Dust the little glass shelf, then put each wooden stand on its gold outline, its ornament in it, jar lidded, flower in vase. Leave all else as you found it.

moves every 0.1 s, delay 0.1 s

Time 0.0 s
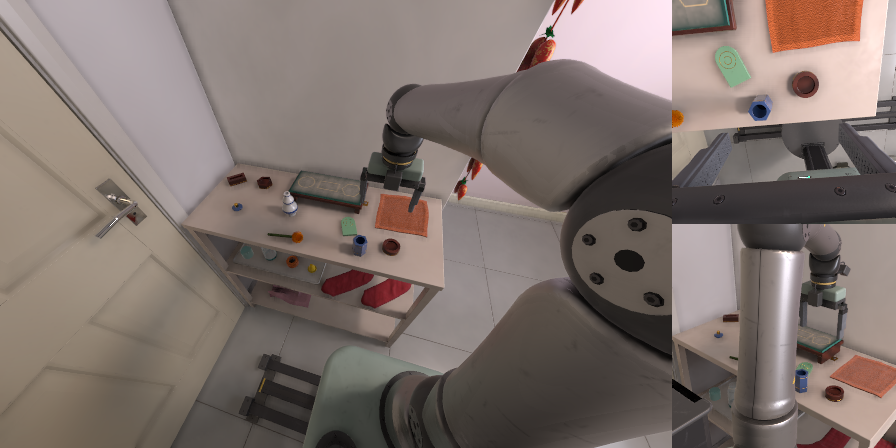C551 R532603347500600500596500474110e542521260

hold
B500503500
B500512500
B500523500
B500535500
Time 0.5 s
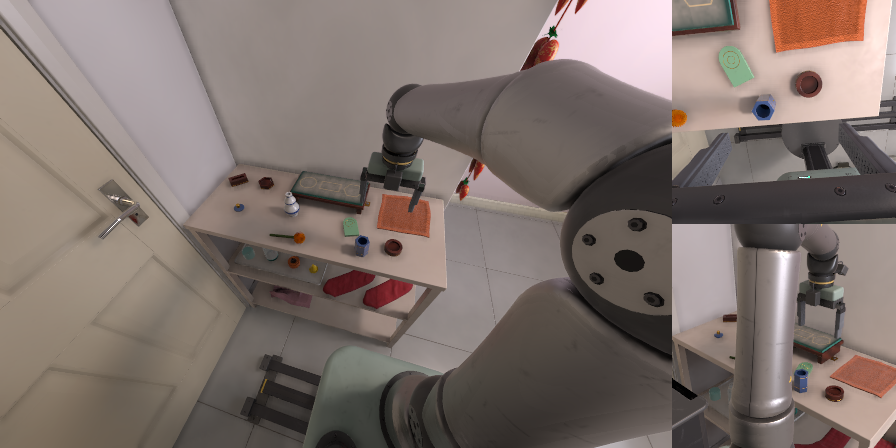C551 R532603347500600500596500474110e543521260

B500544500
B500552499
B500558499
B500562500
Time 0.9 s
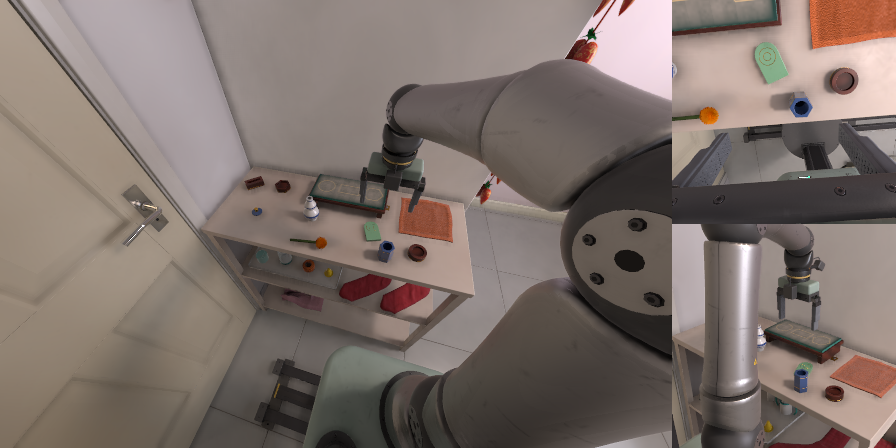C551 R532603347500600500596500474110e545521259

B500564500
B500563499
B499561499
B499556500
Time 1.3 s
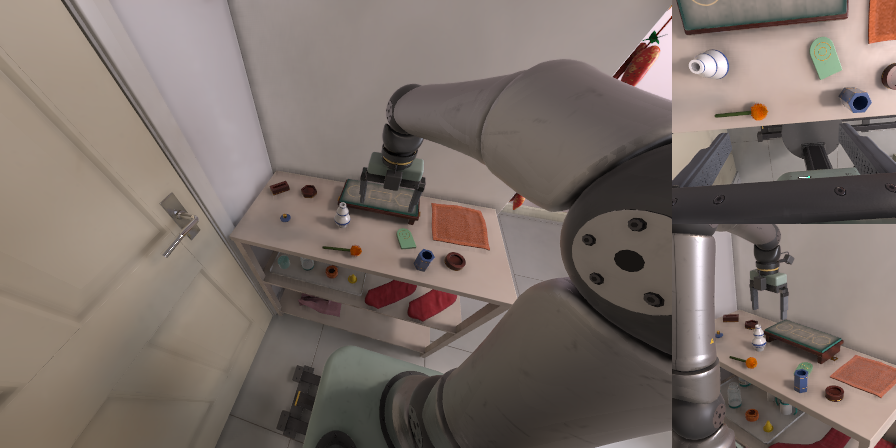C551 R532603347500600500596500474110e546521259

B500550500
B500542500
B500532500
B500521500
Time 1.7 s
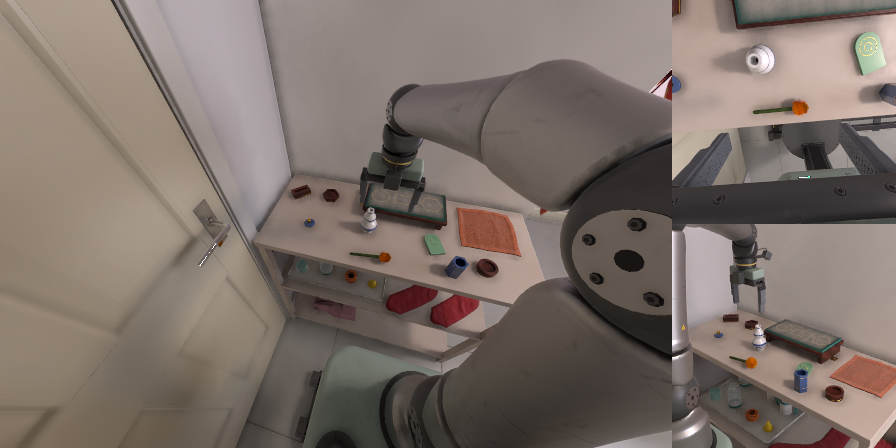C551 R532603347500600500596500474110e544521259

B500510499
hold
hold
hold
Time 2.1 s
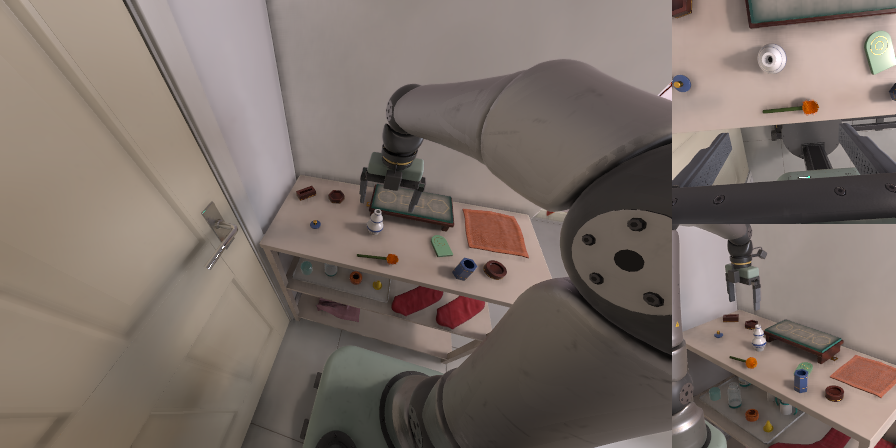C551 R532603347500600500596500474110e542521260

hold
R508502502
R517505503500500500493
R530510506
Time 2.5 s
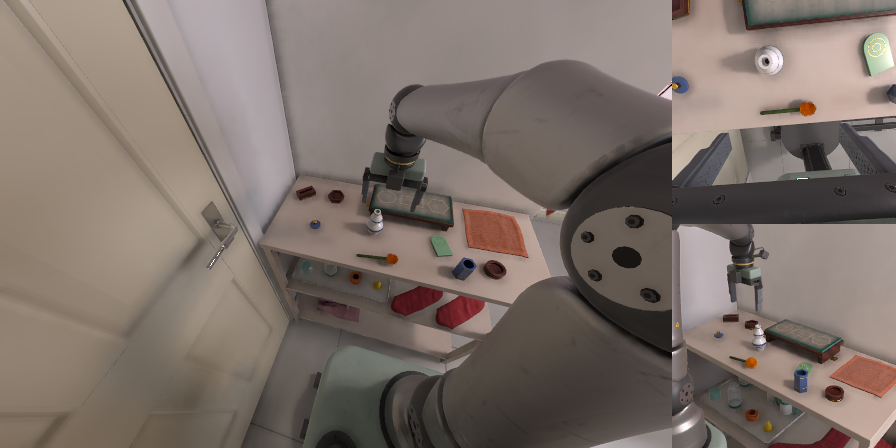C551 R535603347500600500596500474109e543521260

R540513508500499500495
R547514509
R549515509500499500495
R550515509
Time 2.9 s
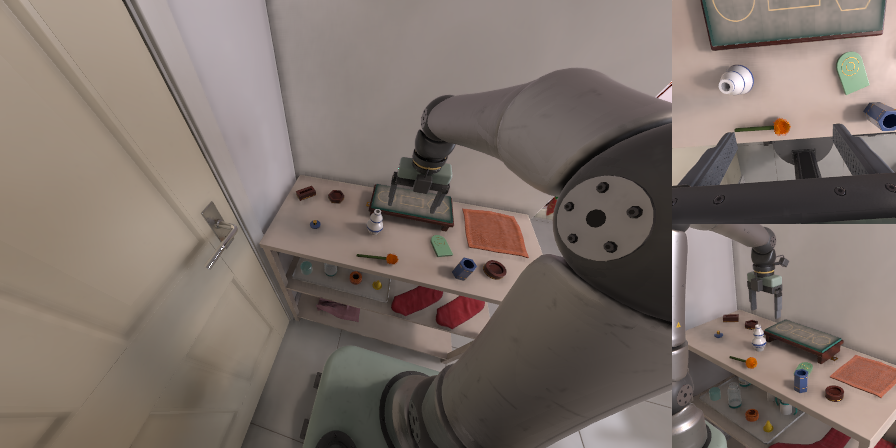C551 R553609351500600500597500475093e545522264

R550515510500500499494
R550515510
R550516509500499500495
R550516509
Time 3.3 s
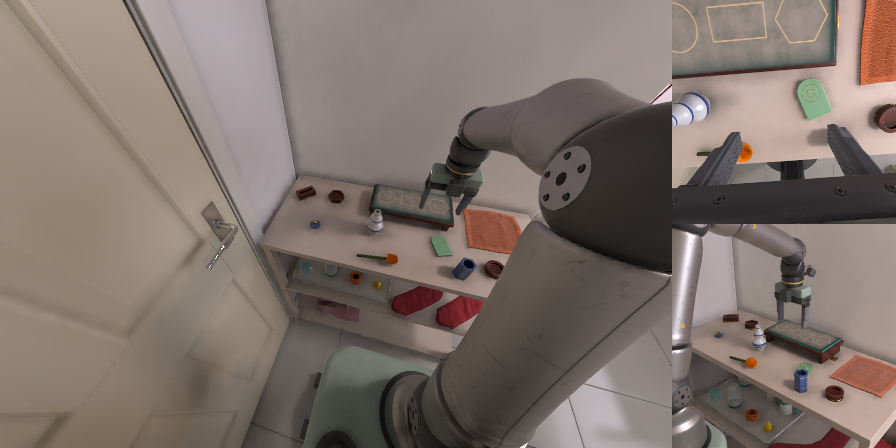C551 R575616355500600499597500475082e550524273

R550515510501500500494
R550515510
R550515509500499499495
R550516509
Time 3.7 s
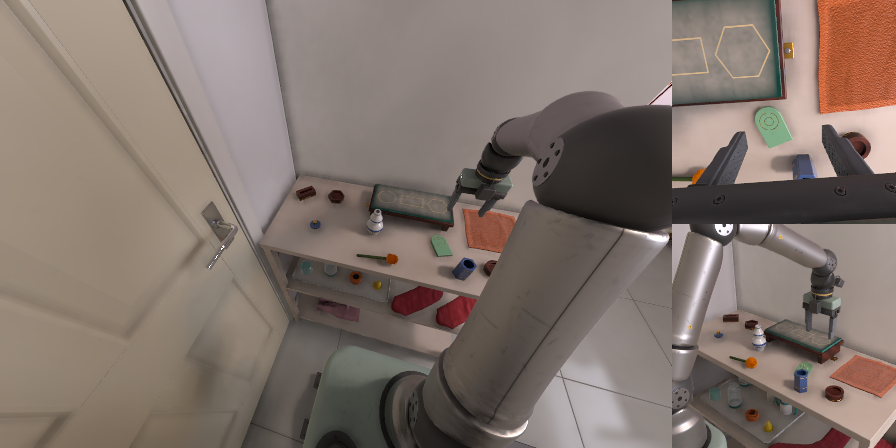C551 R598623359499600500597500476071e558530284

R550516510500499500495
R549515510
R549515509501500499495
R546516509501500499500
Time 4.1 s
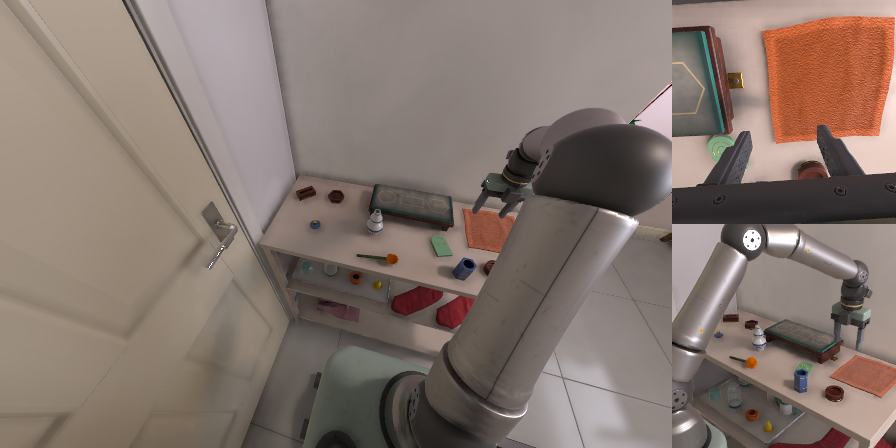C551 R620630364500600499597500477061e569538294

R541516508
R528515505
R515513503
R505507502
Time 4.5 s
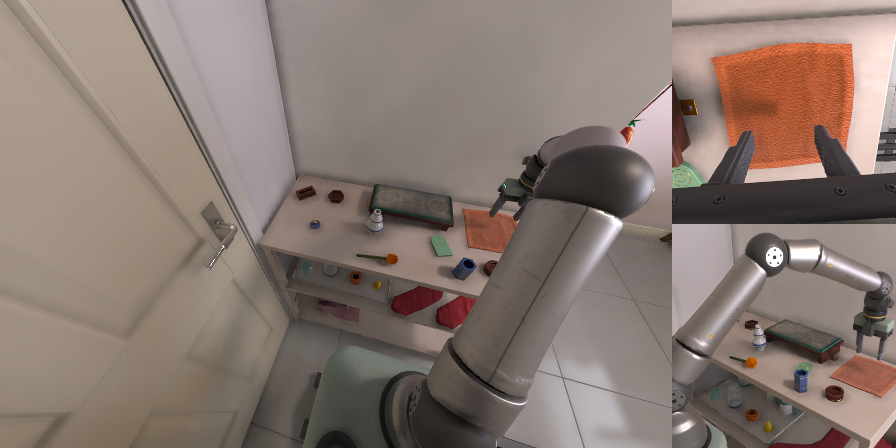C551 R635637367500600500597500478061e579548301

hold
hold
R500500500
R500501500
R500506500
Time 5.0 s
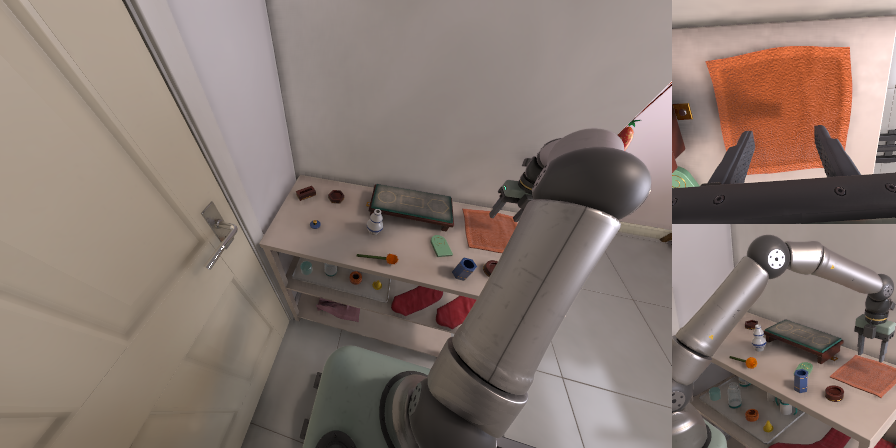C551 R636638367500600500597500478061e581549302

R500513500
R500521500
R500526499
R500524499
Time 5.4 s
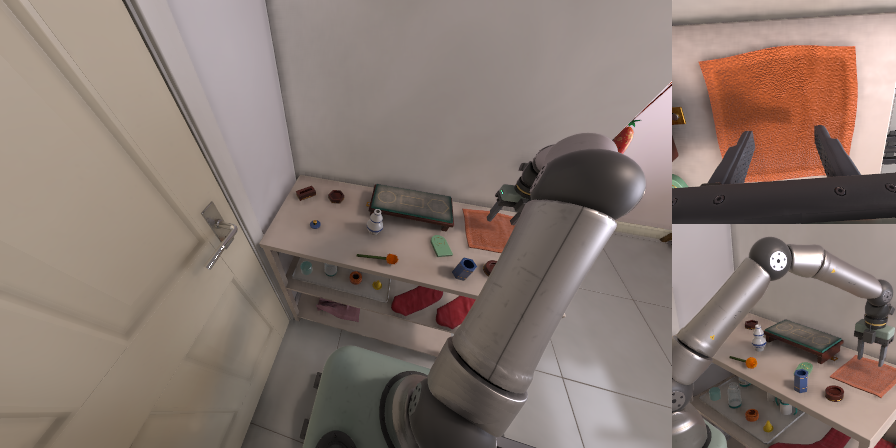C551 R636643367500600500597500478061e581551303

R500519500
R500514500
R500511500
R500506500
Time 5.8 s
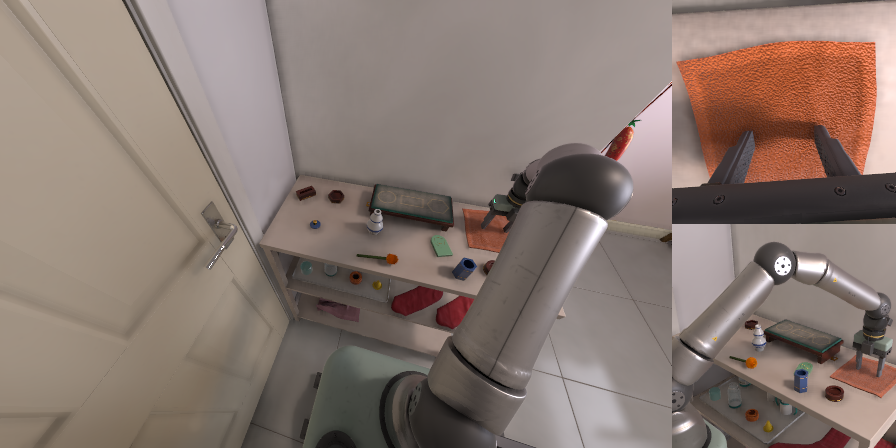C551 R636652367500600500597500478061e583553305

R500502500500499500497
hold
hold
hold
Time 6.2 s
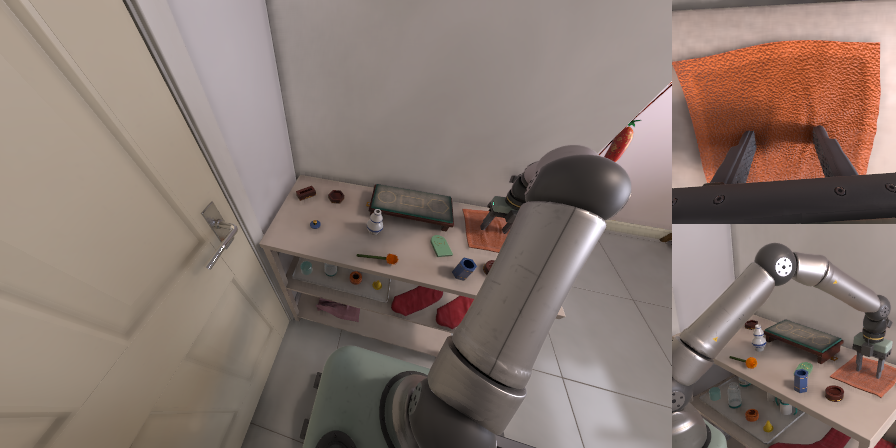C551 R636653367500600500598500478058e583554306

hold
R500501500500500500490
R499501500500500500490
R498501500500500500490
R498501501499500500490
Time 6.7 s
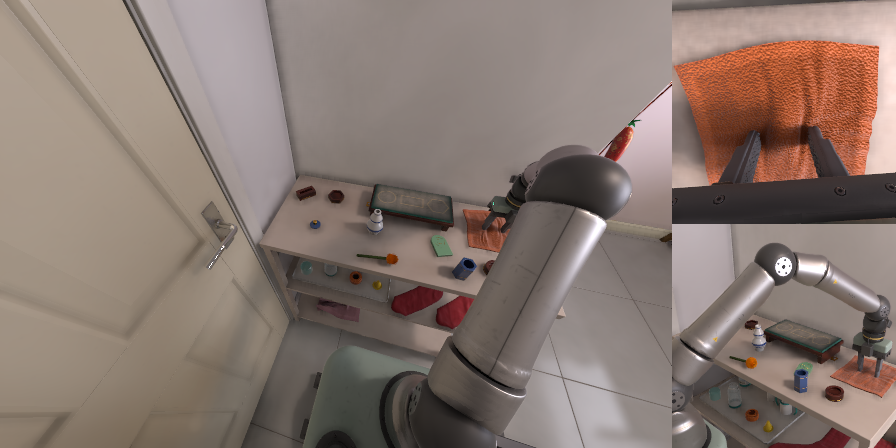C551 R636653367500600500598500478042e583554306

R499501501499500500490
R499500501500500501490
R499492500500500501490
R499482500500501500490
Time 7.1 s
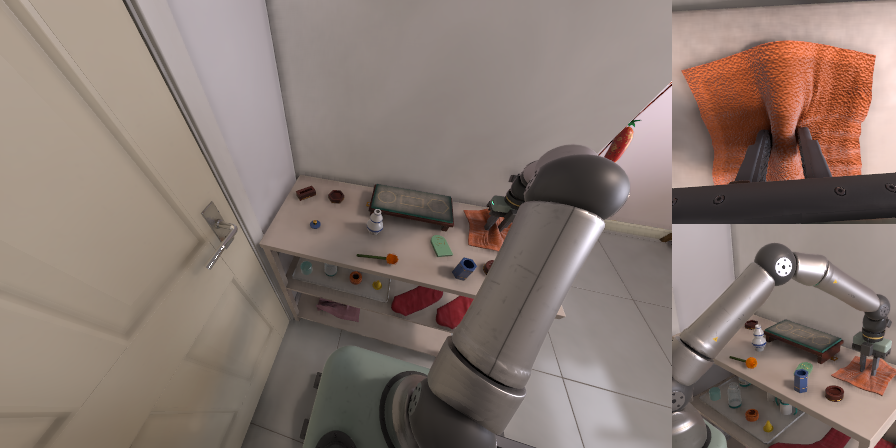C551 R635653367500600500598500478018e583554306

R500467500500501499491
R500455500500500500491
R498448501500501500495
R495448502
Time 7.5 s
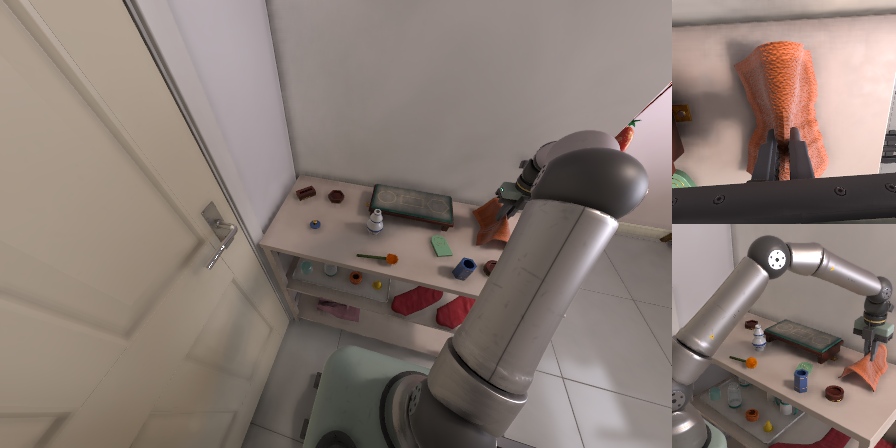C551 R635637367500600500597500477004e581549302

R481457508
R466468514500501501500
R456482519
R452493520
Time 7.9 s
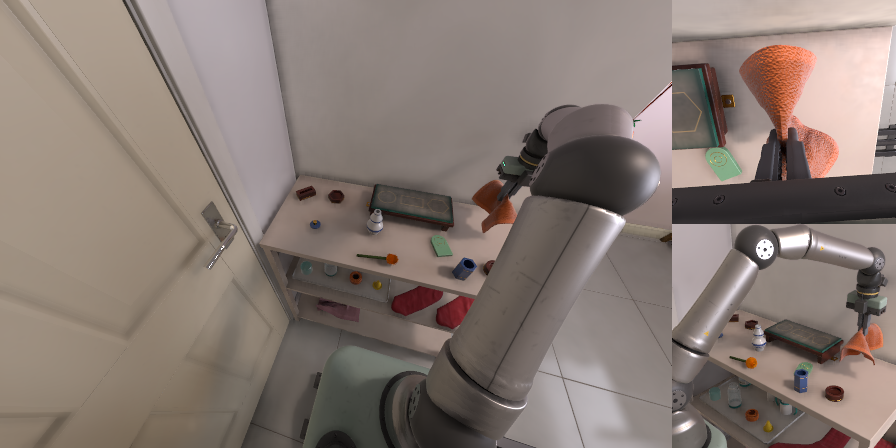C551 R624619372500600500597500476004e575544299

R450498521500501500500
R451501520
R458512517
R468524513
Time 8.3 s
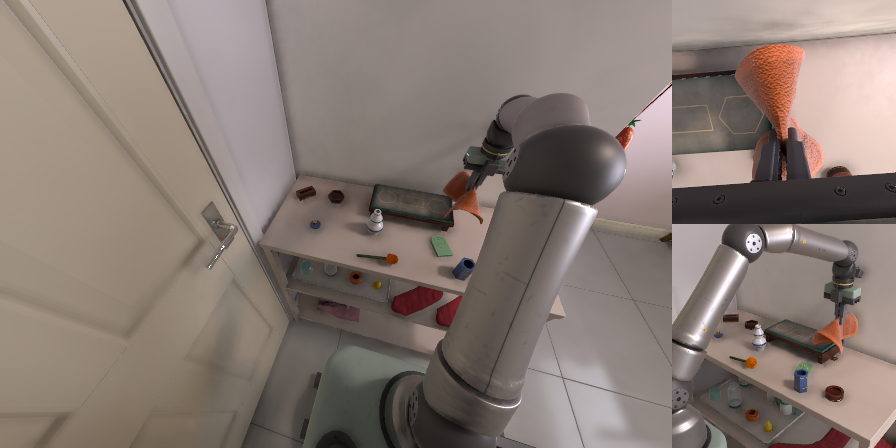C551 R603619380500600500597500475004e565541301

R482533508
R494537502
R499531500500501500500
R500521500
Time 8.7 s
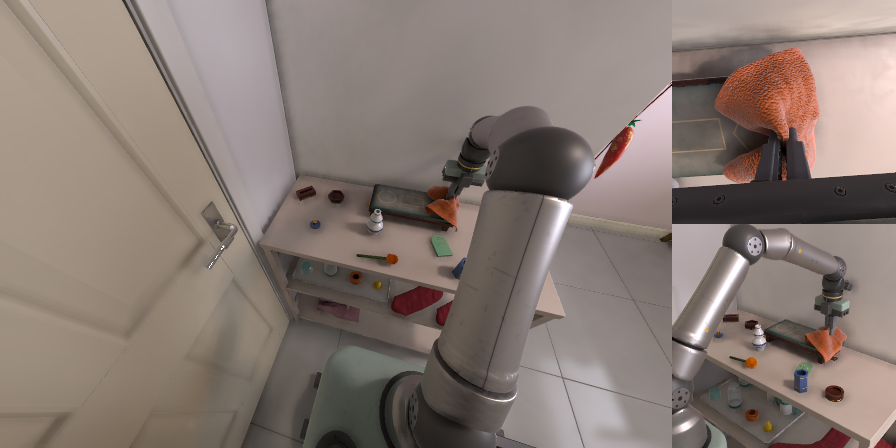C551 R596634383500600500597500475004e562544305

R500511500
hold
hold
hold
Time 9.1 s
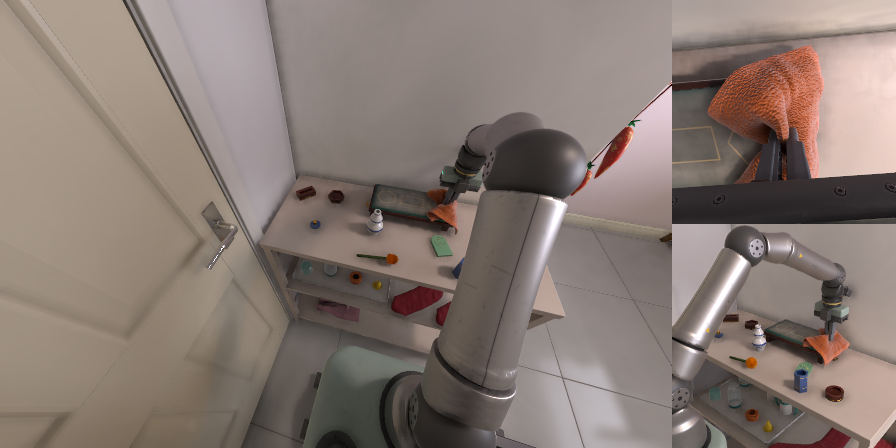C551 R596638383500600500597500474004e563545306

hold
R495501502
R486501504
R475501507
R466501509
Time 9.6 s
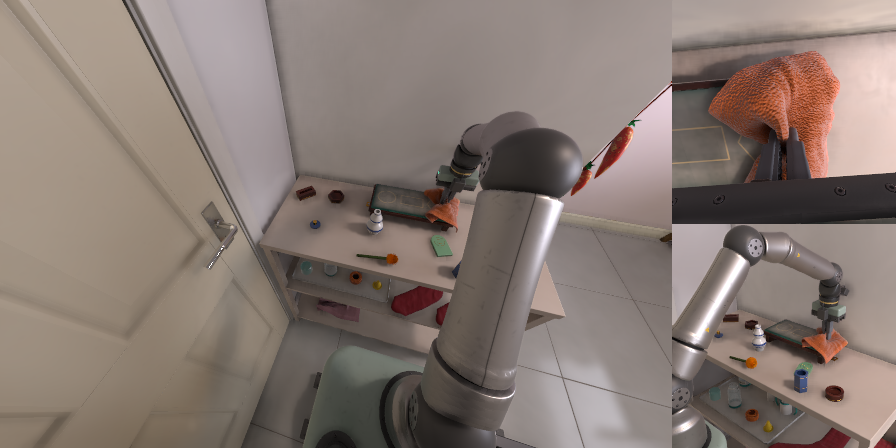C551 R592638384500600500597500474004e561545306

R460502510
R458502511
R458501511
R458502511
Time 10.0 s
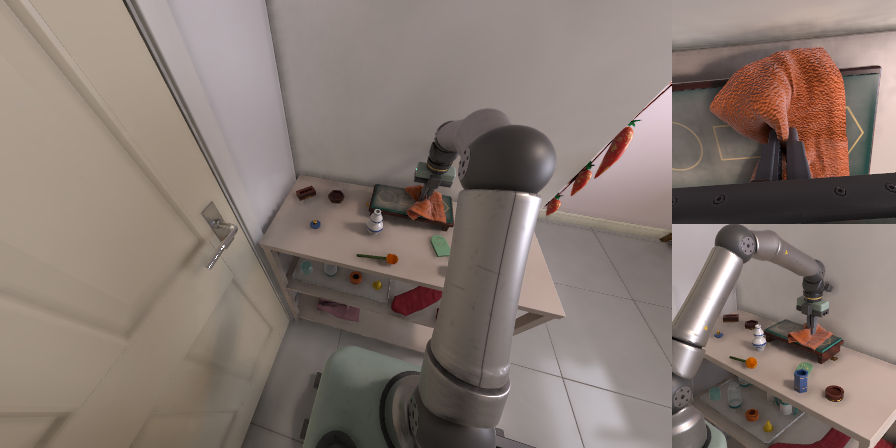C551 R575638389500600500597500474004e554545308

R458502511
R458502512
R458502511
R458502511
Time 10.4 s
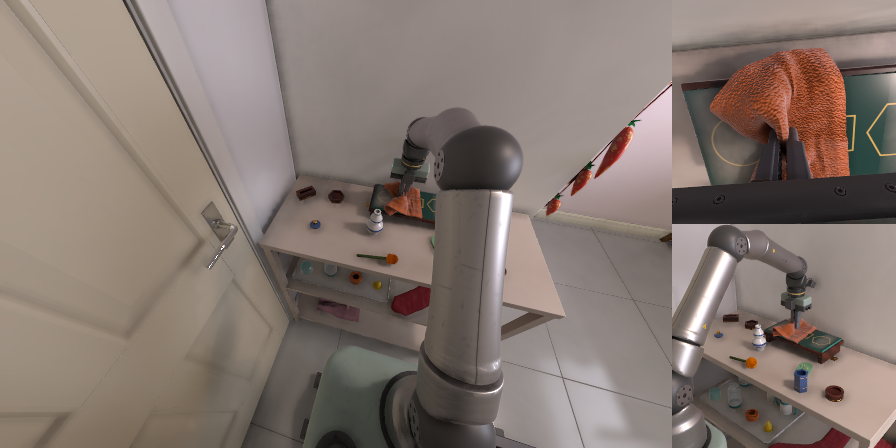C551 R556638394500600500597500474004e547546310

R458502511
R461502510
R487502503
R520502495
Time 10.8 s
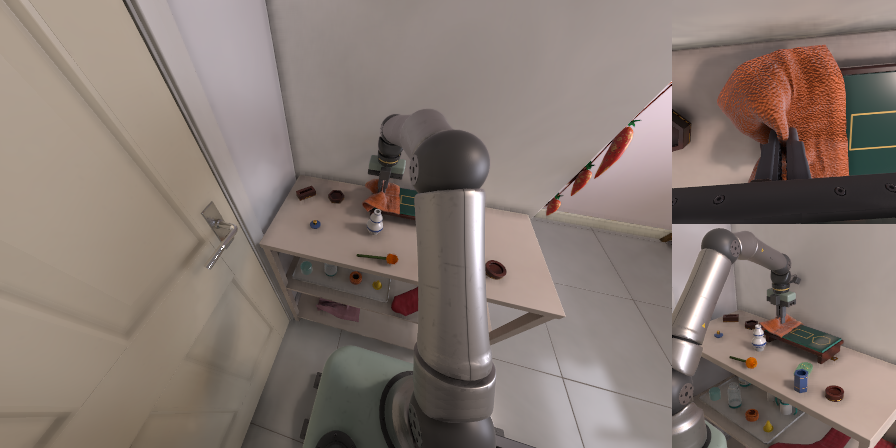C551 R540638398500600500597500475004e540549312

R540502490
R543502488
R542501488
R543502489
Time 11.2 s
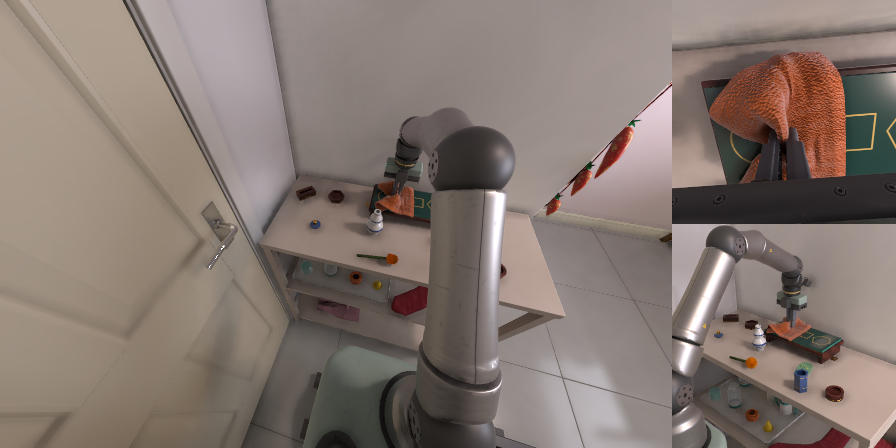C551 R556638394500600500597500474004e545547310

R543502489
R543501488
R543502488
R543502489
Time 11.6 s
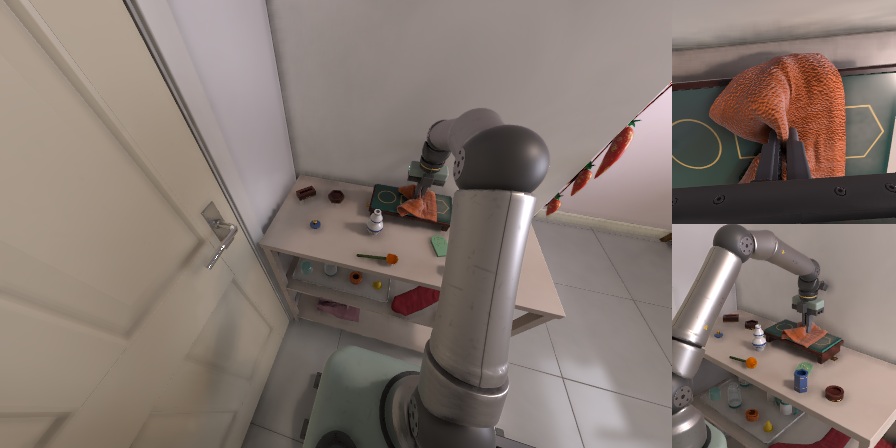C551 R574638389500600500597500474004e553545308

R542502489
R541502489
R533502491
R524502493
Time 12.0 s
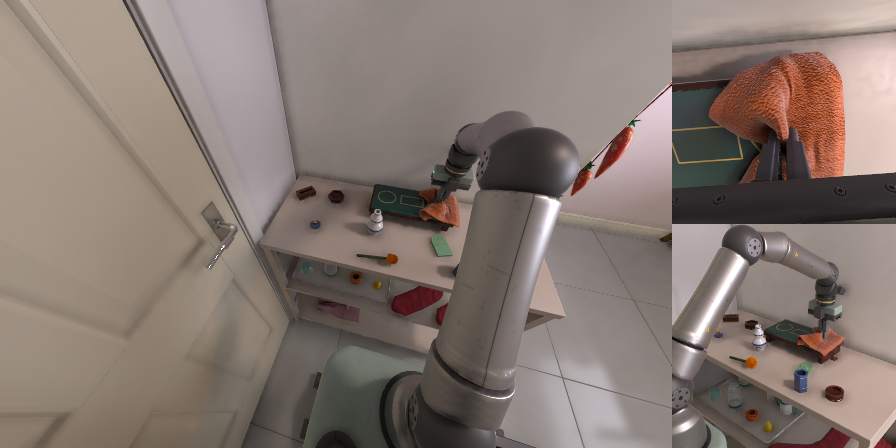C551 R591638385500600500597500474004e561545306

R513502496
hold
R502502500
hold
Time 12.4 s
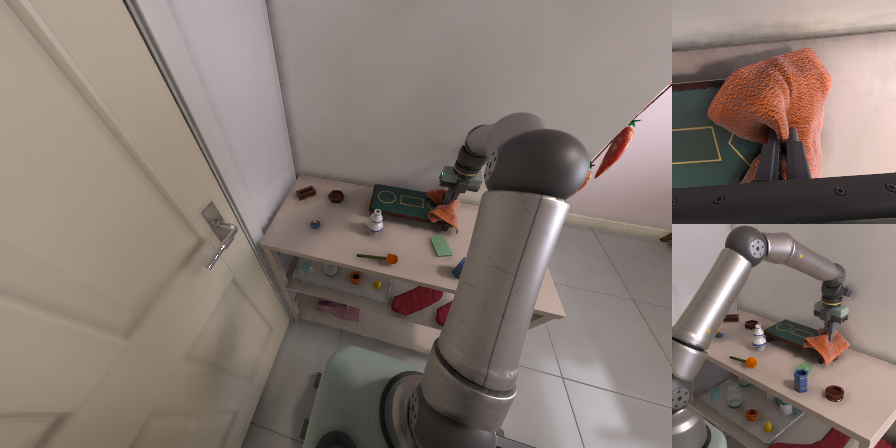C551 R596638383500600500597500474004e563545306

hold
R501493499
R501482499
R502468499500499500500
R507459498
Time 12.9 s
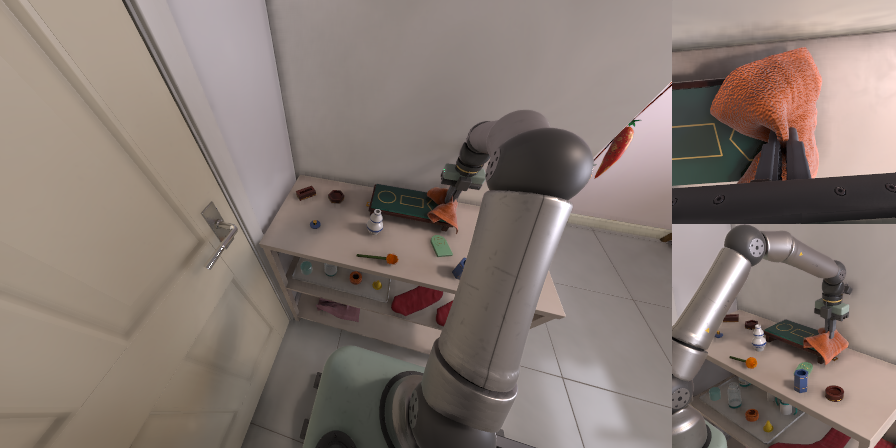C551 R596634383500600500597500474004e563544305

R522464491500499500500
R537477484
R546490481500499500500
R549498480500499500500
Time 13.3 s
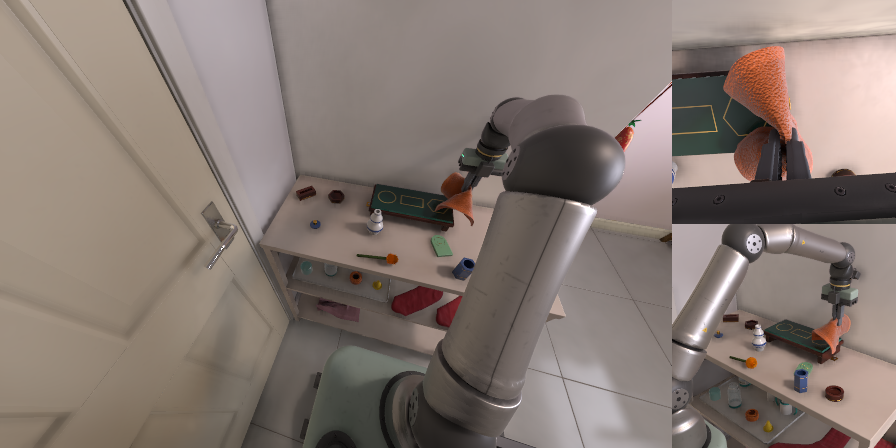C551 R605620379500600500597500476004e566541300

R550503480
R549506480500499500500
R542517483
R532529487
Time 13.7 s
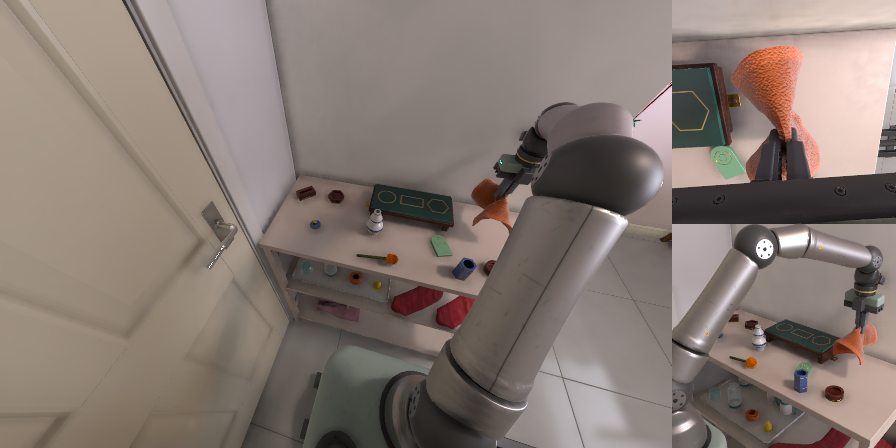C551 R627620370500600500597500478004e576544298

R517538493
R506542498
R500544500
R500541500
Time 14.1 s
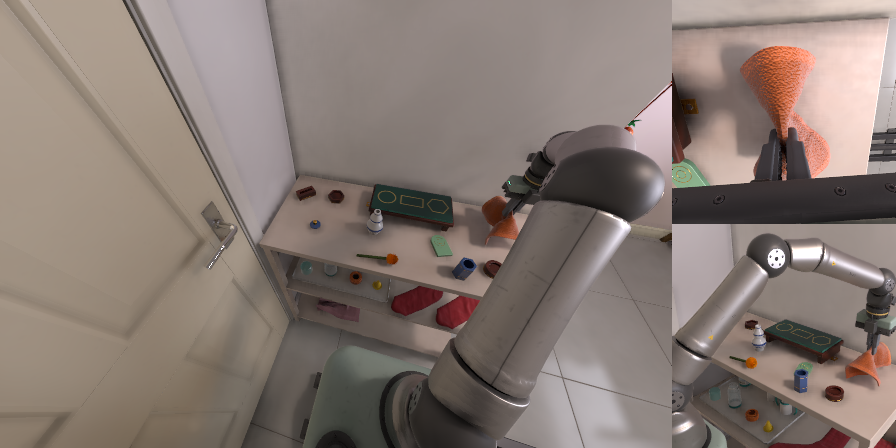C551 R636636367500600500598500478004e582549301

R500532500
R500522500
R499510500
R499503500
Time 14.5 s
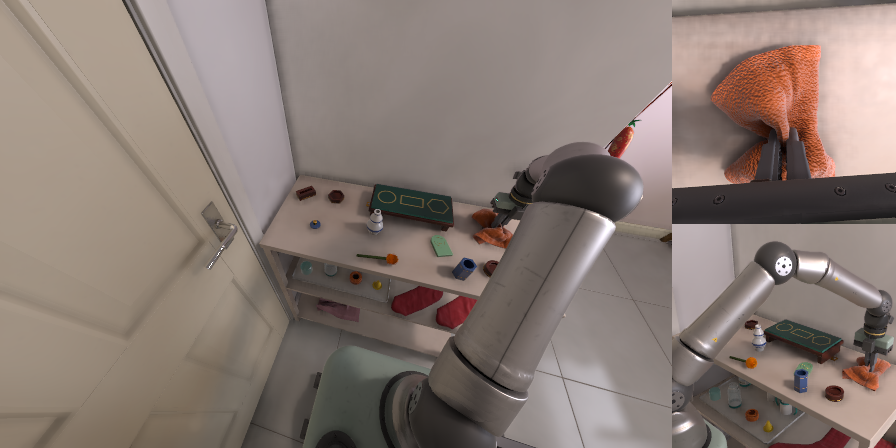C551 R636650367500600500597500478004e584553304

hold
hold
hold
R500500500500500500540
R500499500500500500540
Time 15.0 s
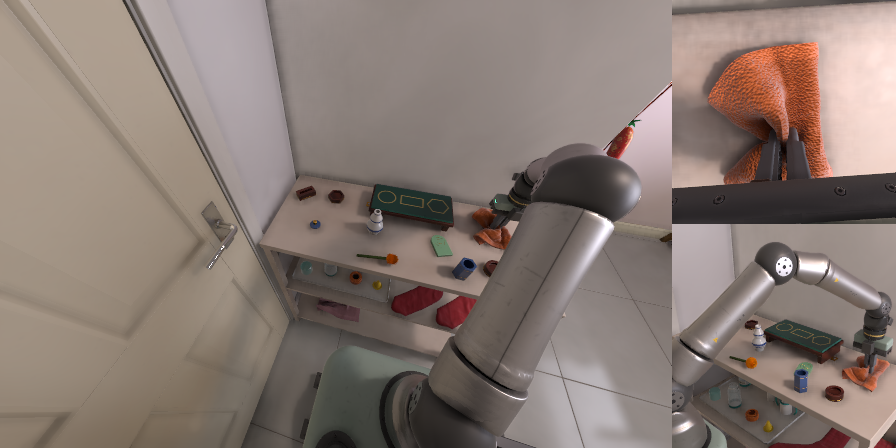C551 R636651367500600500597500478004e584553304

R500498500500500500540
R500495500500500500522
R500489500
R499482498
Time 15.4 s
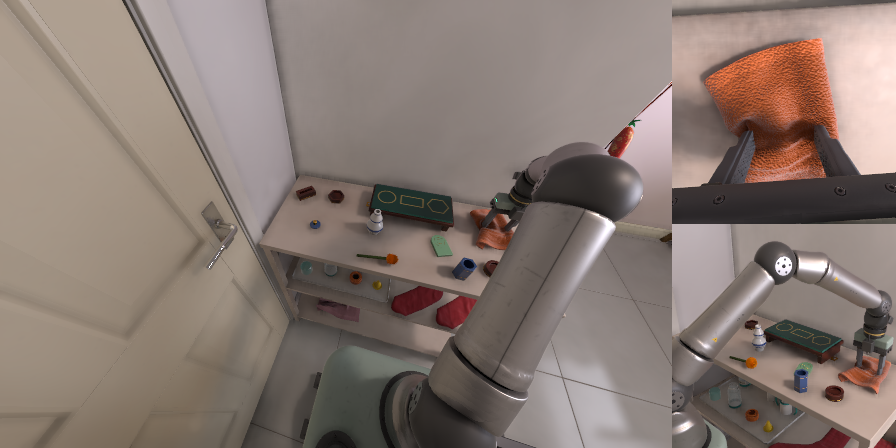C551 R636649367500600500598500478060e584553304

R495475490
R491472479500500500506
R485480465500501500500
R480493455500501500505
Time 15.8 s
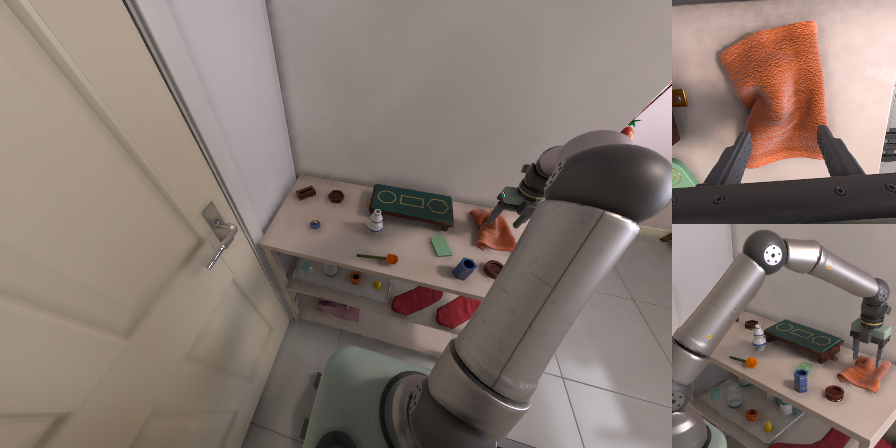C551 R633639360500600500597500478066e580546298

R479499451500501500500
R479500451499501500504
R480500454499501500500
R482502459
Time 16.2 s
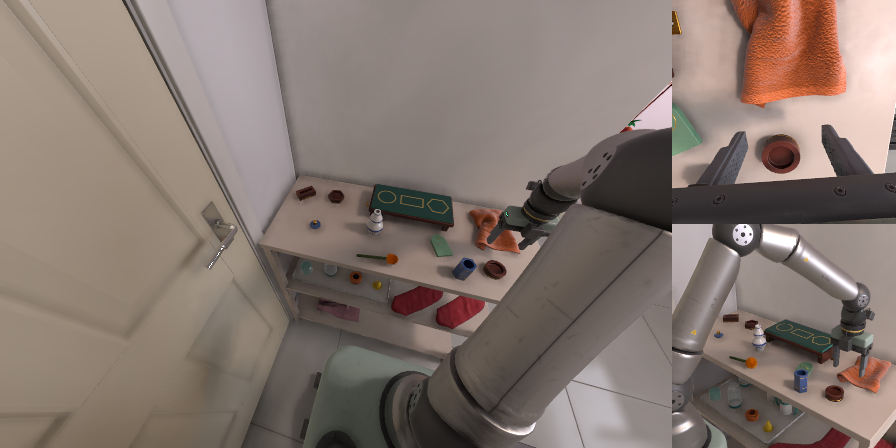C551 R624638339500600500597500476075e572533284

R487506471500501501500
R493509485
R497506494
R499502498499500500500
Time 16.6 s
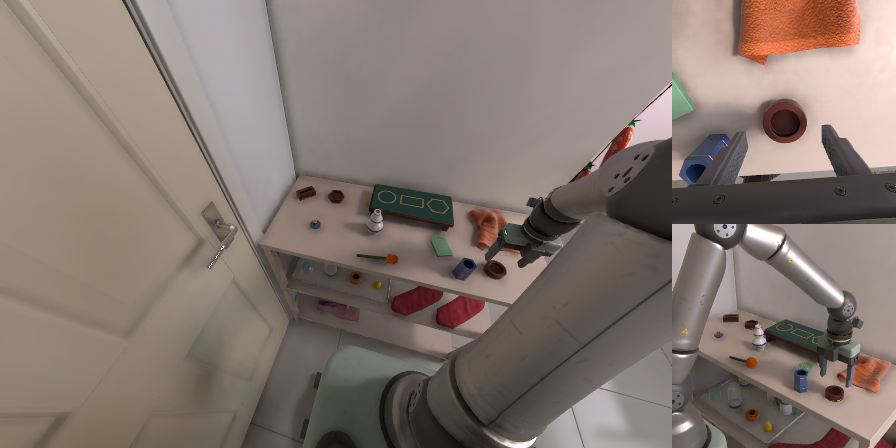C551 R619641328500600500597500475075e568528276

hold
hold
hold
hold
R501506500
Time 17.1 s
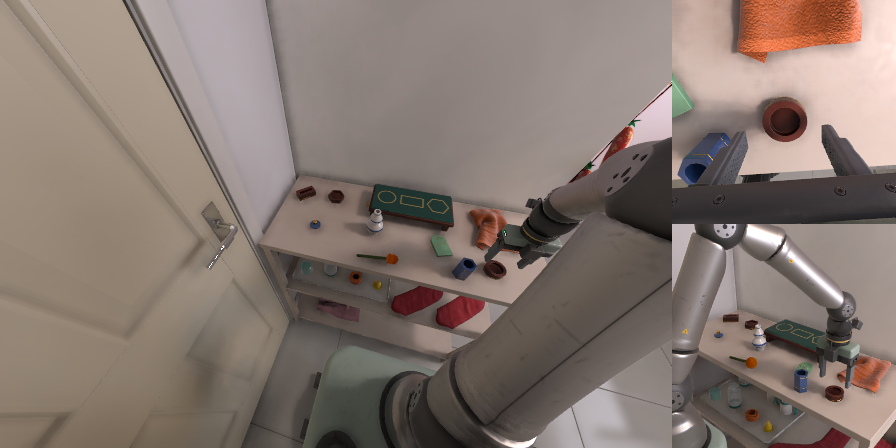C551 R619641328500600500597500475075e568528276

R501513500
R501521501
R500524500
R500521500
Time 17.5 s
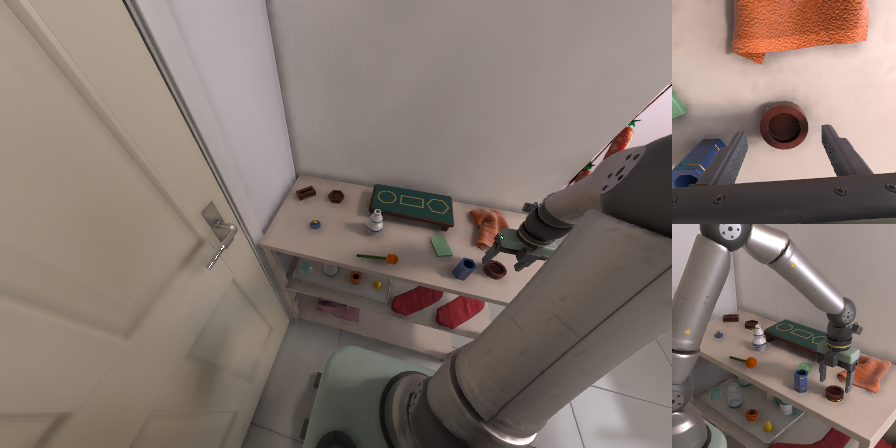C551 R619646328500600500597500475075e570530279

R500515500
R500508500
hold
hold
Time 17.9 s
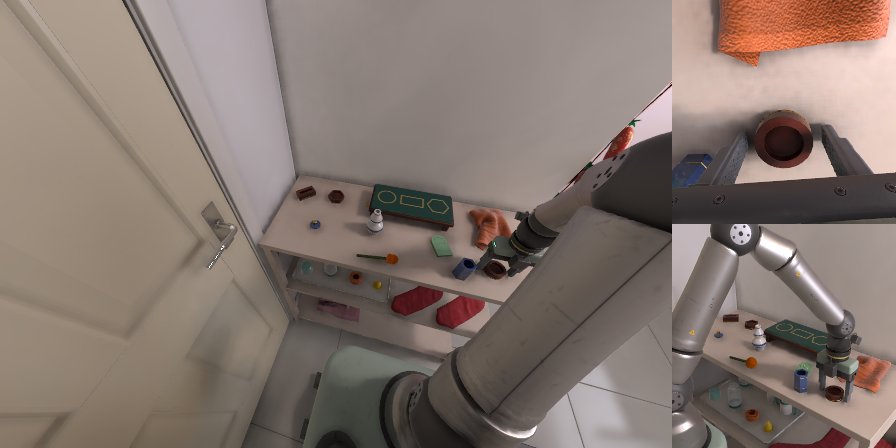C551 R619653328500600500597500475075e572532282

hold
R500500500500500500476
hold
hold
hold
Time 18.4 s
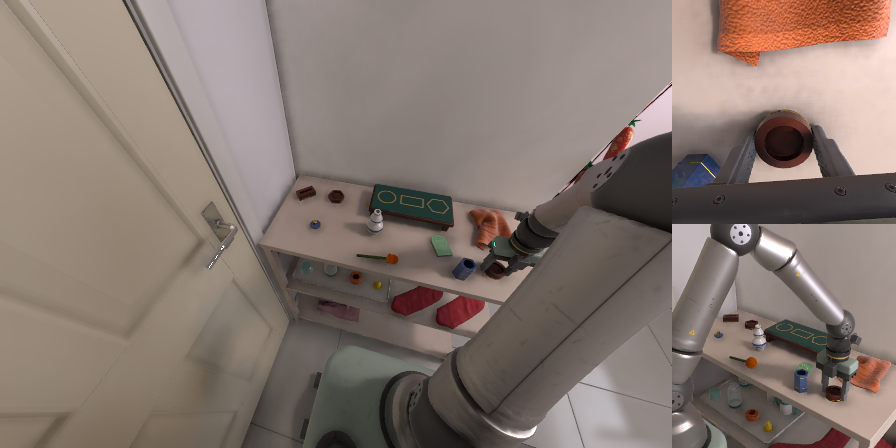C551 R619653328500600500597500475055e572532282

hold
R500500500500500500496
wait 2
R499492501
R496483504
R488476511
R480473519
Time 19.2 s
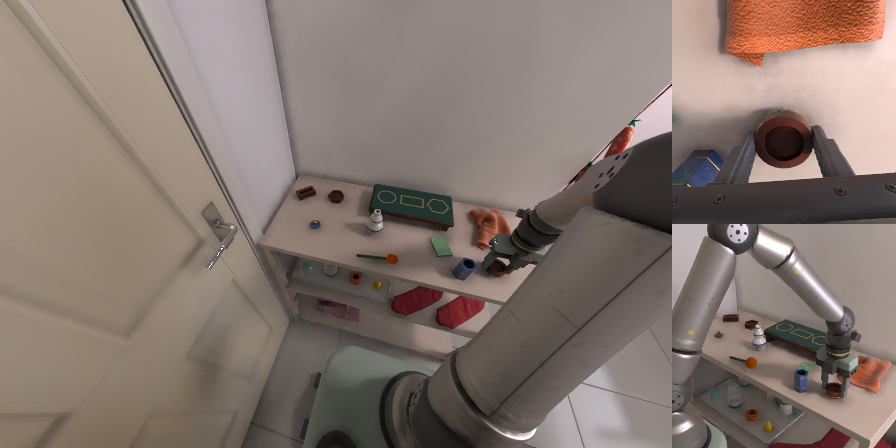C551 R618650328500600500597500475055e571531280

R471475526
R466479531
R464484534
R463488534
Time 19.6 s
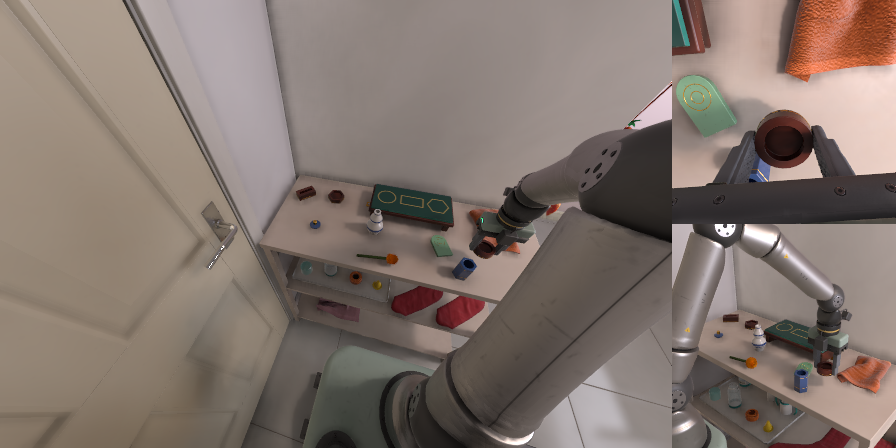C551 R607639339500600500597500475055e563528279

R462491535
R462492535
R462493535
R461494535
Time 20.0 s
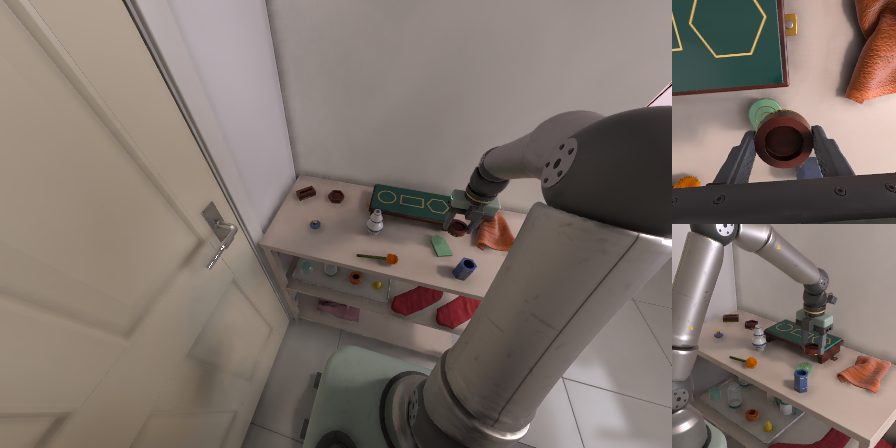C551 R590634355500600500597500475055e558529283

R462493535
R462493534
R462494535
R462496535
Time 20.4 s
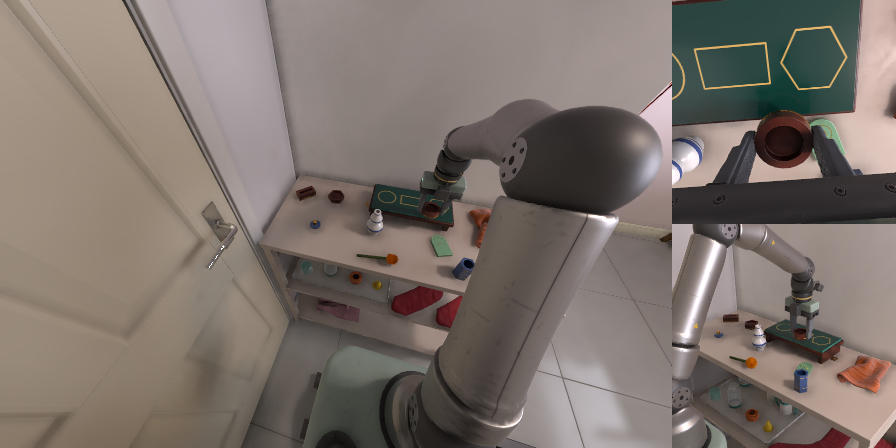C551 R573631370500600500597500475055e553533291

R462498535
R462501534
R465507532
R470513528
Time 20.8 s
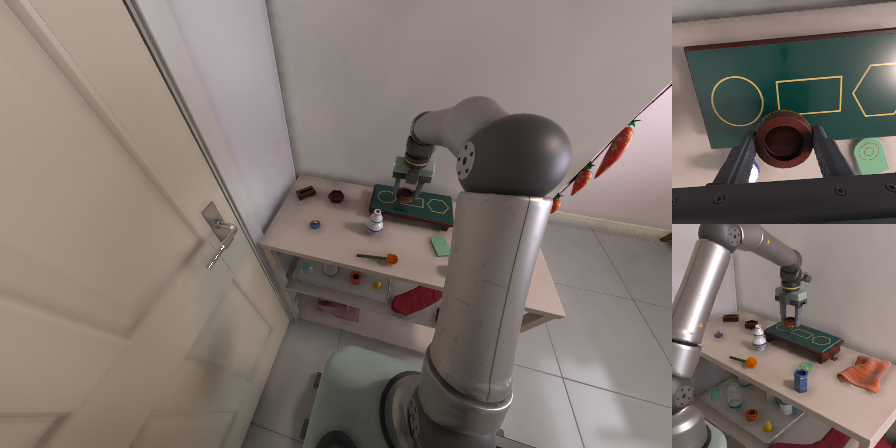C551 R555630386500600499597500475055e548539302

R480515518
R491514508
R497508503
hold
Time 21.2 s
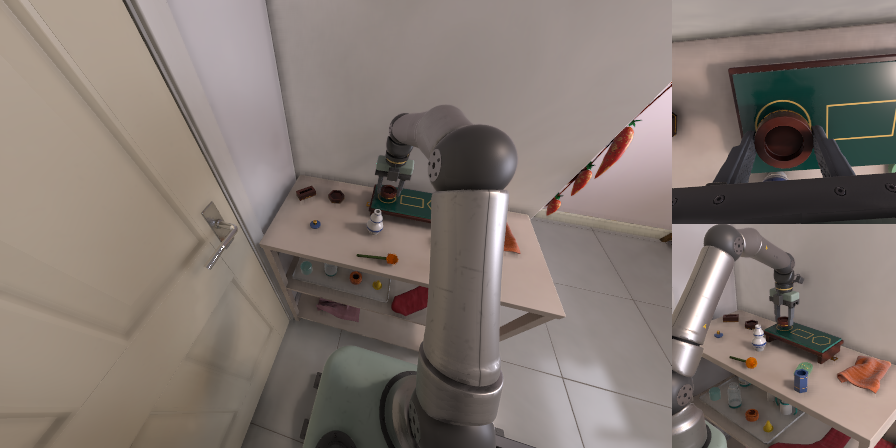C551 R546636394500600500597500475055e545546309

hold
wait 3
R501500500
hold
hold
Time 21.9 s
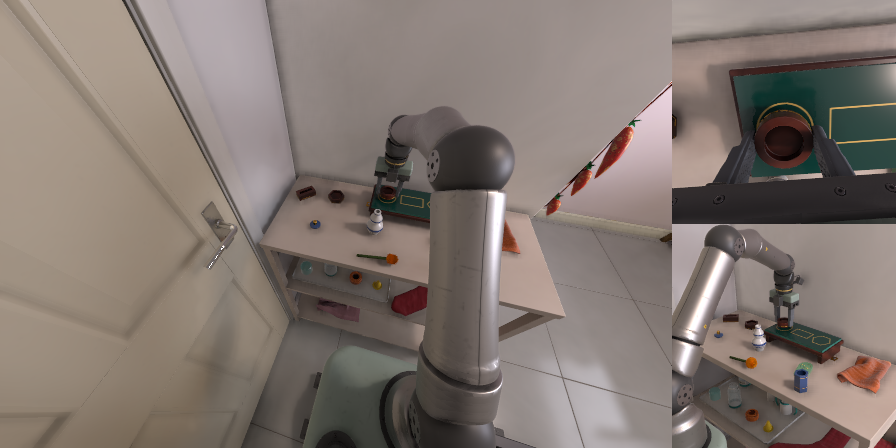C551 R546637394500600500597500475055e545546310

hold
R501502499
R501505499
R500506500
R500505500
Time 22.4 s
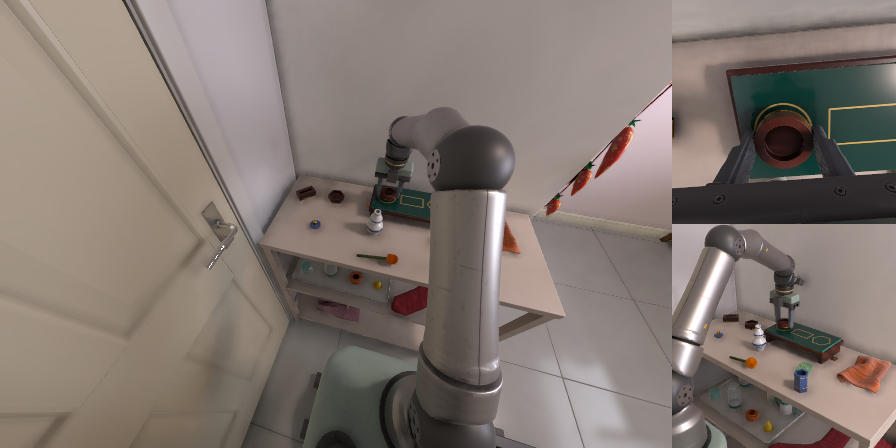C551 R546638394500600500597500475055e545546310

R500503500
hold
hold
R500500500500500500514
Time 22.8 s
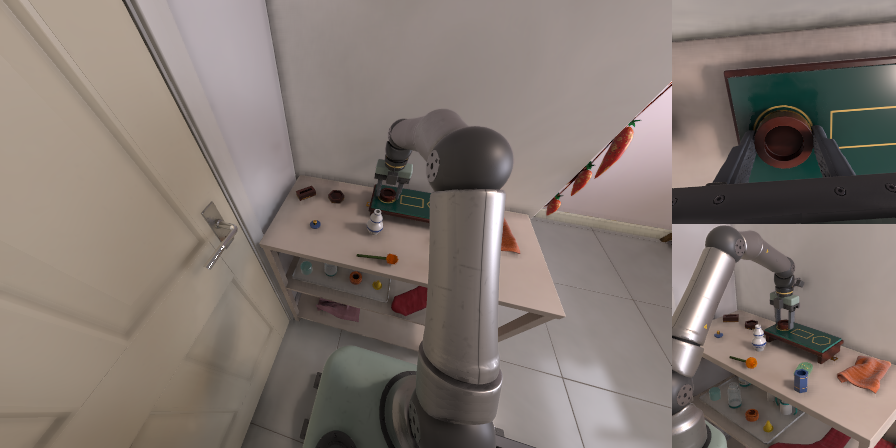C551 R546639394500600500597500475055e545547310

hold
hold
hold
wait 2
R500492500
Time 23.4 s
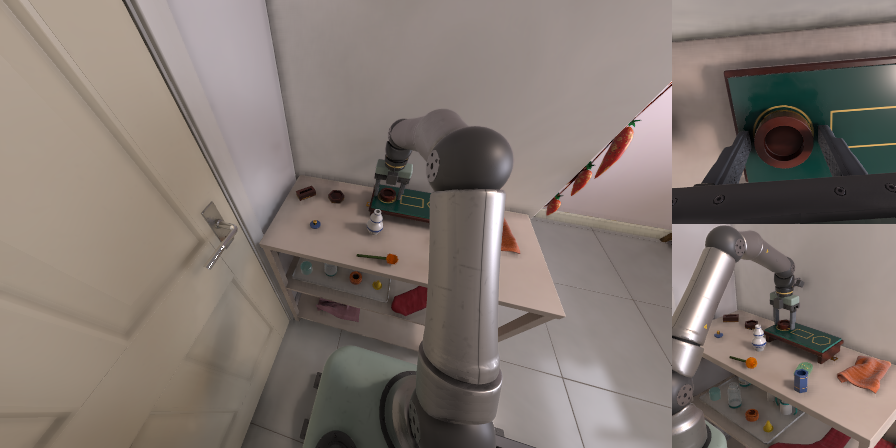C551 R546639394500600500597500475069e545547310

R498483500500499500500
R489477502502495500500
R477477505504491500505
R463486507504487501500
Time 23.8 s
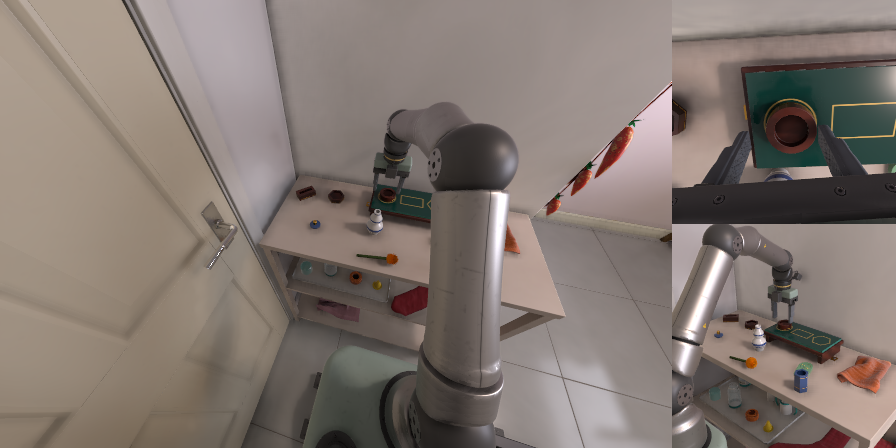C551 R543632395500600502598501480071e544545308

R451496509504486501504
R446501510505486500500
R445502509506485501503
R446504509505485501500
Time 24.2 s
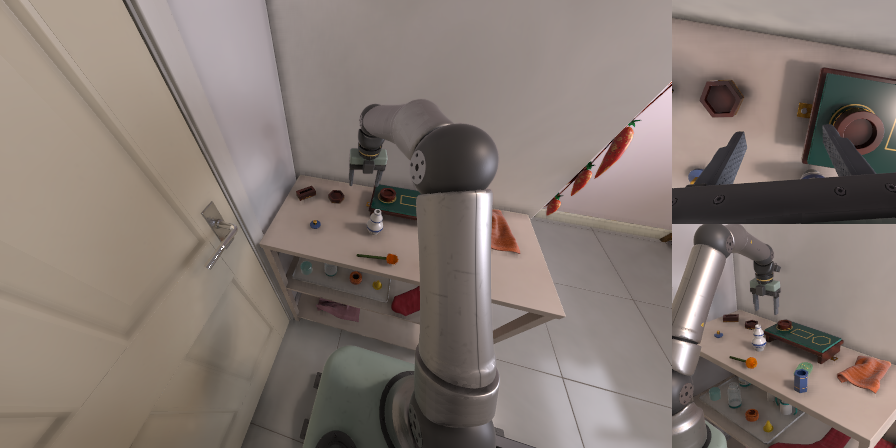C551 R521630399498600509600502502081e538545308

R446504510505486501503
R446503510505486501500
R446503510505486501504
R446504510506486501500
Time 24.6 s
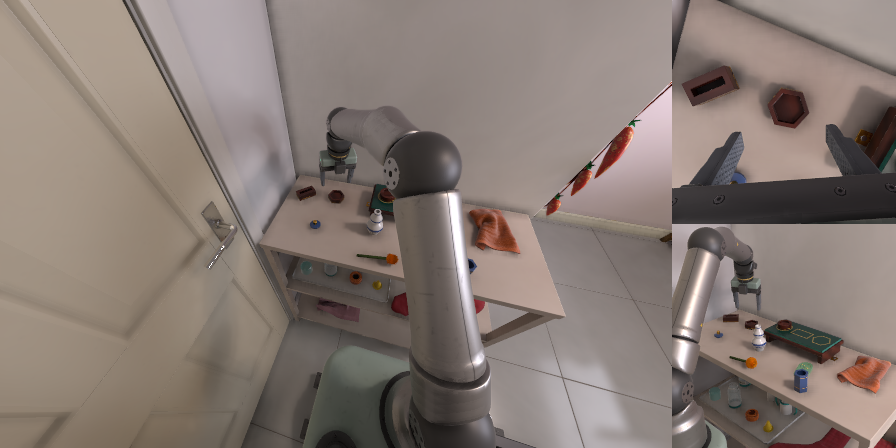C551 R497631403494599515597503524088e530549311

R447505509506486501500
R455510508505486501500
R465515507504488500500
R479517505503492500500
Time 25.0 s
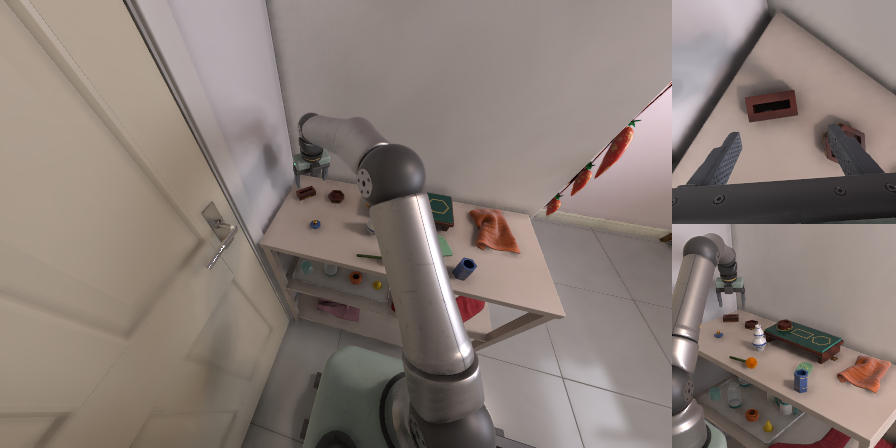C551 R476635407489597521590501544088e521555314

R492516503502497501503
R500510502
R501503501500500500500
hold
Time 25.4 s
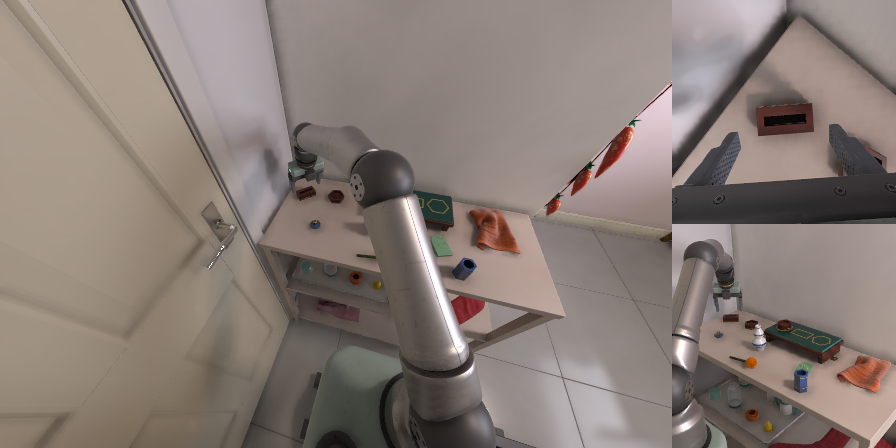C551 R472640408487597523588500548091e519559317

hold
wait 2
R500506502
R499513504
R498520505
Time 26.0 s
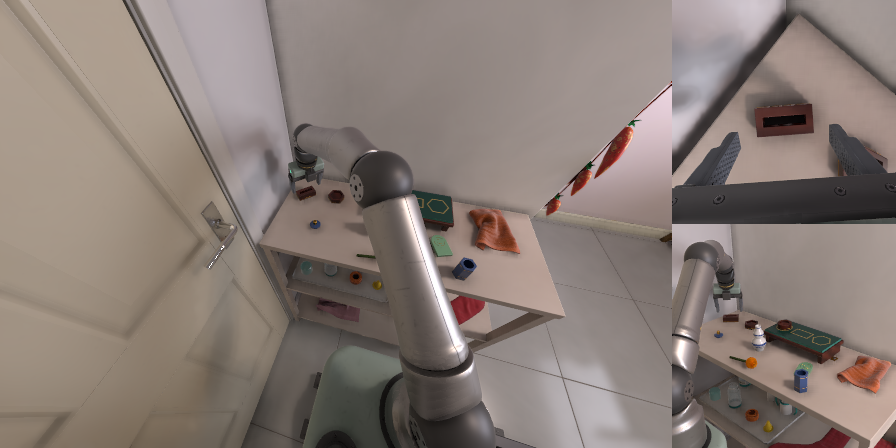C551 R472642408488597522587500549091e519560317

R497523506
R497521506
R498515504
R499507501
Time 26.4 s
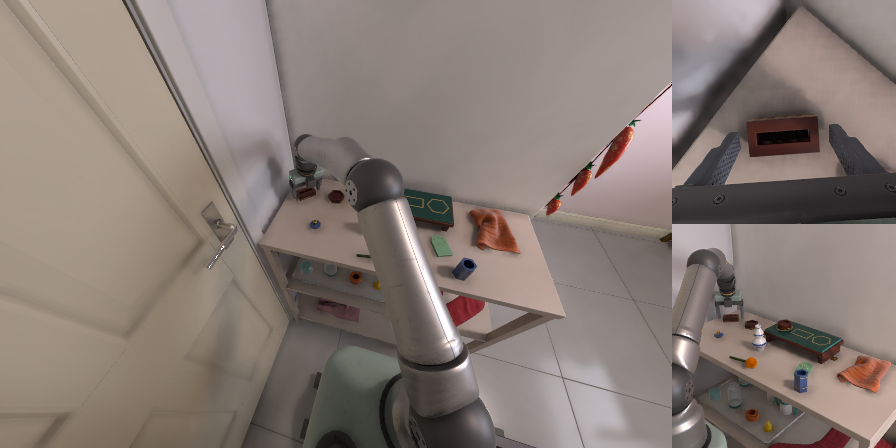C551 R471651411488597522587500549091e517566321

hold
R500500500
hold
R500500500500500500475
hold
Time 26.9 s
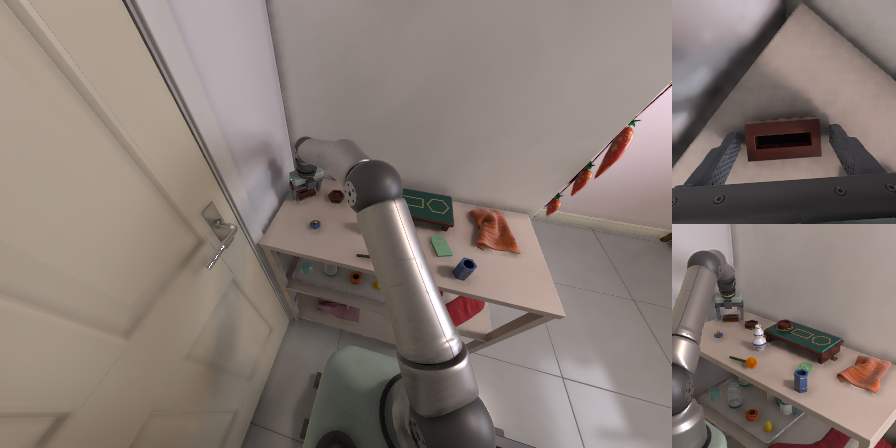C551 R471652411488597522587500549091e517567321

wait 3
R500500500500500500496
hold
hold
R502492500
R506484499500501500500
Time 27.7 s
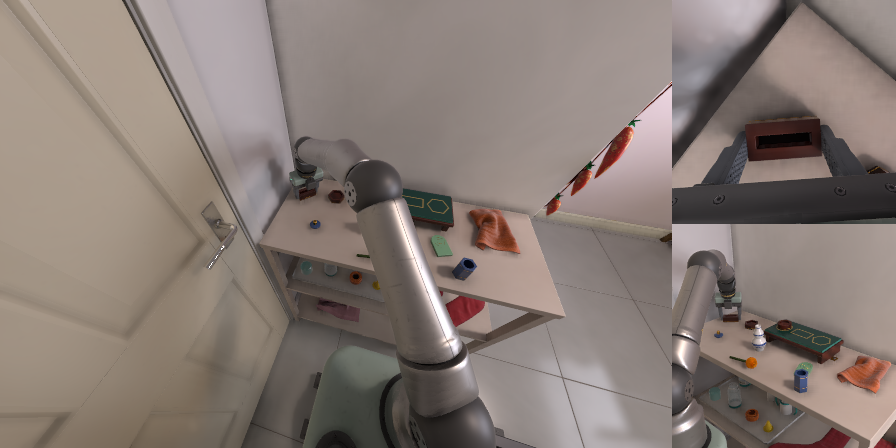C551 R471652411488597522587500549069e517567321

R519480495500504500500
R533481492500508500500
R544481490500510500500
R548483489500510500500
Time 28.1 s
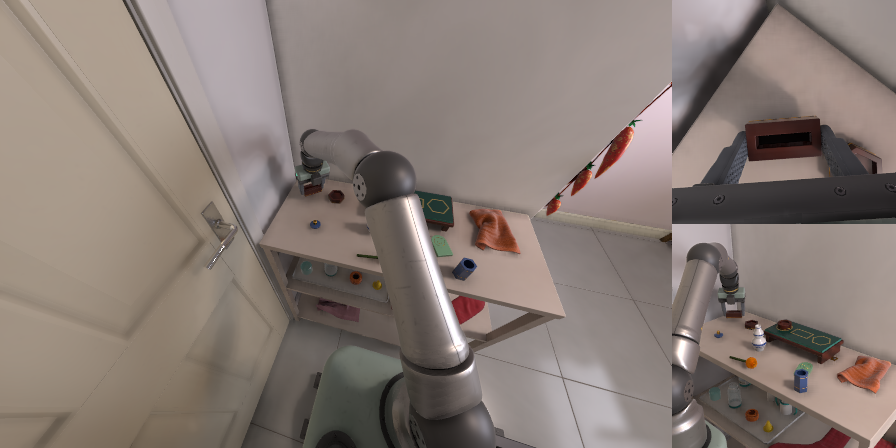C551 R479645409489597523590500543070e521559317

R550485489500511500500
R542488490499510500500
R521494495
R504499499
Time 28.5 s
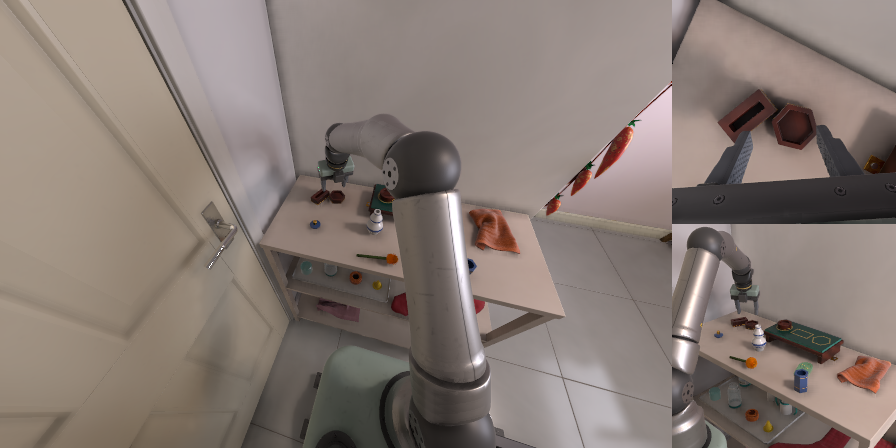C551 R500638405492597525596500528065e530548310

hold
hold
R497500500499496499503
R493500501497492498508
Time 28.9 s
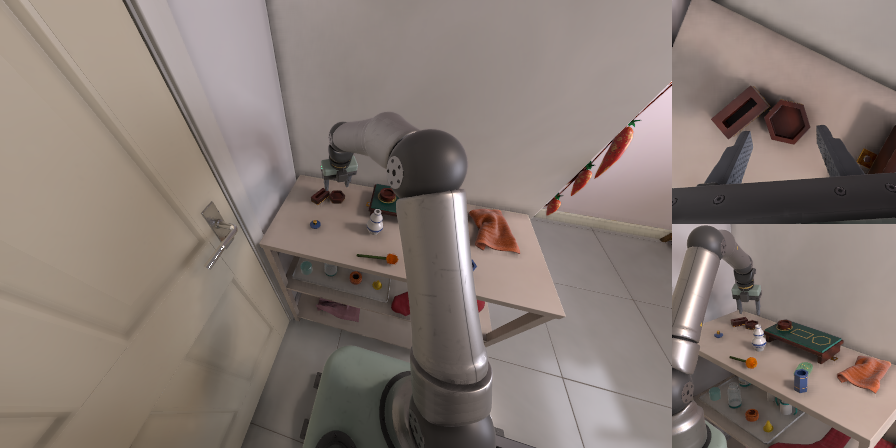C551 R501637404493597524596500527065e531547310

R489500501495489497500
R486501502495486497505
R485501502495484496500
R486501502494484496505
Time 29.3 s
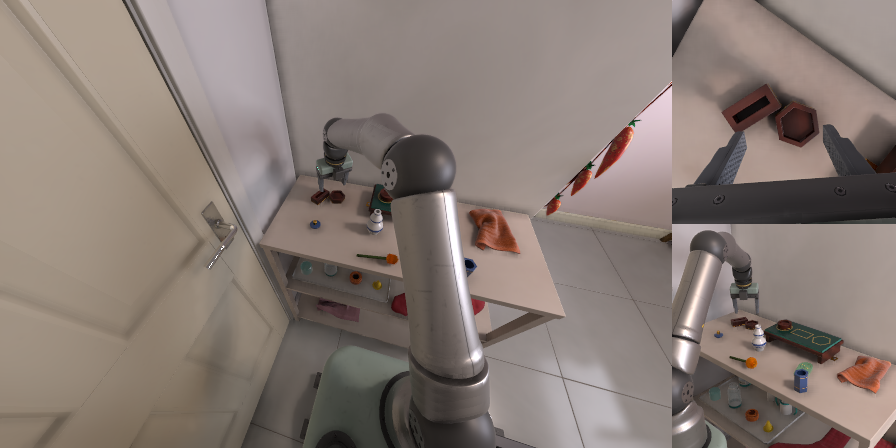C551 R496637405493598517590499543078e529552313

R486500502494484496500
R486501501494484496505
R485502501494484497500
R487503502495485497500
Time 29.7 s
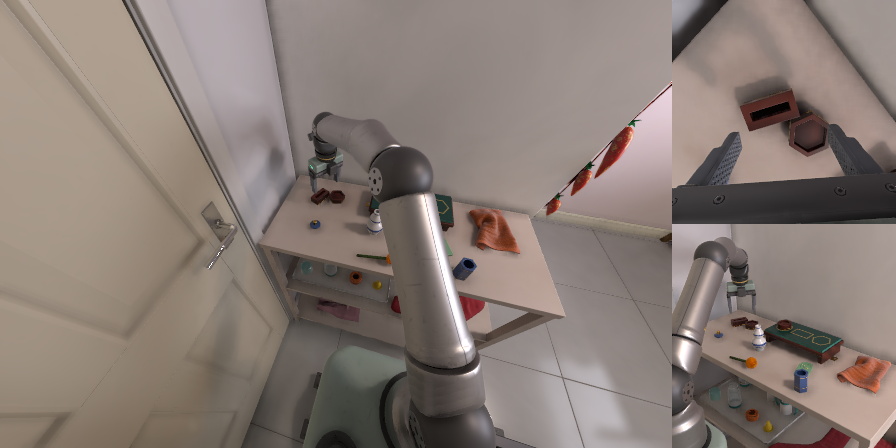C551 R490638405497600507577498564088e526560319

R490506502496489497500
R493508501498493498500
R497506501499497499500
R500501500
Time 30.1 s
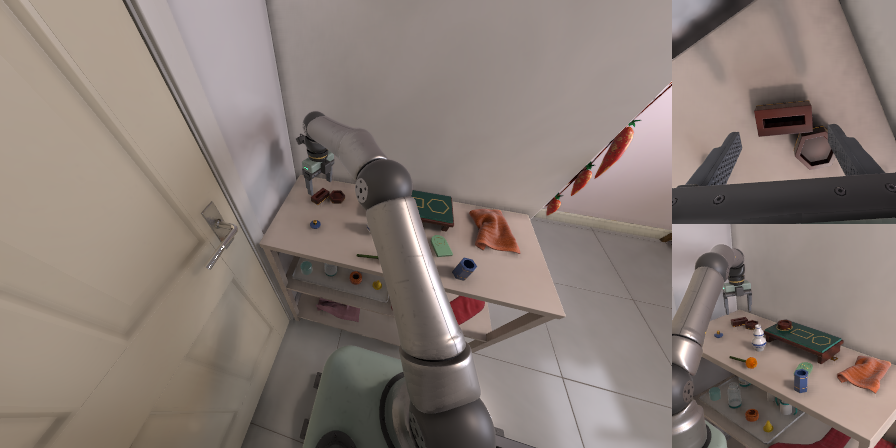C551 R485640406500600500564500577088e522568324

hold
hold
hold
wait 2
R499500501
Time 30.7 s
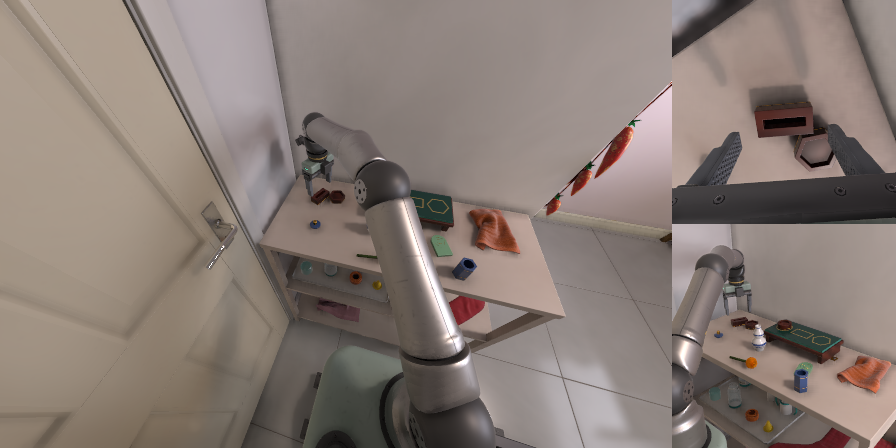C551 R485640406500600500564500577088e521569324

hold
hold
hold
R500507500
R500514500500499500500
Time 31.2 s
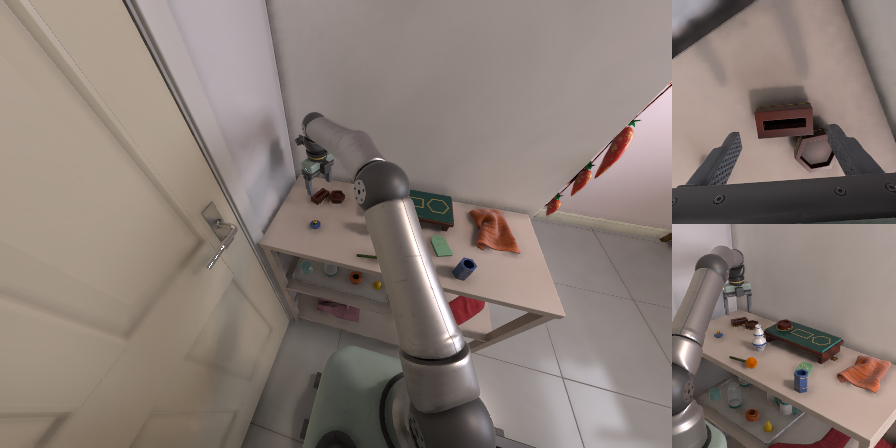C551 R485640406500600500564500577088e521569324

R501521500
R501524500
R500521500
R500515500
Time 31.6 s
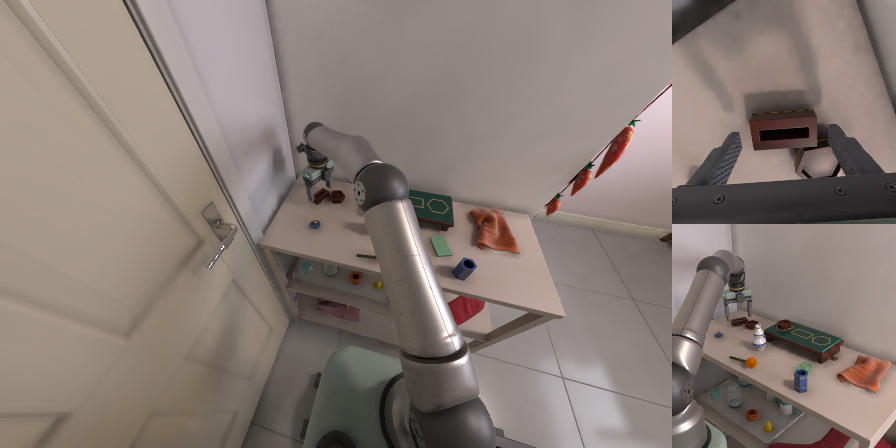C551 R485649406500600500563500578088e521572325

R500507500
R500503500
hold
hold
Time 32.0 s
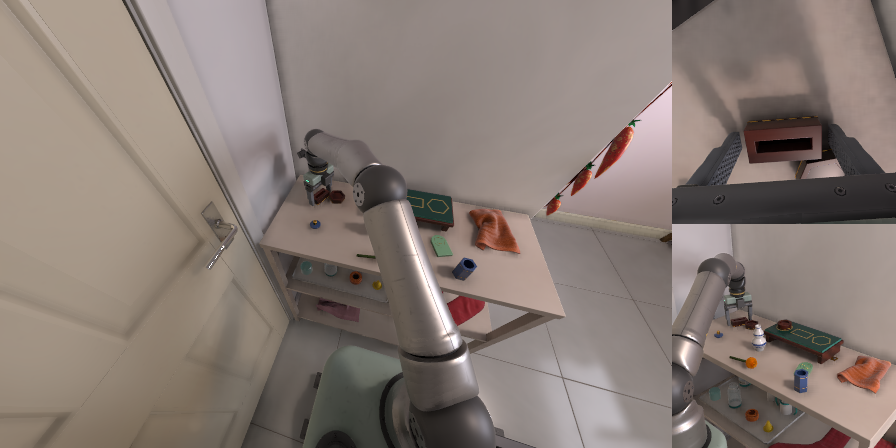C551 R485653406500600500563500578088e521573326

R500500500500500500478
hold
hold
hold
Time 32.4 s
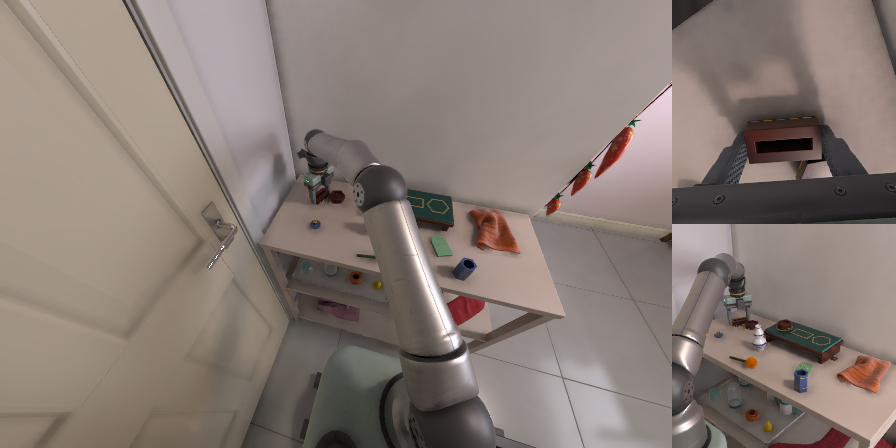C551 R485653406500600500563500578069e521573326

R500500500500500500496
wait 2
R498493503
R497485504
R507478501500505500500
R520473497500510500500
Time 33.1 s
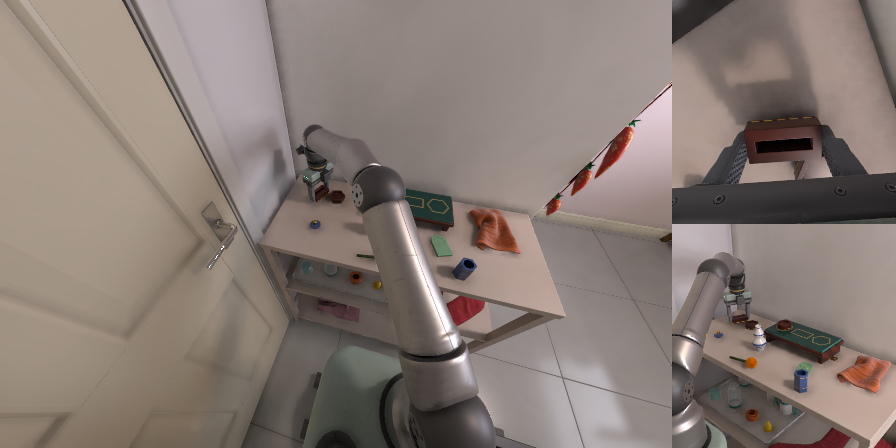C551 R485649407500600500564500577069e521573326

R533472494500514501500
R540475491500516500500
R544479489499517500500
R545483489499517500500
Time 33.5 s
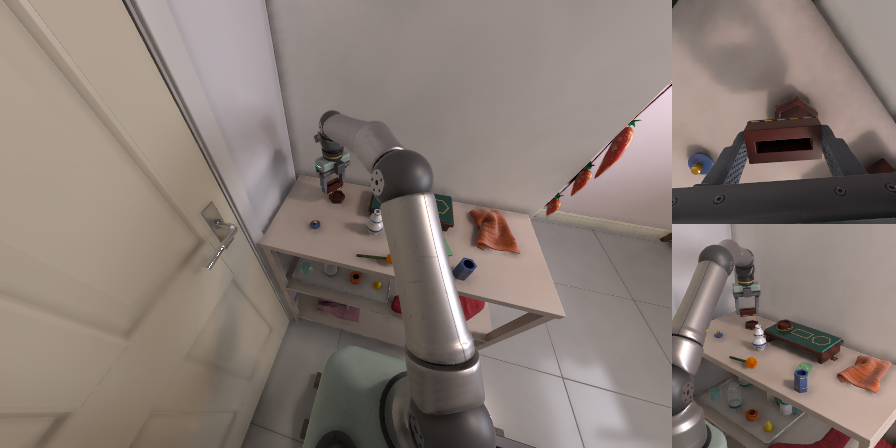C551 R500637404500600500579500561069e528562321

R546485490500517500500
R547486489500517500500
R547487489500517500500
R546487490499517500500
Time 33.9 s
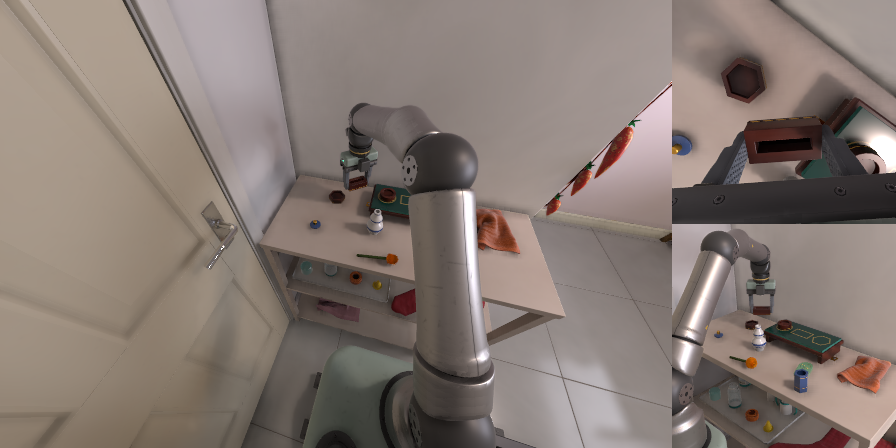C551 R521631399499600500593500538069e537551314

R546488490499518500500
R546489489500518500500
R546492489500517499500
R545496490500517499500
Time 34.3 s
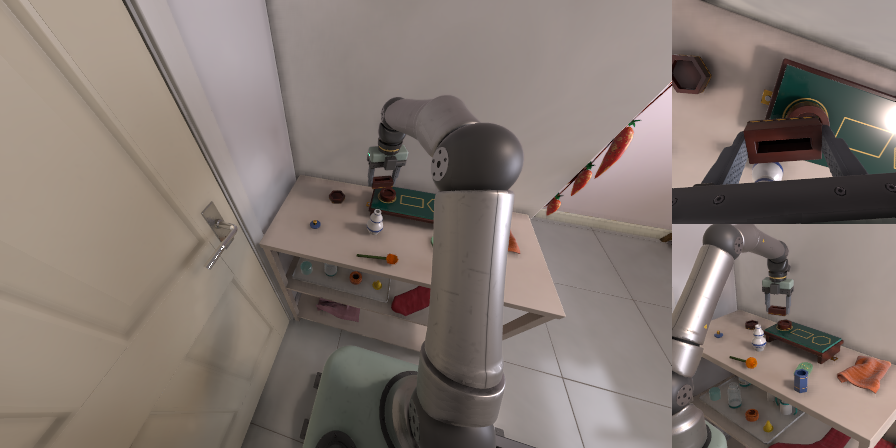C551 R541625395499600500599501511069e545544308

R544503490500517500500
R542510490500517500500
R536518492499515500500
R529523494500512500500
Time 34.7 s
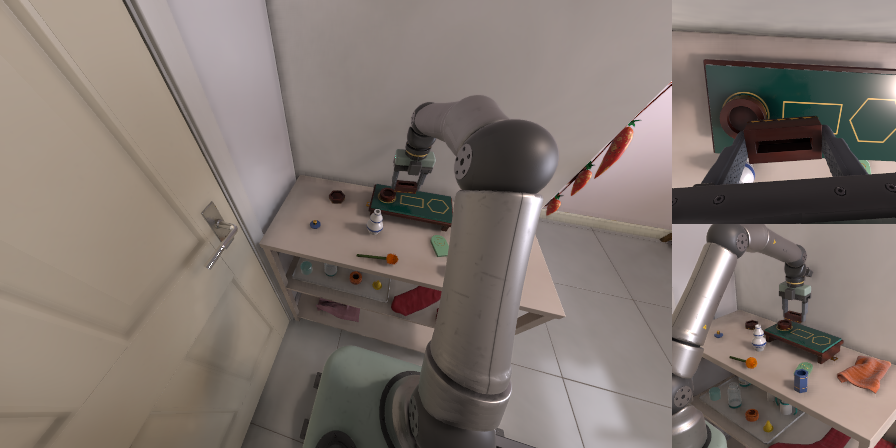C551 R561628390500600500599500485069e551542304

R518521496500508500500
R508516498500504500500
R503509499
hold
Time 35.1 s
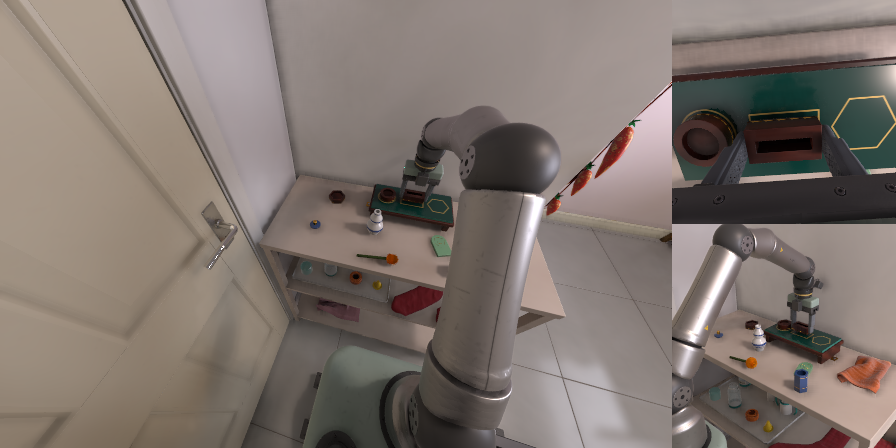C551 R567637389499600500597501475069e554544306

hold
hold
R499502501
R499504500
R499505500
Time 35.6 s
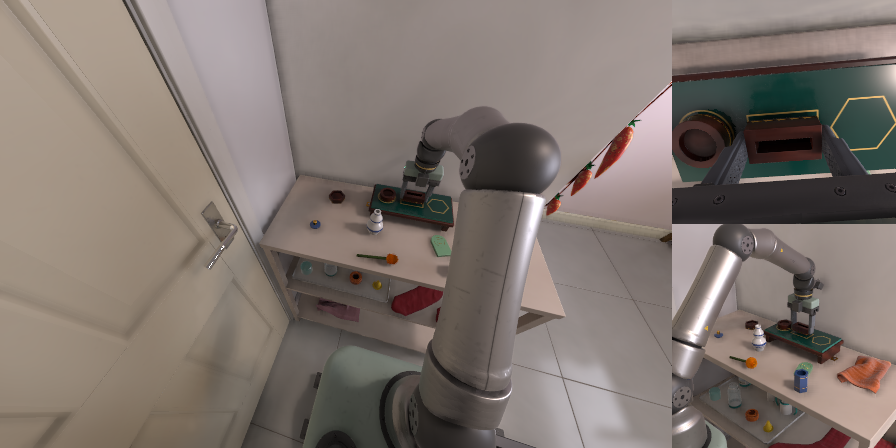C551 R567637389499600500597500475069e554544306

R500505500
hold
hold
hold
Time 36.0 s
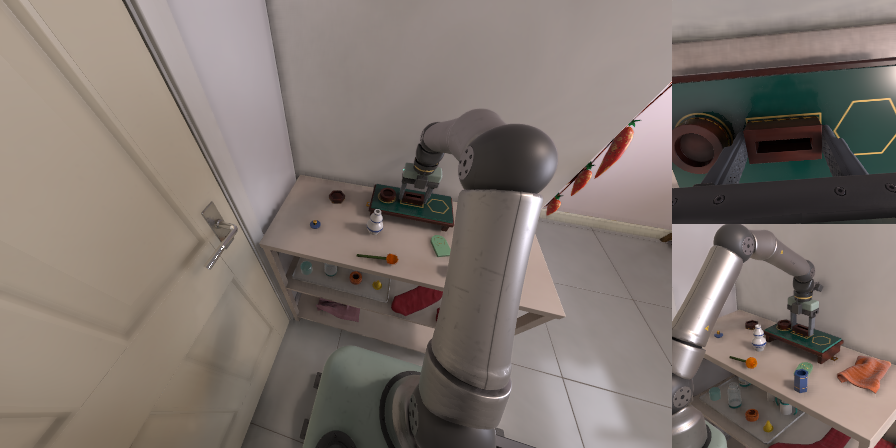C551 R567639389500600500597500475069e554544307

R499501500500500500514
hold
hold
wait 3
R501492500
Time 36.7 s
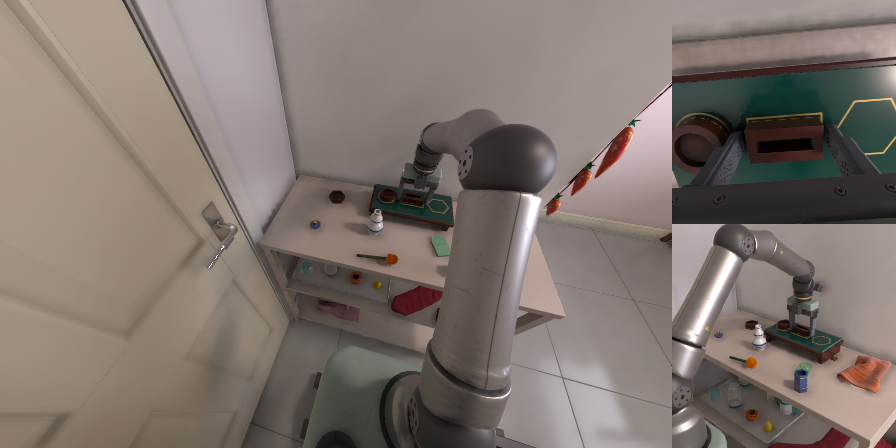C551 R567639389500600500597500475083e554544307

R499484500
R491477502500502500500
R481476505500504500497
R467485509500505500500
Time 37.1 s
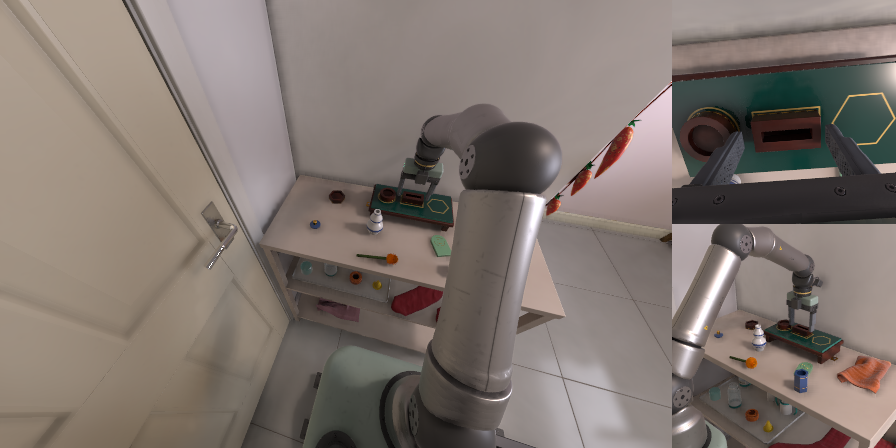C551 R565633389499600500596501474083e553543305

R457496512500505500500
R451502513500505500500
R451503513500506500500
R451503513500506500500
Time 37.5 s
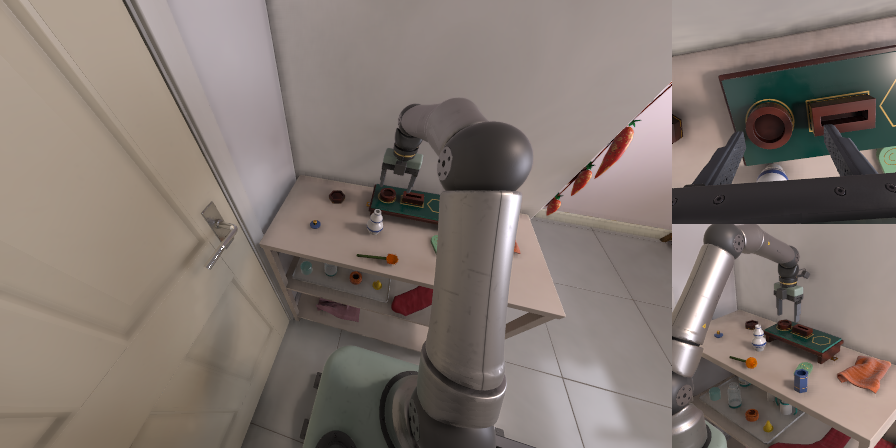C551 R548629394500600500594500466080e545544307

R451504513500505500497
R451504513500505500500
R450504513500505500500
R450505513500506500500
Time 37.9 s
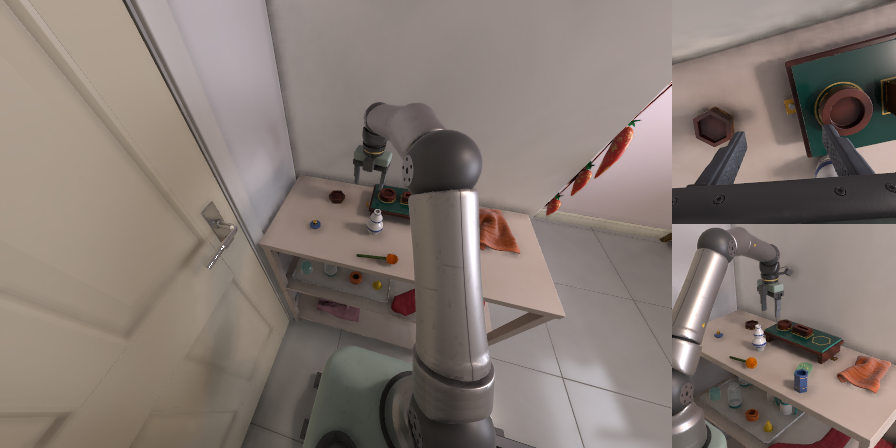C551 R526631400500600500591500458077e535550313

R453506512500506500500
R460512511500505500500
R469516508501504500497
R483518505501503501497
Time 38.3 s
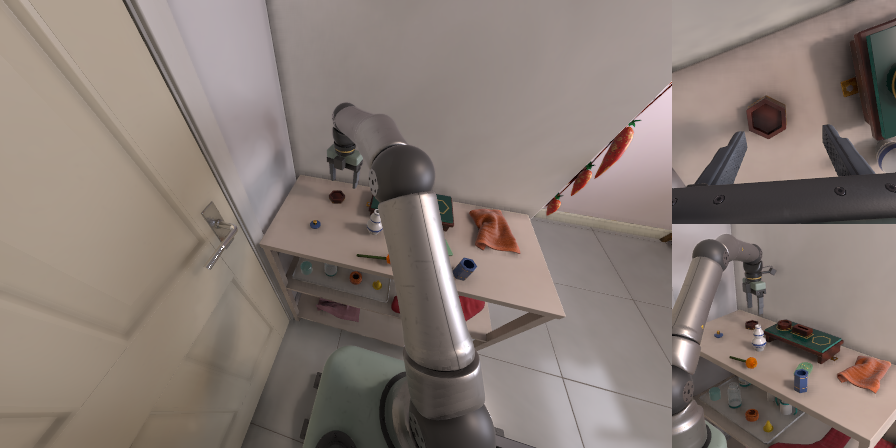C551 R505634405500600499587499450077e525559318

R495516501
R501509500
R500502500500500500500
hold
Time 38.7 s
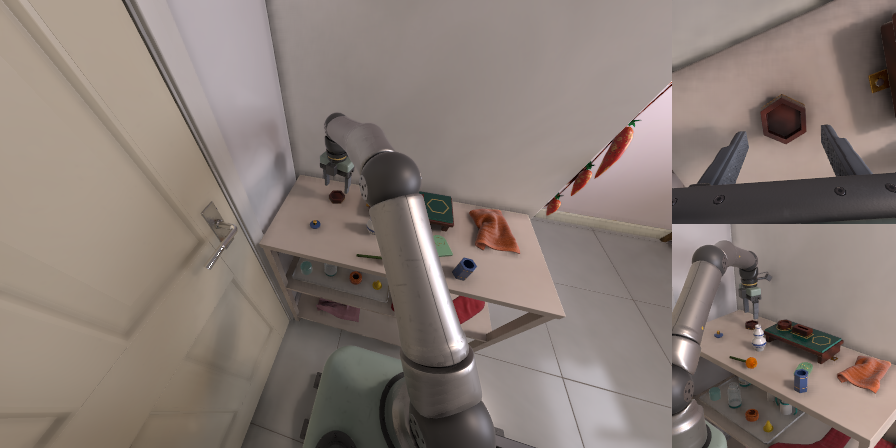C551 R501641406500600500585500448074e523562320

hold
hold
hold
R500507500
R500514500
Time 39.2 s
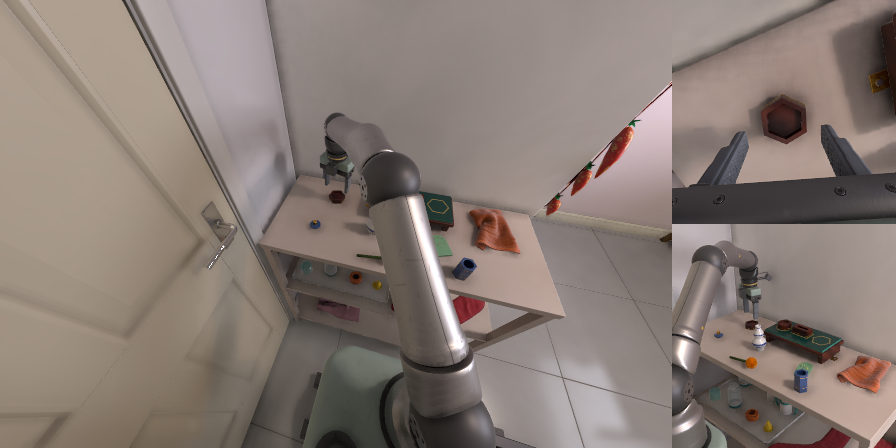C551 R501641406500600500585500448074e523562320

R500521500
R500524500
R500521501
R500515500
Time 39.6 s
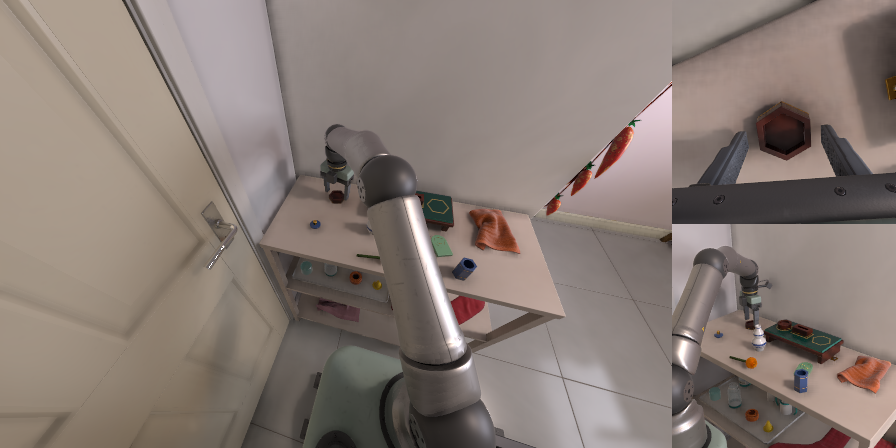C551 R501650406500600500585500448074e522565322

R500508500
hold
hold
R500500500500500500477
hold
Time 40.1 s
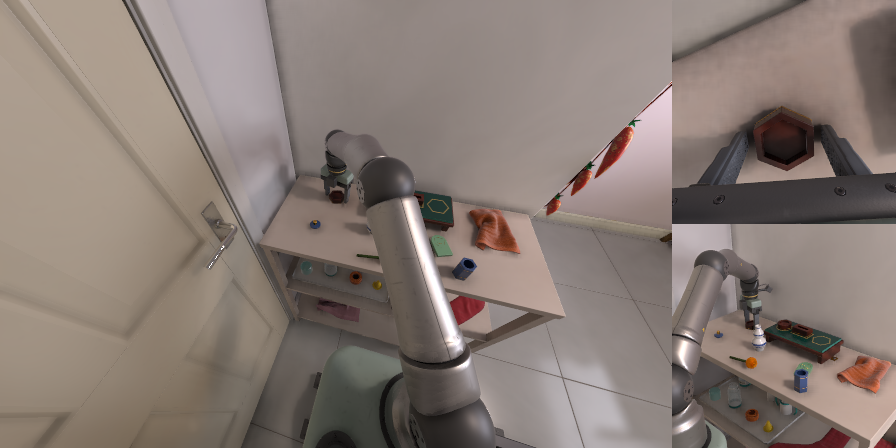C551 R501653406500600500585500448074e522566323

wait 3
R500500500500500500496
hold
hold
R501492500
R504483499
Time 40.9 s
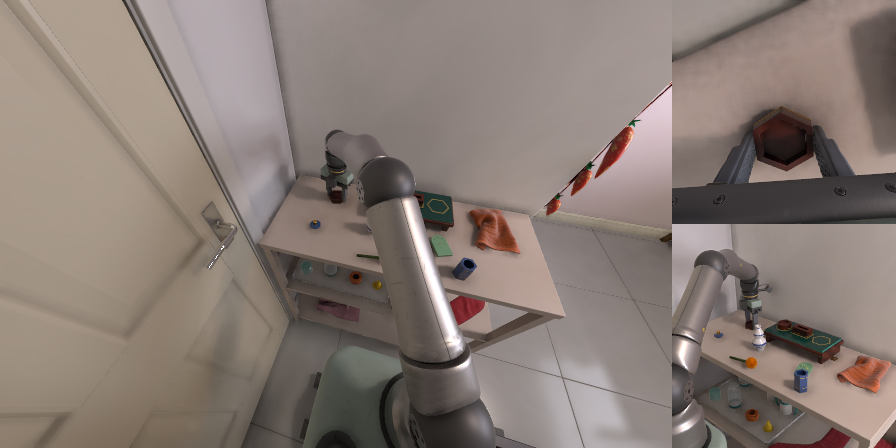C551 R501653406500600500585500448055e522566323

R512473497500501500500
R521468494500502500500
R530466492500503500500
R537469490499504500500
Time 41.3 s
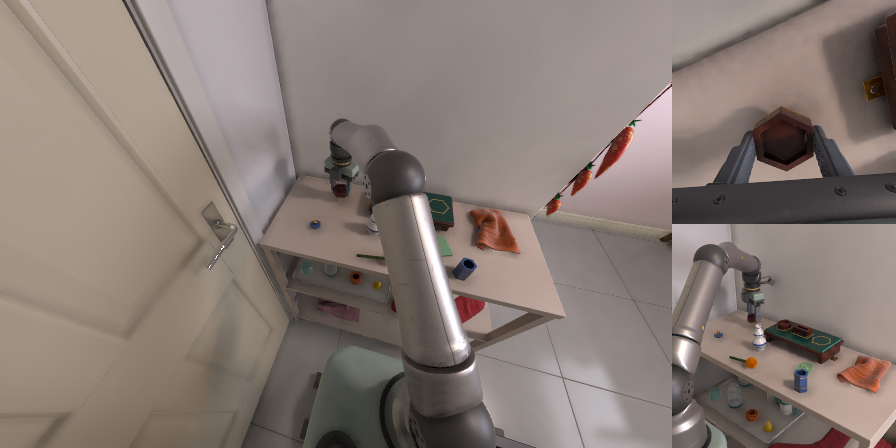C551 R506642405500600500585500447055e525560319

R542475489499504500500
R545480488500503500500
R547485487500503500500
R549489487500503500500
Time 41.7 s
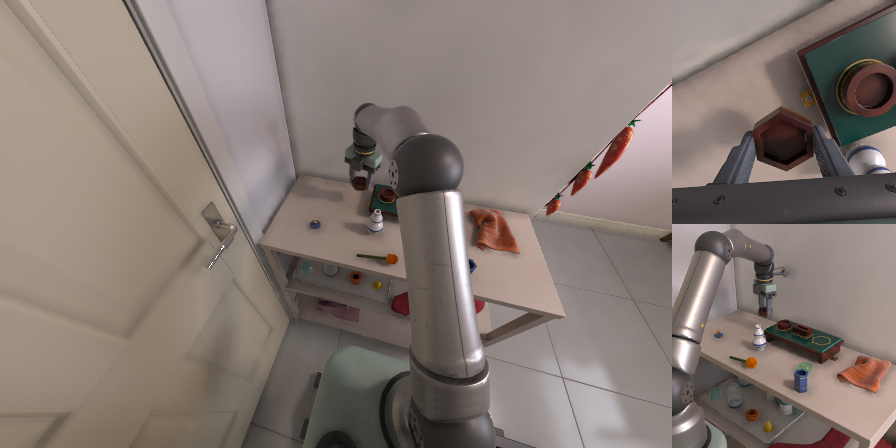C551 R524631400500600500582500442055e534550313

R549491487500503499500
R548492487500504499500
R549492487499504500500
R549493487499503500500
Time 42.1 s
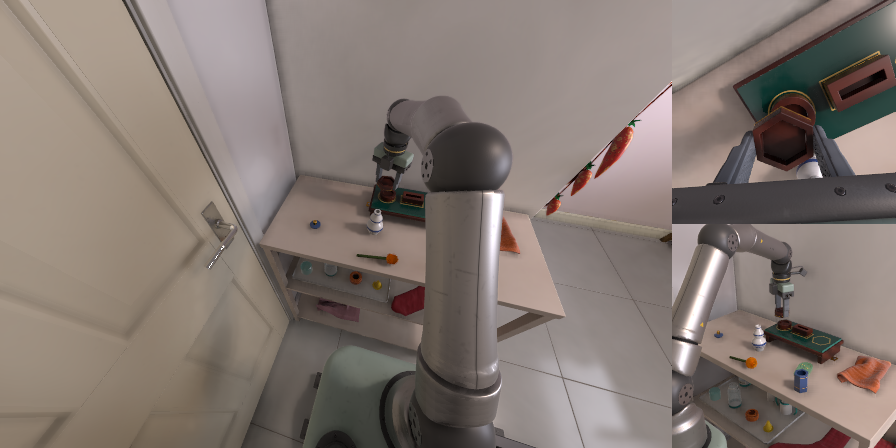C551 R546626394500600501578500438055e542544307

R549495487500503500500
R549498487500504500500
R549504487500504500500
R547511488500503500500
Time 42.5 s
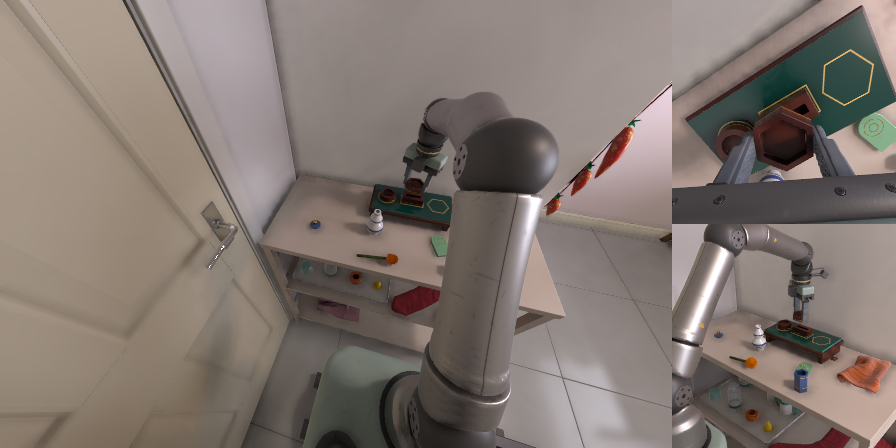C551 R568624388500600500575500434055e551541303

R540519489500503499500
R532525492500503499500
R520522495
R510517497500501500500
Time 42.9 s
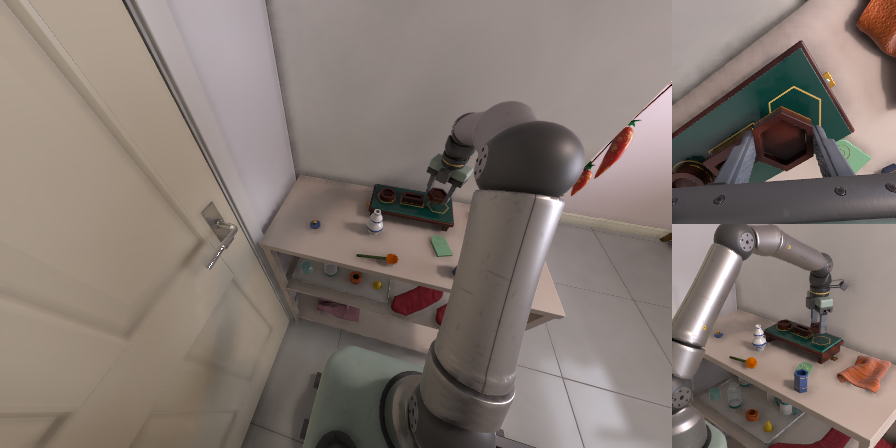C551 R586632384500600500572500430055e558542304

R502509499
hold
hold
R500502500
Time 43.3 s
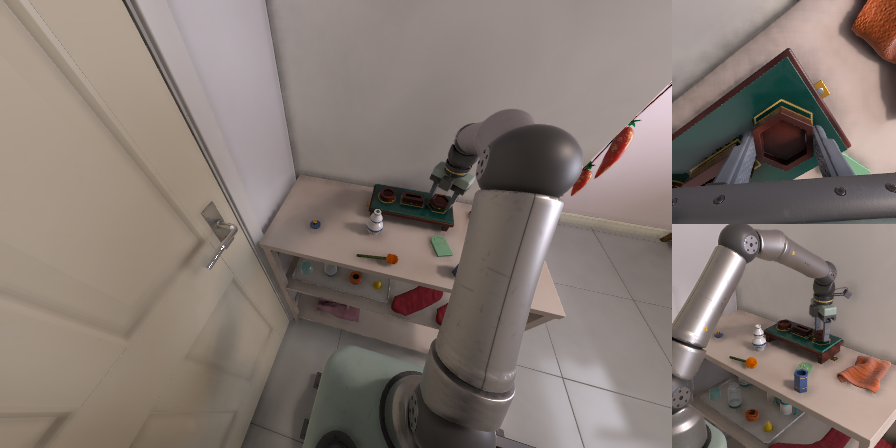C551 R589637383500600500571500430055e559543305

R501505500
R501506500
R500505500
hold
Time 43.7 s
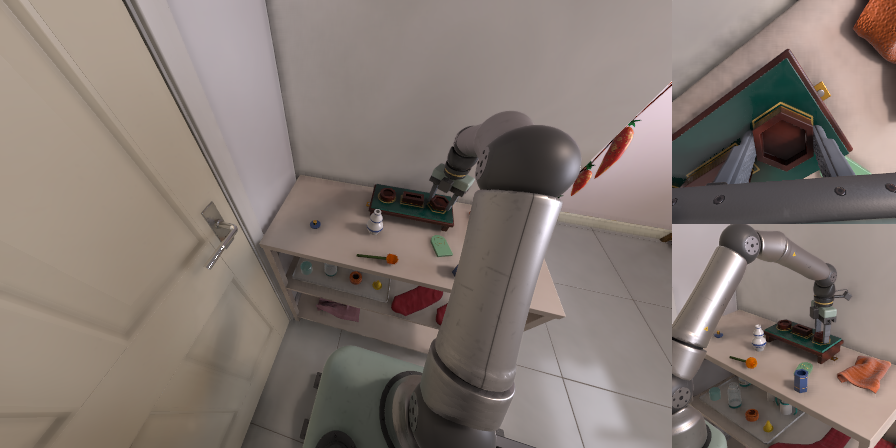C551 R589639383500600500571500430055e559544305

hold
R500500500
hold
R500500500500500500514
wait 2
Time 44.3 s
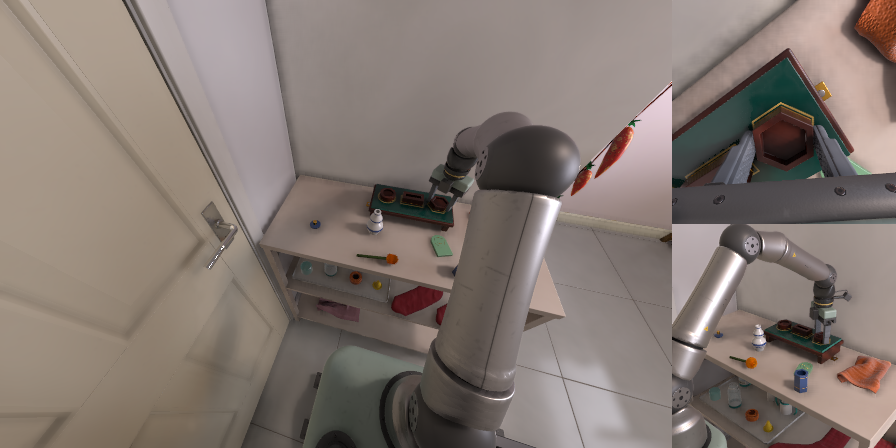C551 R589639383500600500571500430068e559544306

hold
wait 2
R500492498
R500482495
R501473483
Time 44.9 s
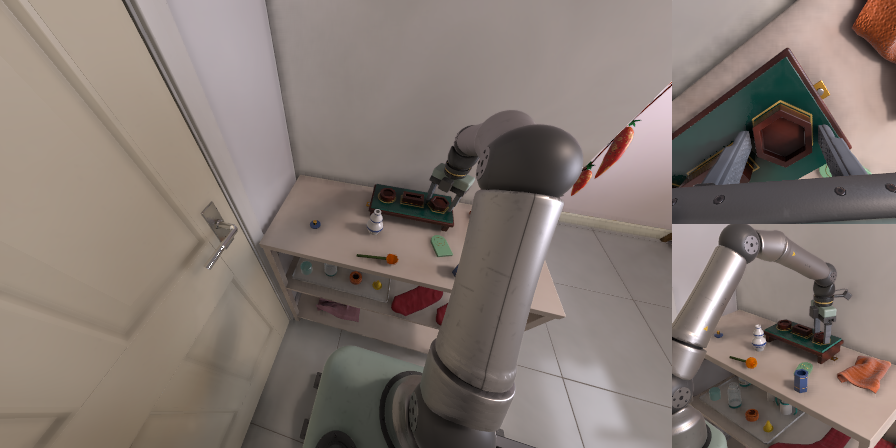C551 R589637382500600500571500430069e559544305

R503471470500501500500
R504477457500502500500
R503487449500502500496
R503495447500502500500
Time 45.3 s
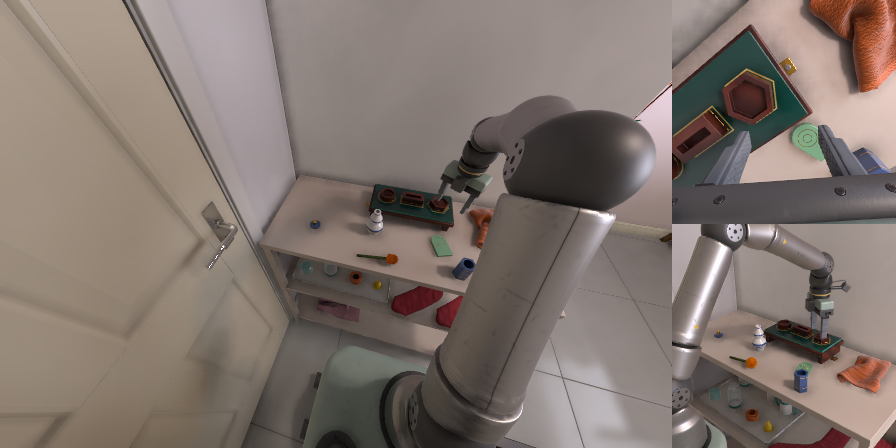C551 R590626367500600500570500428069e557534293

R504500446499502500497
R505504446
R504506446500502501500
R503508449
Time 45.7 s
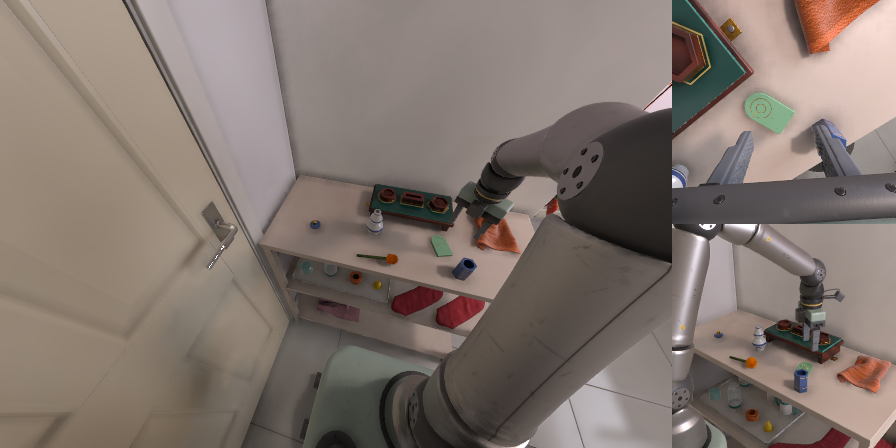C551 R592627343500600500568500427063e555525275

R503509454499501500497
R502510469
R502511483499501500500
R501507493
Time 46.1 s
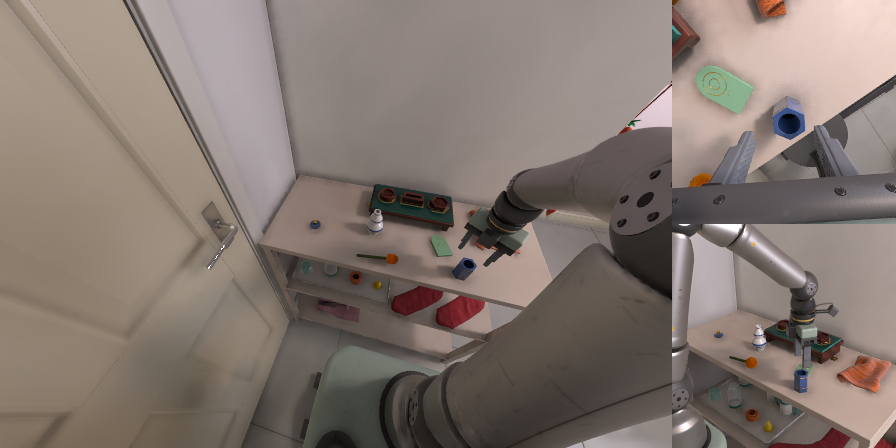C551 R593631326500600500567500425060e553522263

R500502498
hold
hold
R500507501500499500500
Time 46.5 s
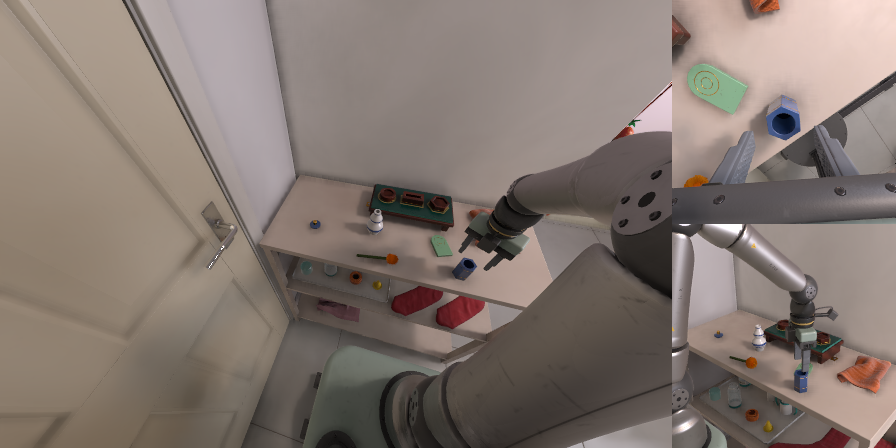C551 R593632325500600500566500425060e553522263

R500514501500498500500
R500521501
R500525500500499500500
R500522500
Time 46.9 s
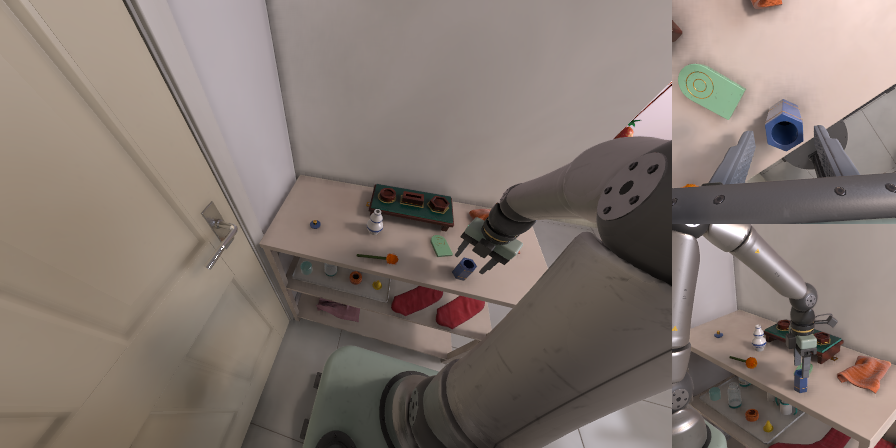C551 R593639325500600500568500426060e554523266

R500516500
R500509499
hold
hold
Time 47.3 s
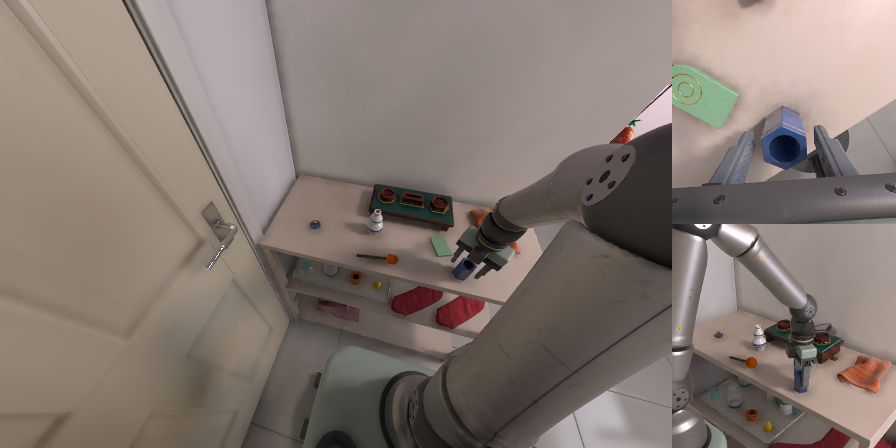C551 R593645325500600500568500427060e556524271

hold
R500500500500500500476
hold
hold
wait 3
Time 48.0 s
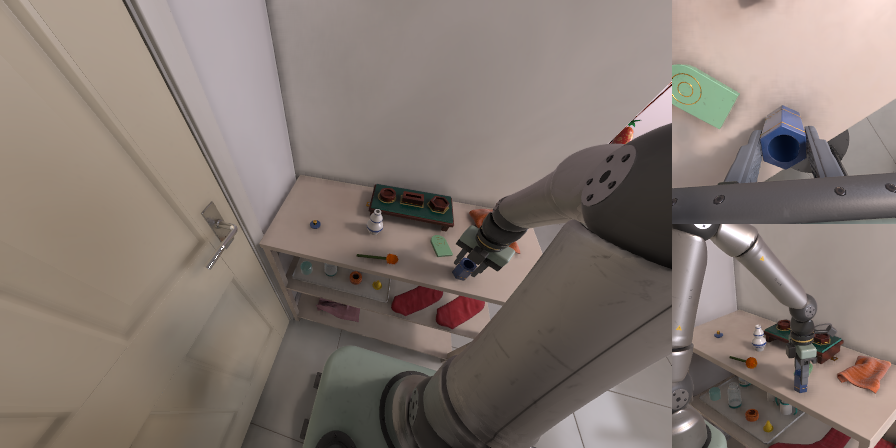C551 R593645325500600500568500427039e556524271

hold
hold
R500492501500500500495
R500484504
R499475511
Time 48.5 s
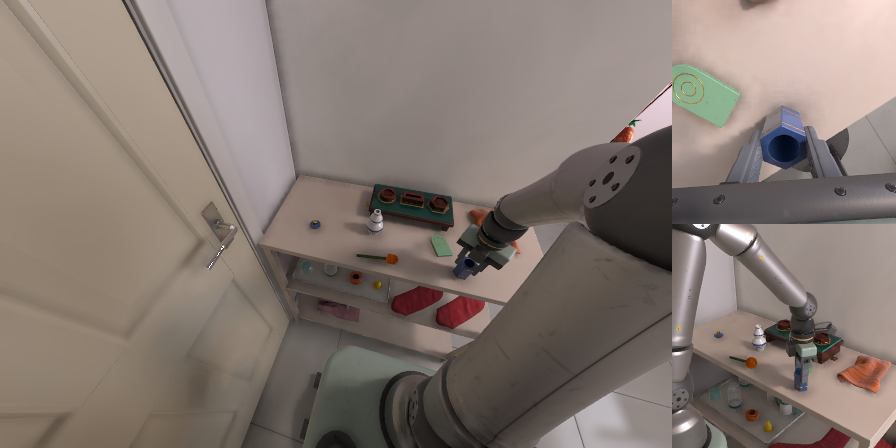C551 R593643326500600500568500427040e556524270

R498468520500499500500
R498466529
R498469536500499500500
R497476542500499500500
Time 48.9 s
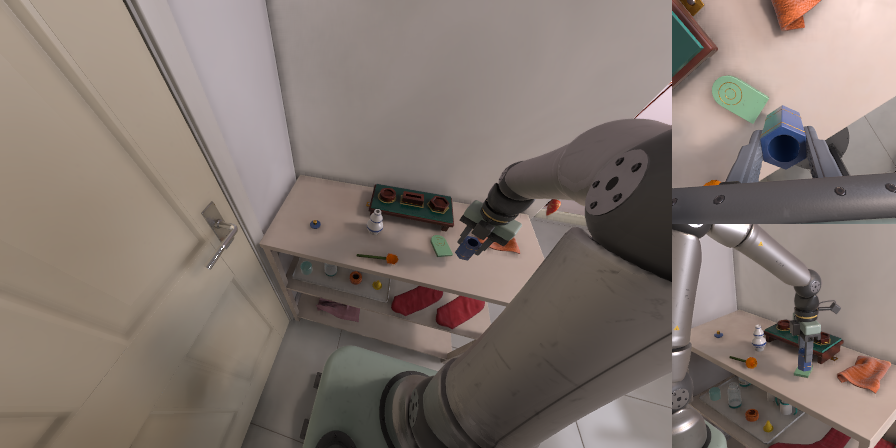C551 R593629336500600500569500427039e554523268

R496483546
R496489548500499500500
R496492549
R496494550501499500500
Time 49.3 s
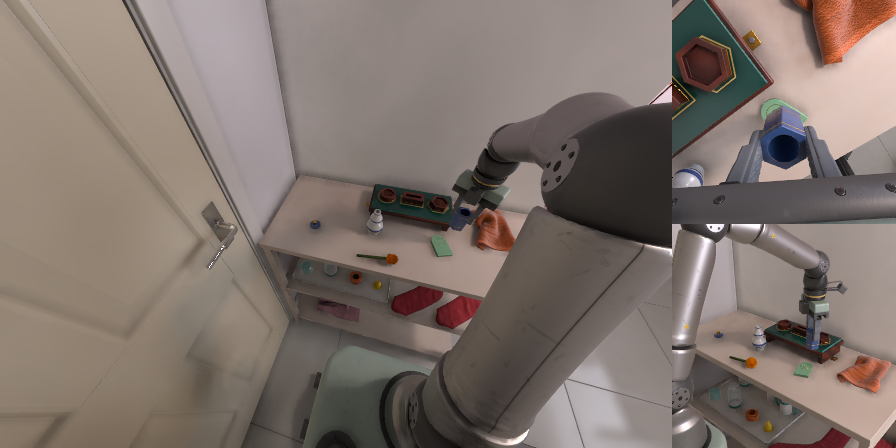C551 R591622356500600499570499428039e555527279

R497496549501499500500
R497498546
R497500540500499500500
R498505527
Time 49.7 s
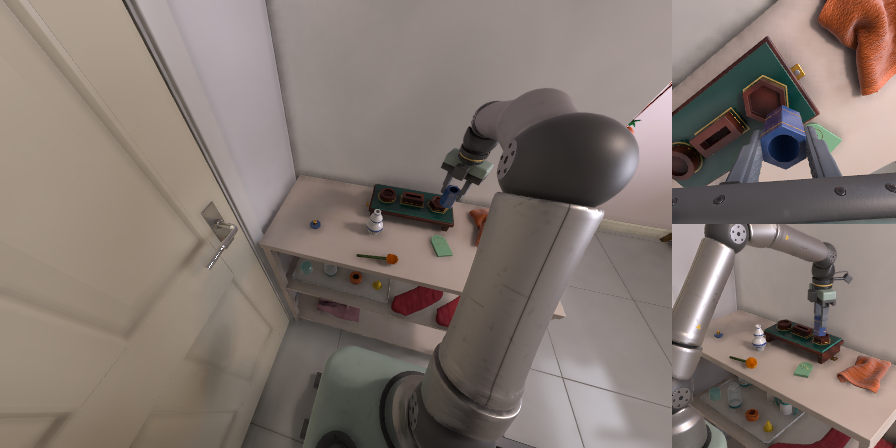C551 R589621377500600499571500429039e558536295

R499509514
R500506505
hold
hold
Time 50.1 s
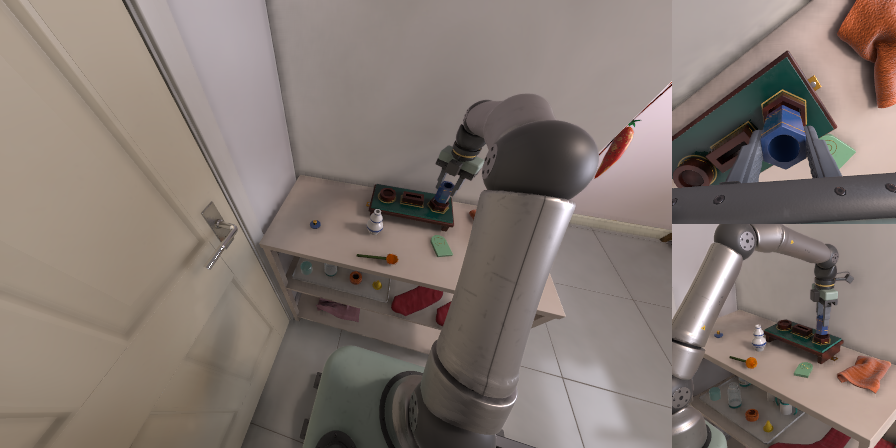C551 R589623383500600499571500429039e559541302

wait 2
R500501499
R500503499
R500504500
R500505500
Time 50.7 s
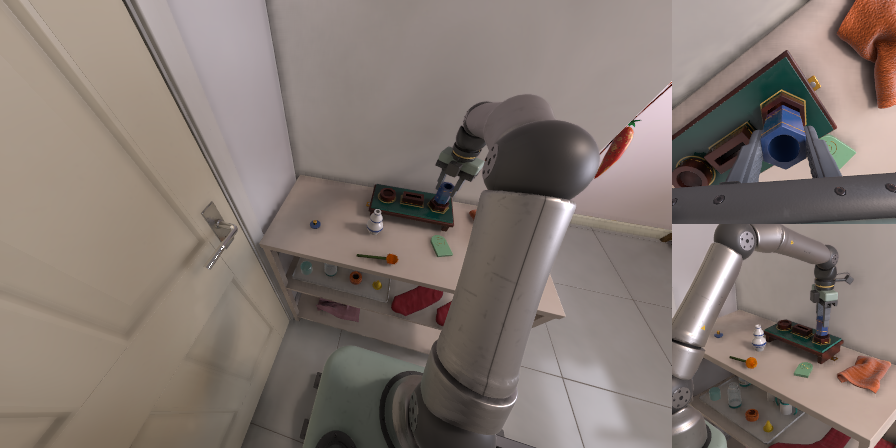C551 R589624383500600499571500429039e559541302

R500506500
R500506500
R500505500
R500505500
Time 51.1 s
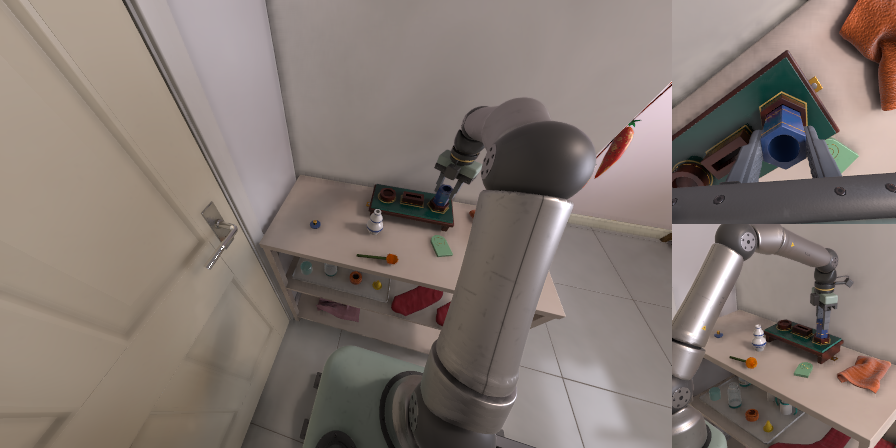C551 R589627383500600499571500429039e559541302

R500505500
hold
hold
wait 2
R500501500500500500514
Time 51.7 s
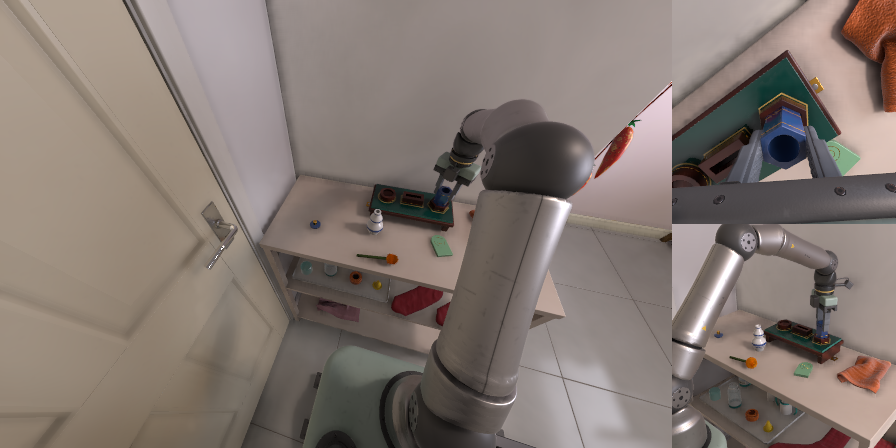C551 R589628383500600500571500429039e559542303

hold
hold
hold
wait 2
R500492499
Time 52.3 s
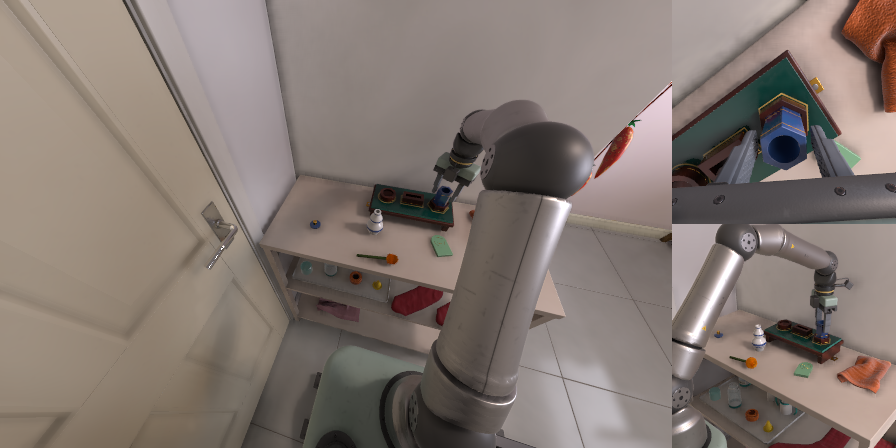C551 R589629383500600500571500429053e559542303

R498484499500499500500
R490476497500496500500
R480472494500494500500
R469474490500491500500
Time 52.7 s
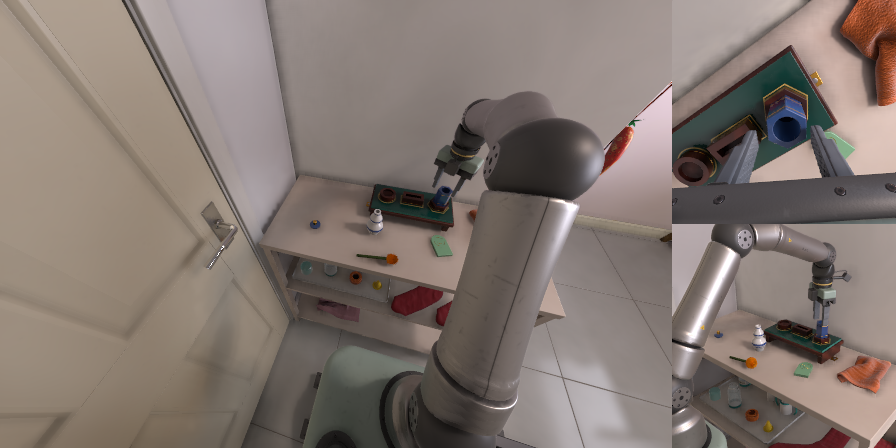C551 R586621382500600500574500432053e558540300

R460480488500489500496
R455489487500488500500
R454497485500487500496
R453503485500487500500
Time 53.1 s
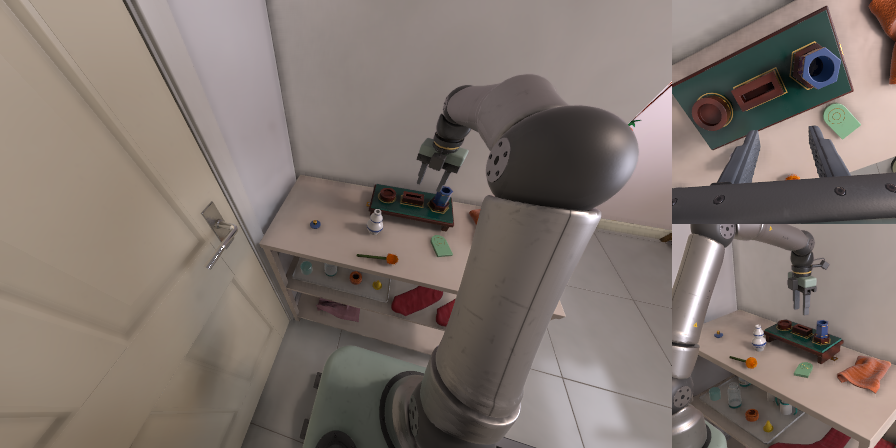C551 R568613376500600500584500446047e551533292

R453505486500488500497
R453507486500488500500
R454508486500488500500
R458508487499489500500
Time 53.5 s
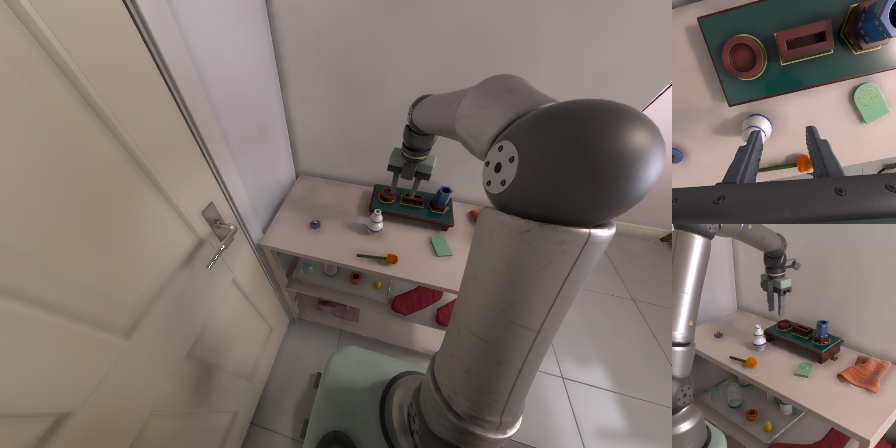C551 R547616370500600500593500463044e545529284

R465509489499491500500
R476510493500494501500
R488510496500497501497
R496506498
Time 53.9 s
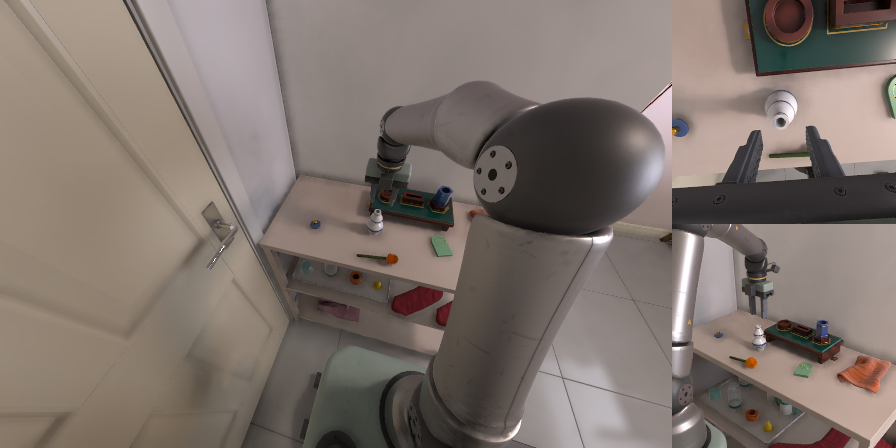C551 R534620366500600500597500474044e542528282

R499502500500500500500
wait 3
R500500500
hold
hold
R500506501
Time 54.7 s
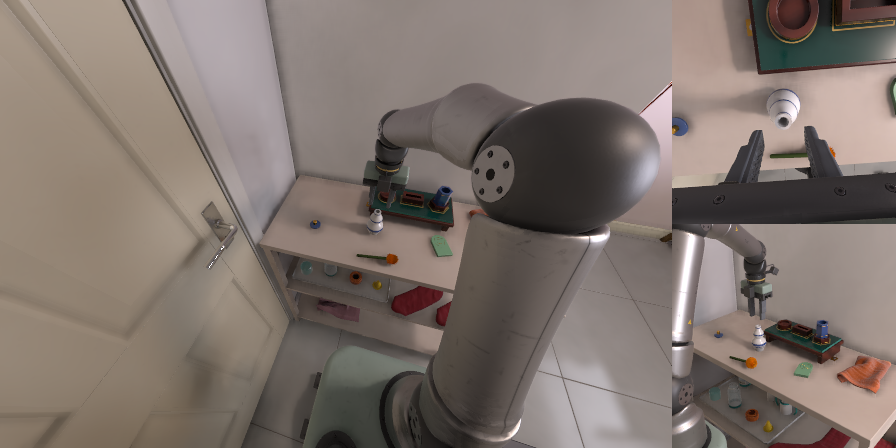C551 R533621366500600500597500475041e542528282

R500512501
R500518501
R500522501
R500520500
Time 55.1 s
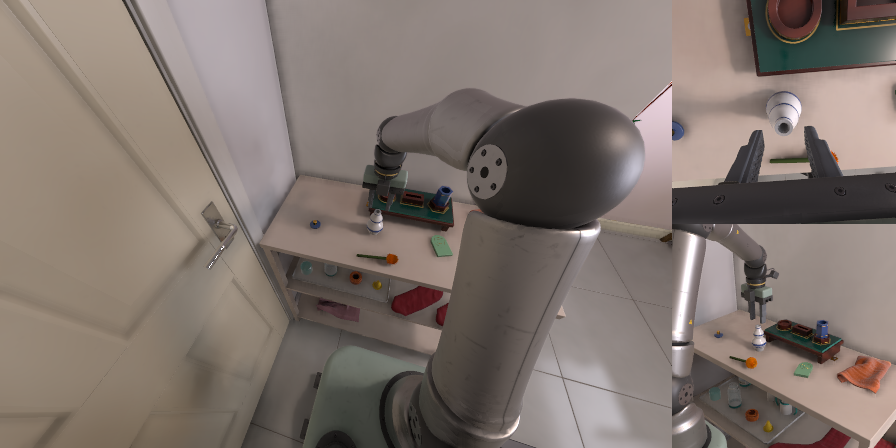C551 R533626366500600500597500475041e541529285

R500514500
hold
R500502500
hold
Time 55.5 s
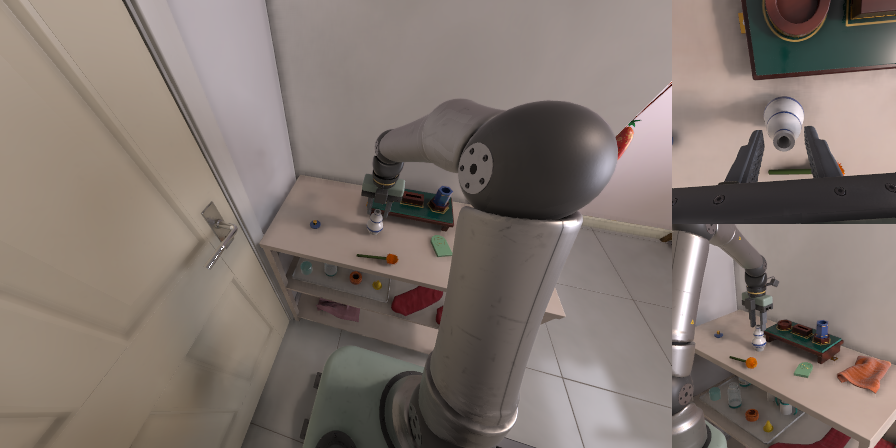C551 R533632366500600500597500475041e541530287

hold
R500500500500500500476
hold
hold
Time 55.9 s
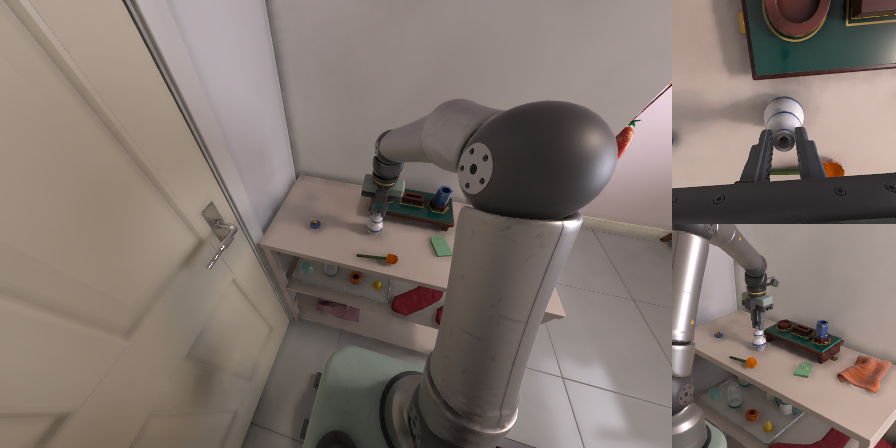C551 R533632366500600500597500475020e541530287

hold
hold
R500500500500500500496
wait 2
R500493500
R501484502
R503473506
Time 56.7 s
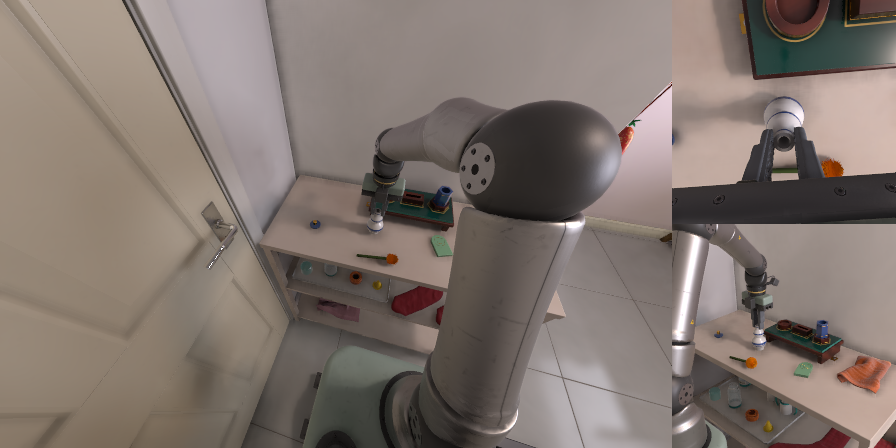C551 R533630366500600500597500475020e541530287

R505465511
R508462518
R512463526
R516472534
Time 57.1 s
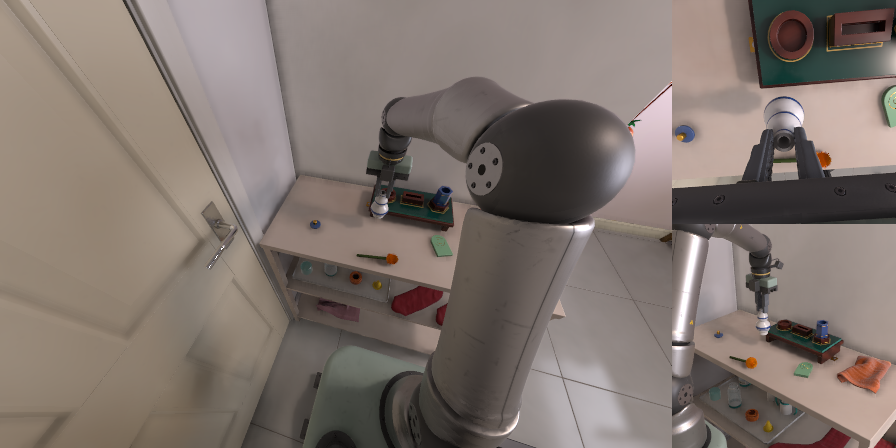C551 R536615373500600500597500475020e542529286

R519481539
R519490540
R517495535
R512502524
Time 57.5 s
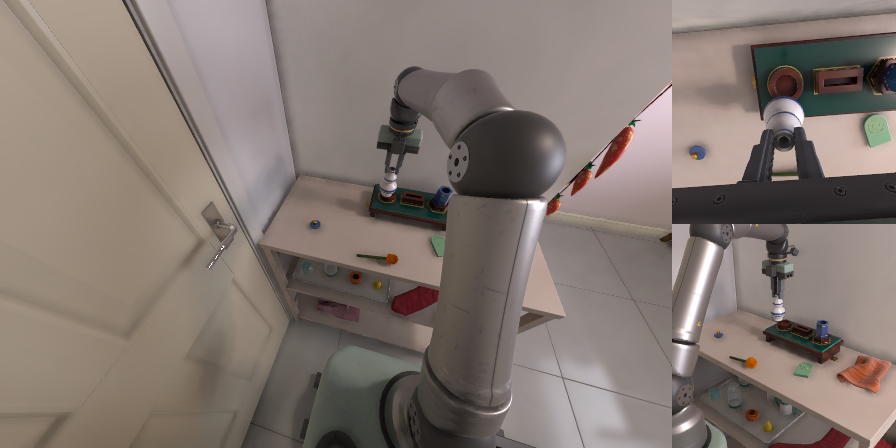C551 R544607389500600499597500475020e544536298

R506507512
R502506505
hold
hold
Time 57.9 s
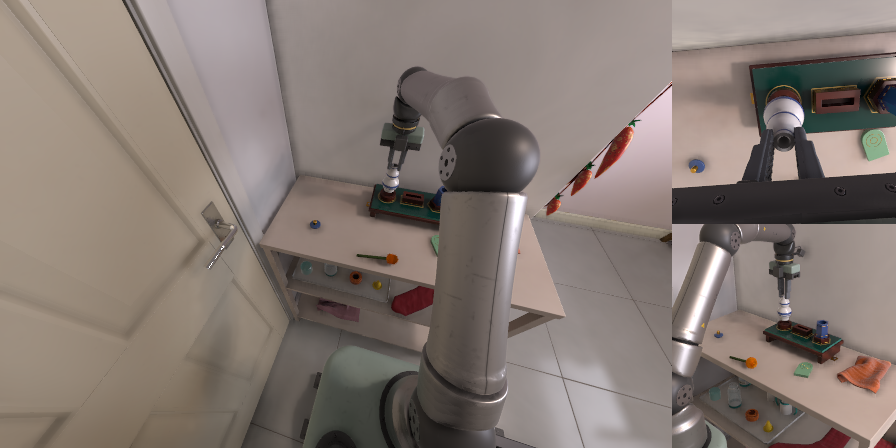C551 R546610394500600500597500475020e546541304

hold
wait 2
R499501499
R499504500
R500505500
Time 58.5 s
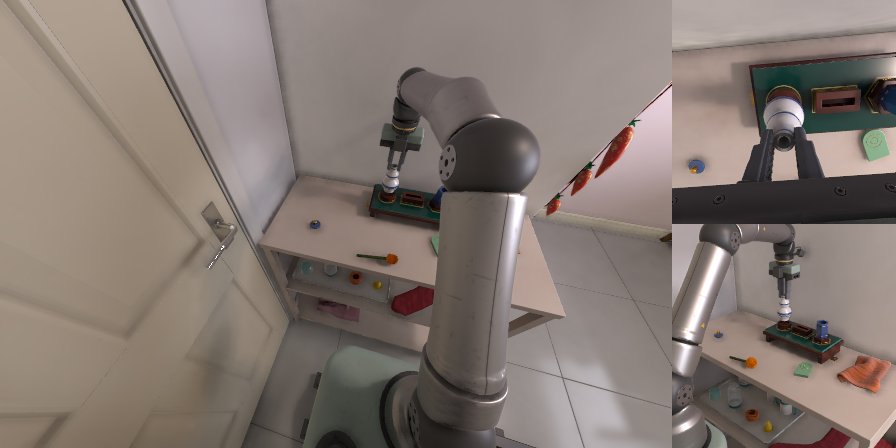C551 R546610394500600500597500475020e546541304

R500505500
R500505499
R500505500
R500505500
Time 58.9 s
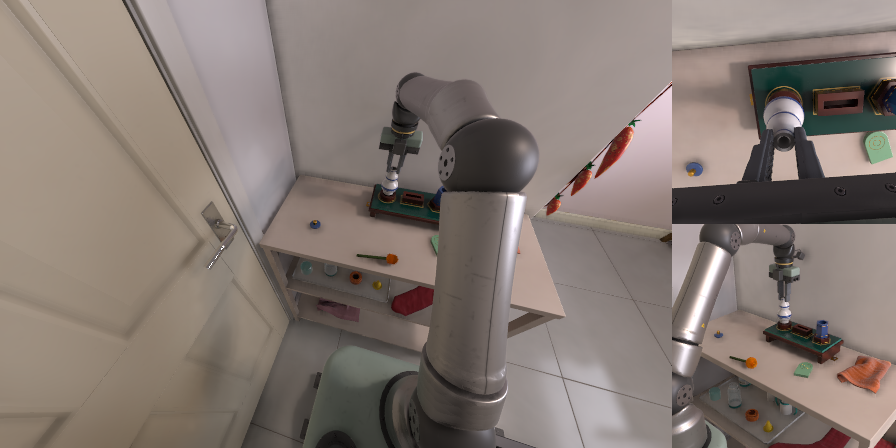C551 R546613394500600500597500475020e546542304

R500505500
R500505500
R500504500
R500502500
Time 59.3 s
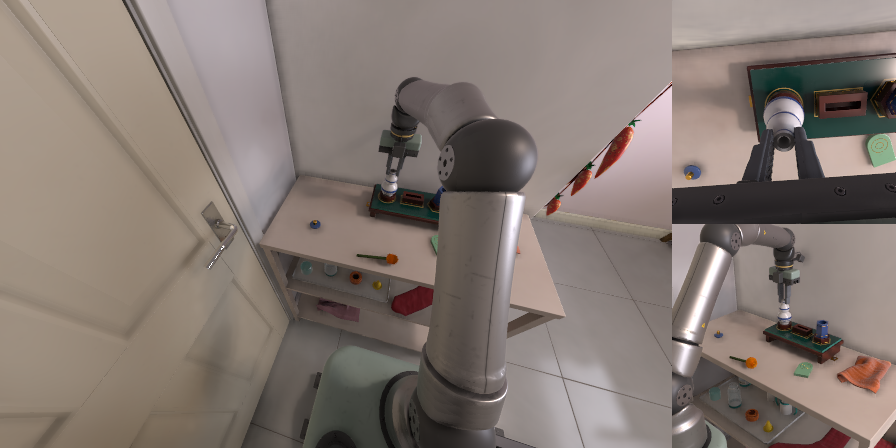C551 R546615394500600500597500475020e546542305

hold
hold
R500501500500500500514
hold
hold
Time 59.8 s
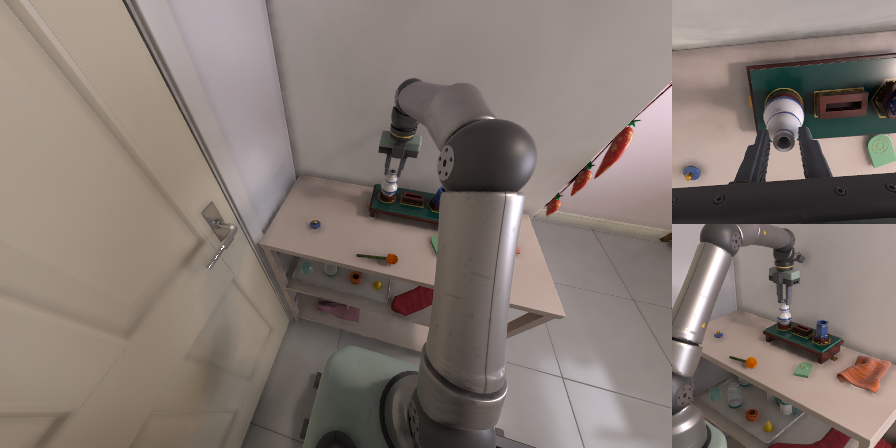C551 R546616394500600500597500475034e546542305

hold
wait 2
R501492498
R504484495499499500500
R513477487496497500500
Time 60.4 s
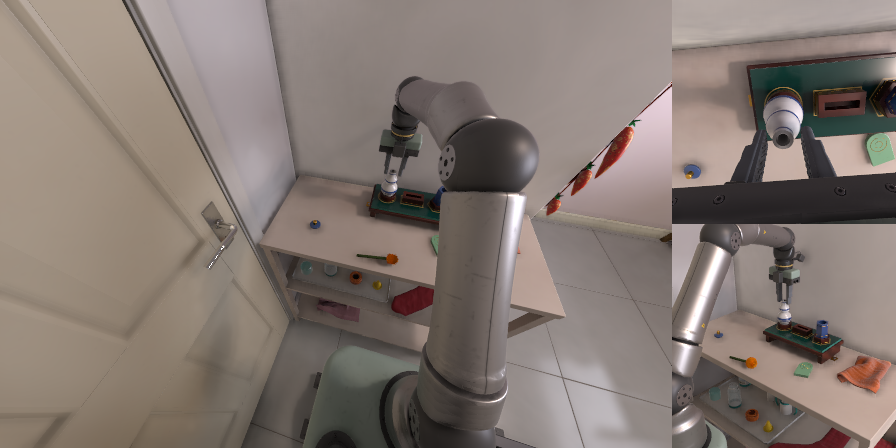C551 R546613394500600500597500475034e546542304

R521476479493495501506
R529489470491493501500
R533506465490491501508
R533520466489491501500
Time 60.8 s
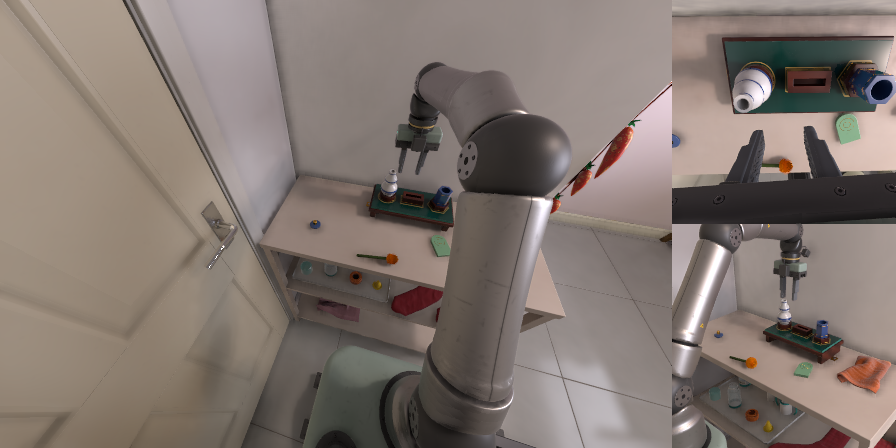C551 R557607383500599489599499484048e549539301

R531528468489492500508
R529533470490492500500
R528534471491492501507
R528534471491492501500
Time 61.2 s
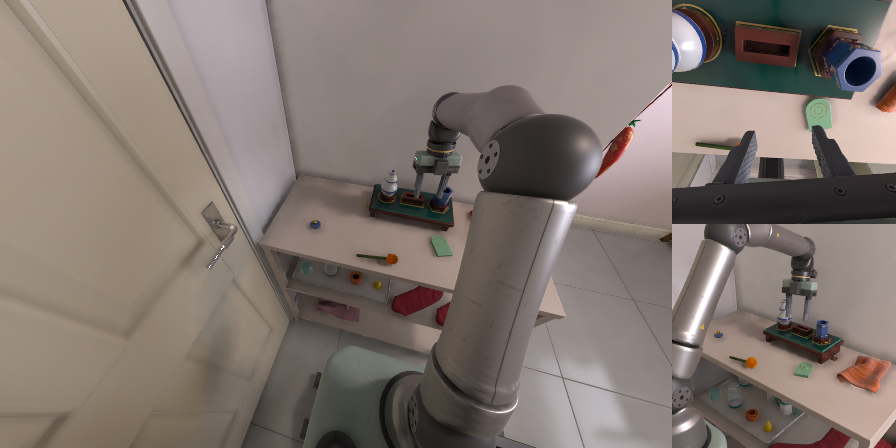C551 R571620369501596474600498497063e554538299

R528534471490493500506
R525532474491494500500
R522530477493494500500
R515522483496496500500
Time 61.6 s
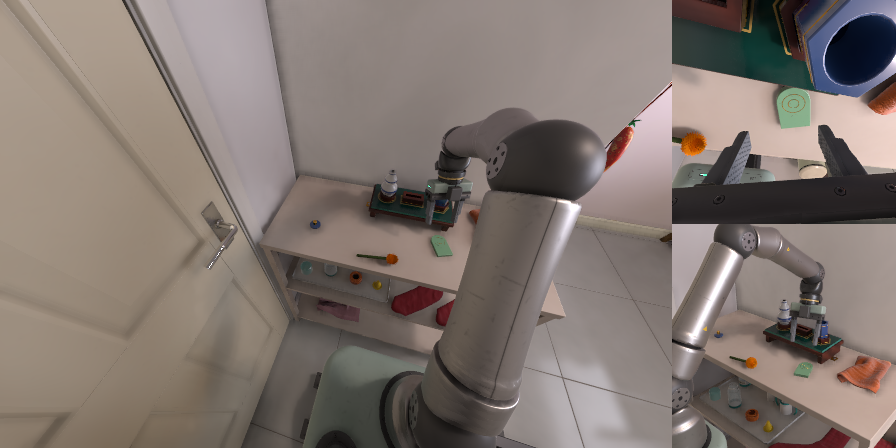C551 R582634357504592461600499508069e559540301

R507516490498498500500
R502508496
hold
hold
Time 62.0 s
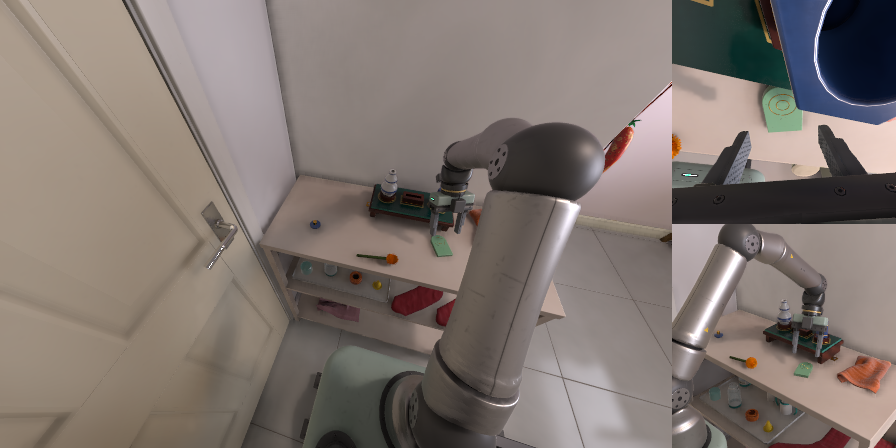C551 R586640353505591458599500511069e561542302

R500500500
R500501499
R500506497500501500500
R500513494
R501520491500501500500
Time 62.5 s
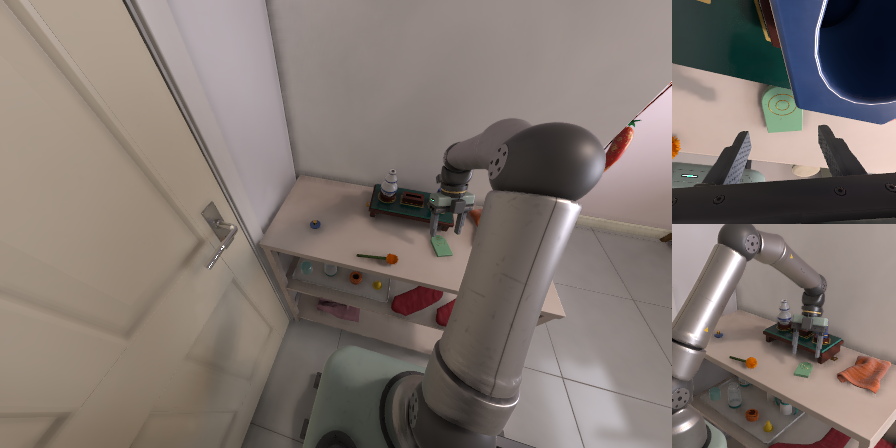C551 R586641352505591458599500510069e561542302

R501524489
R501521491
R501515493
R500508496
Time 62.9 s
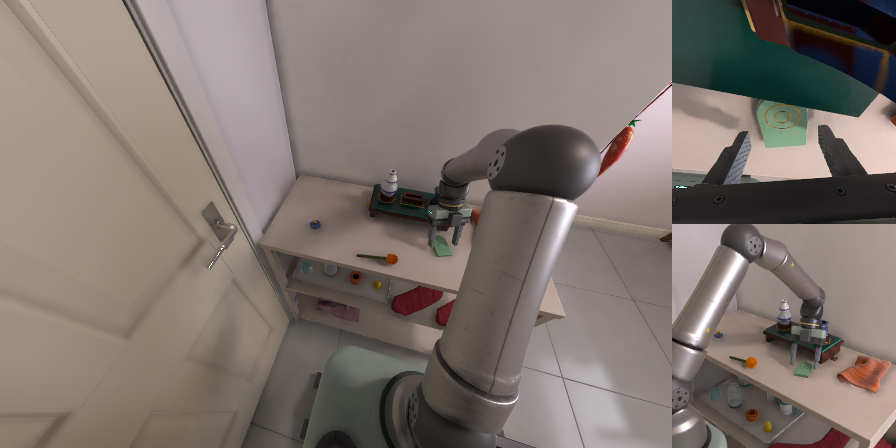C551 R586651348504591458600500509069e562543303

R500502499
hold
hold
R500500500500500500477
hold
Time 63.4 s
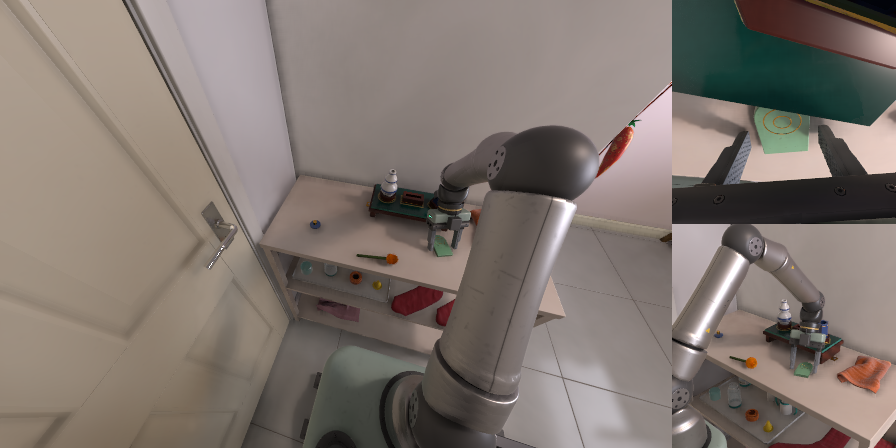C551 R586653347504591458600500509069e562543304

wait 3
R500500500500500500496
hold
hold
R501495494
R501489490502501500500
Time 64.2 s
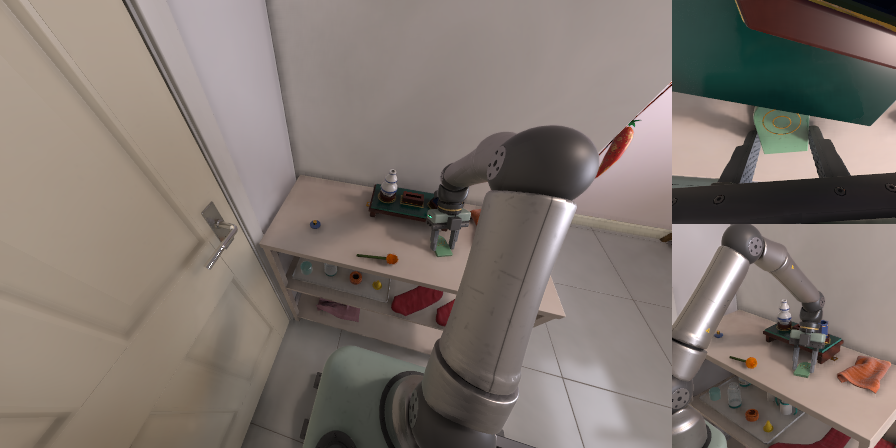C551 R586653347504591458600500509049e562543304

R499483494508502500500
R497479502514502499500
R495478508517503498500
R495479511518503498500
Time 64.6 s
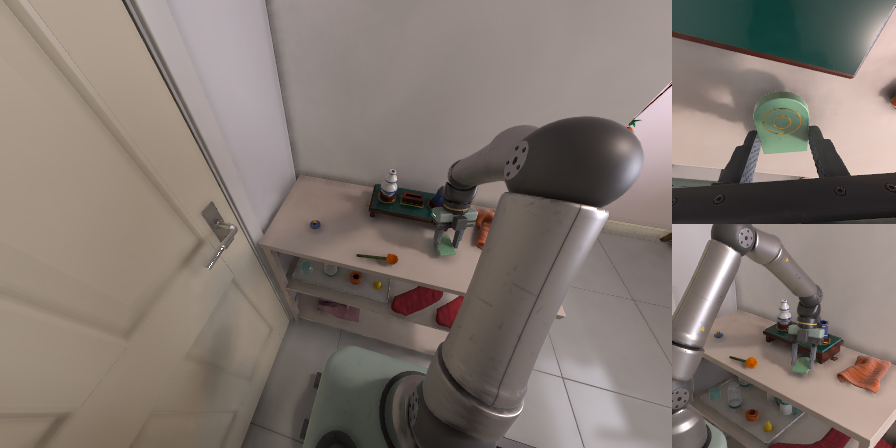C551 R586646345504595469600498507049e560536294

R496479513518503499500
R496479513518503499500
R495480514518503499500
R494481515518503499500
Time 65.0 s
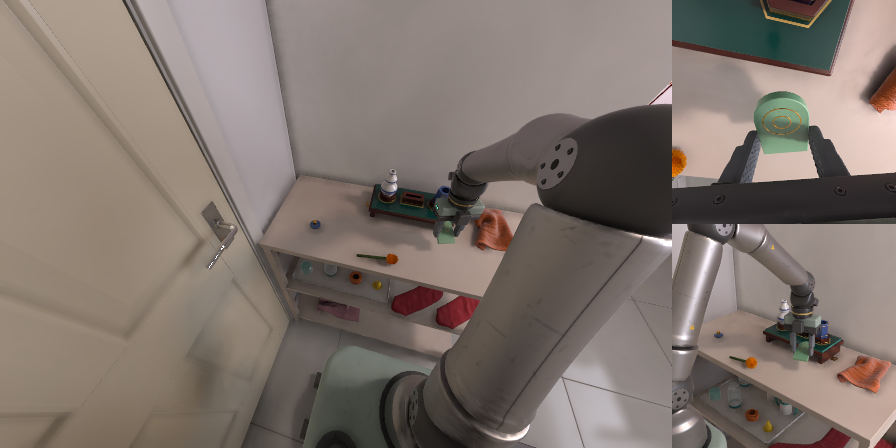C551 R584637350506600496600495501049e557528281

R494482517518503498500
R494483518518503498500
R492484519518504499500
R492486519518504499500
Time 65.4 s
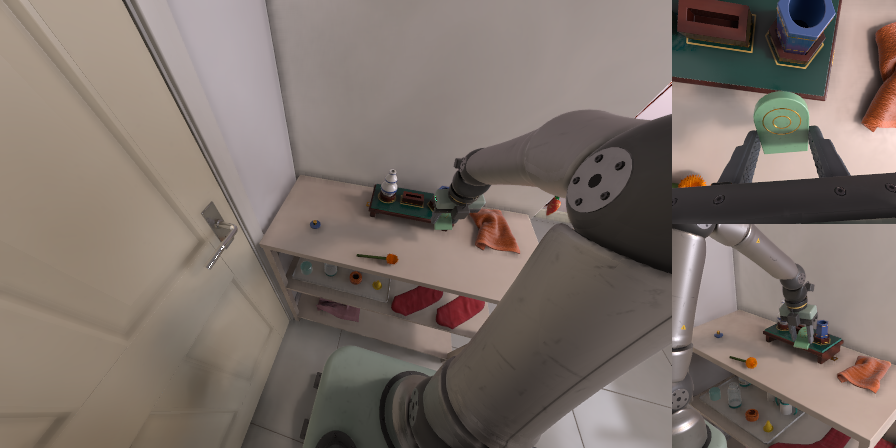C551 R581629358508597523600493495049e553524271

R491488521518503498500
R491490522519503498500
R490491523519503498500
R490492523518503498500
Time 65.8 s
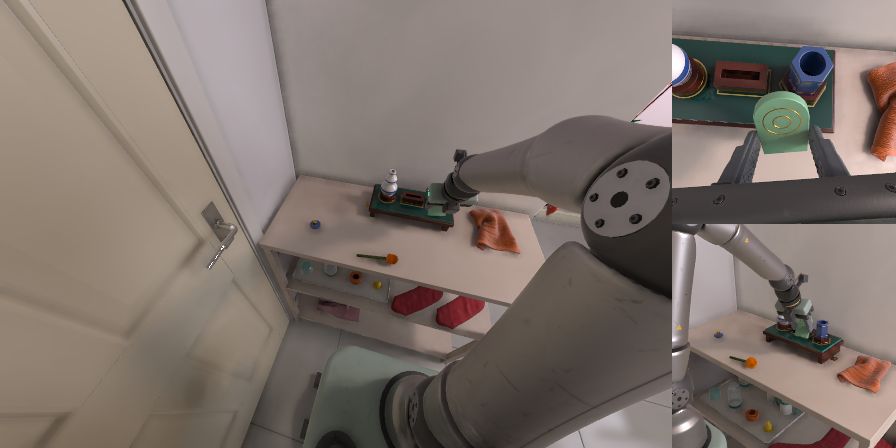C551 R577623367512586549599493487049e551522265

R490495523517503499500
R490496523517503499500
R490498522518503498500e483504515
R489499522519503498500e485506519
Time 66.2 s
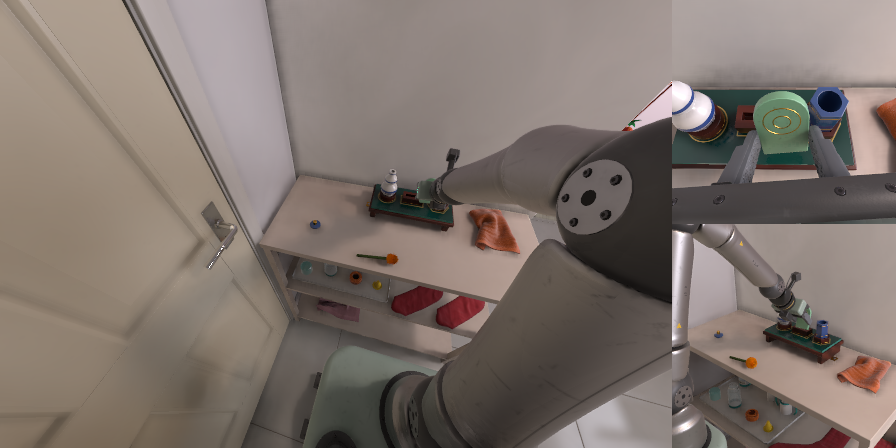C551 R573621377517570569598496481049e546523268

R492504521518503498500e487508525
R492507520517503498500
R494510514513502499500
R496511508508501499500
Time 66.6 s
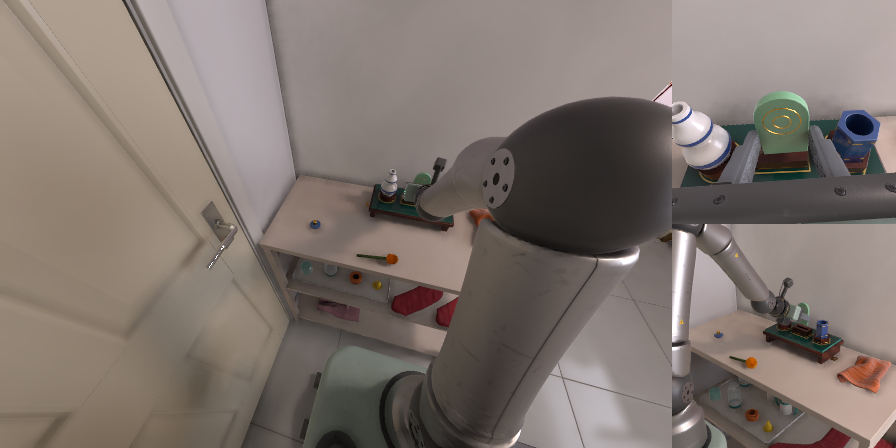C551 R568622387522548585597499476049e540526279

R499508503
hold
hold
hold
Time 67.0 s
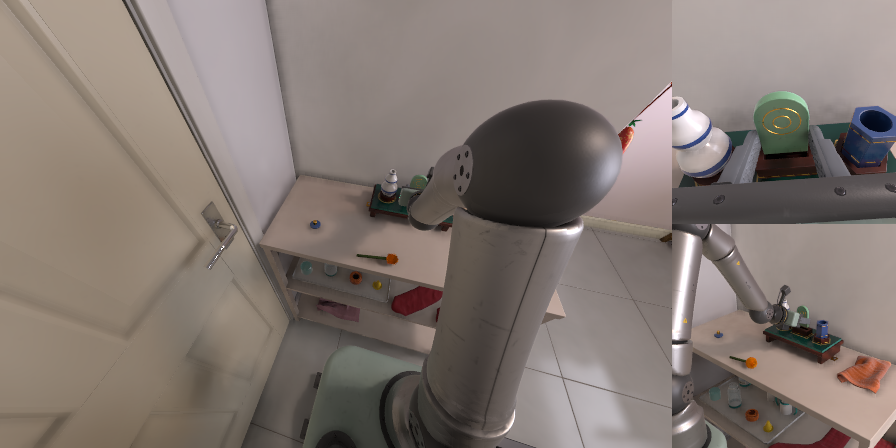C551 R567626389523542588597500475049e539529284

R499500500
R499502500
R499504500
R500505500
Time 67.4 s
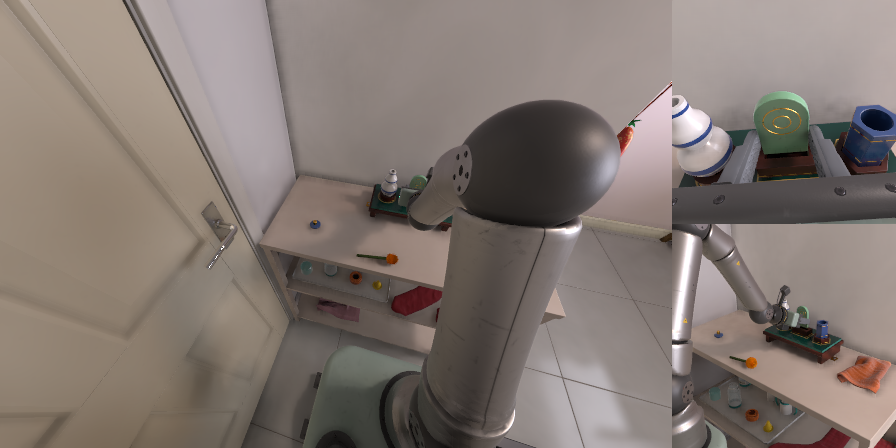C551 R567626389523542588597500475049e539529285

R500505500
R500505500
R500505500
R500505500
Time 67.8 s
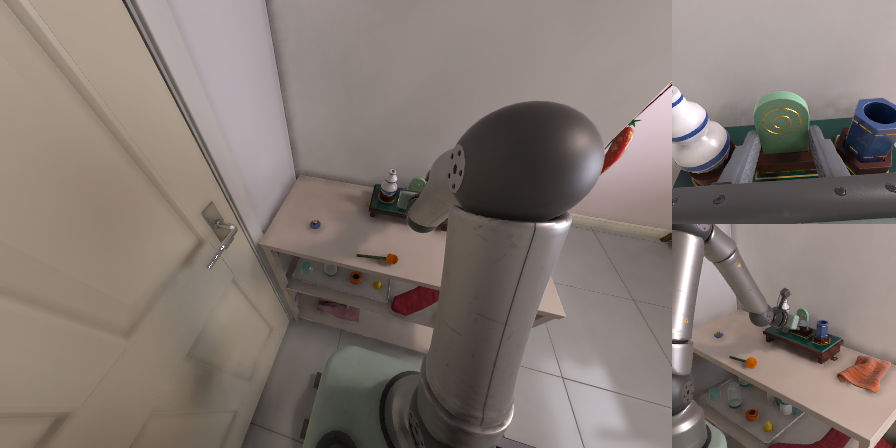C551 R567629389523542588597500475049e539530287

R500505500
R500505500
R500505500
hold
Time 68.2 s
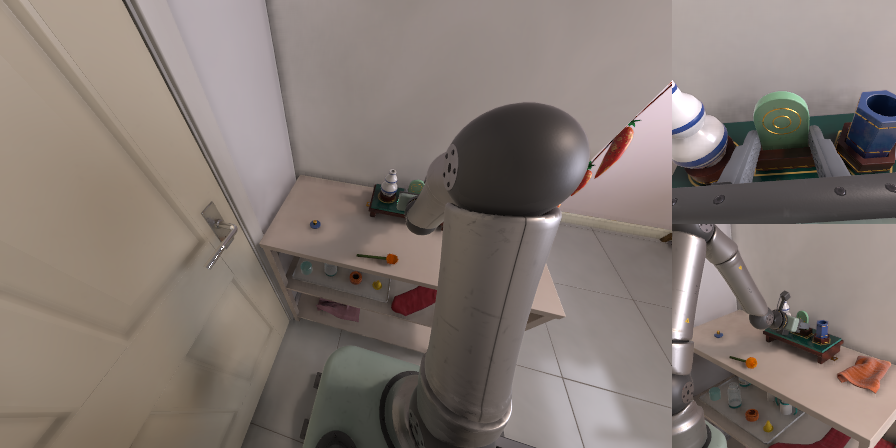C551 R567631389523542588597500475049e538531289

hold
R500500500
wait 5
R500500500500500500514
hold
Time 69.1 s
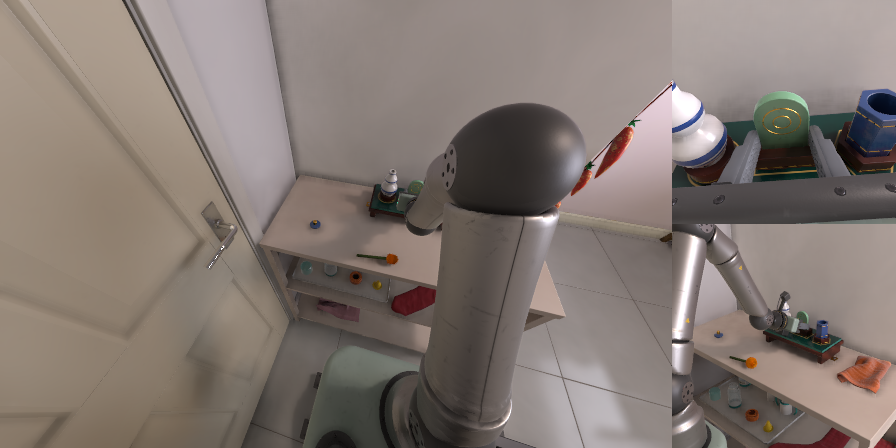C551 R567631389523542588597500475052e538531289

hold
hold
hold
hold
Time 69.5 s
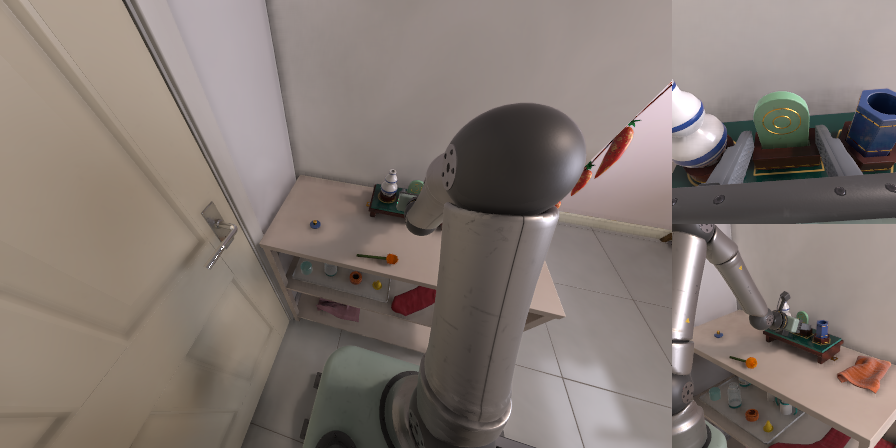C551 R567631389523542588597500475063e538531289

hold
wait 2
R499494495
R496486490499500501500
R489476487496501502500
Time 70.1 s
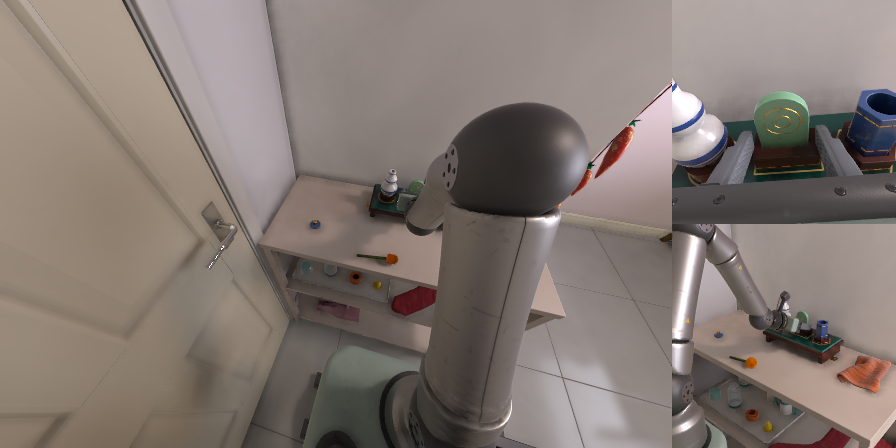C551 R567630388523542588597500475063e538531288

R483472486493502502500
R481476490493502503500
R483484495492502503500
R484488498492502503500
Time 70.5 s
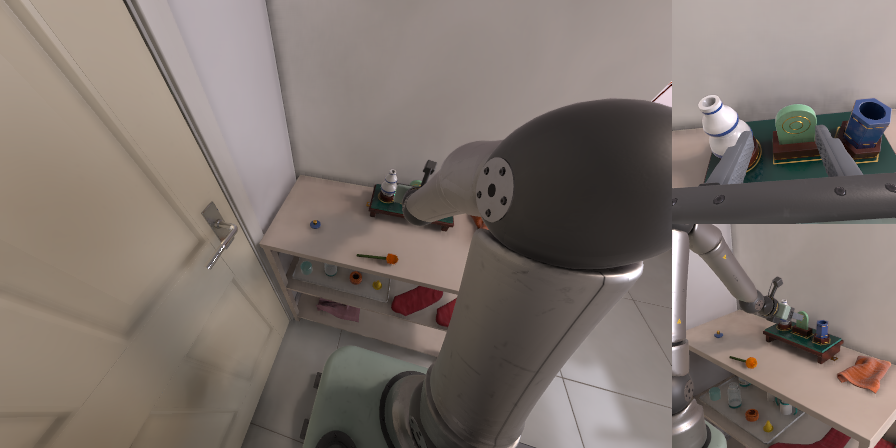C551 R561619383523550584596501472063e538524273

R483487498493501503497
R486493497493501503500
R488498498494501502500
R489498500496501502500
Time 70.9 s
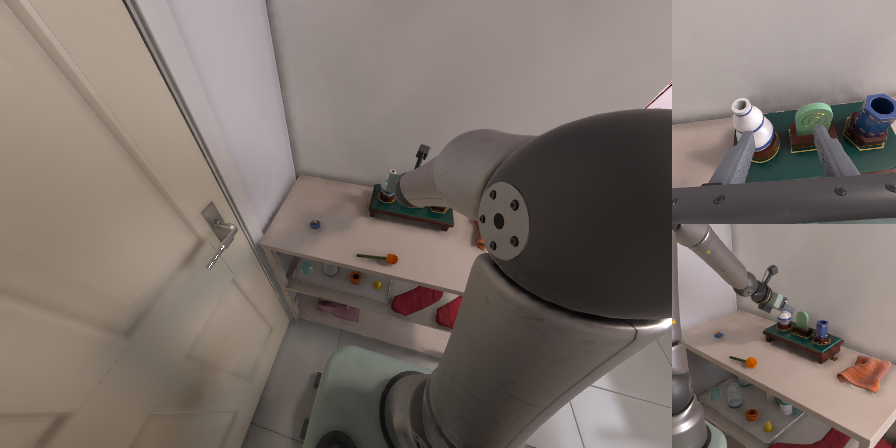C551 R554615381523560577595502470060e534523266

R489497500497501501500e492501497
R489498499496501501500e501499498
R490500498496502502500
R489501498496501502500
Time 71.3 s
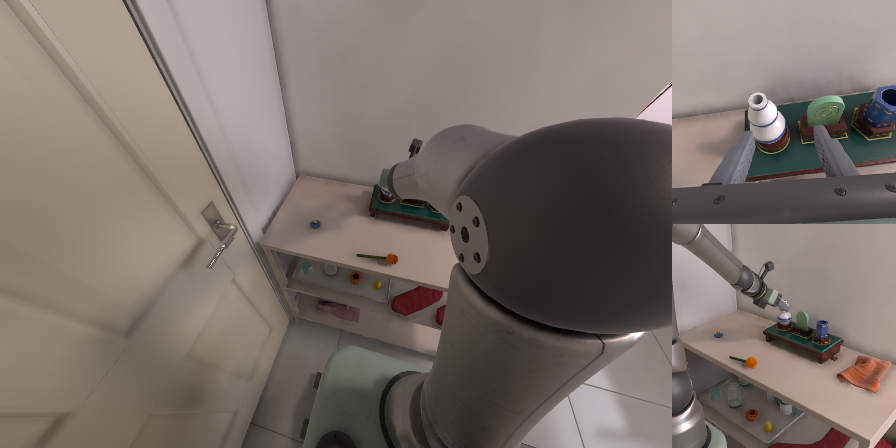C551 R549614381522565573595502469060e530523265

R486501498494501502496
R475504496490502504500
R462510494486503506495
R455515493484503507500
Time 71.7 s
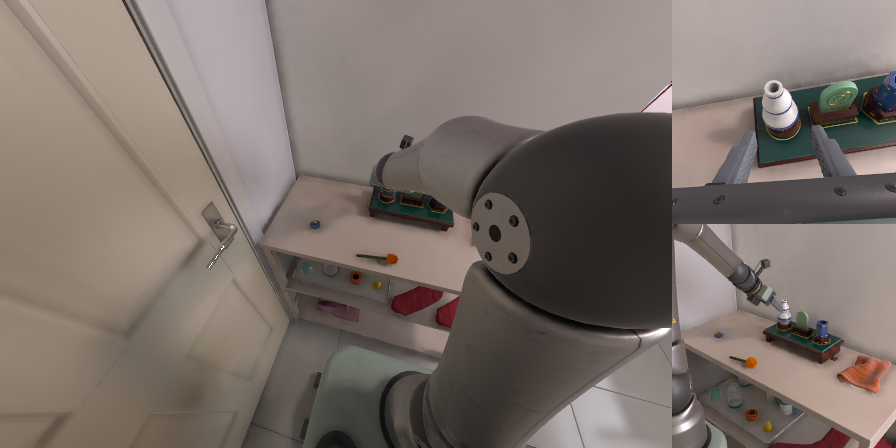C551 R541614380521573565594503466056e533523266

R453517493484503507496
R452518493484503507500e493509523
R453518493484504507495e497510527
R454518493484504507500e500512530
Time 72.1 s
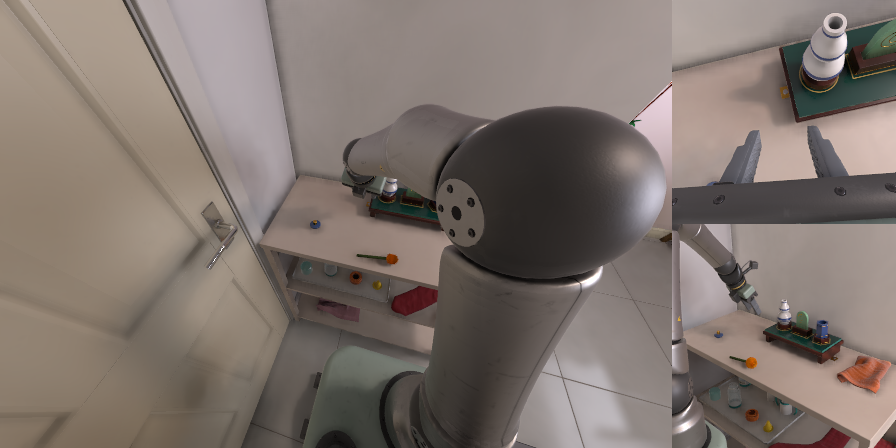C551 R520621377516588544592504461047e530526274

R453518493484503507495e501514533
R453517493484503507500e503517536
R453517493484504507497e505520538
R457516493485503506500e504522537
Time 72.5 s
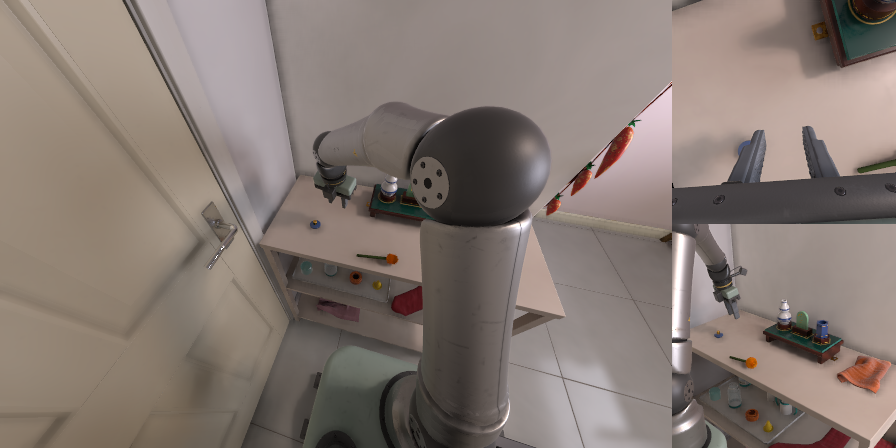C551 R500629373508598520589502455037e530532288

R463516494488502506500e503522533
R475515496492502504500e504518525
R487513498496501502500e504513517
R495507500
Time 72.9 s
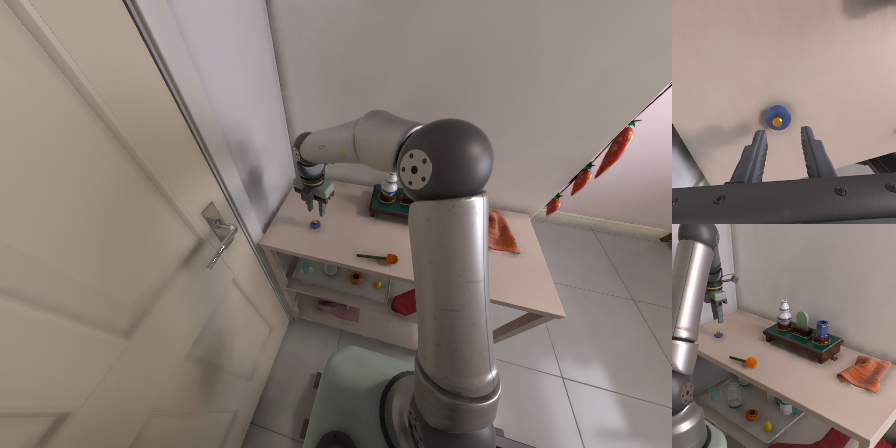C551 R484636371501600501587500451034e532541303

hold
R500500500
hold
R500501500
R499506501e504504506
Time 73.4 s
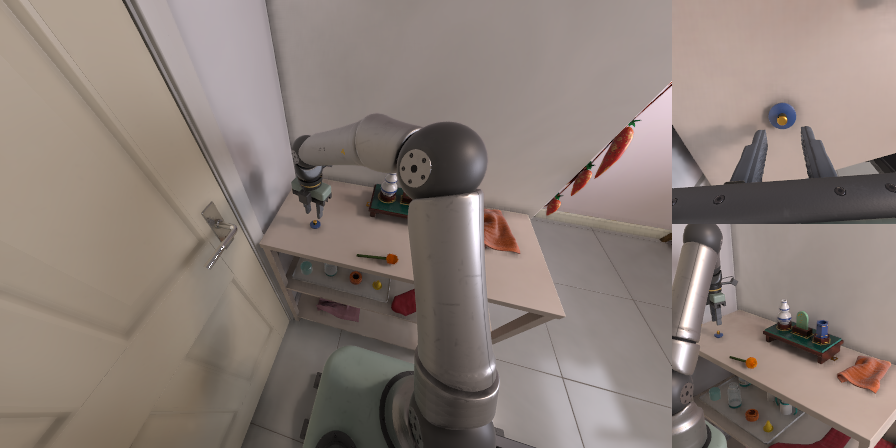C551 R482638371500600501587500451034e532543305

R499513501499500500500e507509511
R500520502e507511513
R500523501e507512514
R500521501e506511511
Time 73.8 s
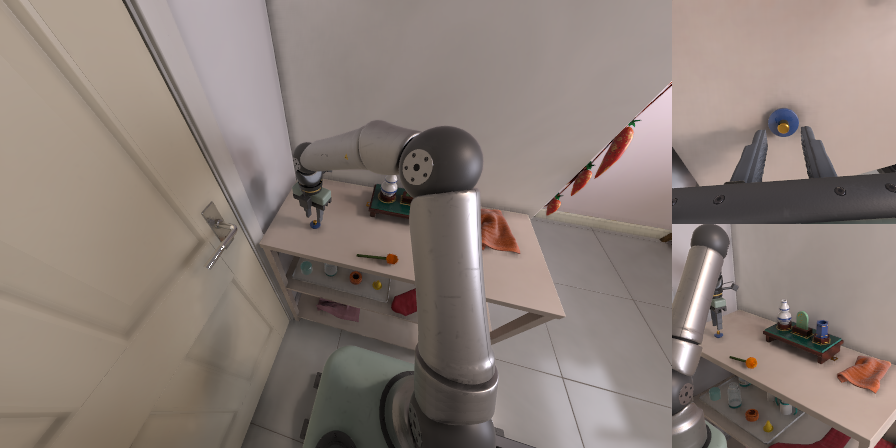C551 R482645371500600500587500451034e534546309

R500515501e504508508
R499507500e502504504
hold
hold
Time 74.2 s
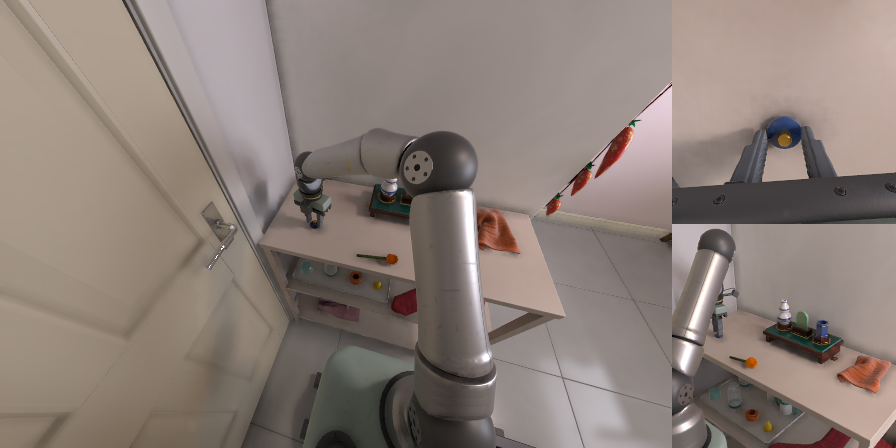C551 R482650371500600500587500451034e536549312

hold
R501500500500500500475
hold
R500500500
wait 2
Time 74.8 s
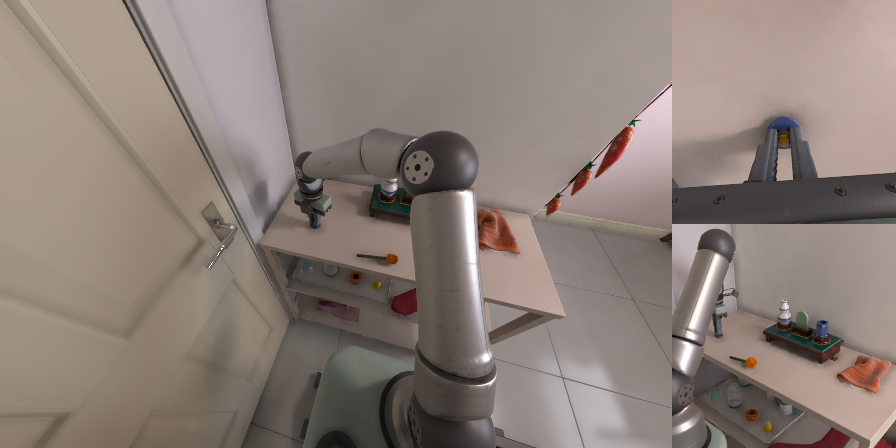C551 R482650371500600500587500451012e536549312

hold
R502493500e506499499
R506485500e514497499
R519479502500502500500e527496498
R532477504500503500500e536496496
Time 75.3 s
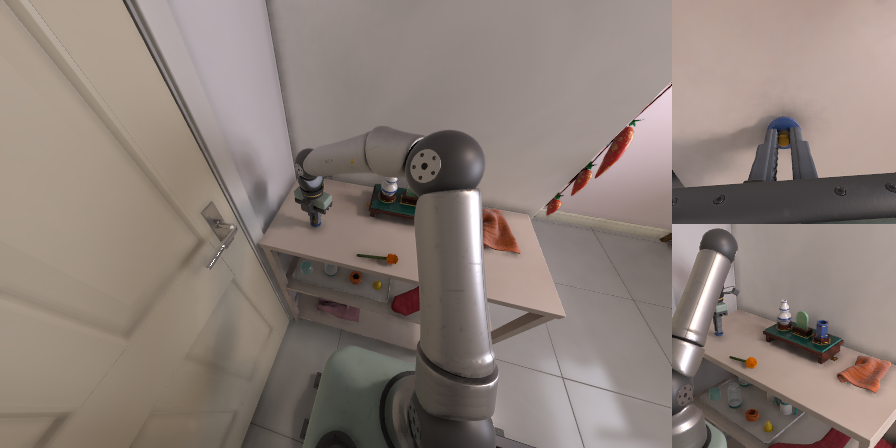C551 R483647371500600500587500451012e539549312

R542478505500503500500e535492490
R545479505500503500500
R547480505500503500500
R548481505500503500500e531494486
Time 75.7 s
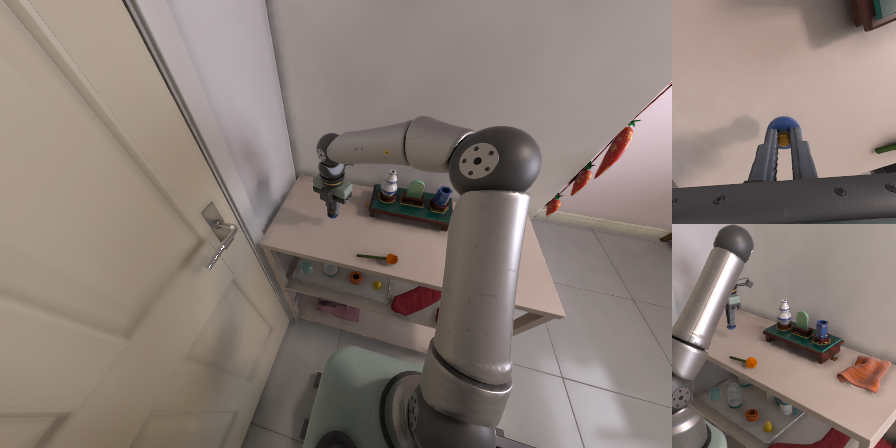C551 R500637374500600500584500447012e554545308

R548480505500503500500
R548480505499504500500
R547480505499504500500
R548481505500503500500
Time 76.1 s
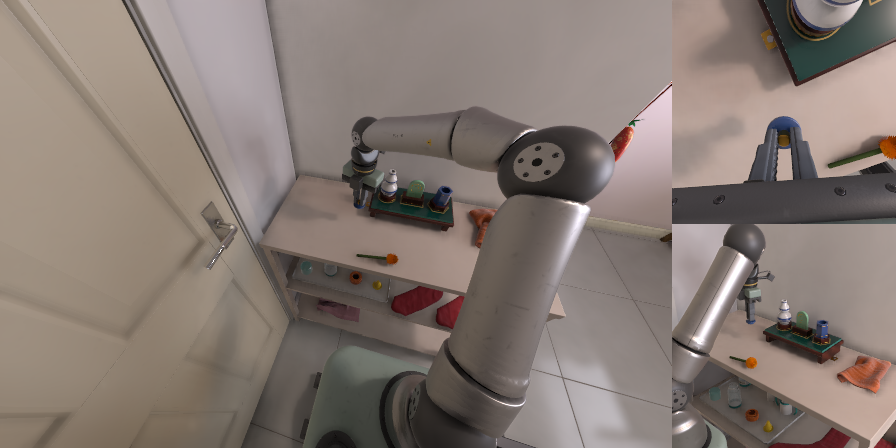C551 R522628376500600500582500442012e566542301

R548481505500503500500e524500488
R547480505500503499500e524502490
R548481506500504499500e518501490
R547480505500504500500e514500491
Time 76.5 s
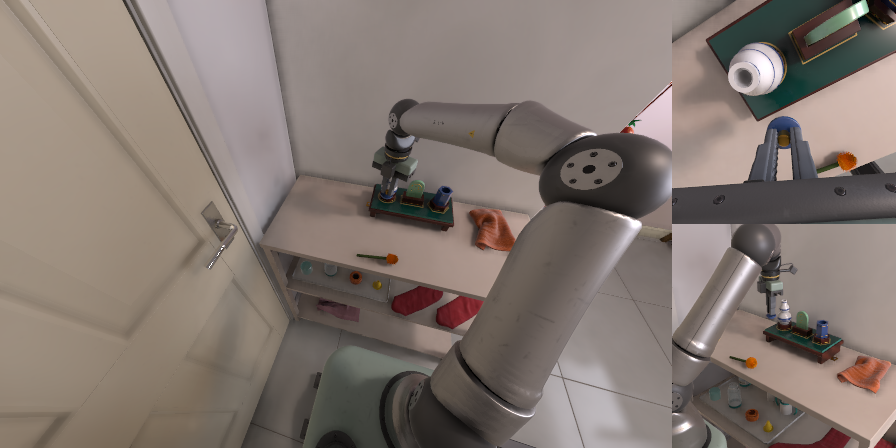C551 R543620378500600500579500438012e575542296

R549482505500503500500e513501492
R550484505500503500500
R549487505500504500500
R550492506500504500500
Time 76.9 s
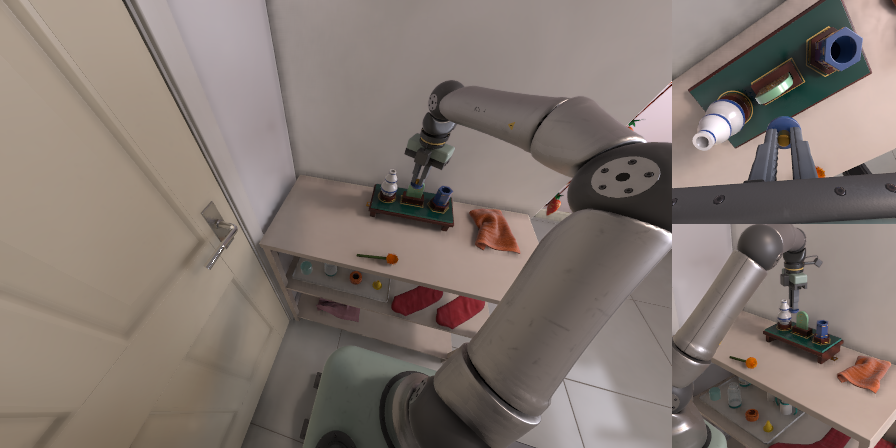C551 R565611380500600500575500434012e582542292

R546502506500503499500
R541511504500502499500
R526515503500502500500
R513514501
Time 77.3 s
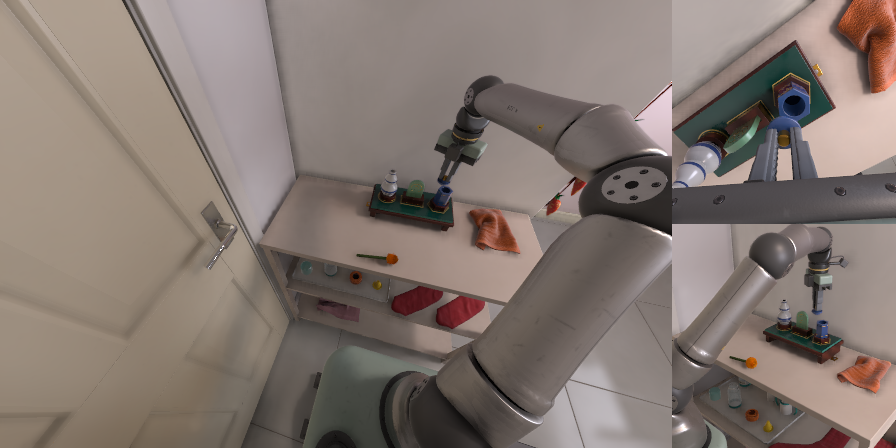C551 R585611383500600500572500431012e589546292

R504508501
hold
hold
hold
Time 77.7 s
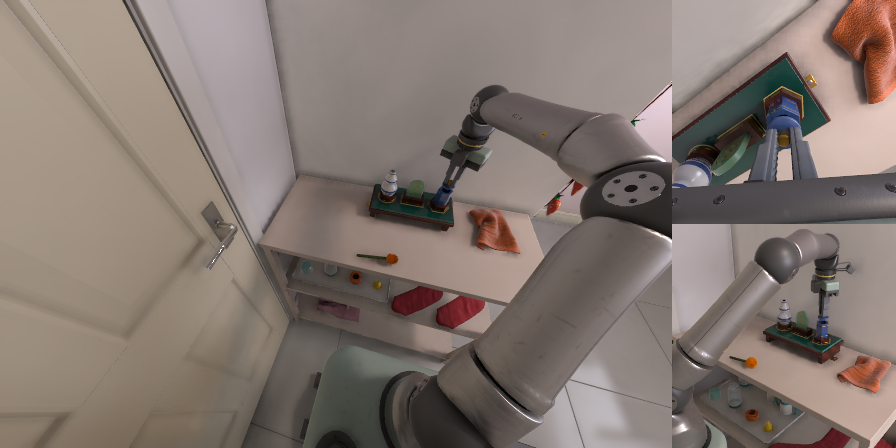C551 R589615383500600500571500430012e591548293

R499501500
R499503500
R499505500
R500506500
R500506499
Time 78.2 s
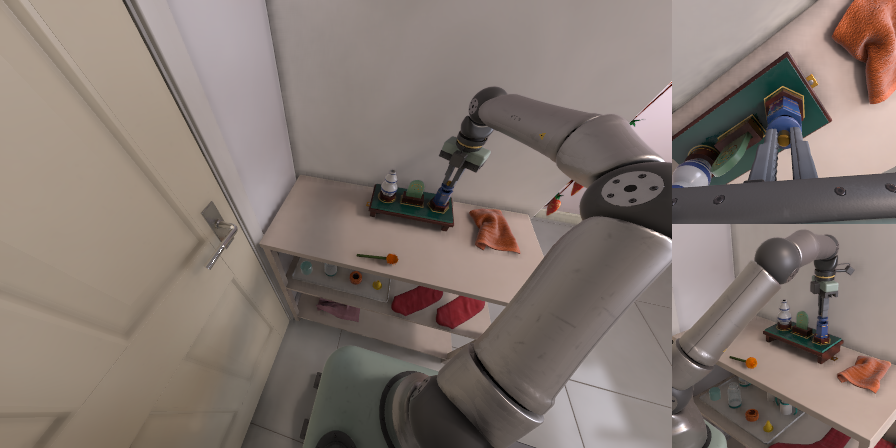C551 R589616383500600500571500430012e591548293

R500505499
R500505500
R500505500
R500504500
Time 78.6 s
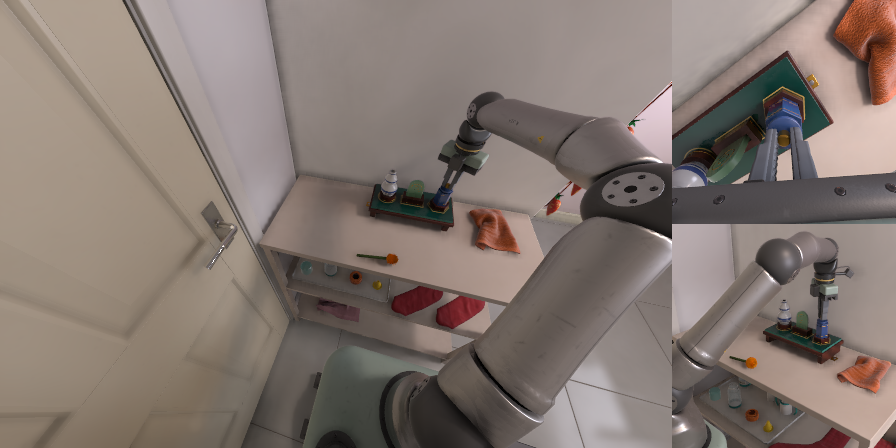C551 R589619383500600500571500430012e592549293

hold
hold
R500500500500500500514
hold
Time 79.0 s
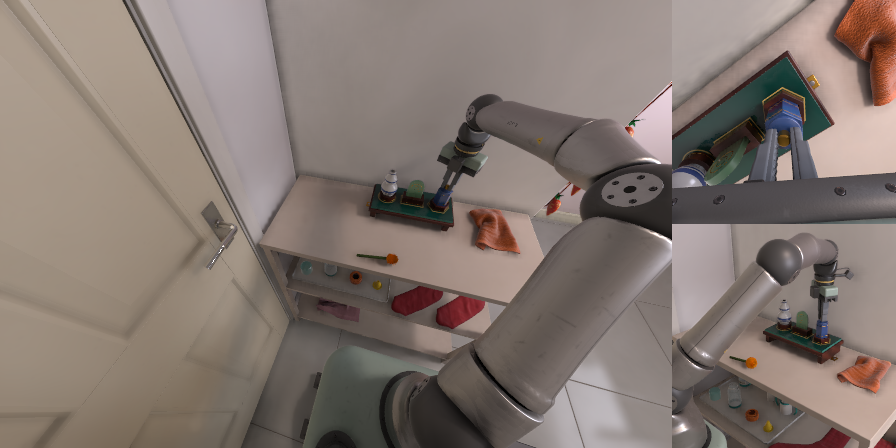C551 R589620383500600500571500430012e592549293

hold
hold
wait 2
R498495498500501500500
R494491495499503501500
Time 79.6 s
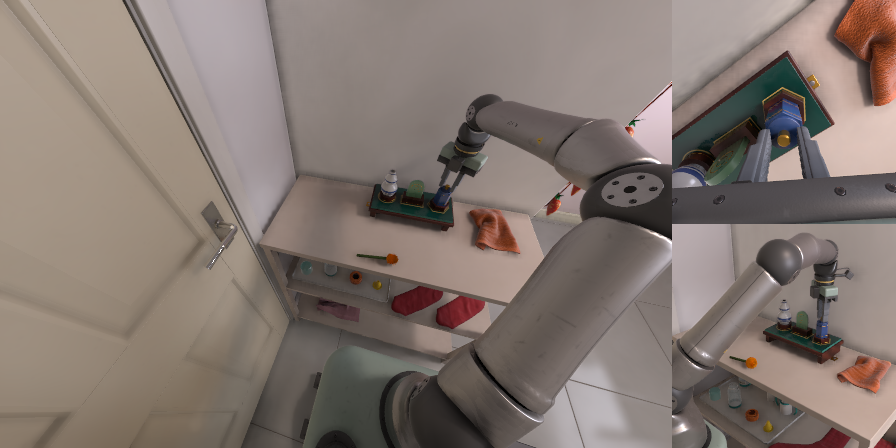C551 R588620383500600500571500430026e592549293

R486495487499507503500
R479503479499512505500e504491483
R474507474498515506500e511494481
R473510474498516506500e514498481
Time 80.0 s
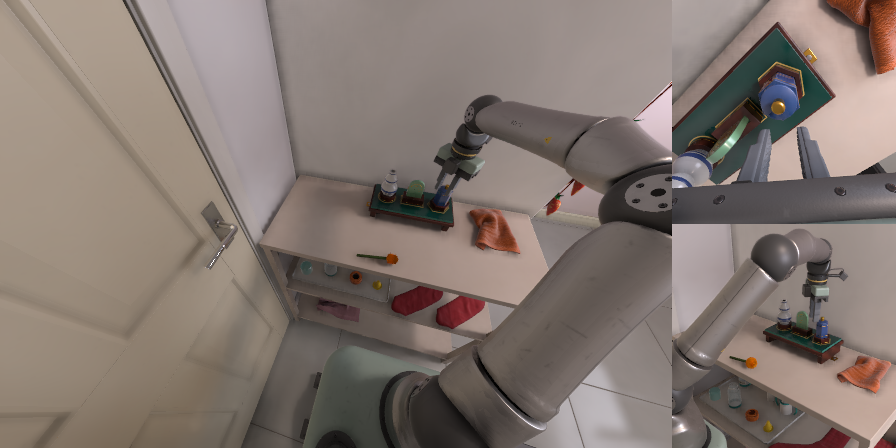C551 R581619376495600499560502420026e592546289

R473511474498515506500e515500481
R473511473498515507500e516502482
R472512474498516507500e517504483
R472511475498516507500e518506483
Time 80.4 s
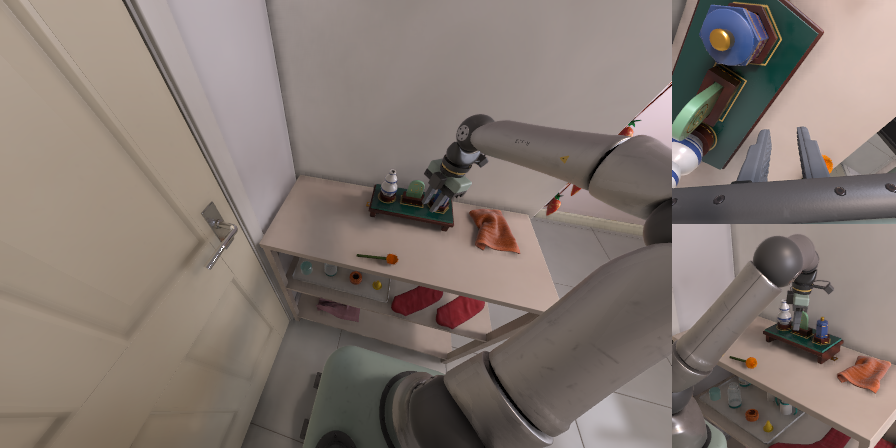C551 R569624364485599498539505408026e598545280

R473511475498516507500e518508484
R473511474498516506503e517508484
R473511475498515506500e512505485
R473511475498515507500e511504485
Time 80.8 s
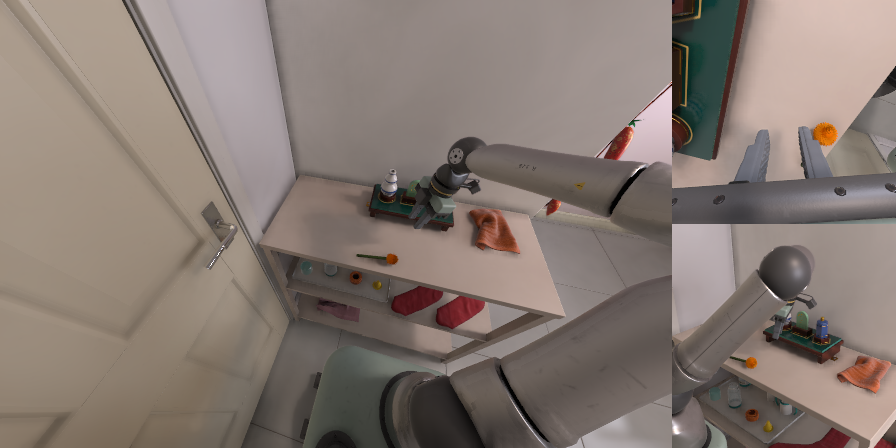C551 R557629353476597501515505401029e605548273

R473511475498516507500e510503485
R473511474498516506500e510504486
R474512476498514506500e505501488
R477512480498512506500e504501492
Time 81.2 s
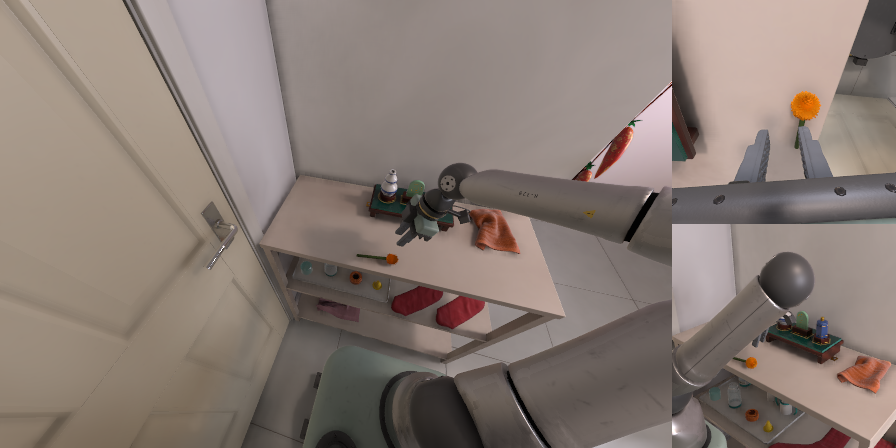C551 R545634341467594505491502400029e609549266

R482511487499509504500e506506499
R489510494e505506503
R495506498500501501500
R499502499
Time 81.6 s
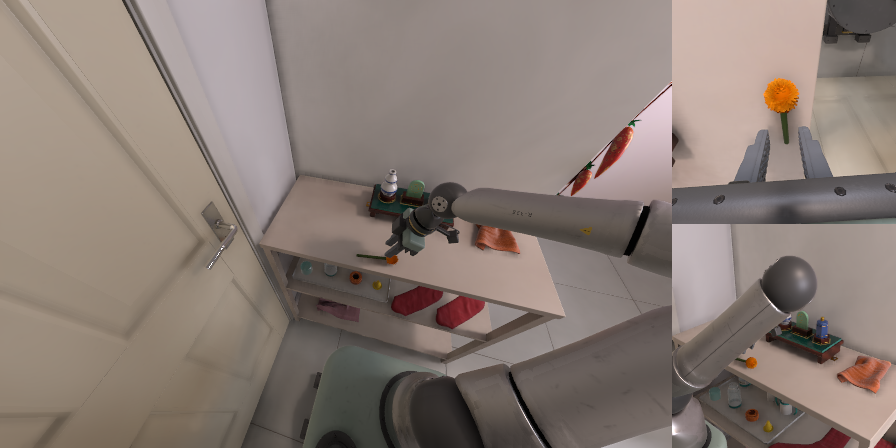C551 R538639336463593508480500402029e611550265

hold
hold
R497507501
R493515502
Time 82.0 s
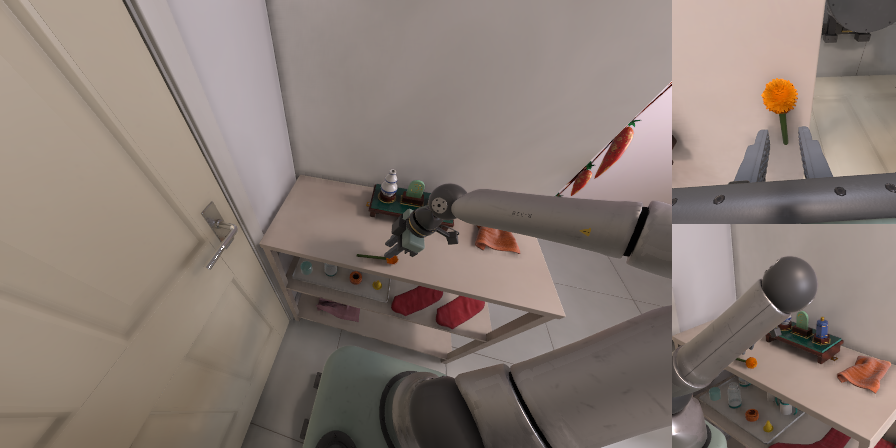C551 R538639336463592508480500402029e611551265

R490523503
R489527504
R491523503
R493517501
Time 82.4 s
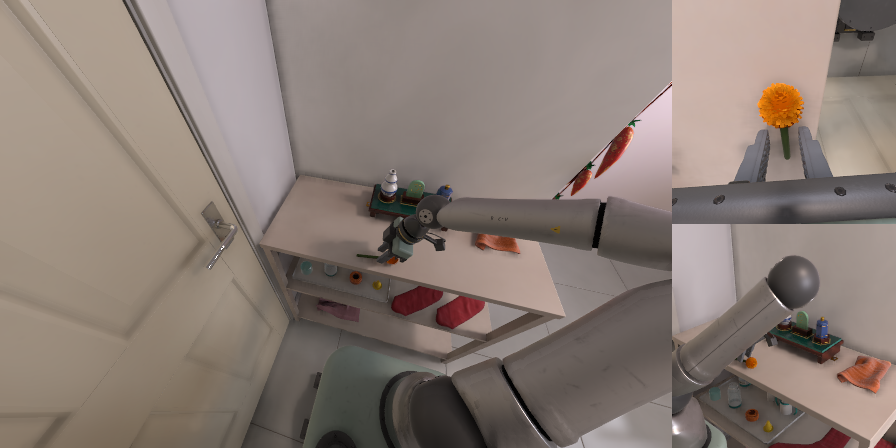C551 R533650337463592508480500402029e610552273

hold
R499502501
R500500500
hold
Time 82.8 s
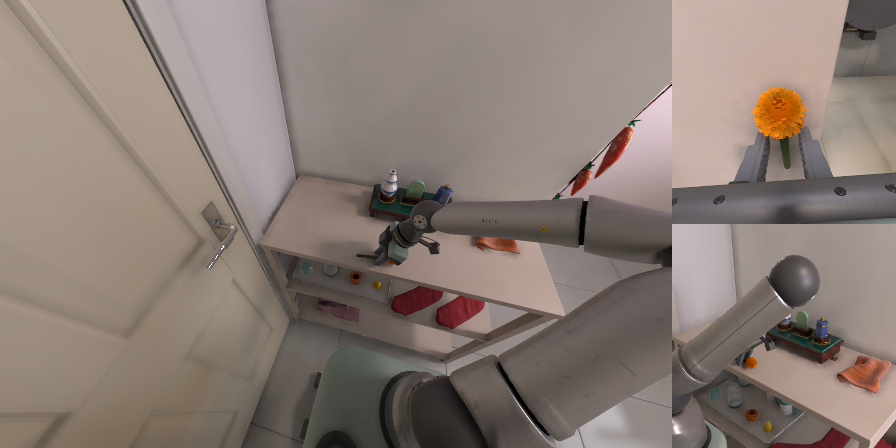C551 R532653338463592508480500402029e608553277

R500500500500500500479
hold
hold
hold
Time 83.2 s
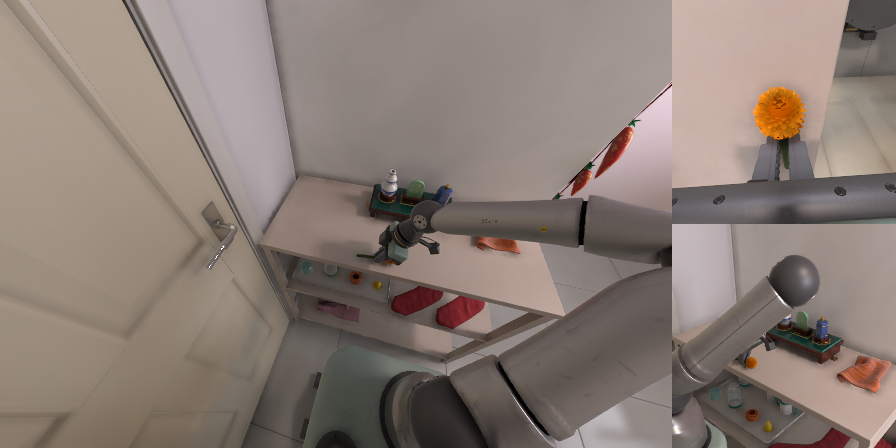C551 R532653338463593508480500402008e608553277

hold
R500500500500500500497
hold
hold
R501493501500500498500
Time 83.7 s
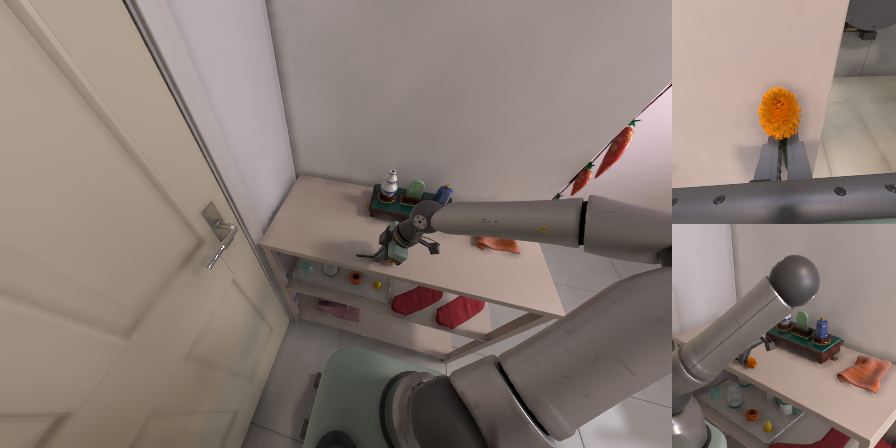C551 R532653338463592508480500402005e608553277

R501492501
hold
hold
hold
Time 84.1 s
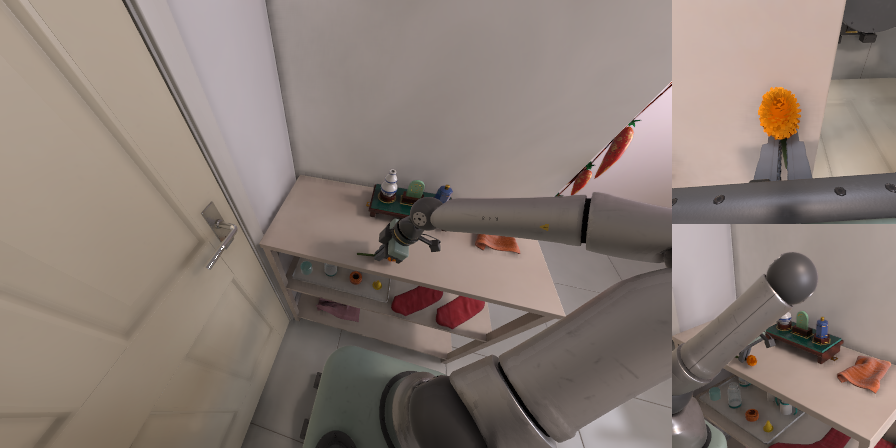C551 R532651338464593508480501402005e607551276

R500492501500500499500
R501484503499500496500
R503476507498500491500
R505471511497500487500
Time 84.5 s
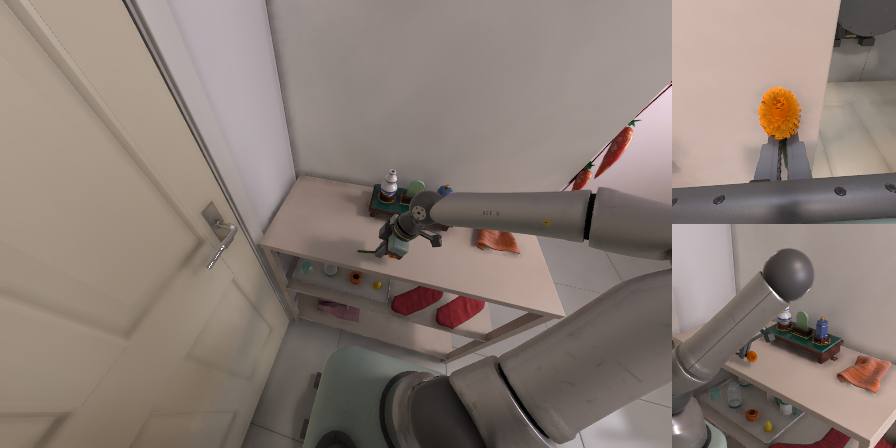C551 R533646339469595507480500402005e606550275

R505468512496501484500
R506468514496501483500
R506468515496501483500
R507469516496500483500
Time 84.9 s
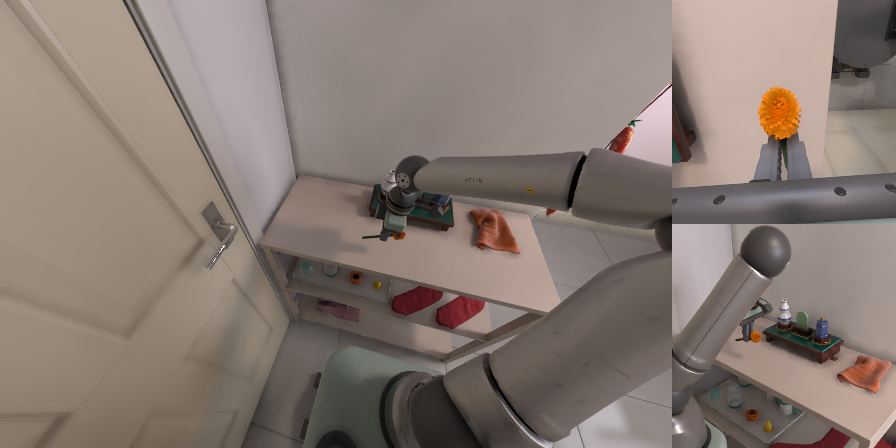C551 R535632345492600502479500402005e593540277

R506470518496500482500
R507472520496501482500
R507474522496501482500
R508475524496501482500
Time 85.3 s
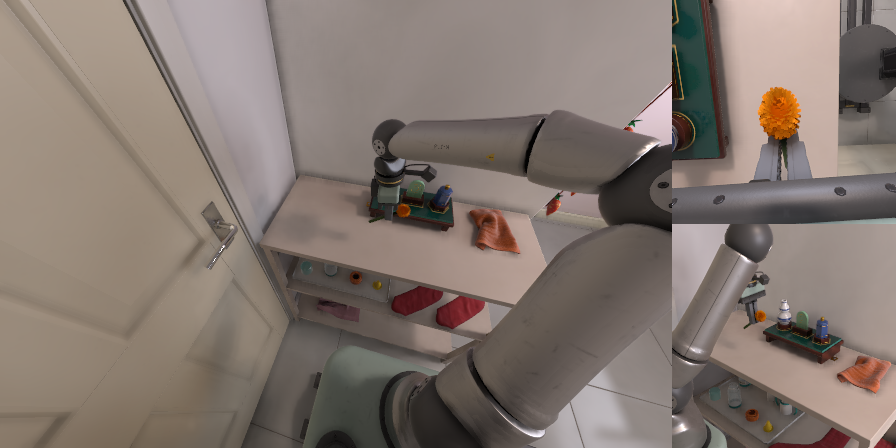C551 R538619353519598495478499402005e579536284

R507477526496501482500
R507479527496500482500
R508480529496500482500
R508481530496500483500e471516531
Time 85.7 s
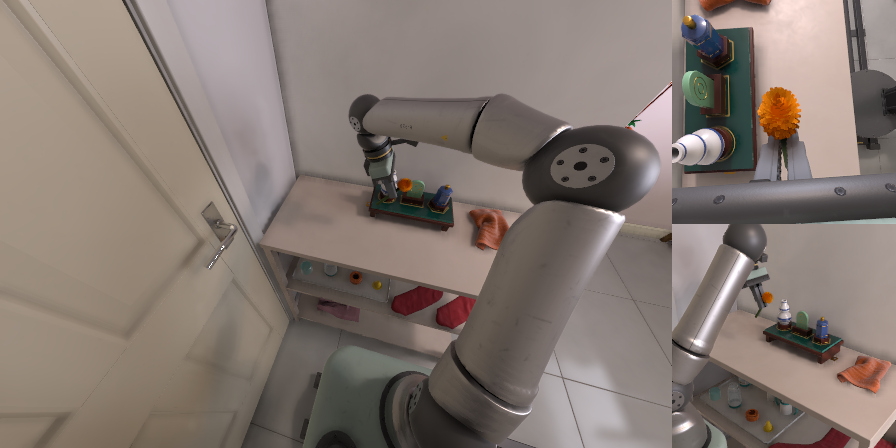C551 R541608365544589489477499403005e568540297

R508482531496500483500e464515528
R508482532496500482500e460515526
R508482532496500482500e458518525
R508483532496500482500e458522524
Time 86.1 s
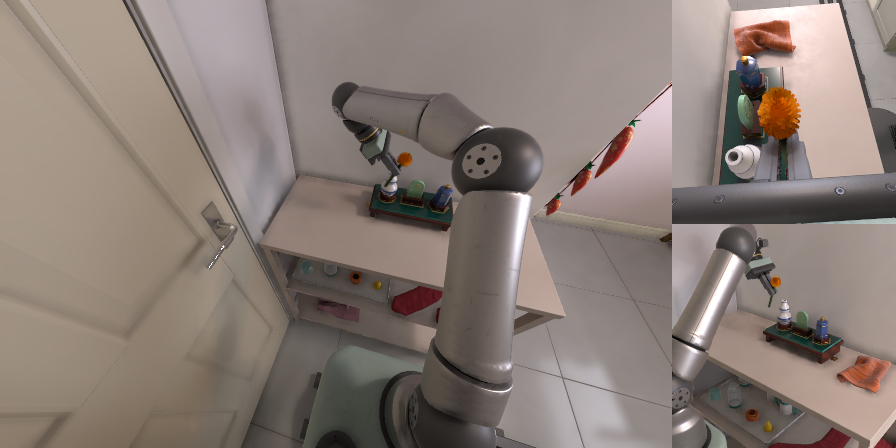C551 R545600379566573483476499403005e553547310

R508484532496500483500e452524521
R507487530496500484500e450526518
R504494521498500488500e465523513
R502503513499499493500e484516508
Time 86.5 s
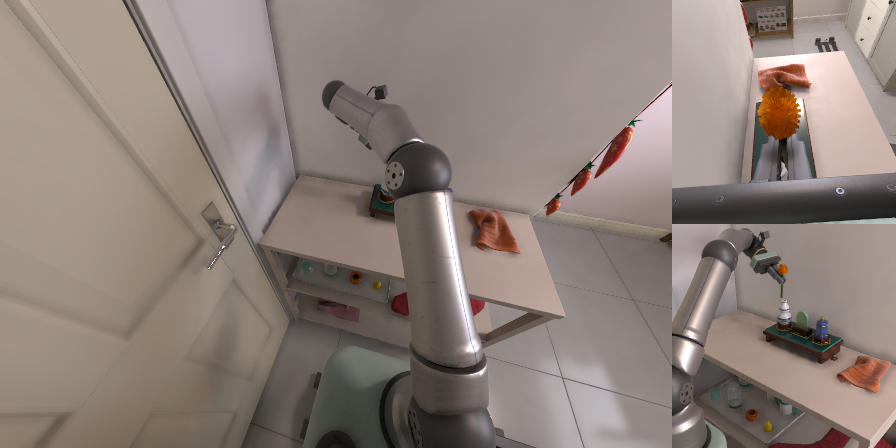C551 R547593392581554478474499403005e533558319

R503504506
R501502502500500499500
hold
hold
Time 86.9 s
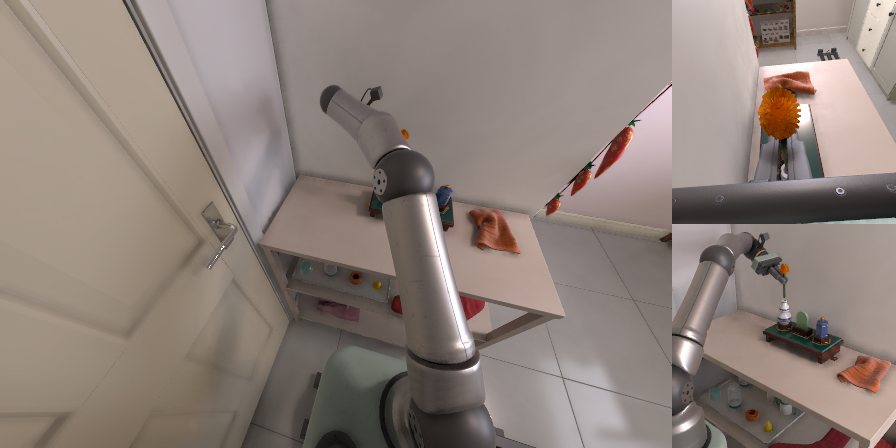C551 R548594394584550478474500403005e529562321

hold
hold
R500505500
R500510500e498500499
R501513500e496499498
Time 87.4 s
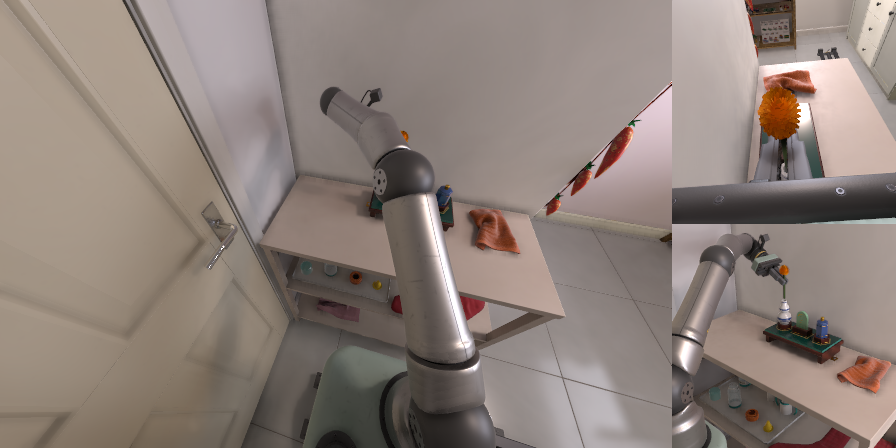C551 R548596394584550478474500403005e529562321

R500513499e496499499
R500513500
R500514500
R501514500
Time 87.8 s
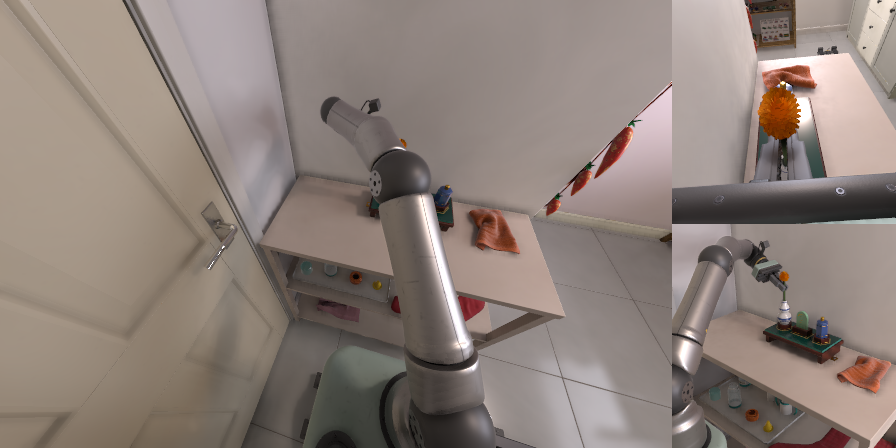C551 R548602394584550478474500403005e527562321

R500513500
R500513500
R500511500
R500506500
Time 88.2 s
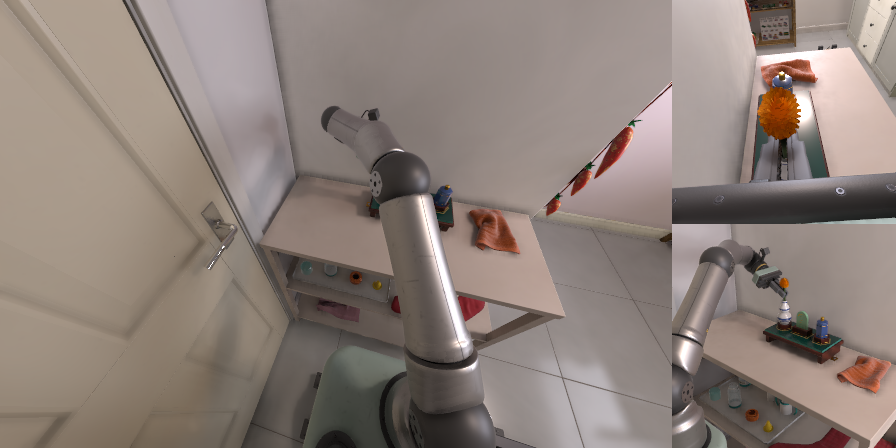C551 R548608394584550478474500403005e528563322

hold
hold
R500500500500500500522
hold
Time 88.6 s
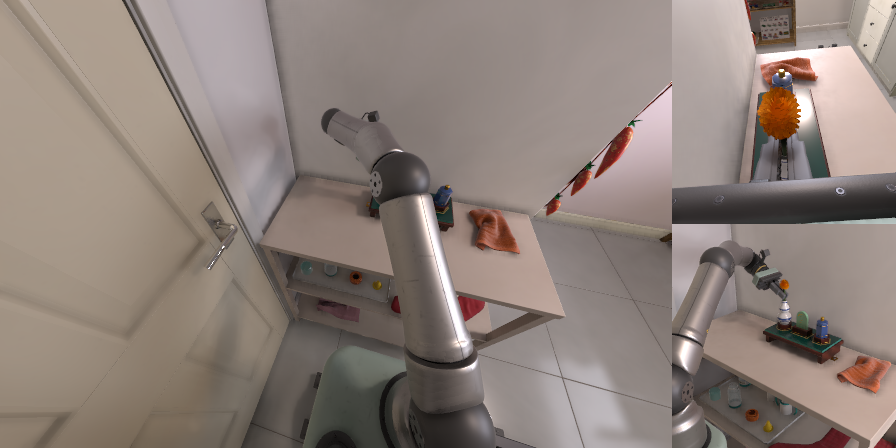C551 R548609394584550478474500403007e528564322

hold
hold
hold
hold
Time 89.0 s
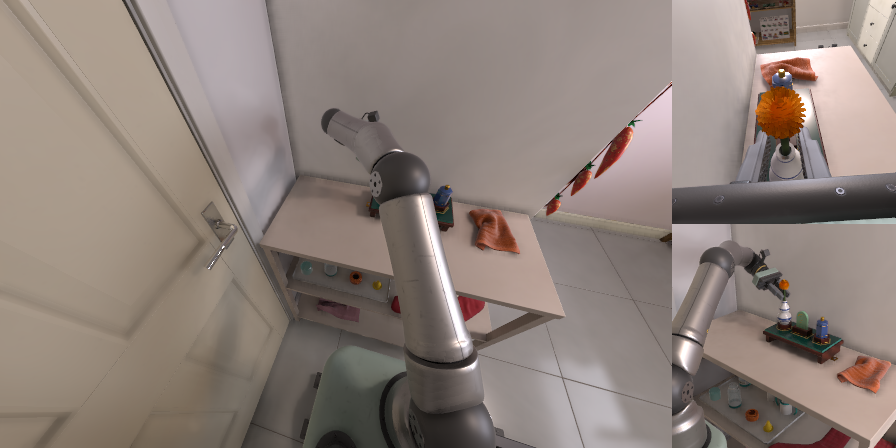C551 R548609394584550478474500403027e528564322

R494496502500500500504
R487492504500500500518
R478486505
R473481504500500500530e476514502
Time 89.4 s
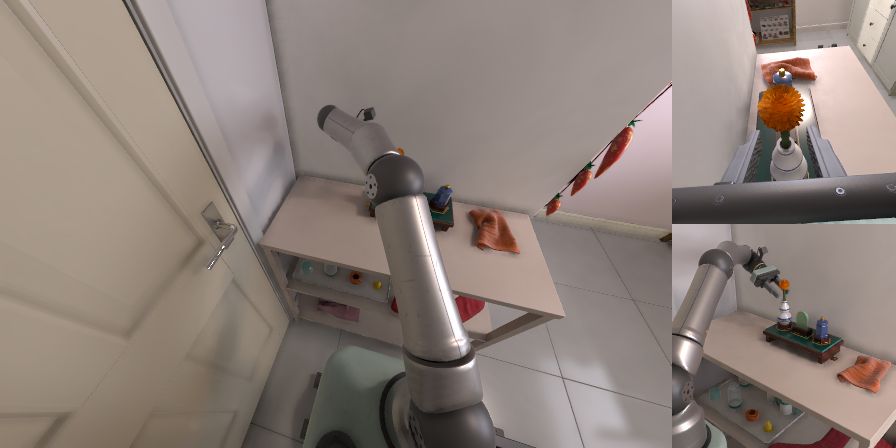C551 R544606395584550478474500403045e526565323

R476477497e473504494
R482475490500500500515e478492488
R490478488e487488488
R494486491e493490491
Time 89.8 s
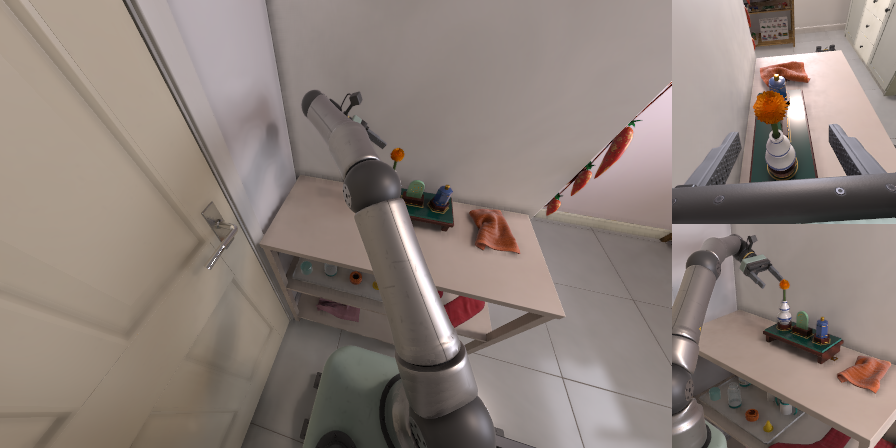C551 R535596393583551478474500403090e516567321

R497493496
hold
R500500500
hold
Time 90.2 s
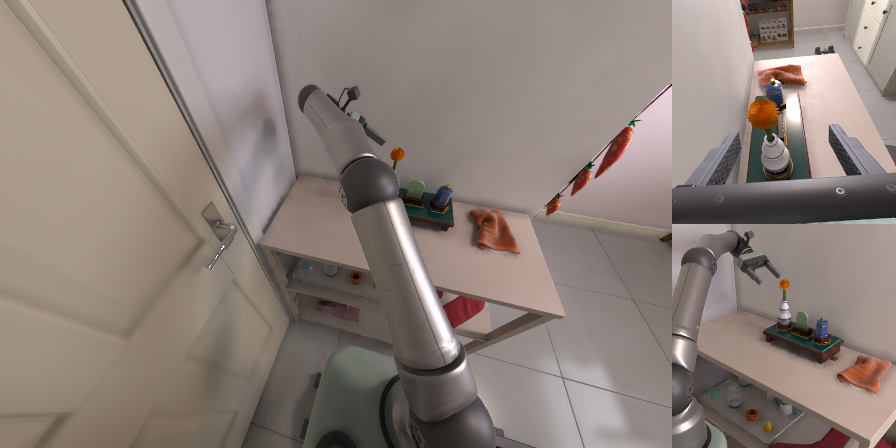C551 R533593391583550478474500403090e514564318

hold
hold
hold
hold
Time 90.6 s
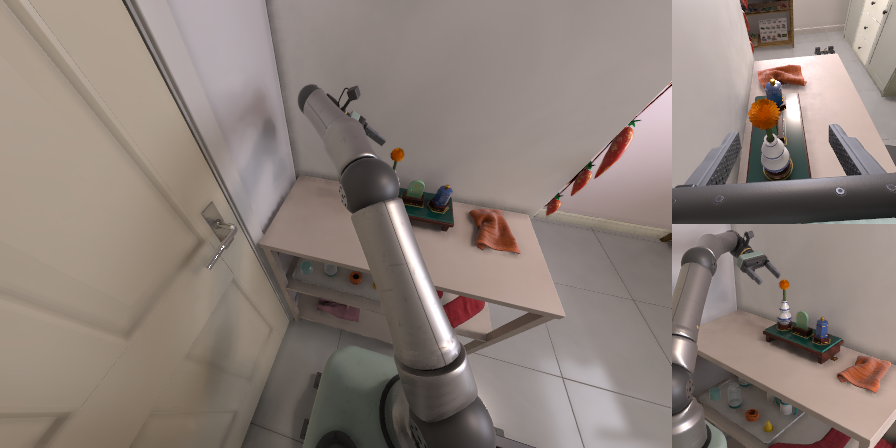C551 R534593391583550478474500403090e514564318

hold
hold
hold
hold
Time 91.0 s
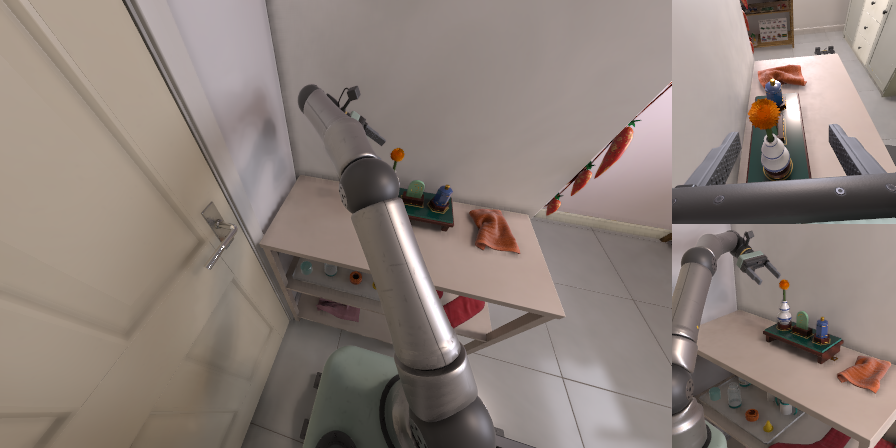C551 R534593391583550478474500403090e514564318

done
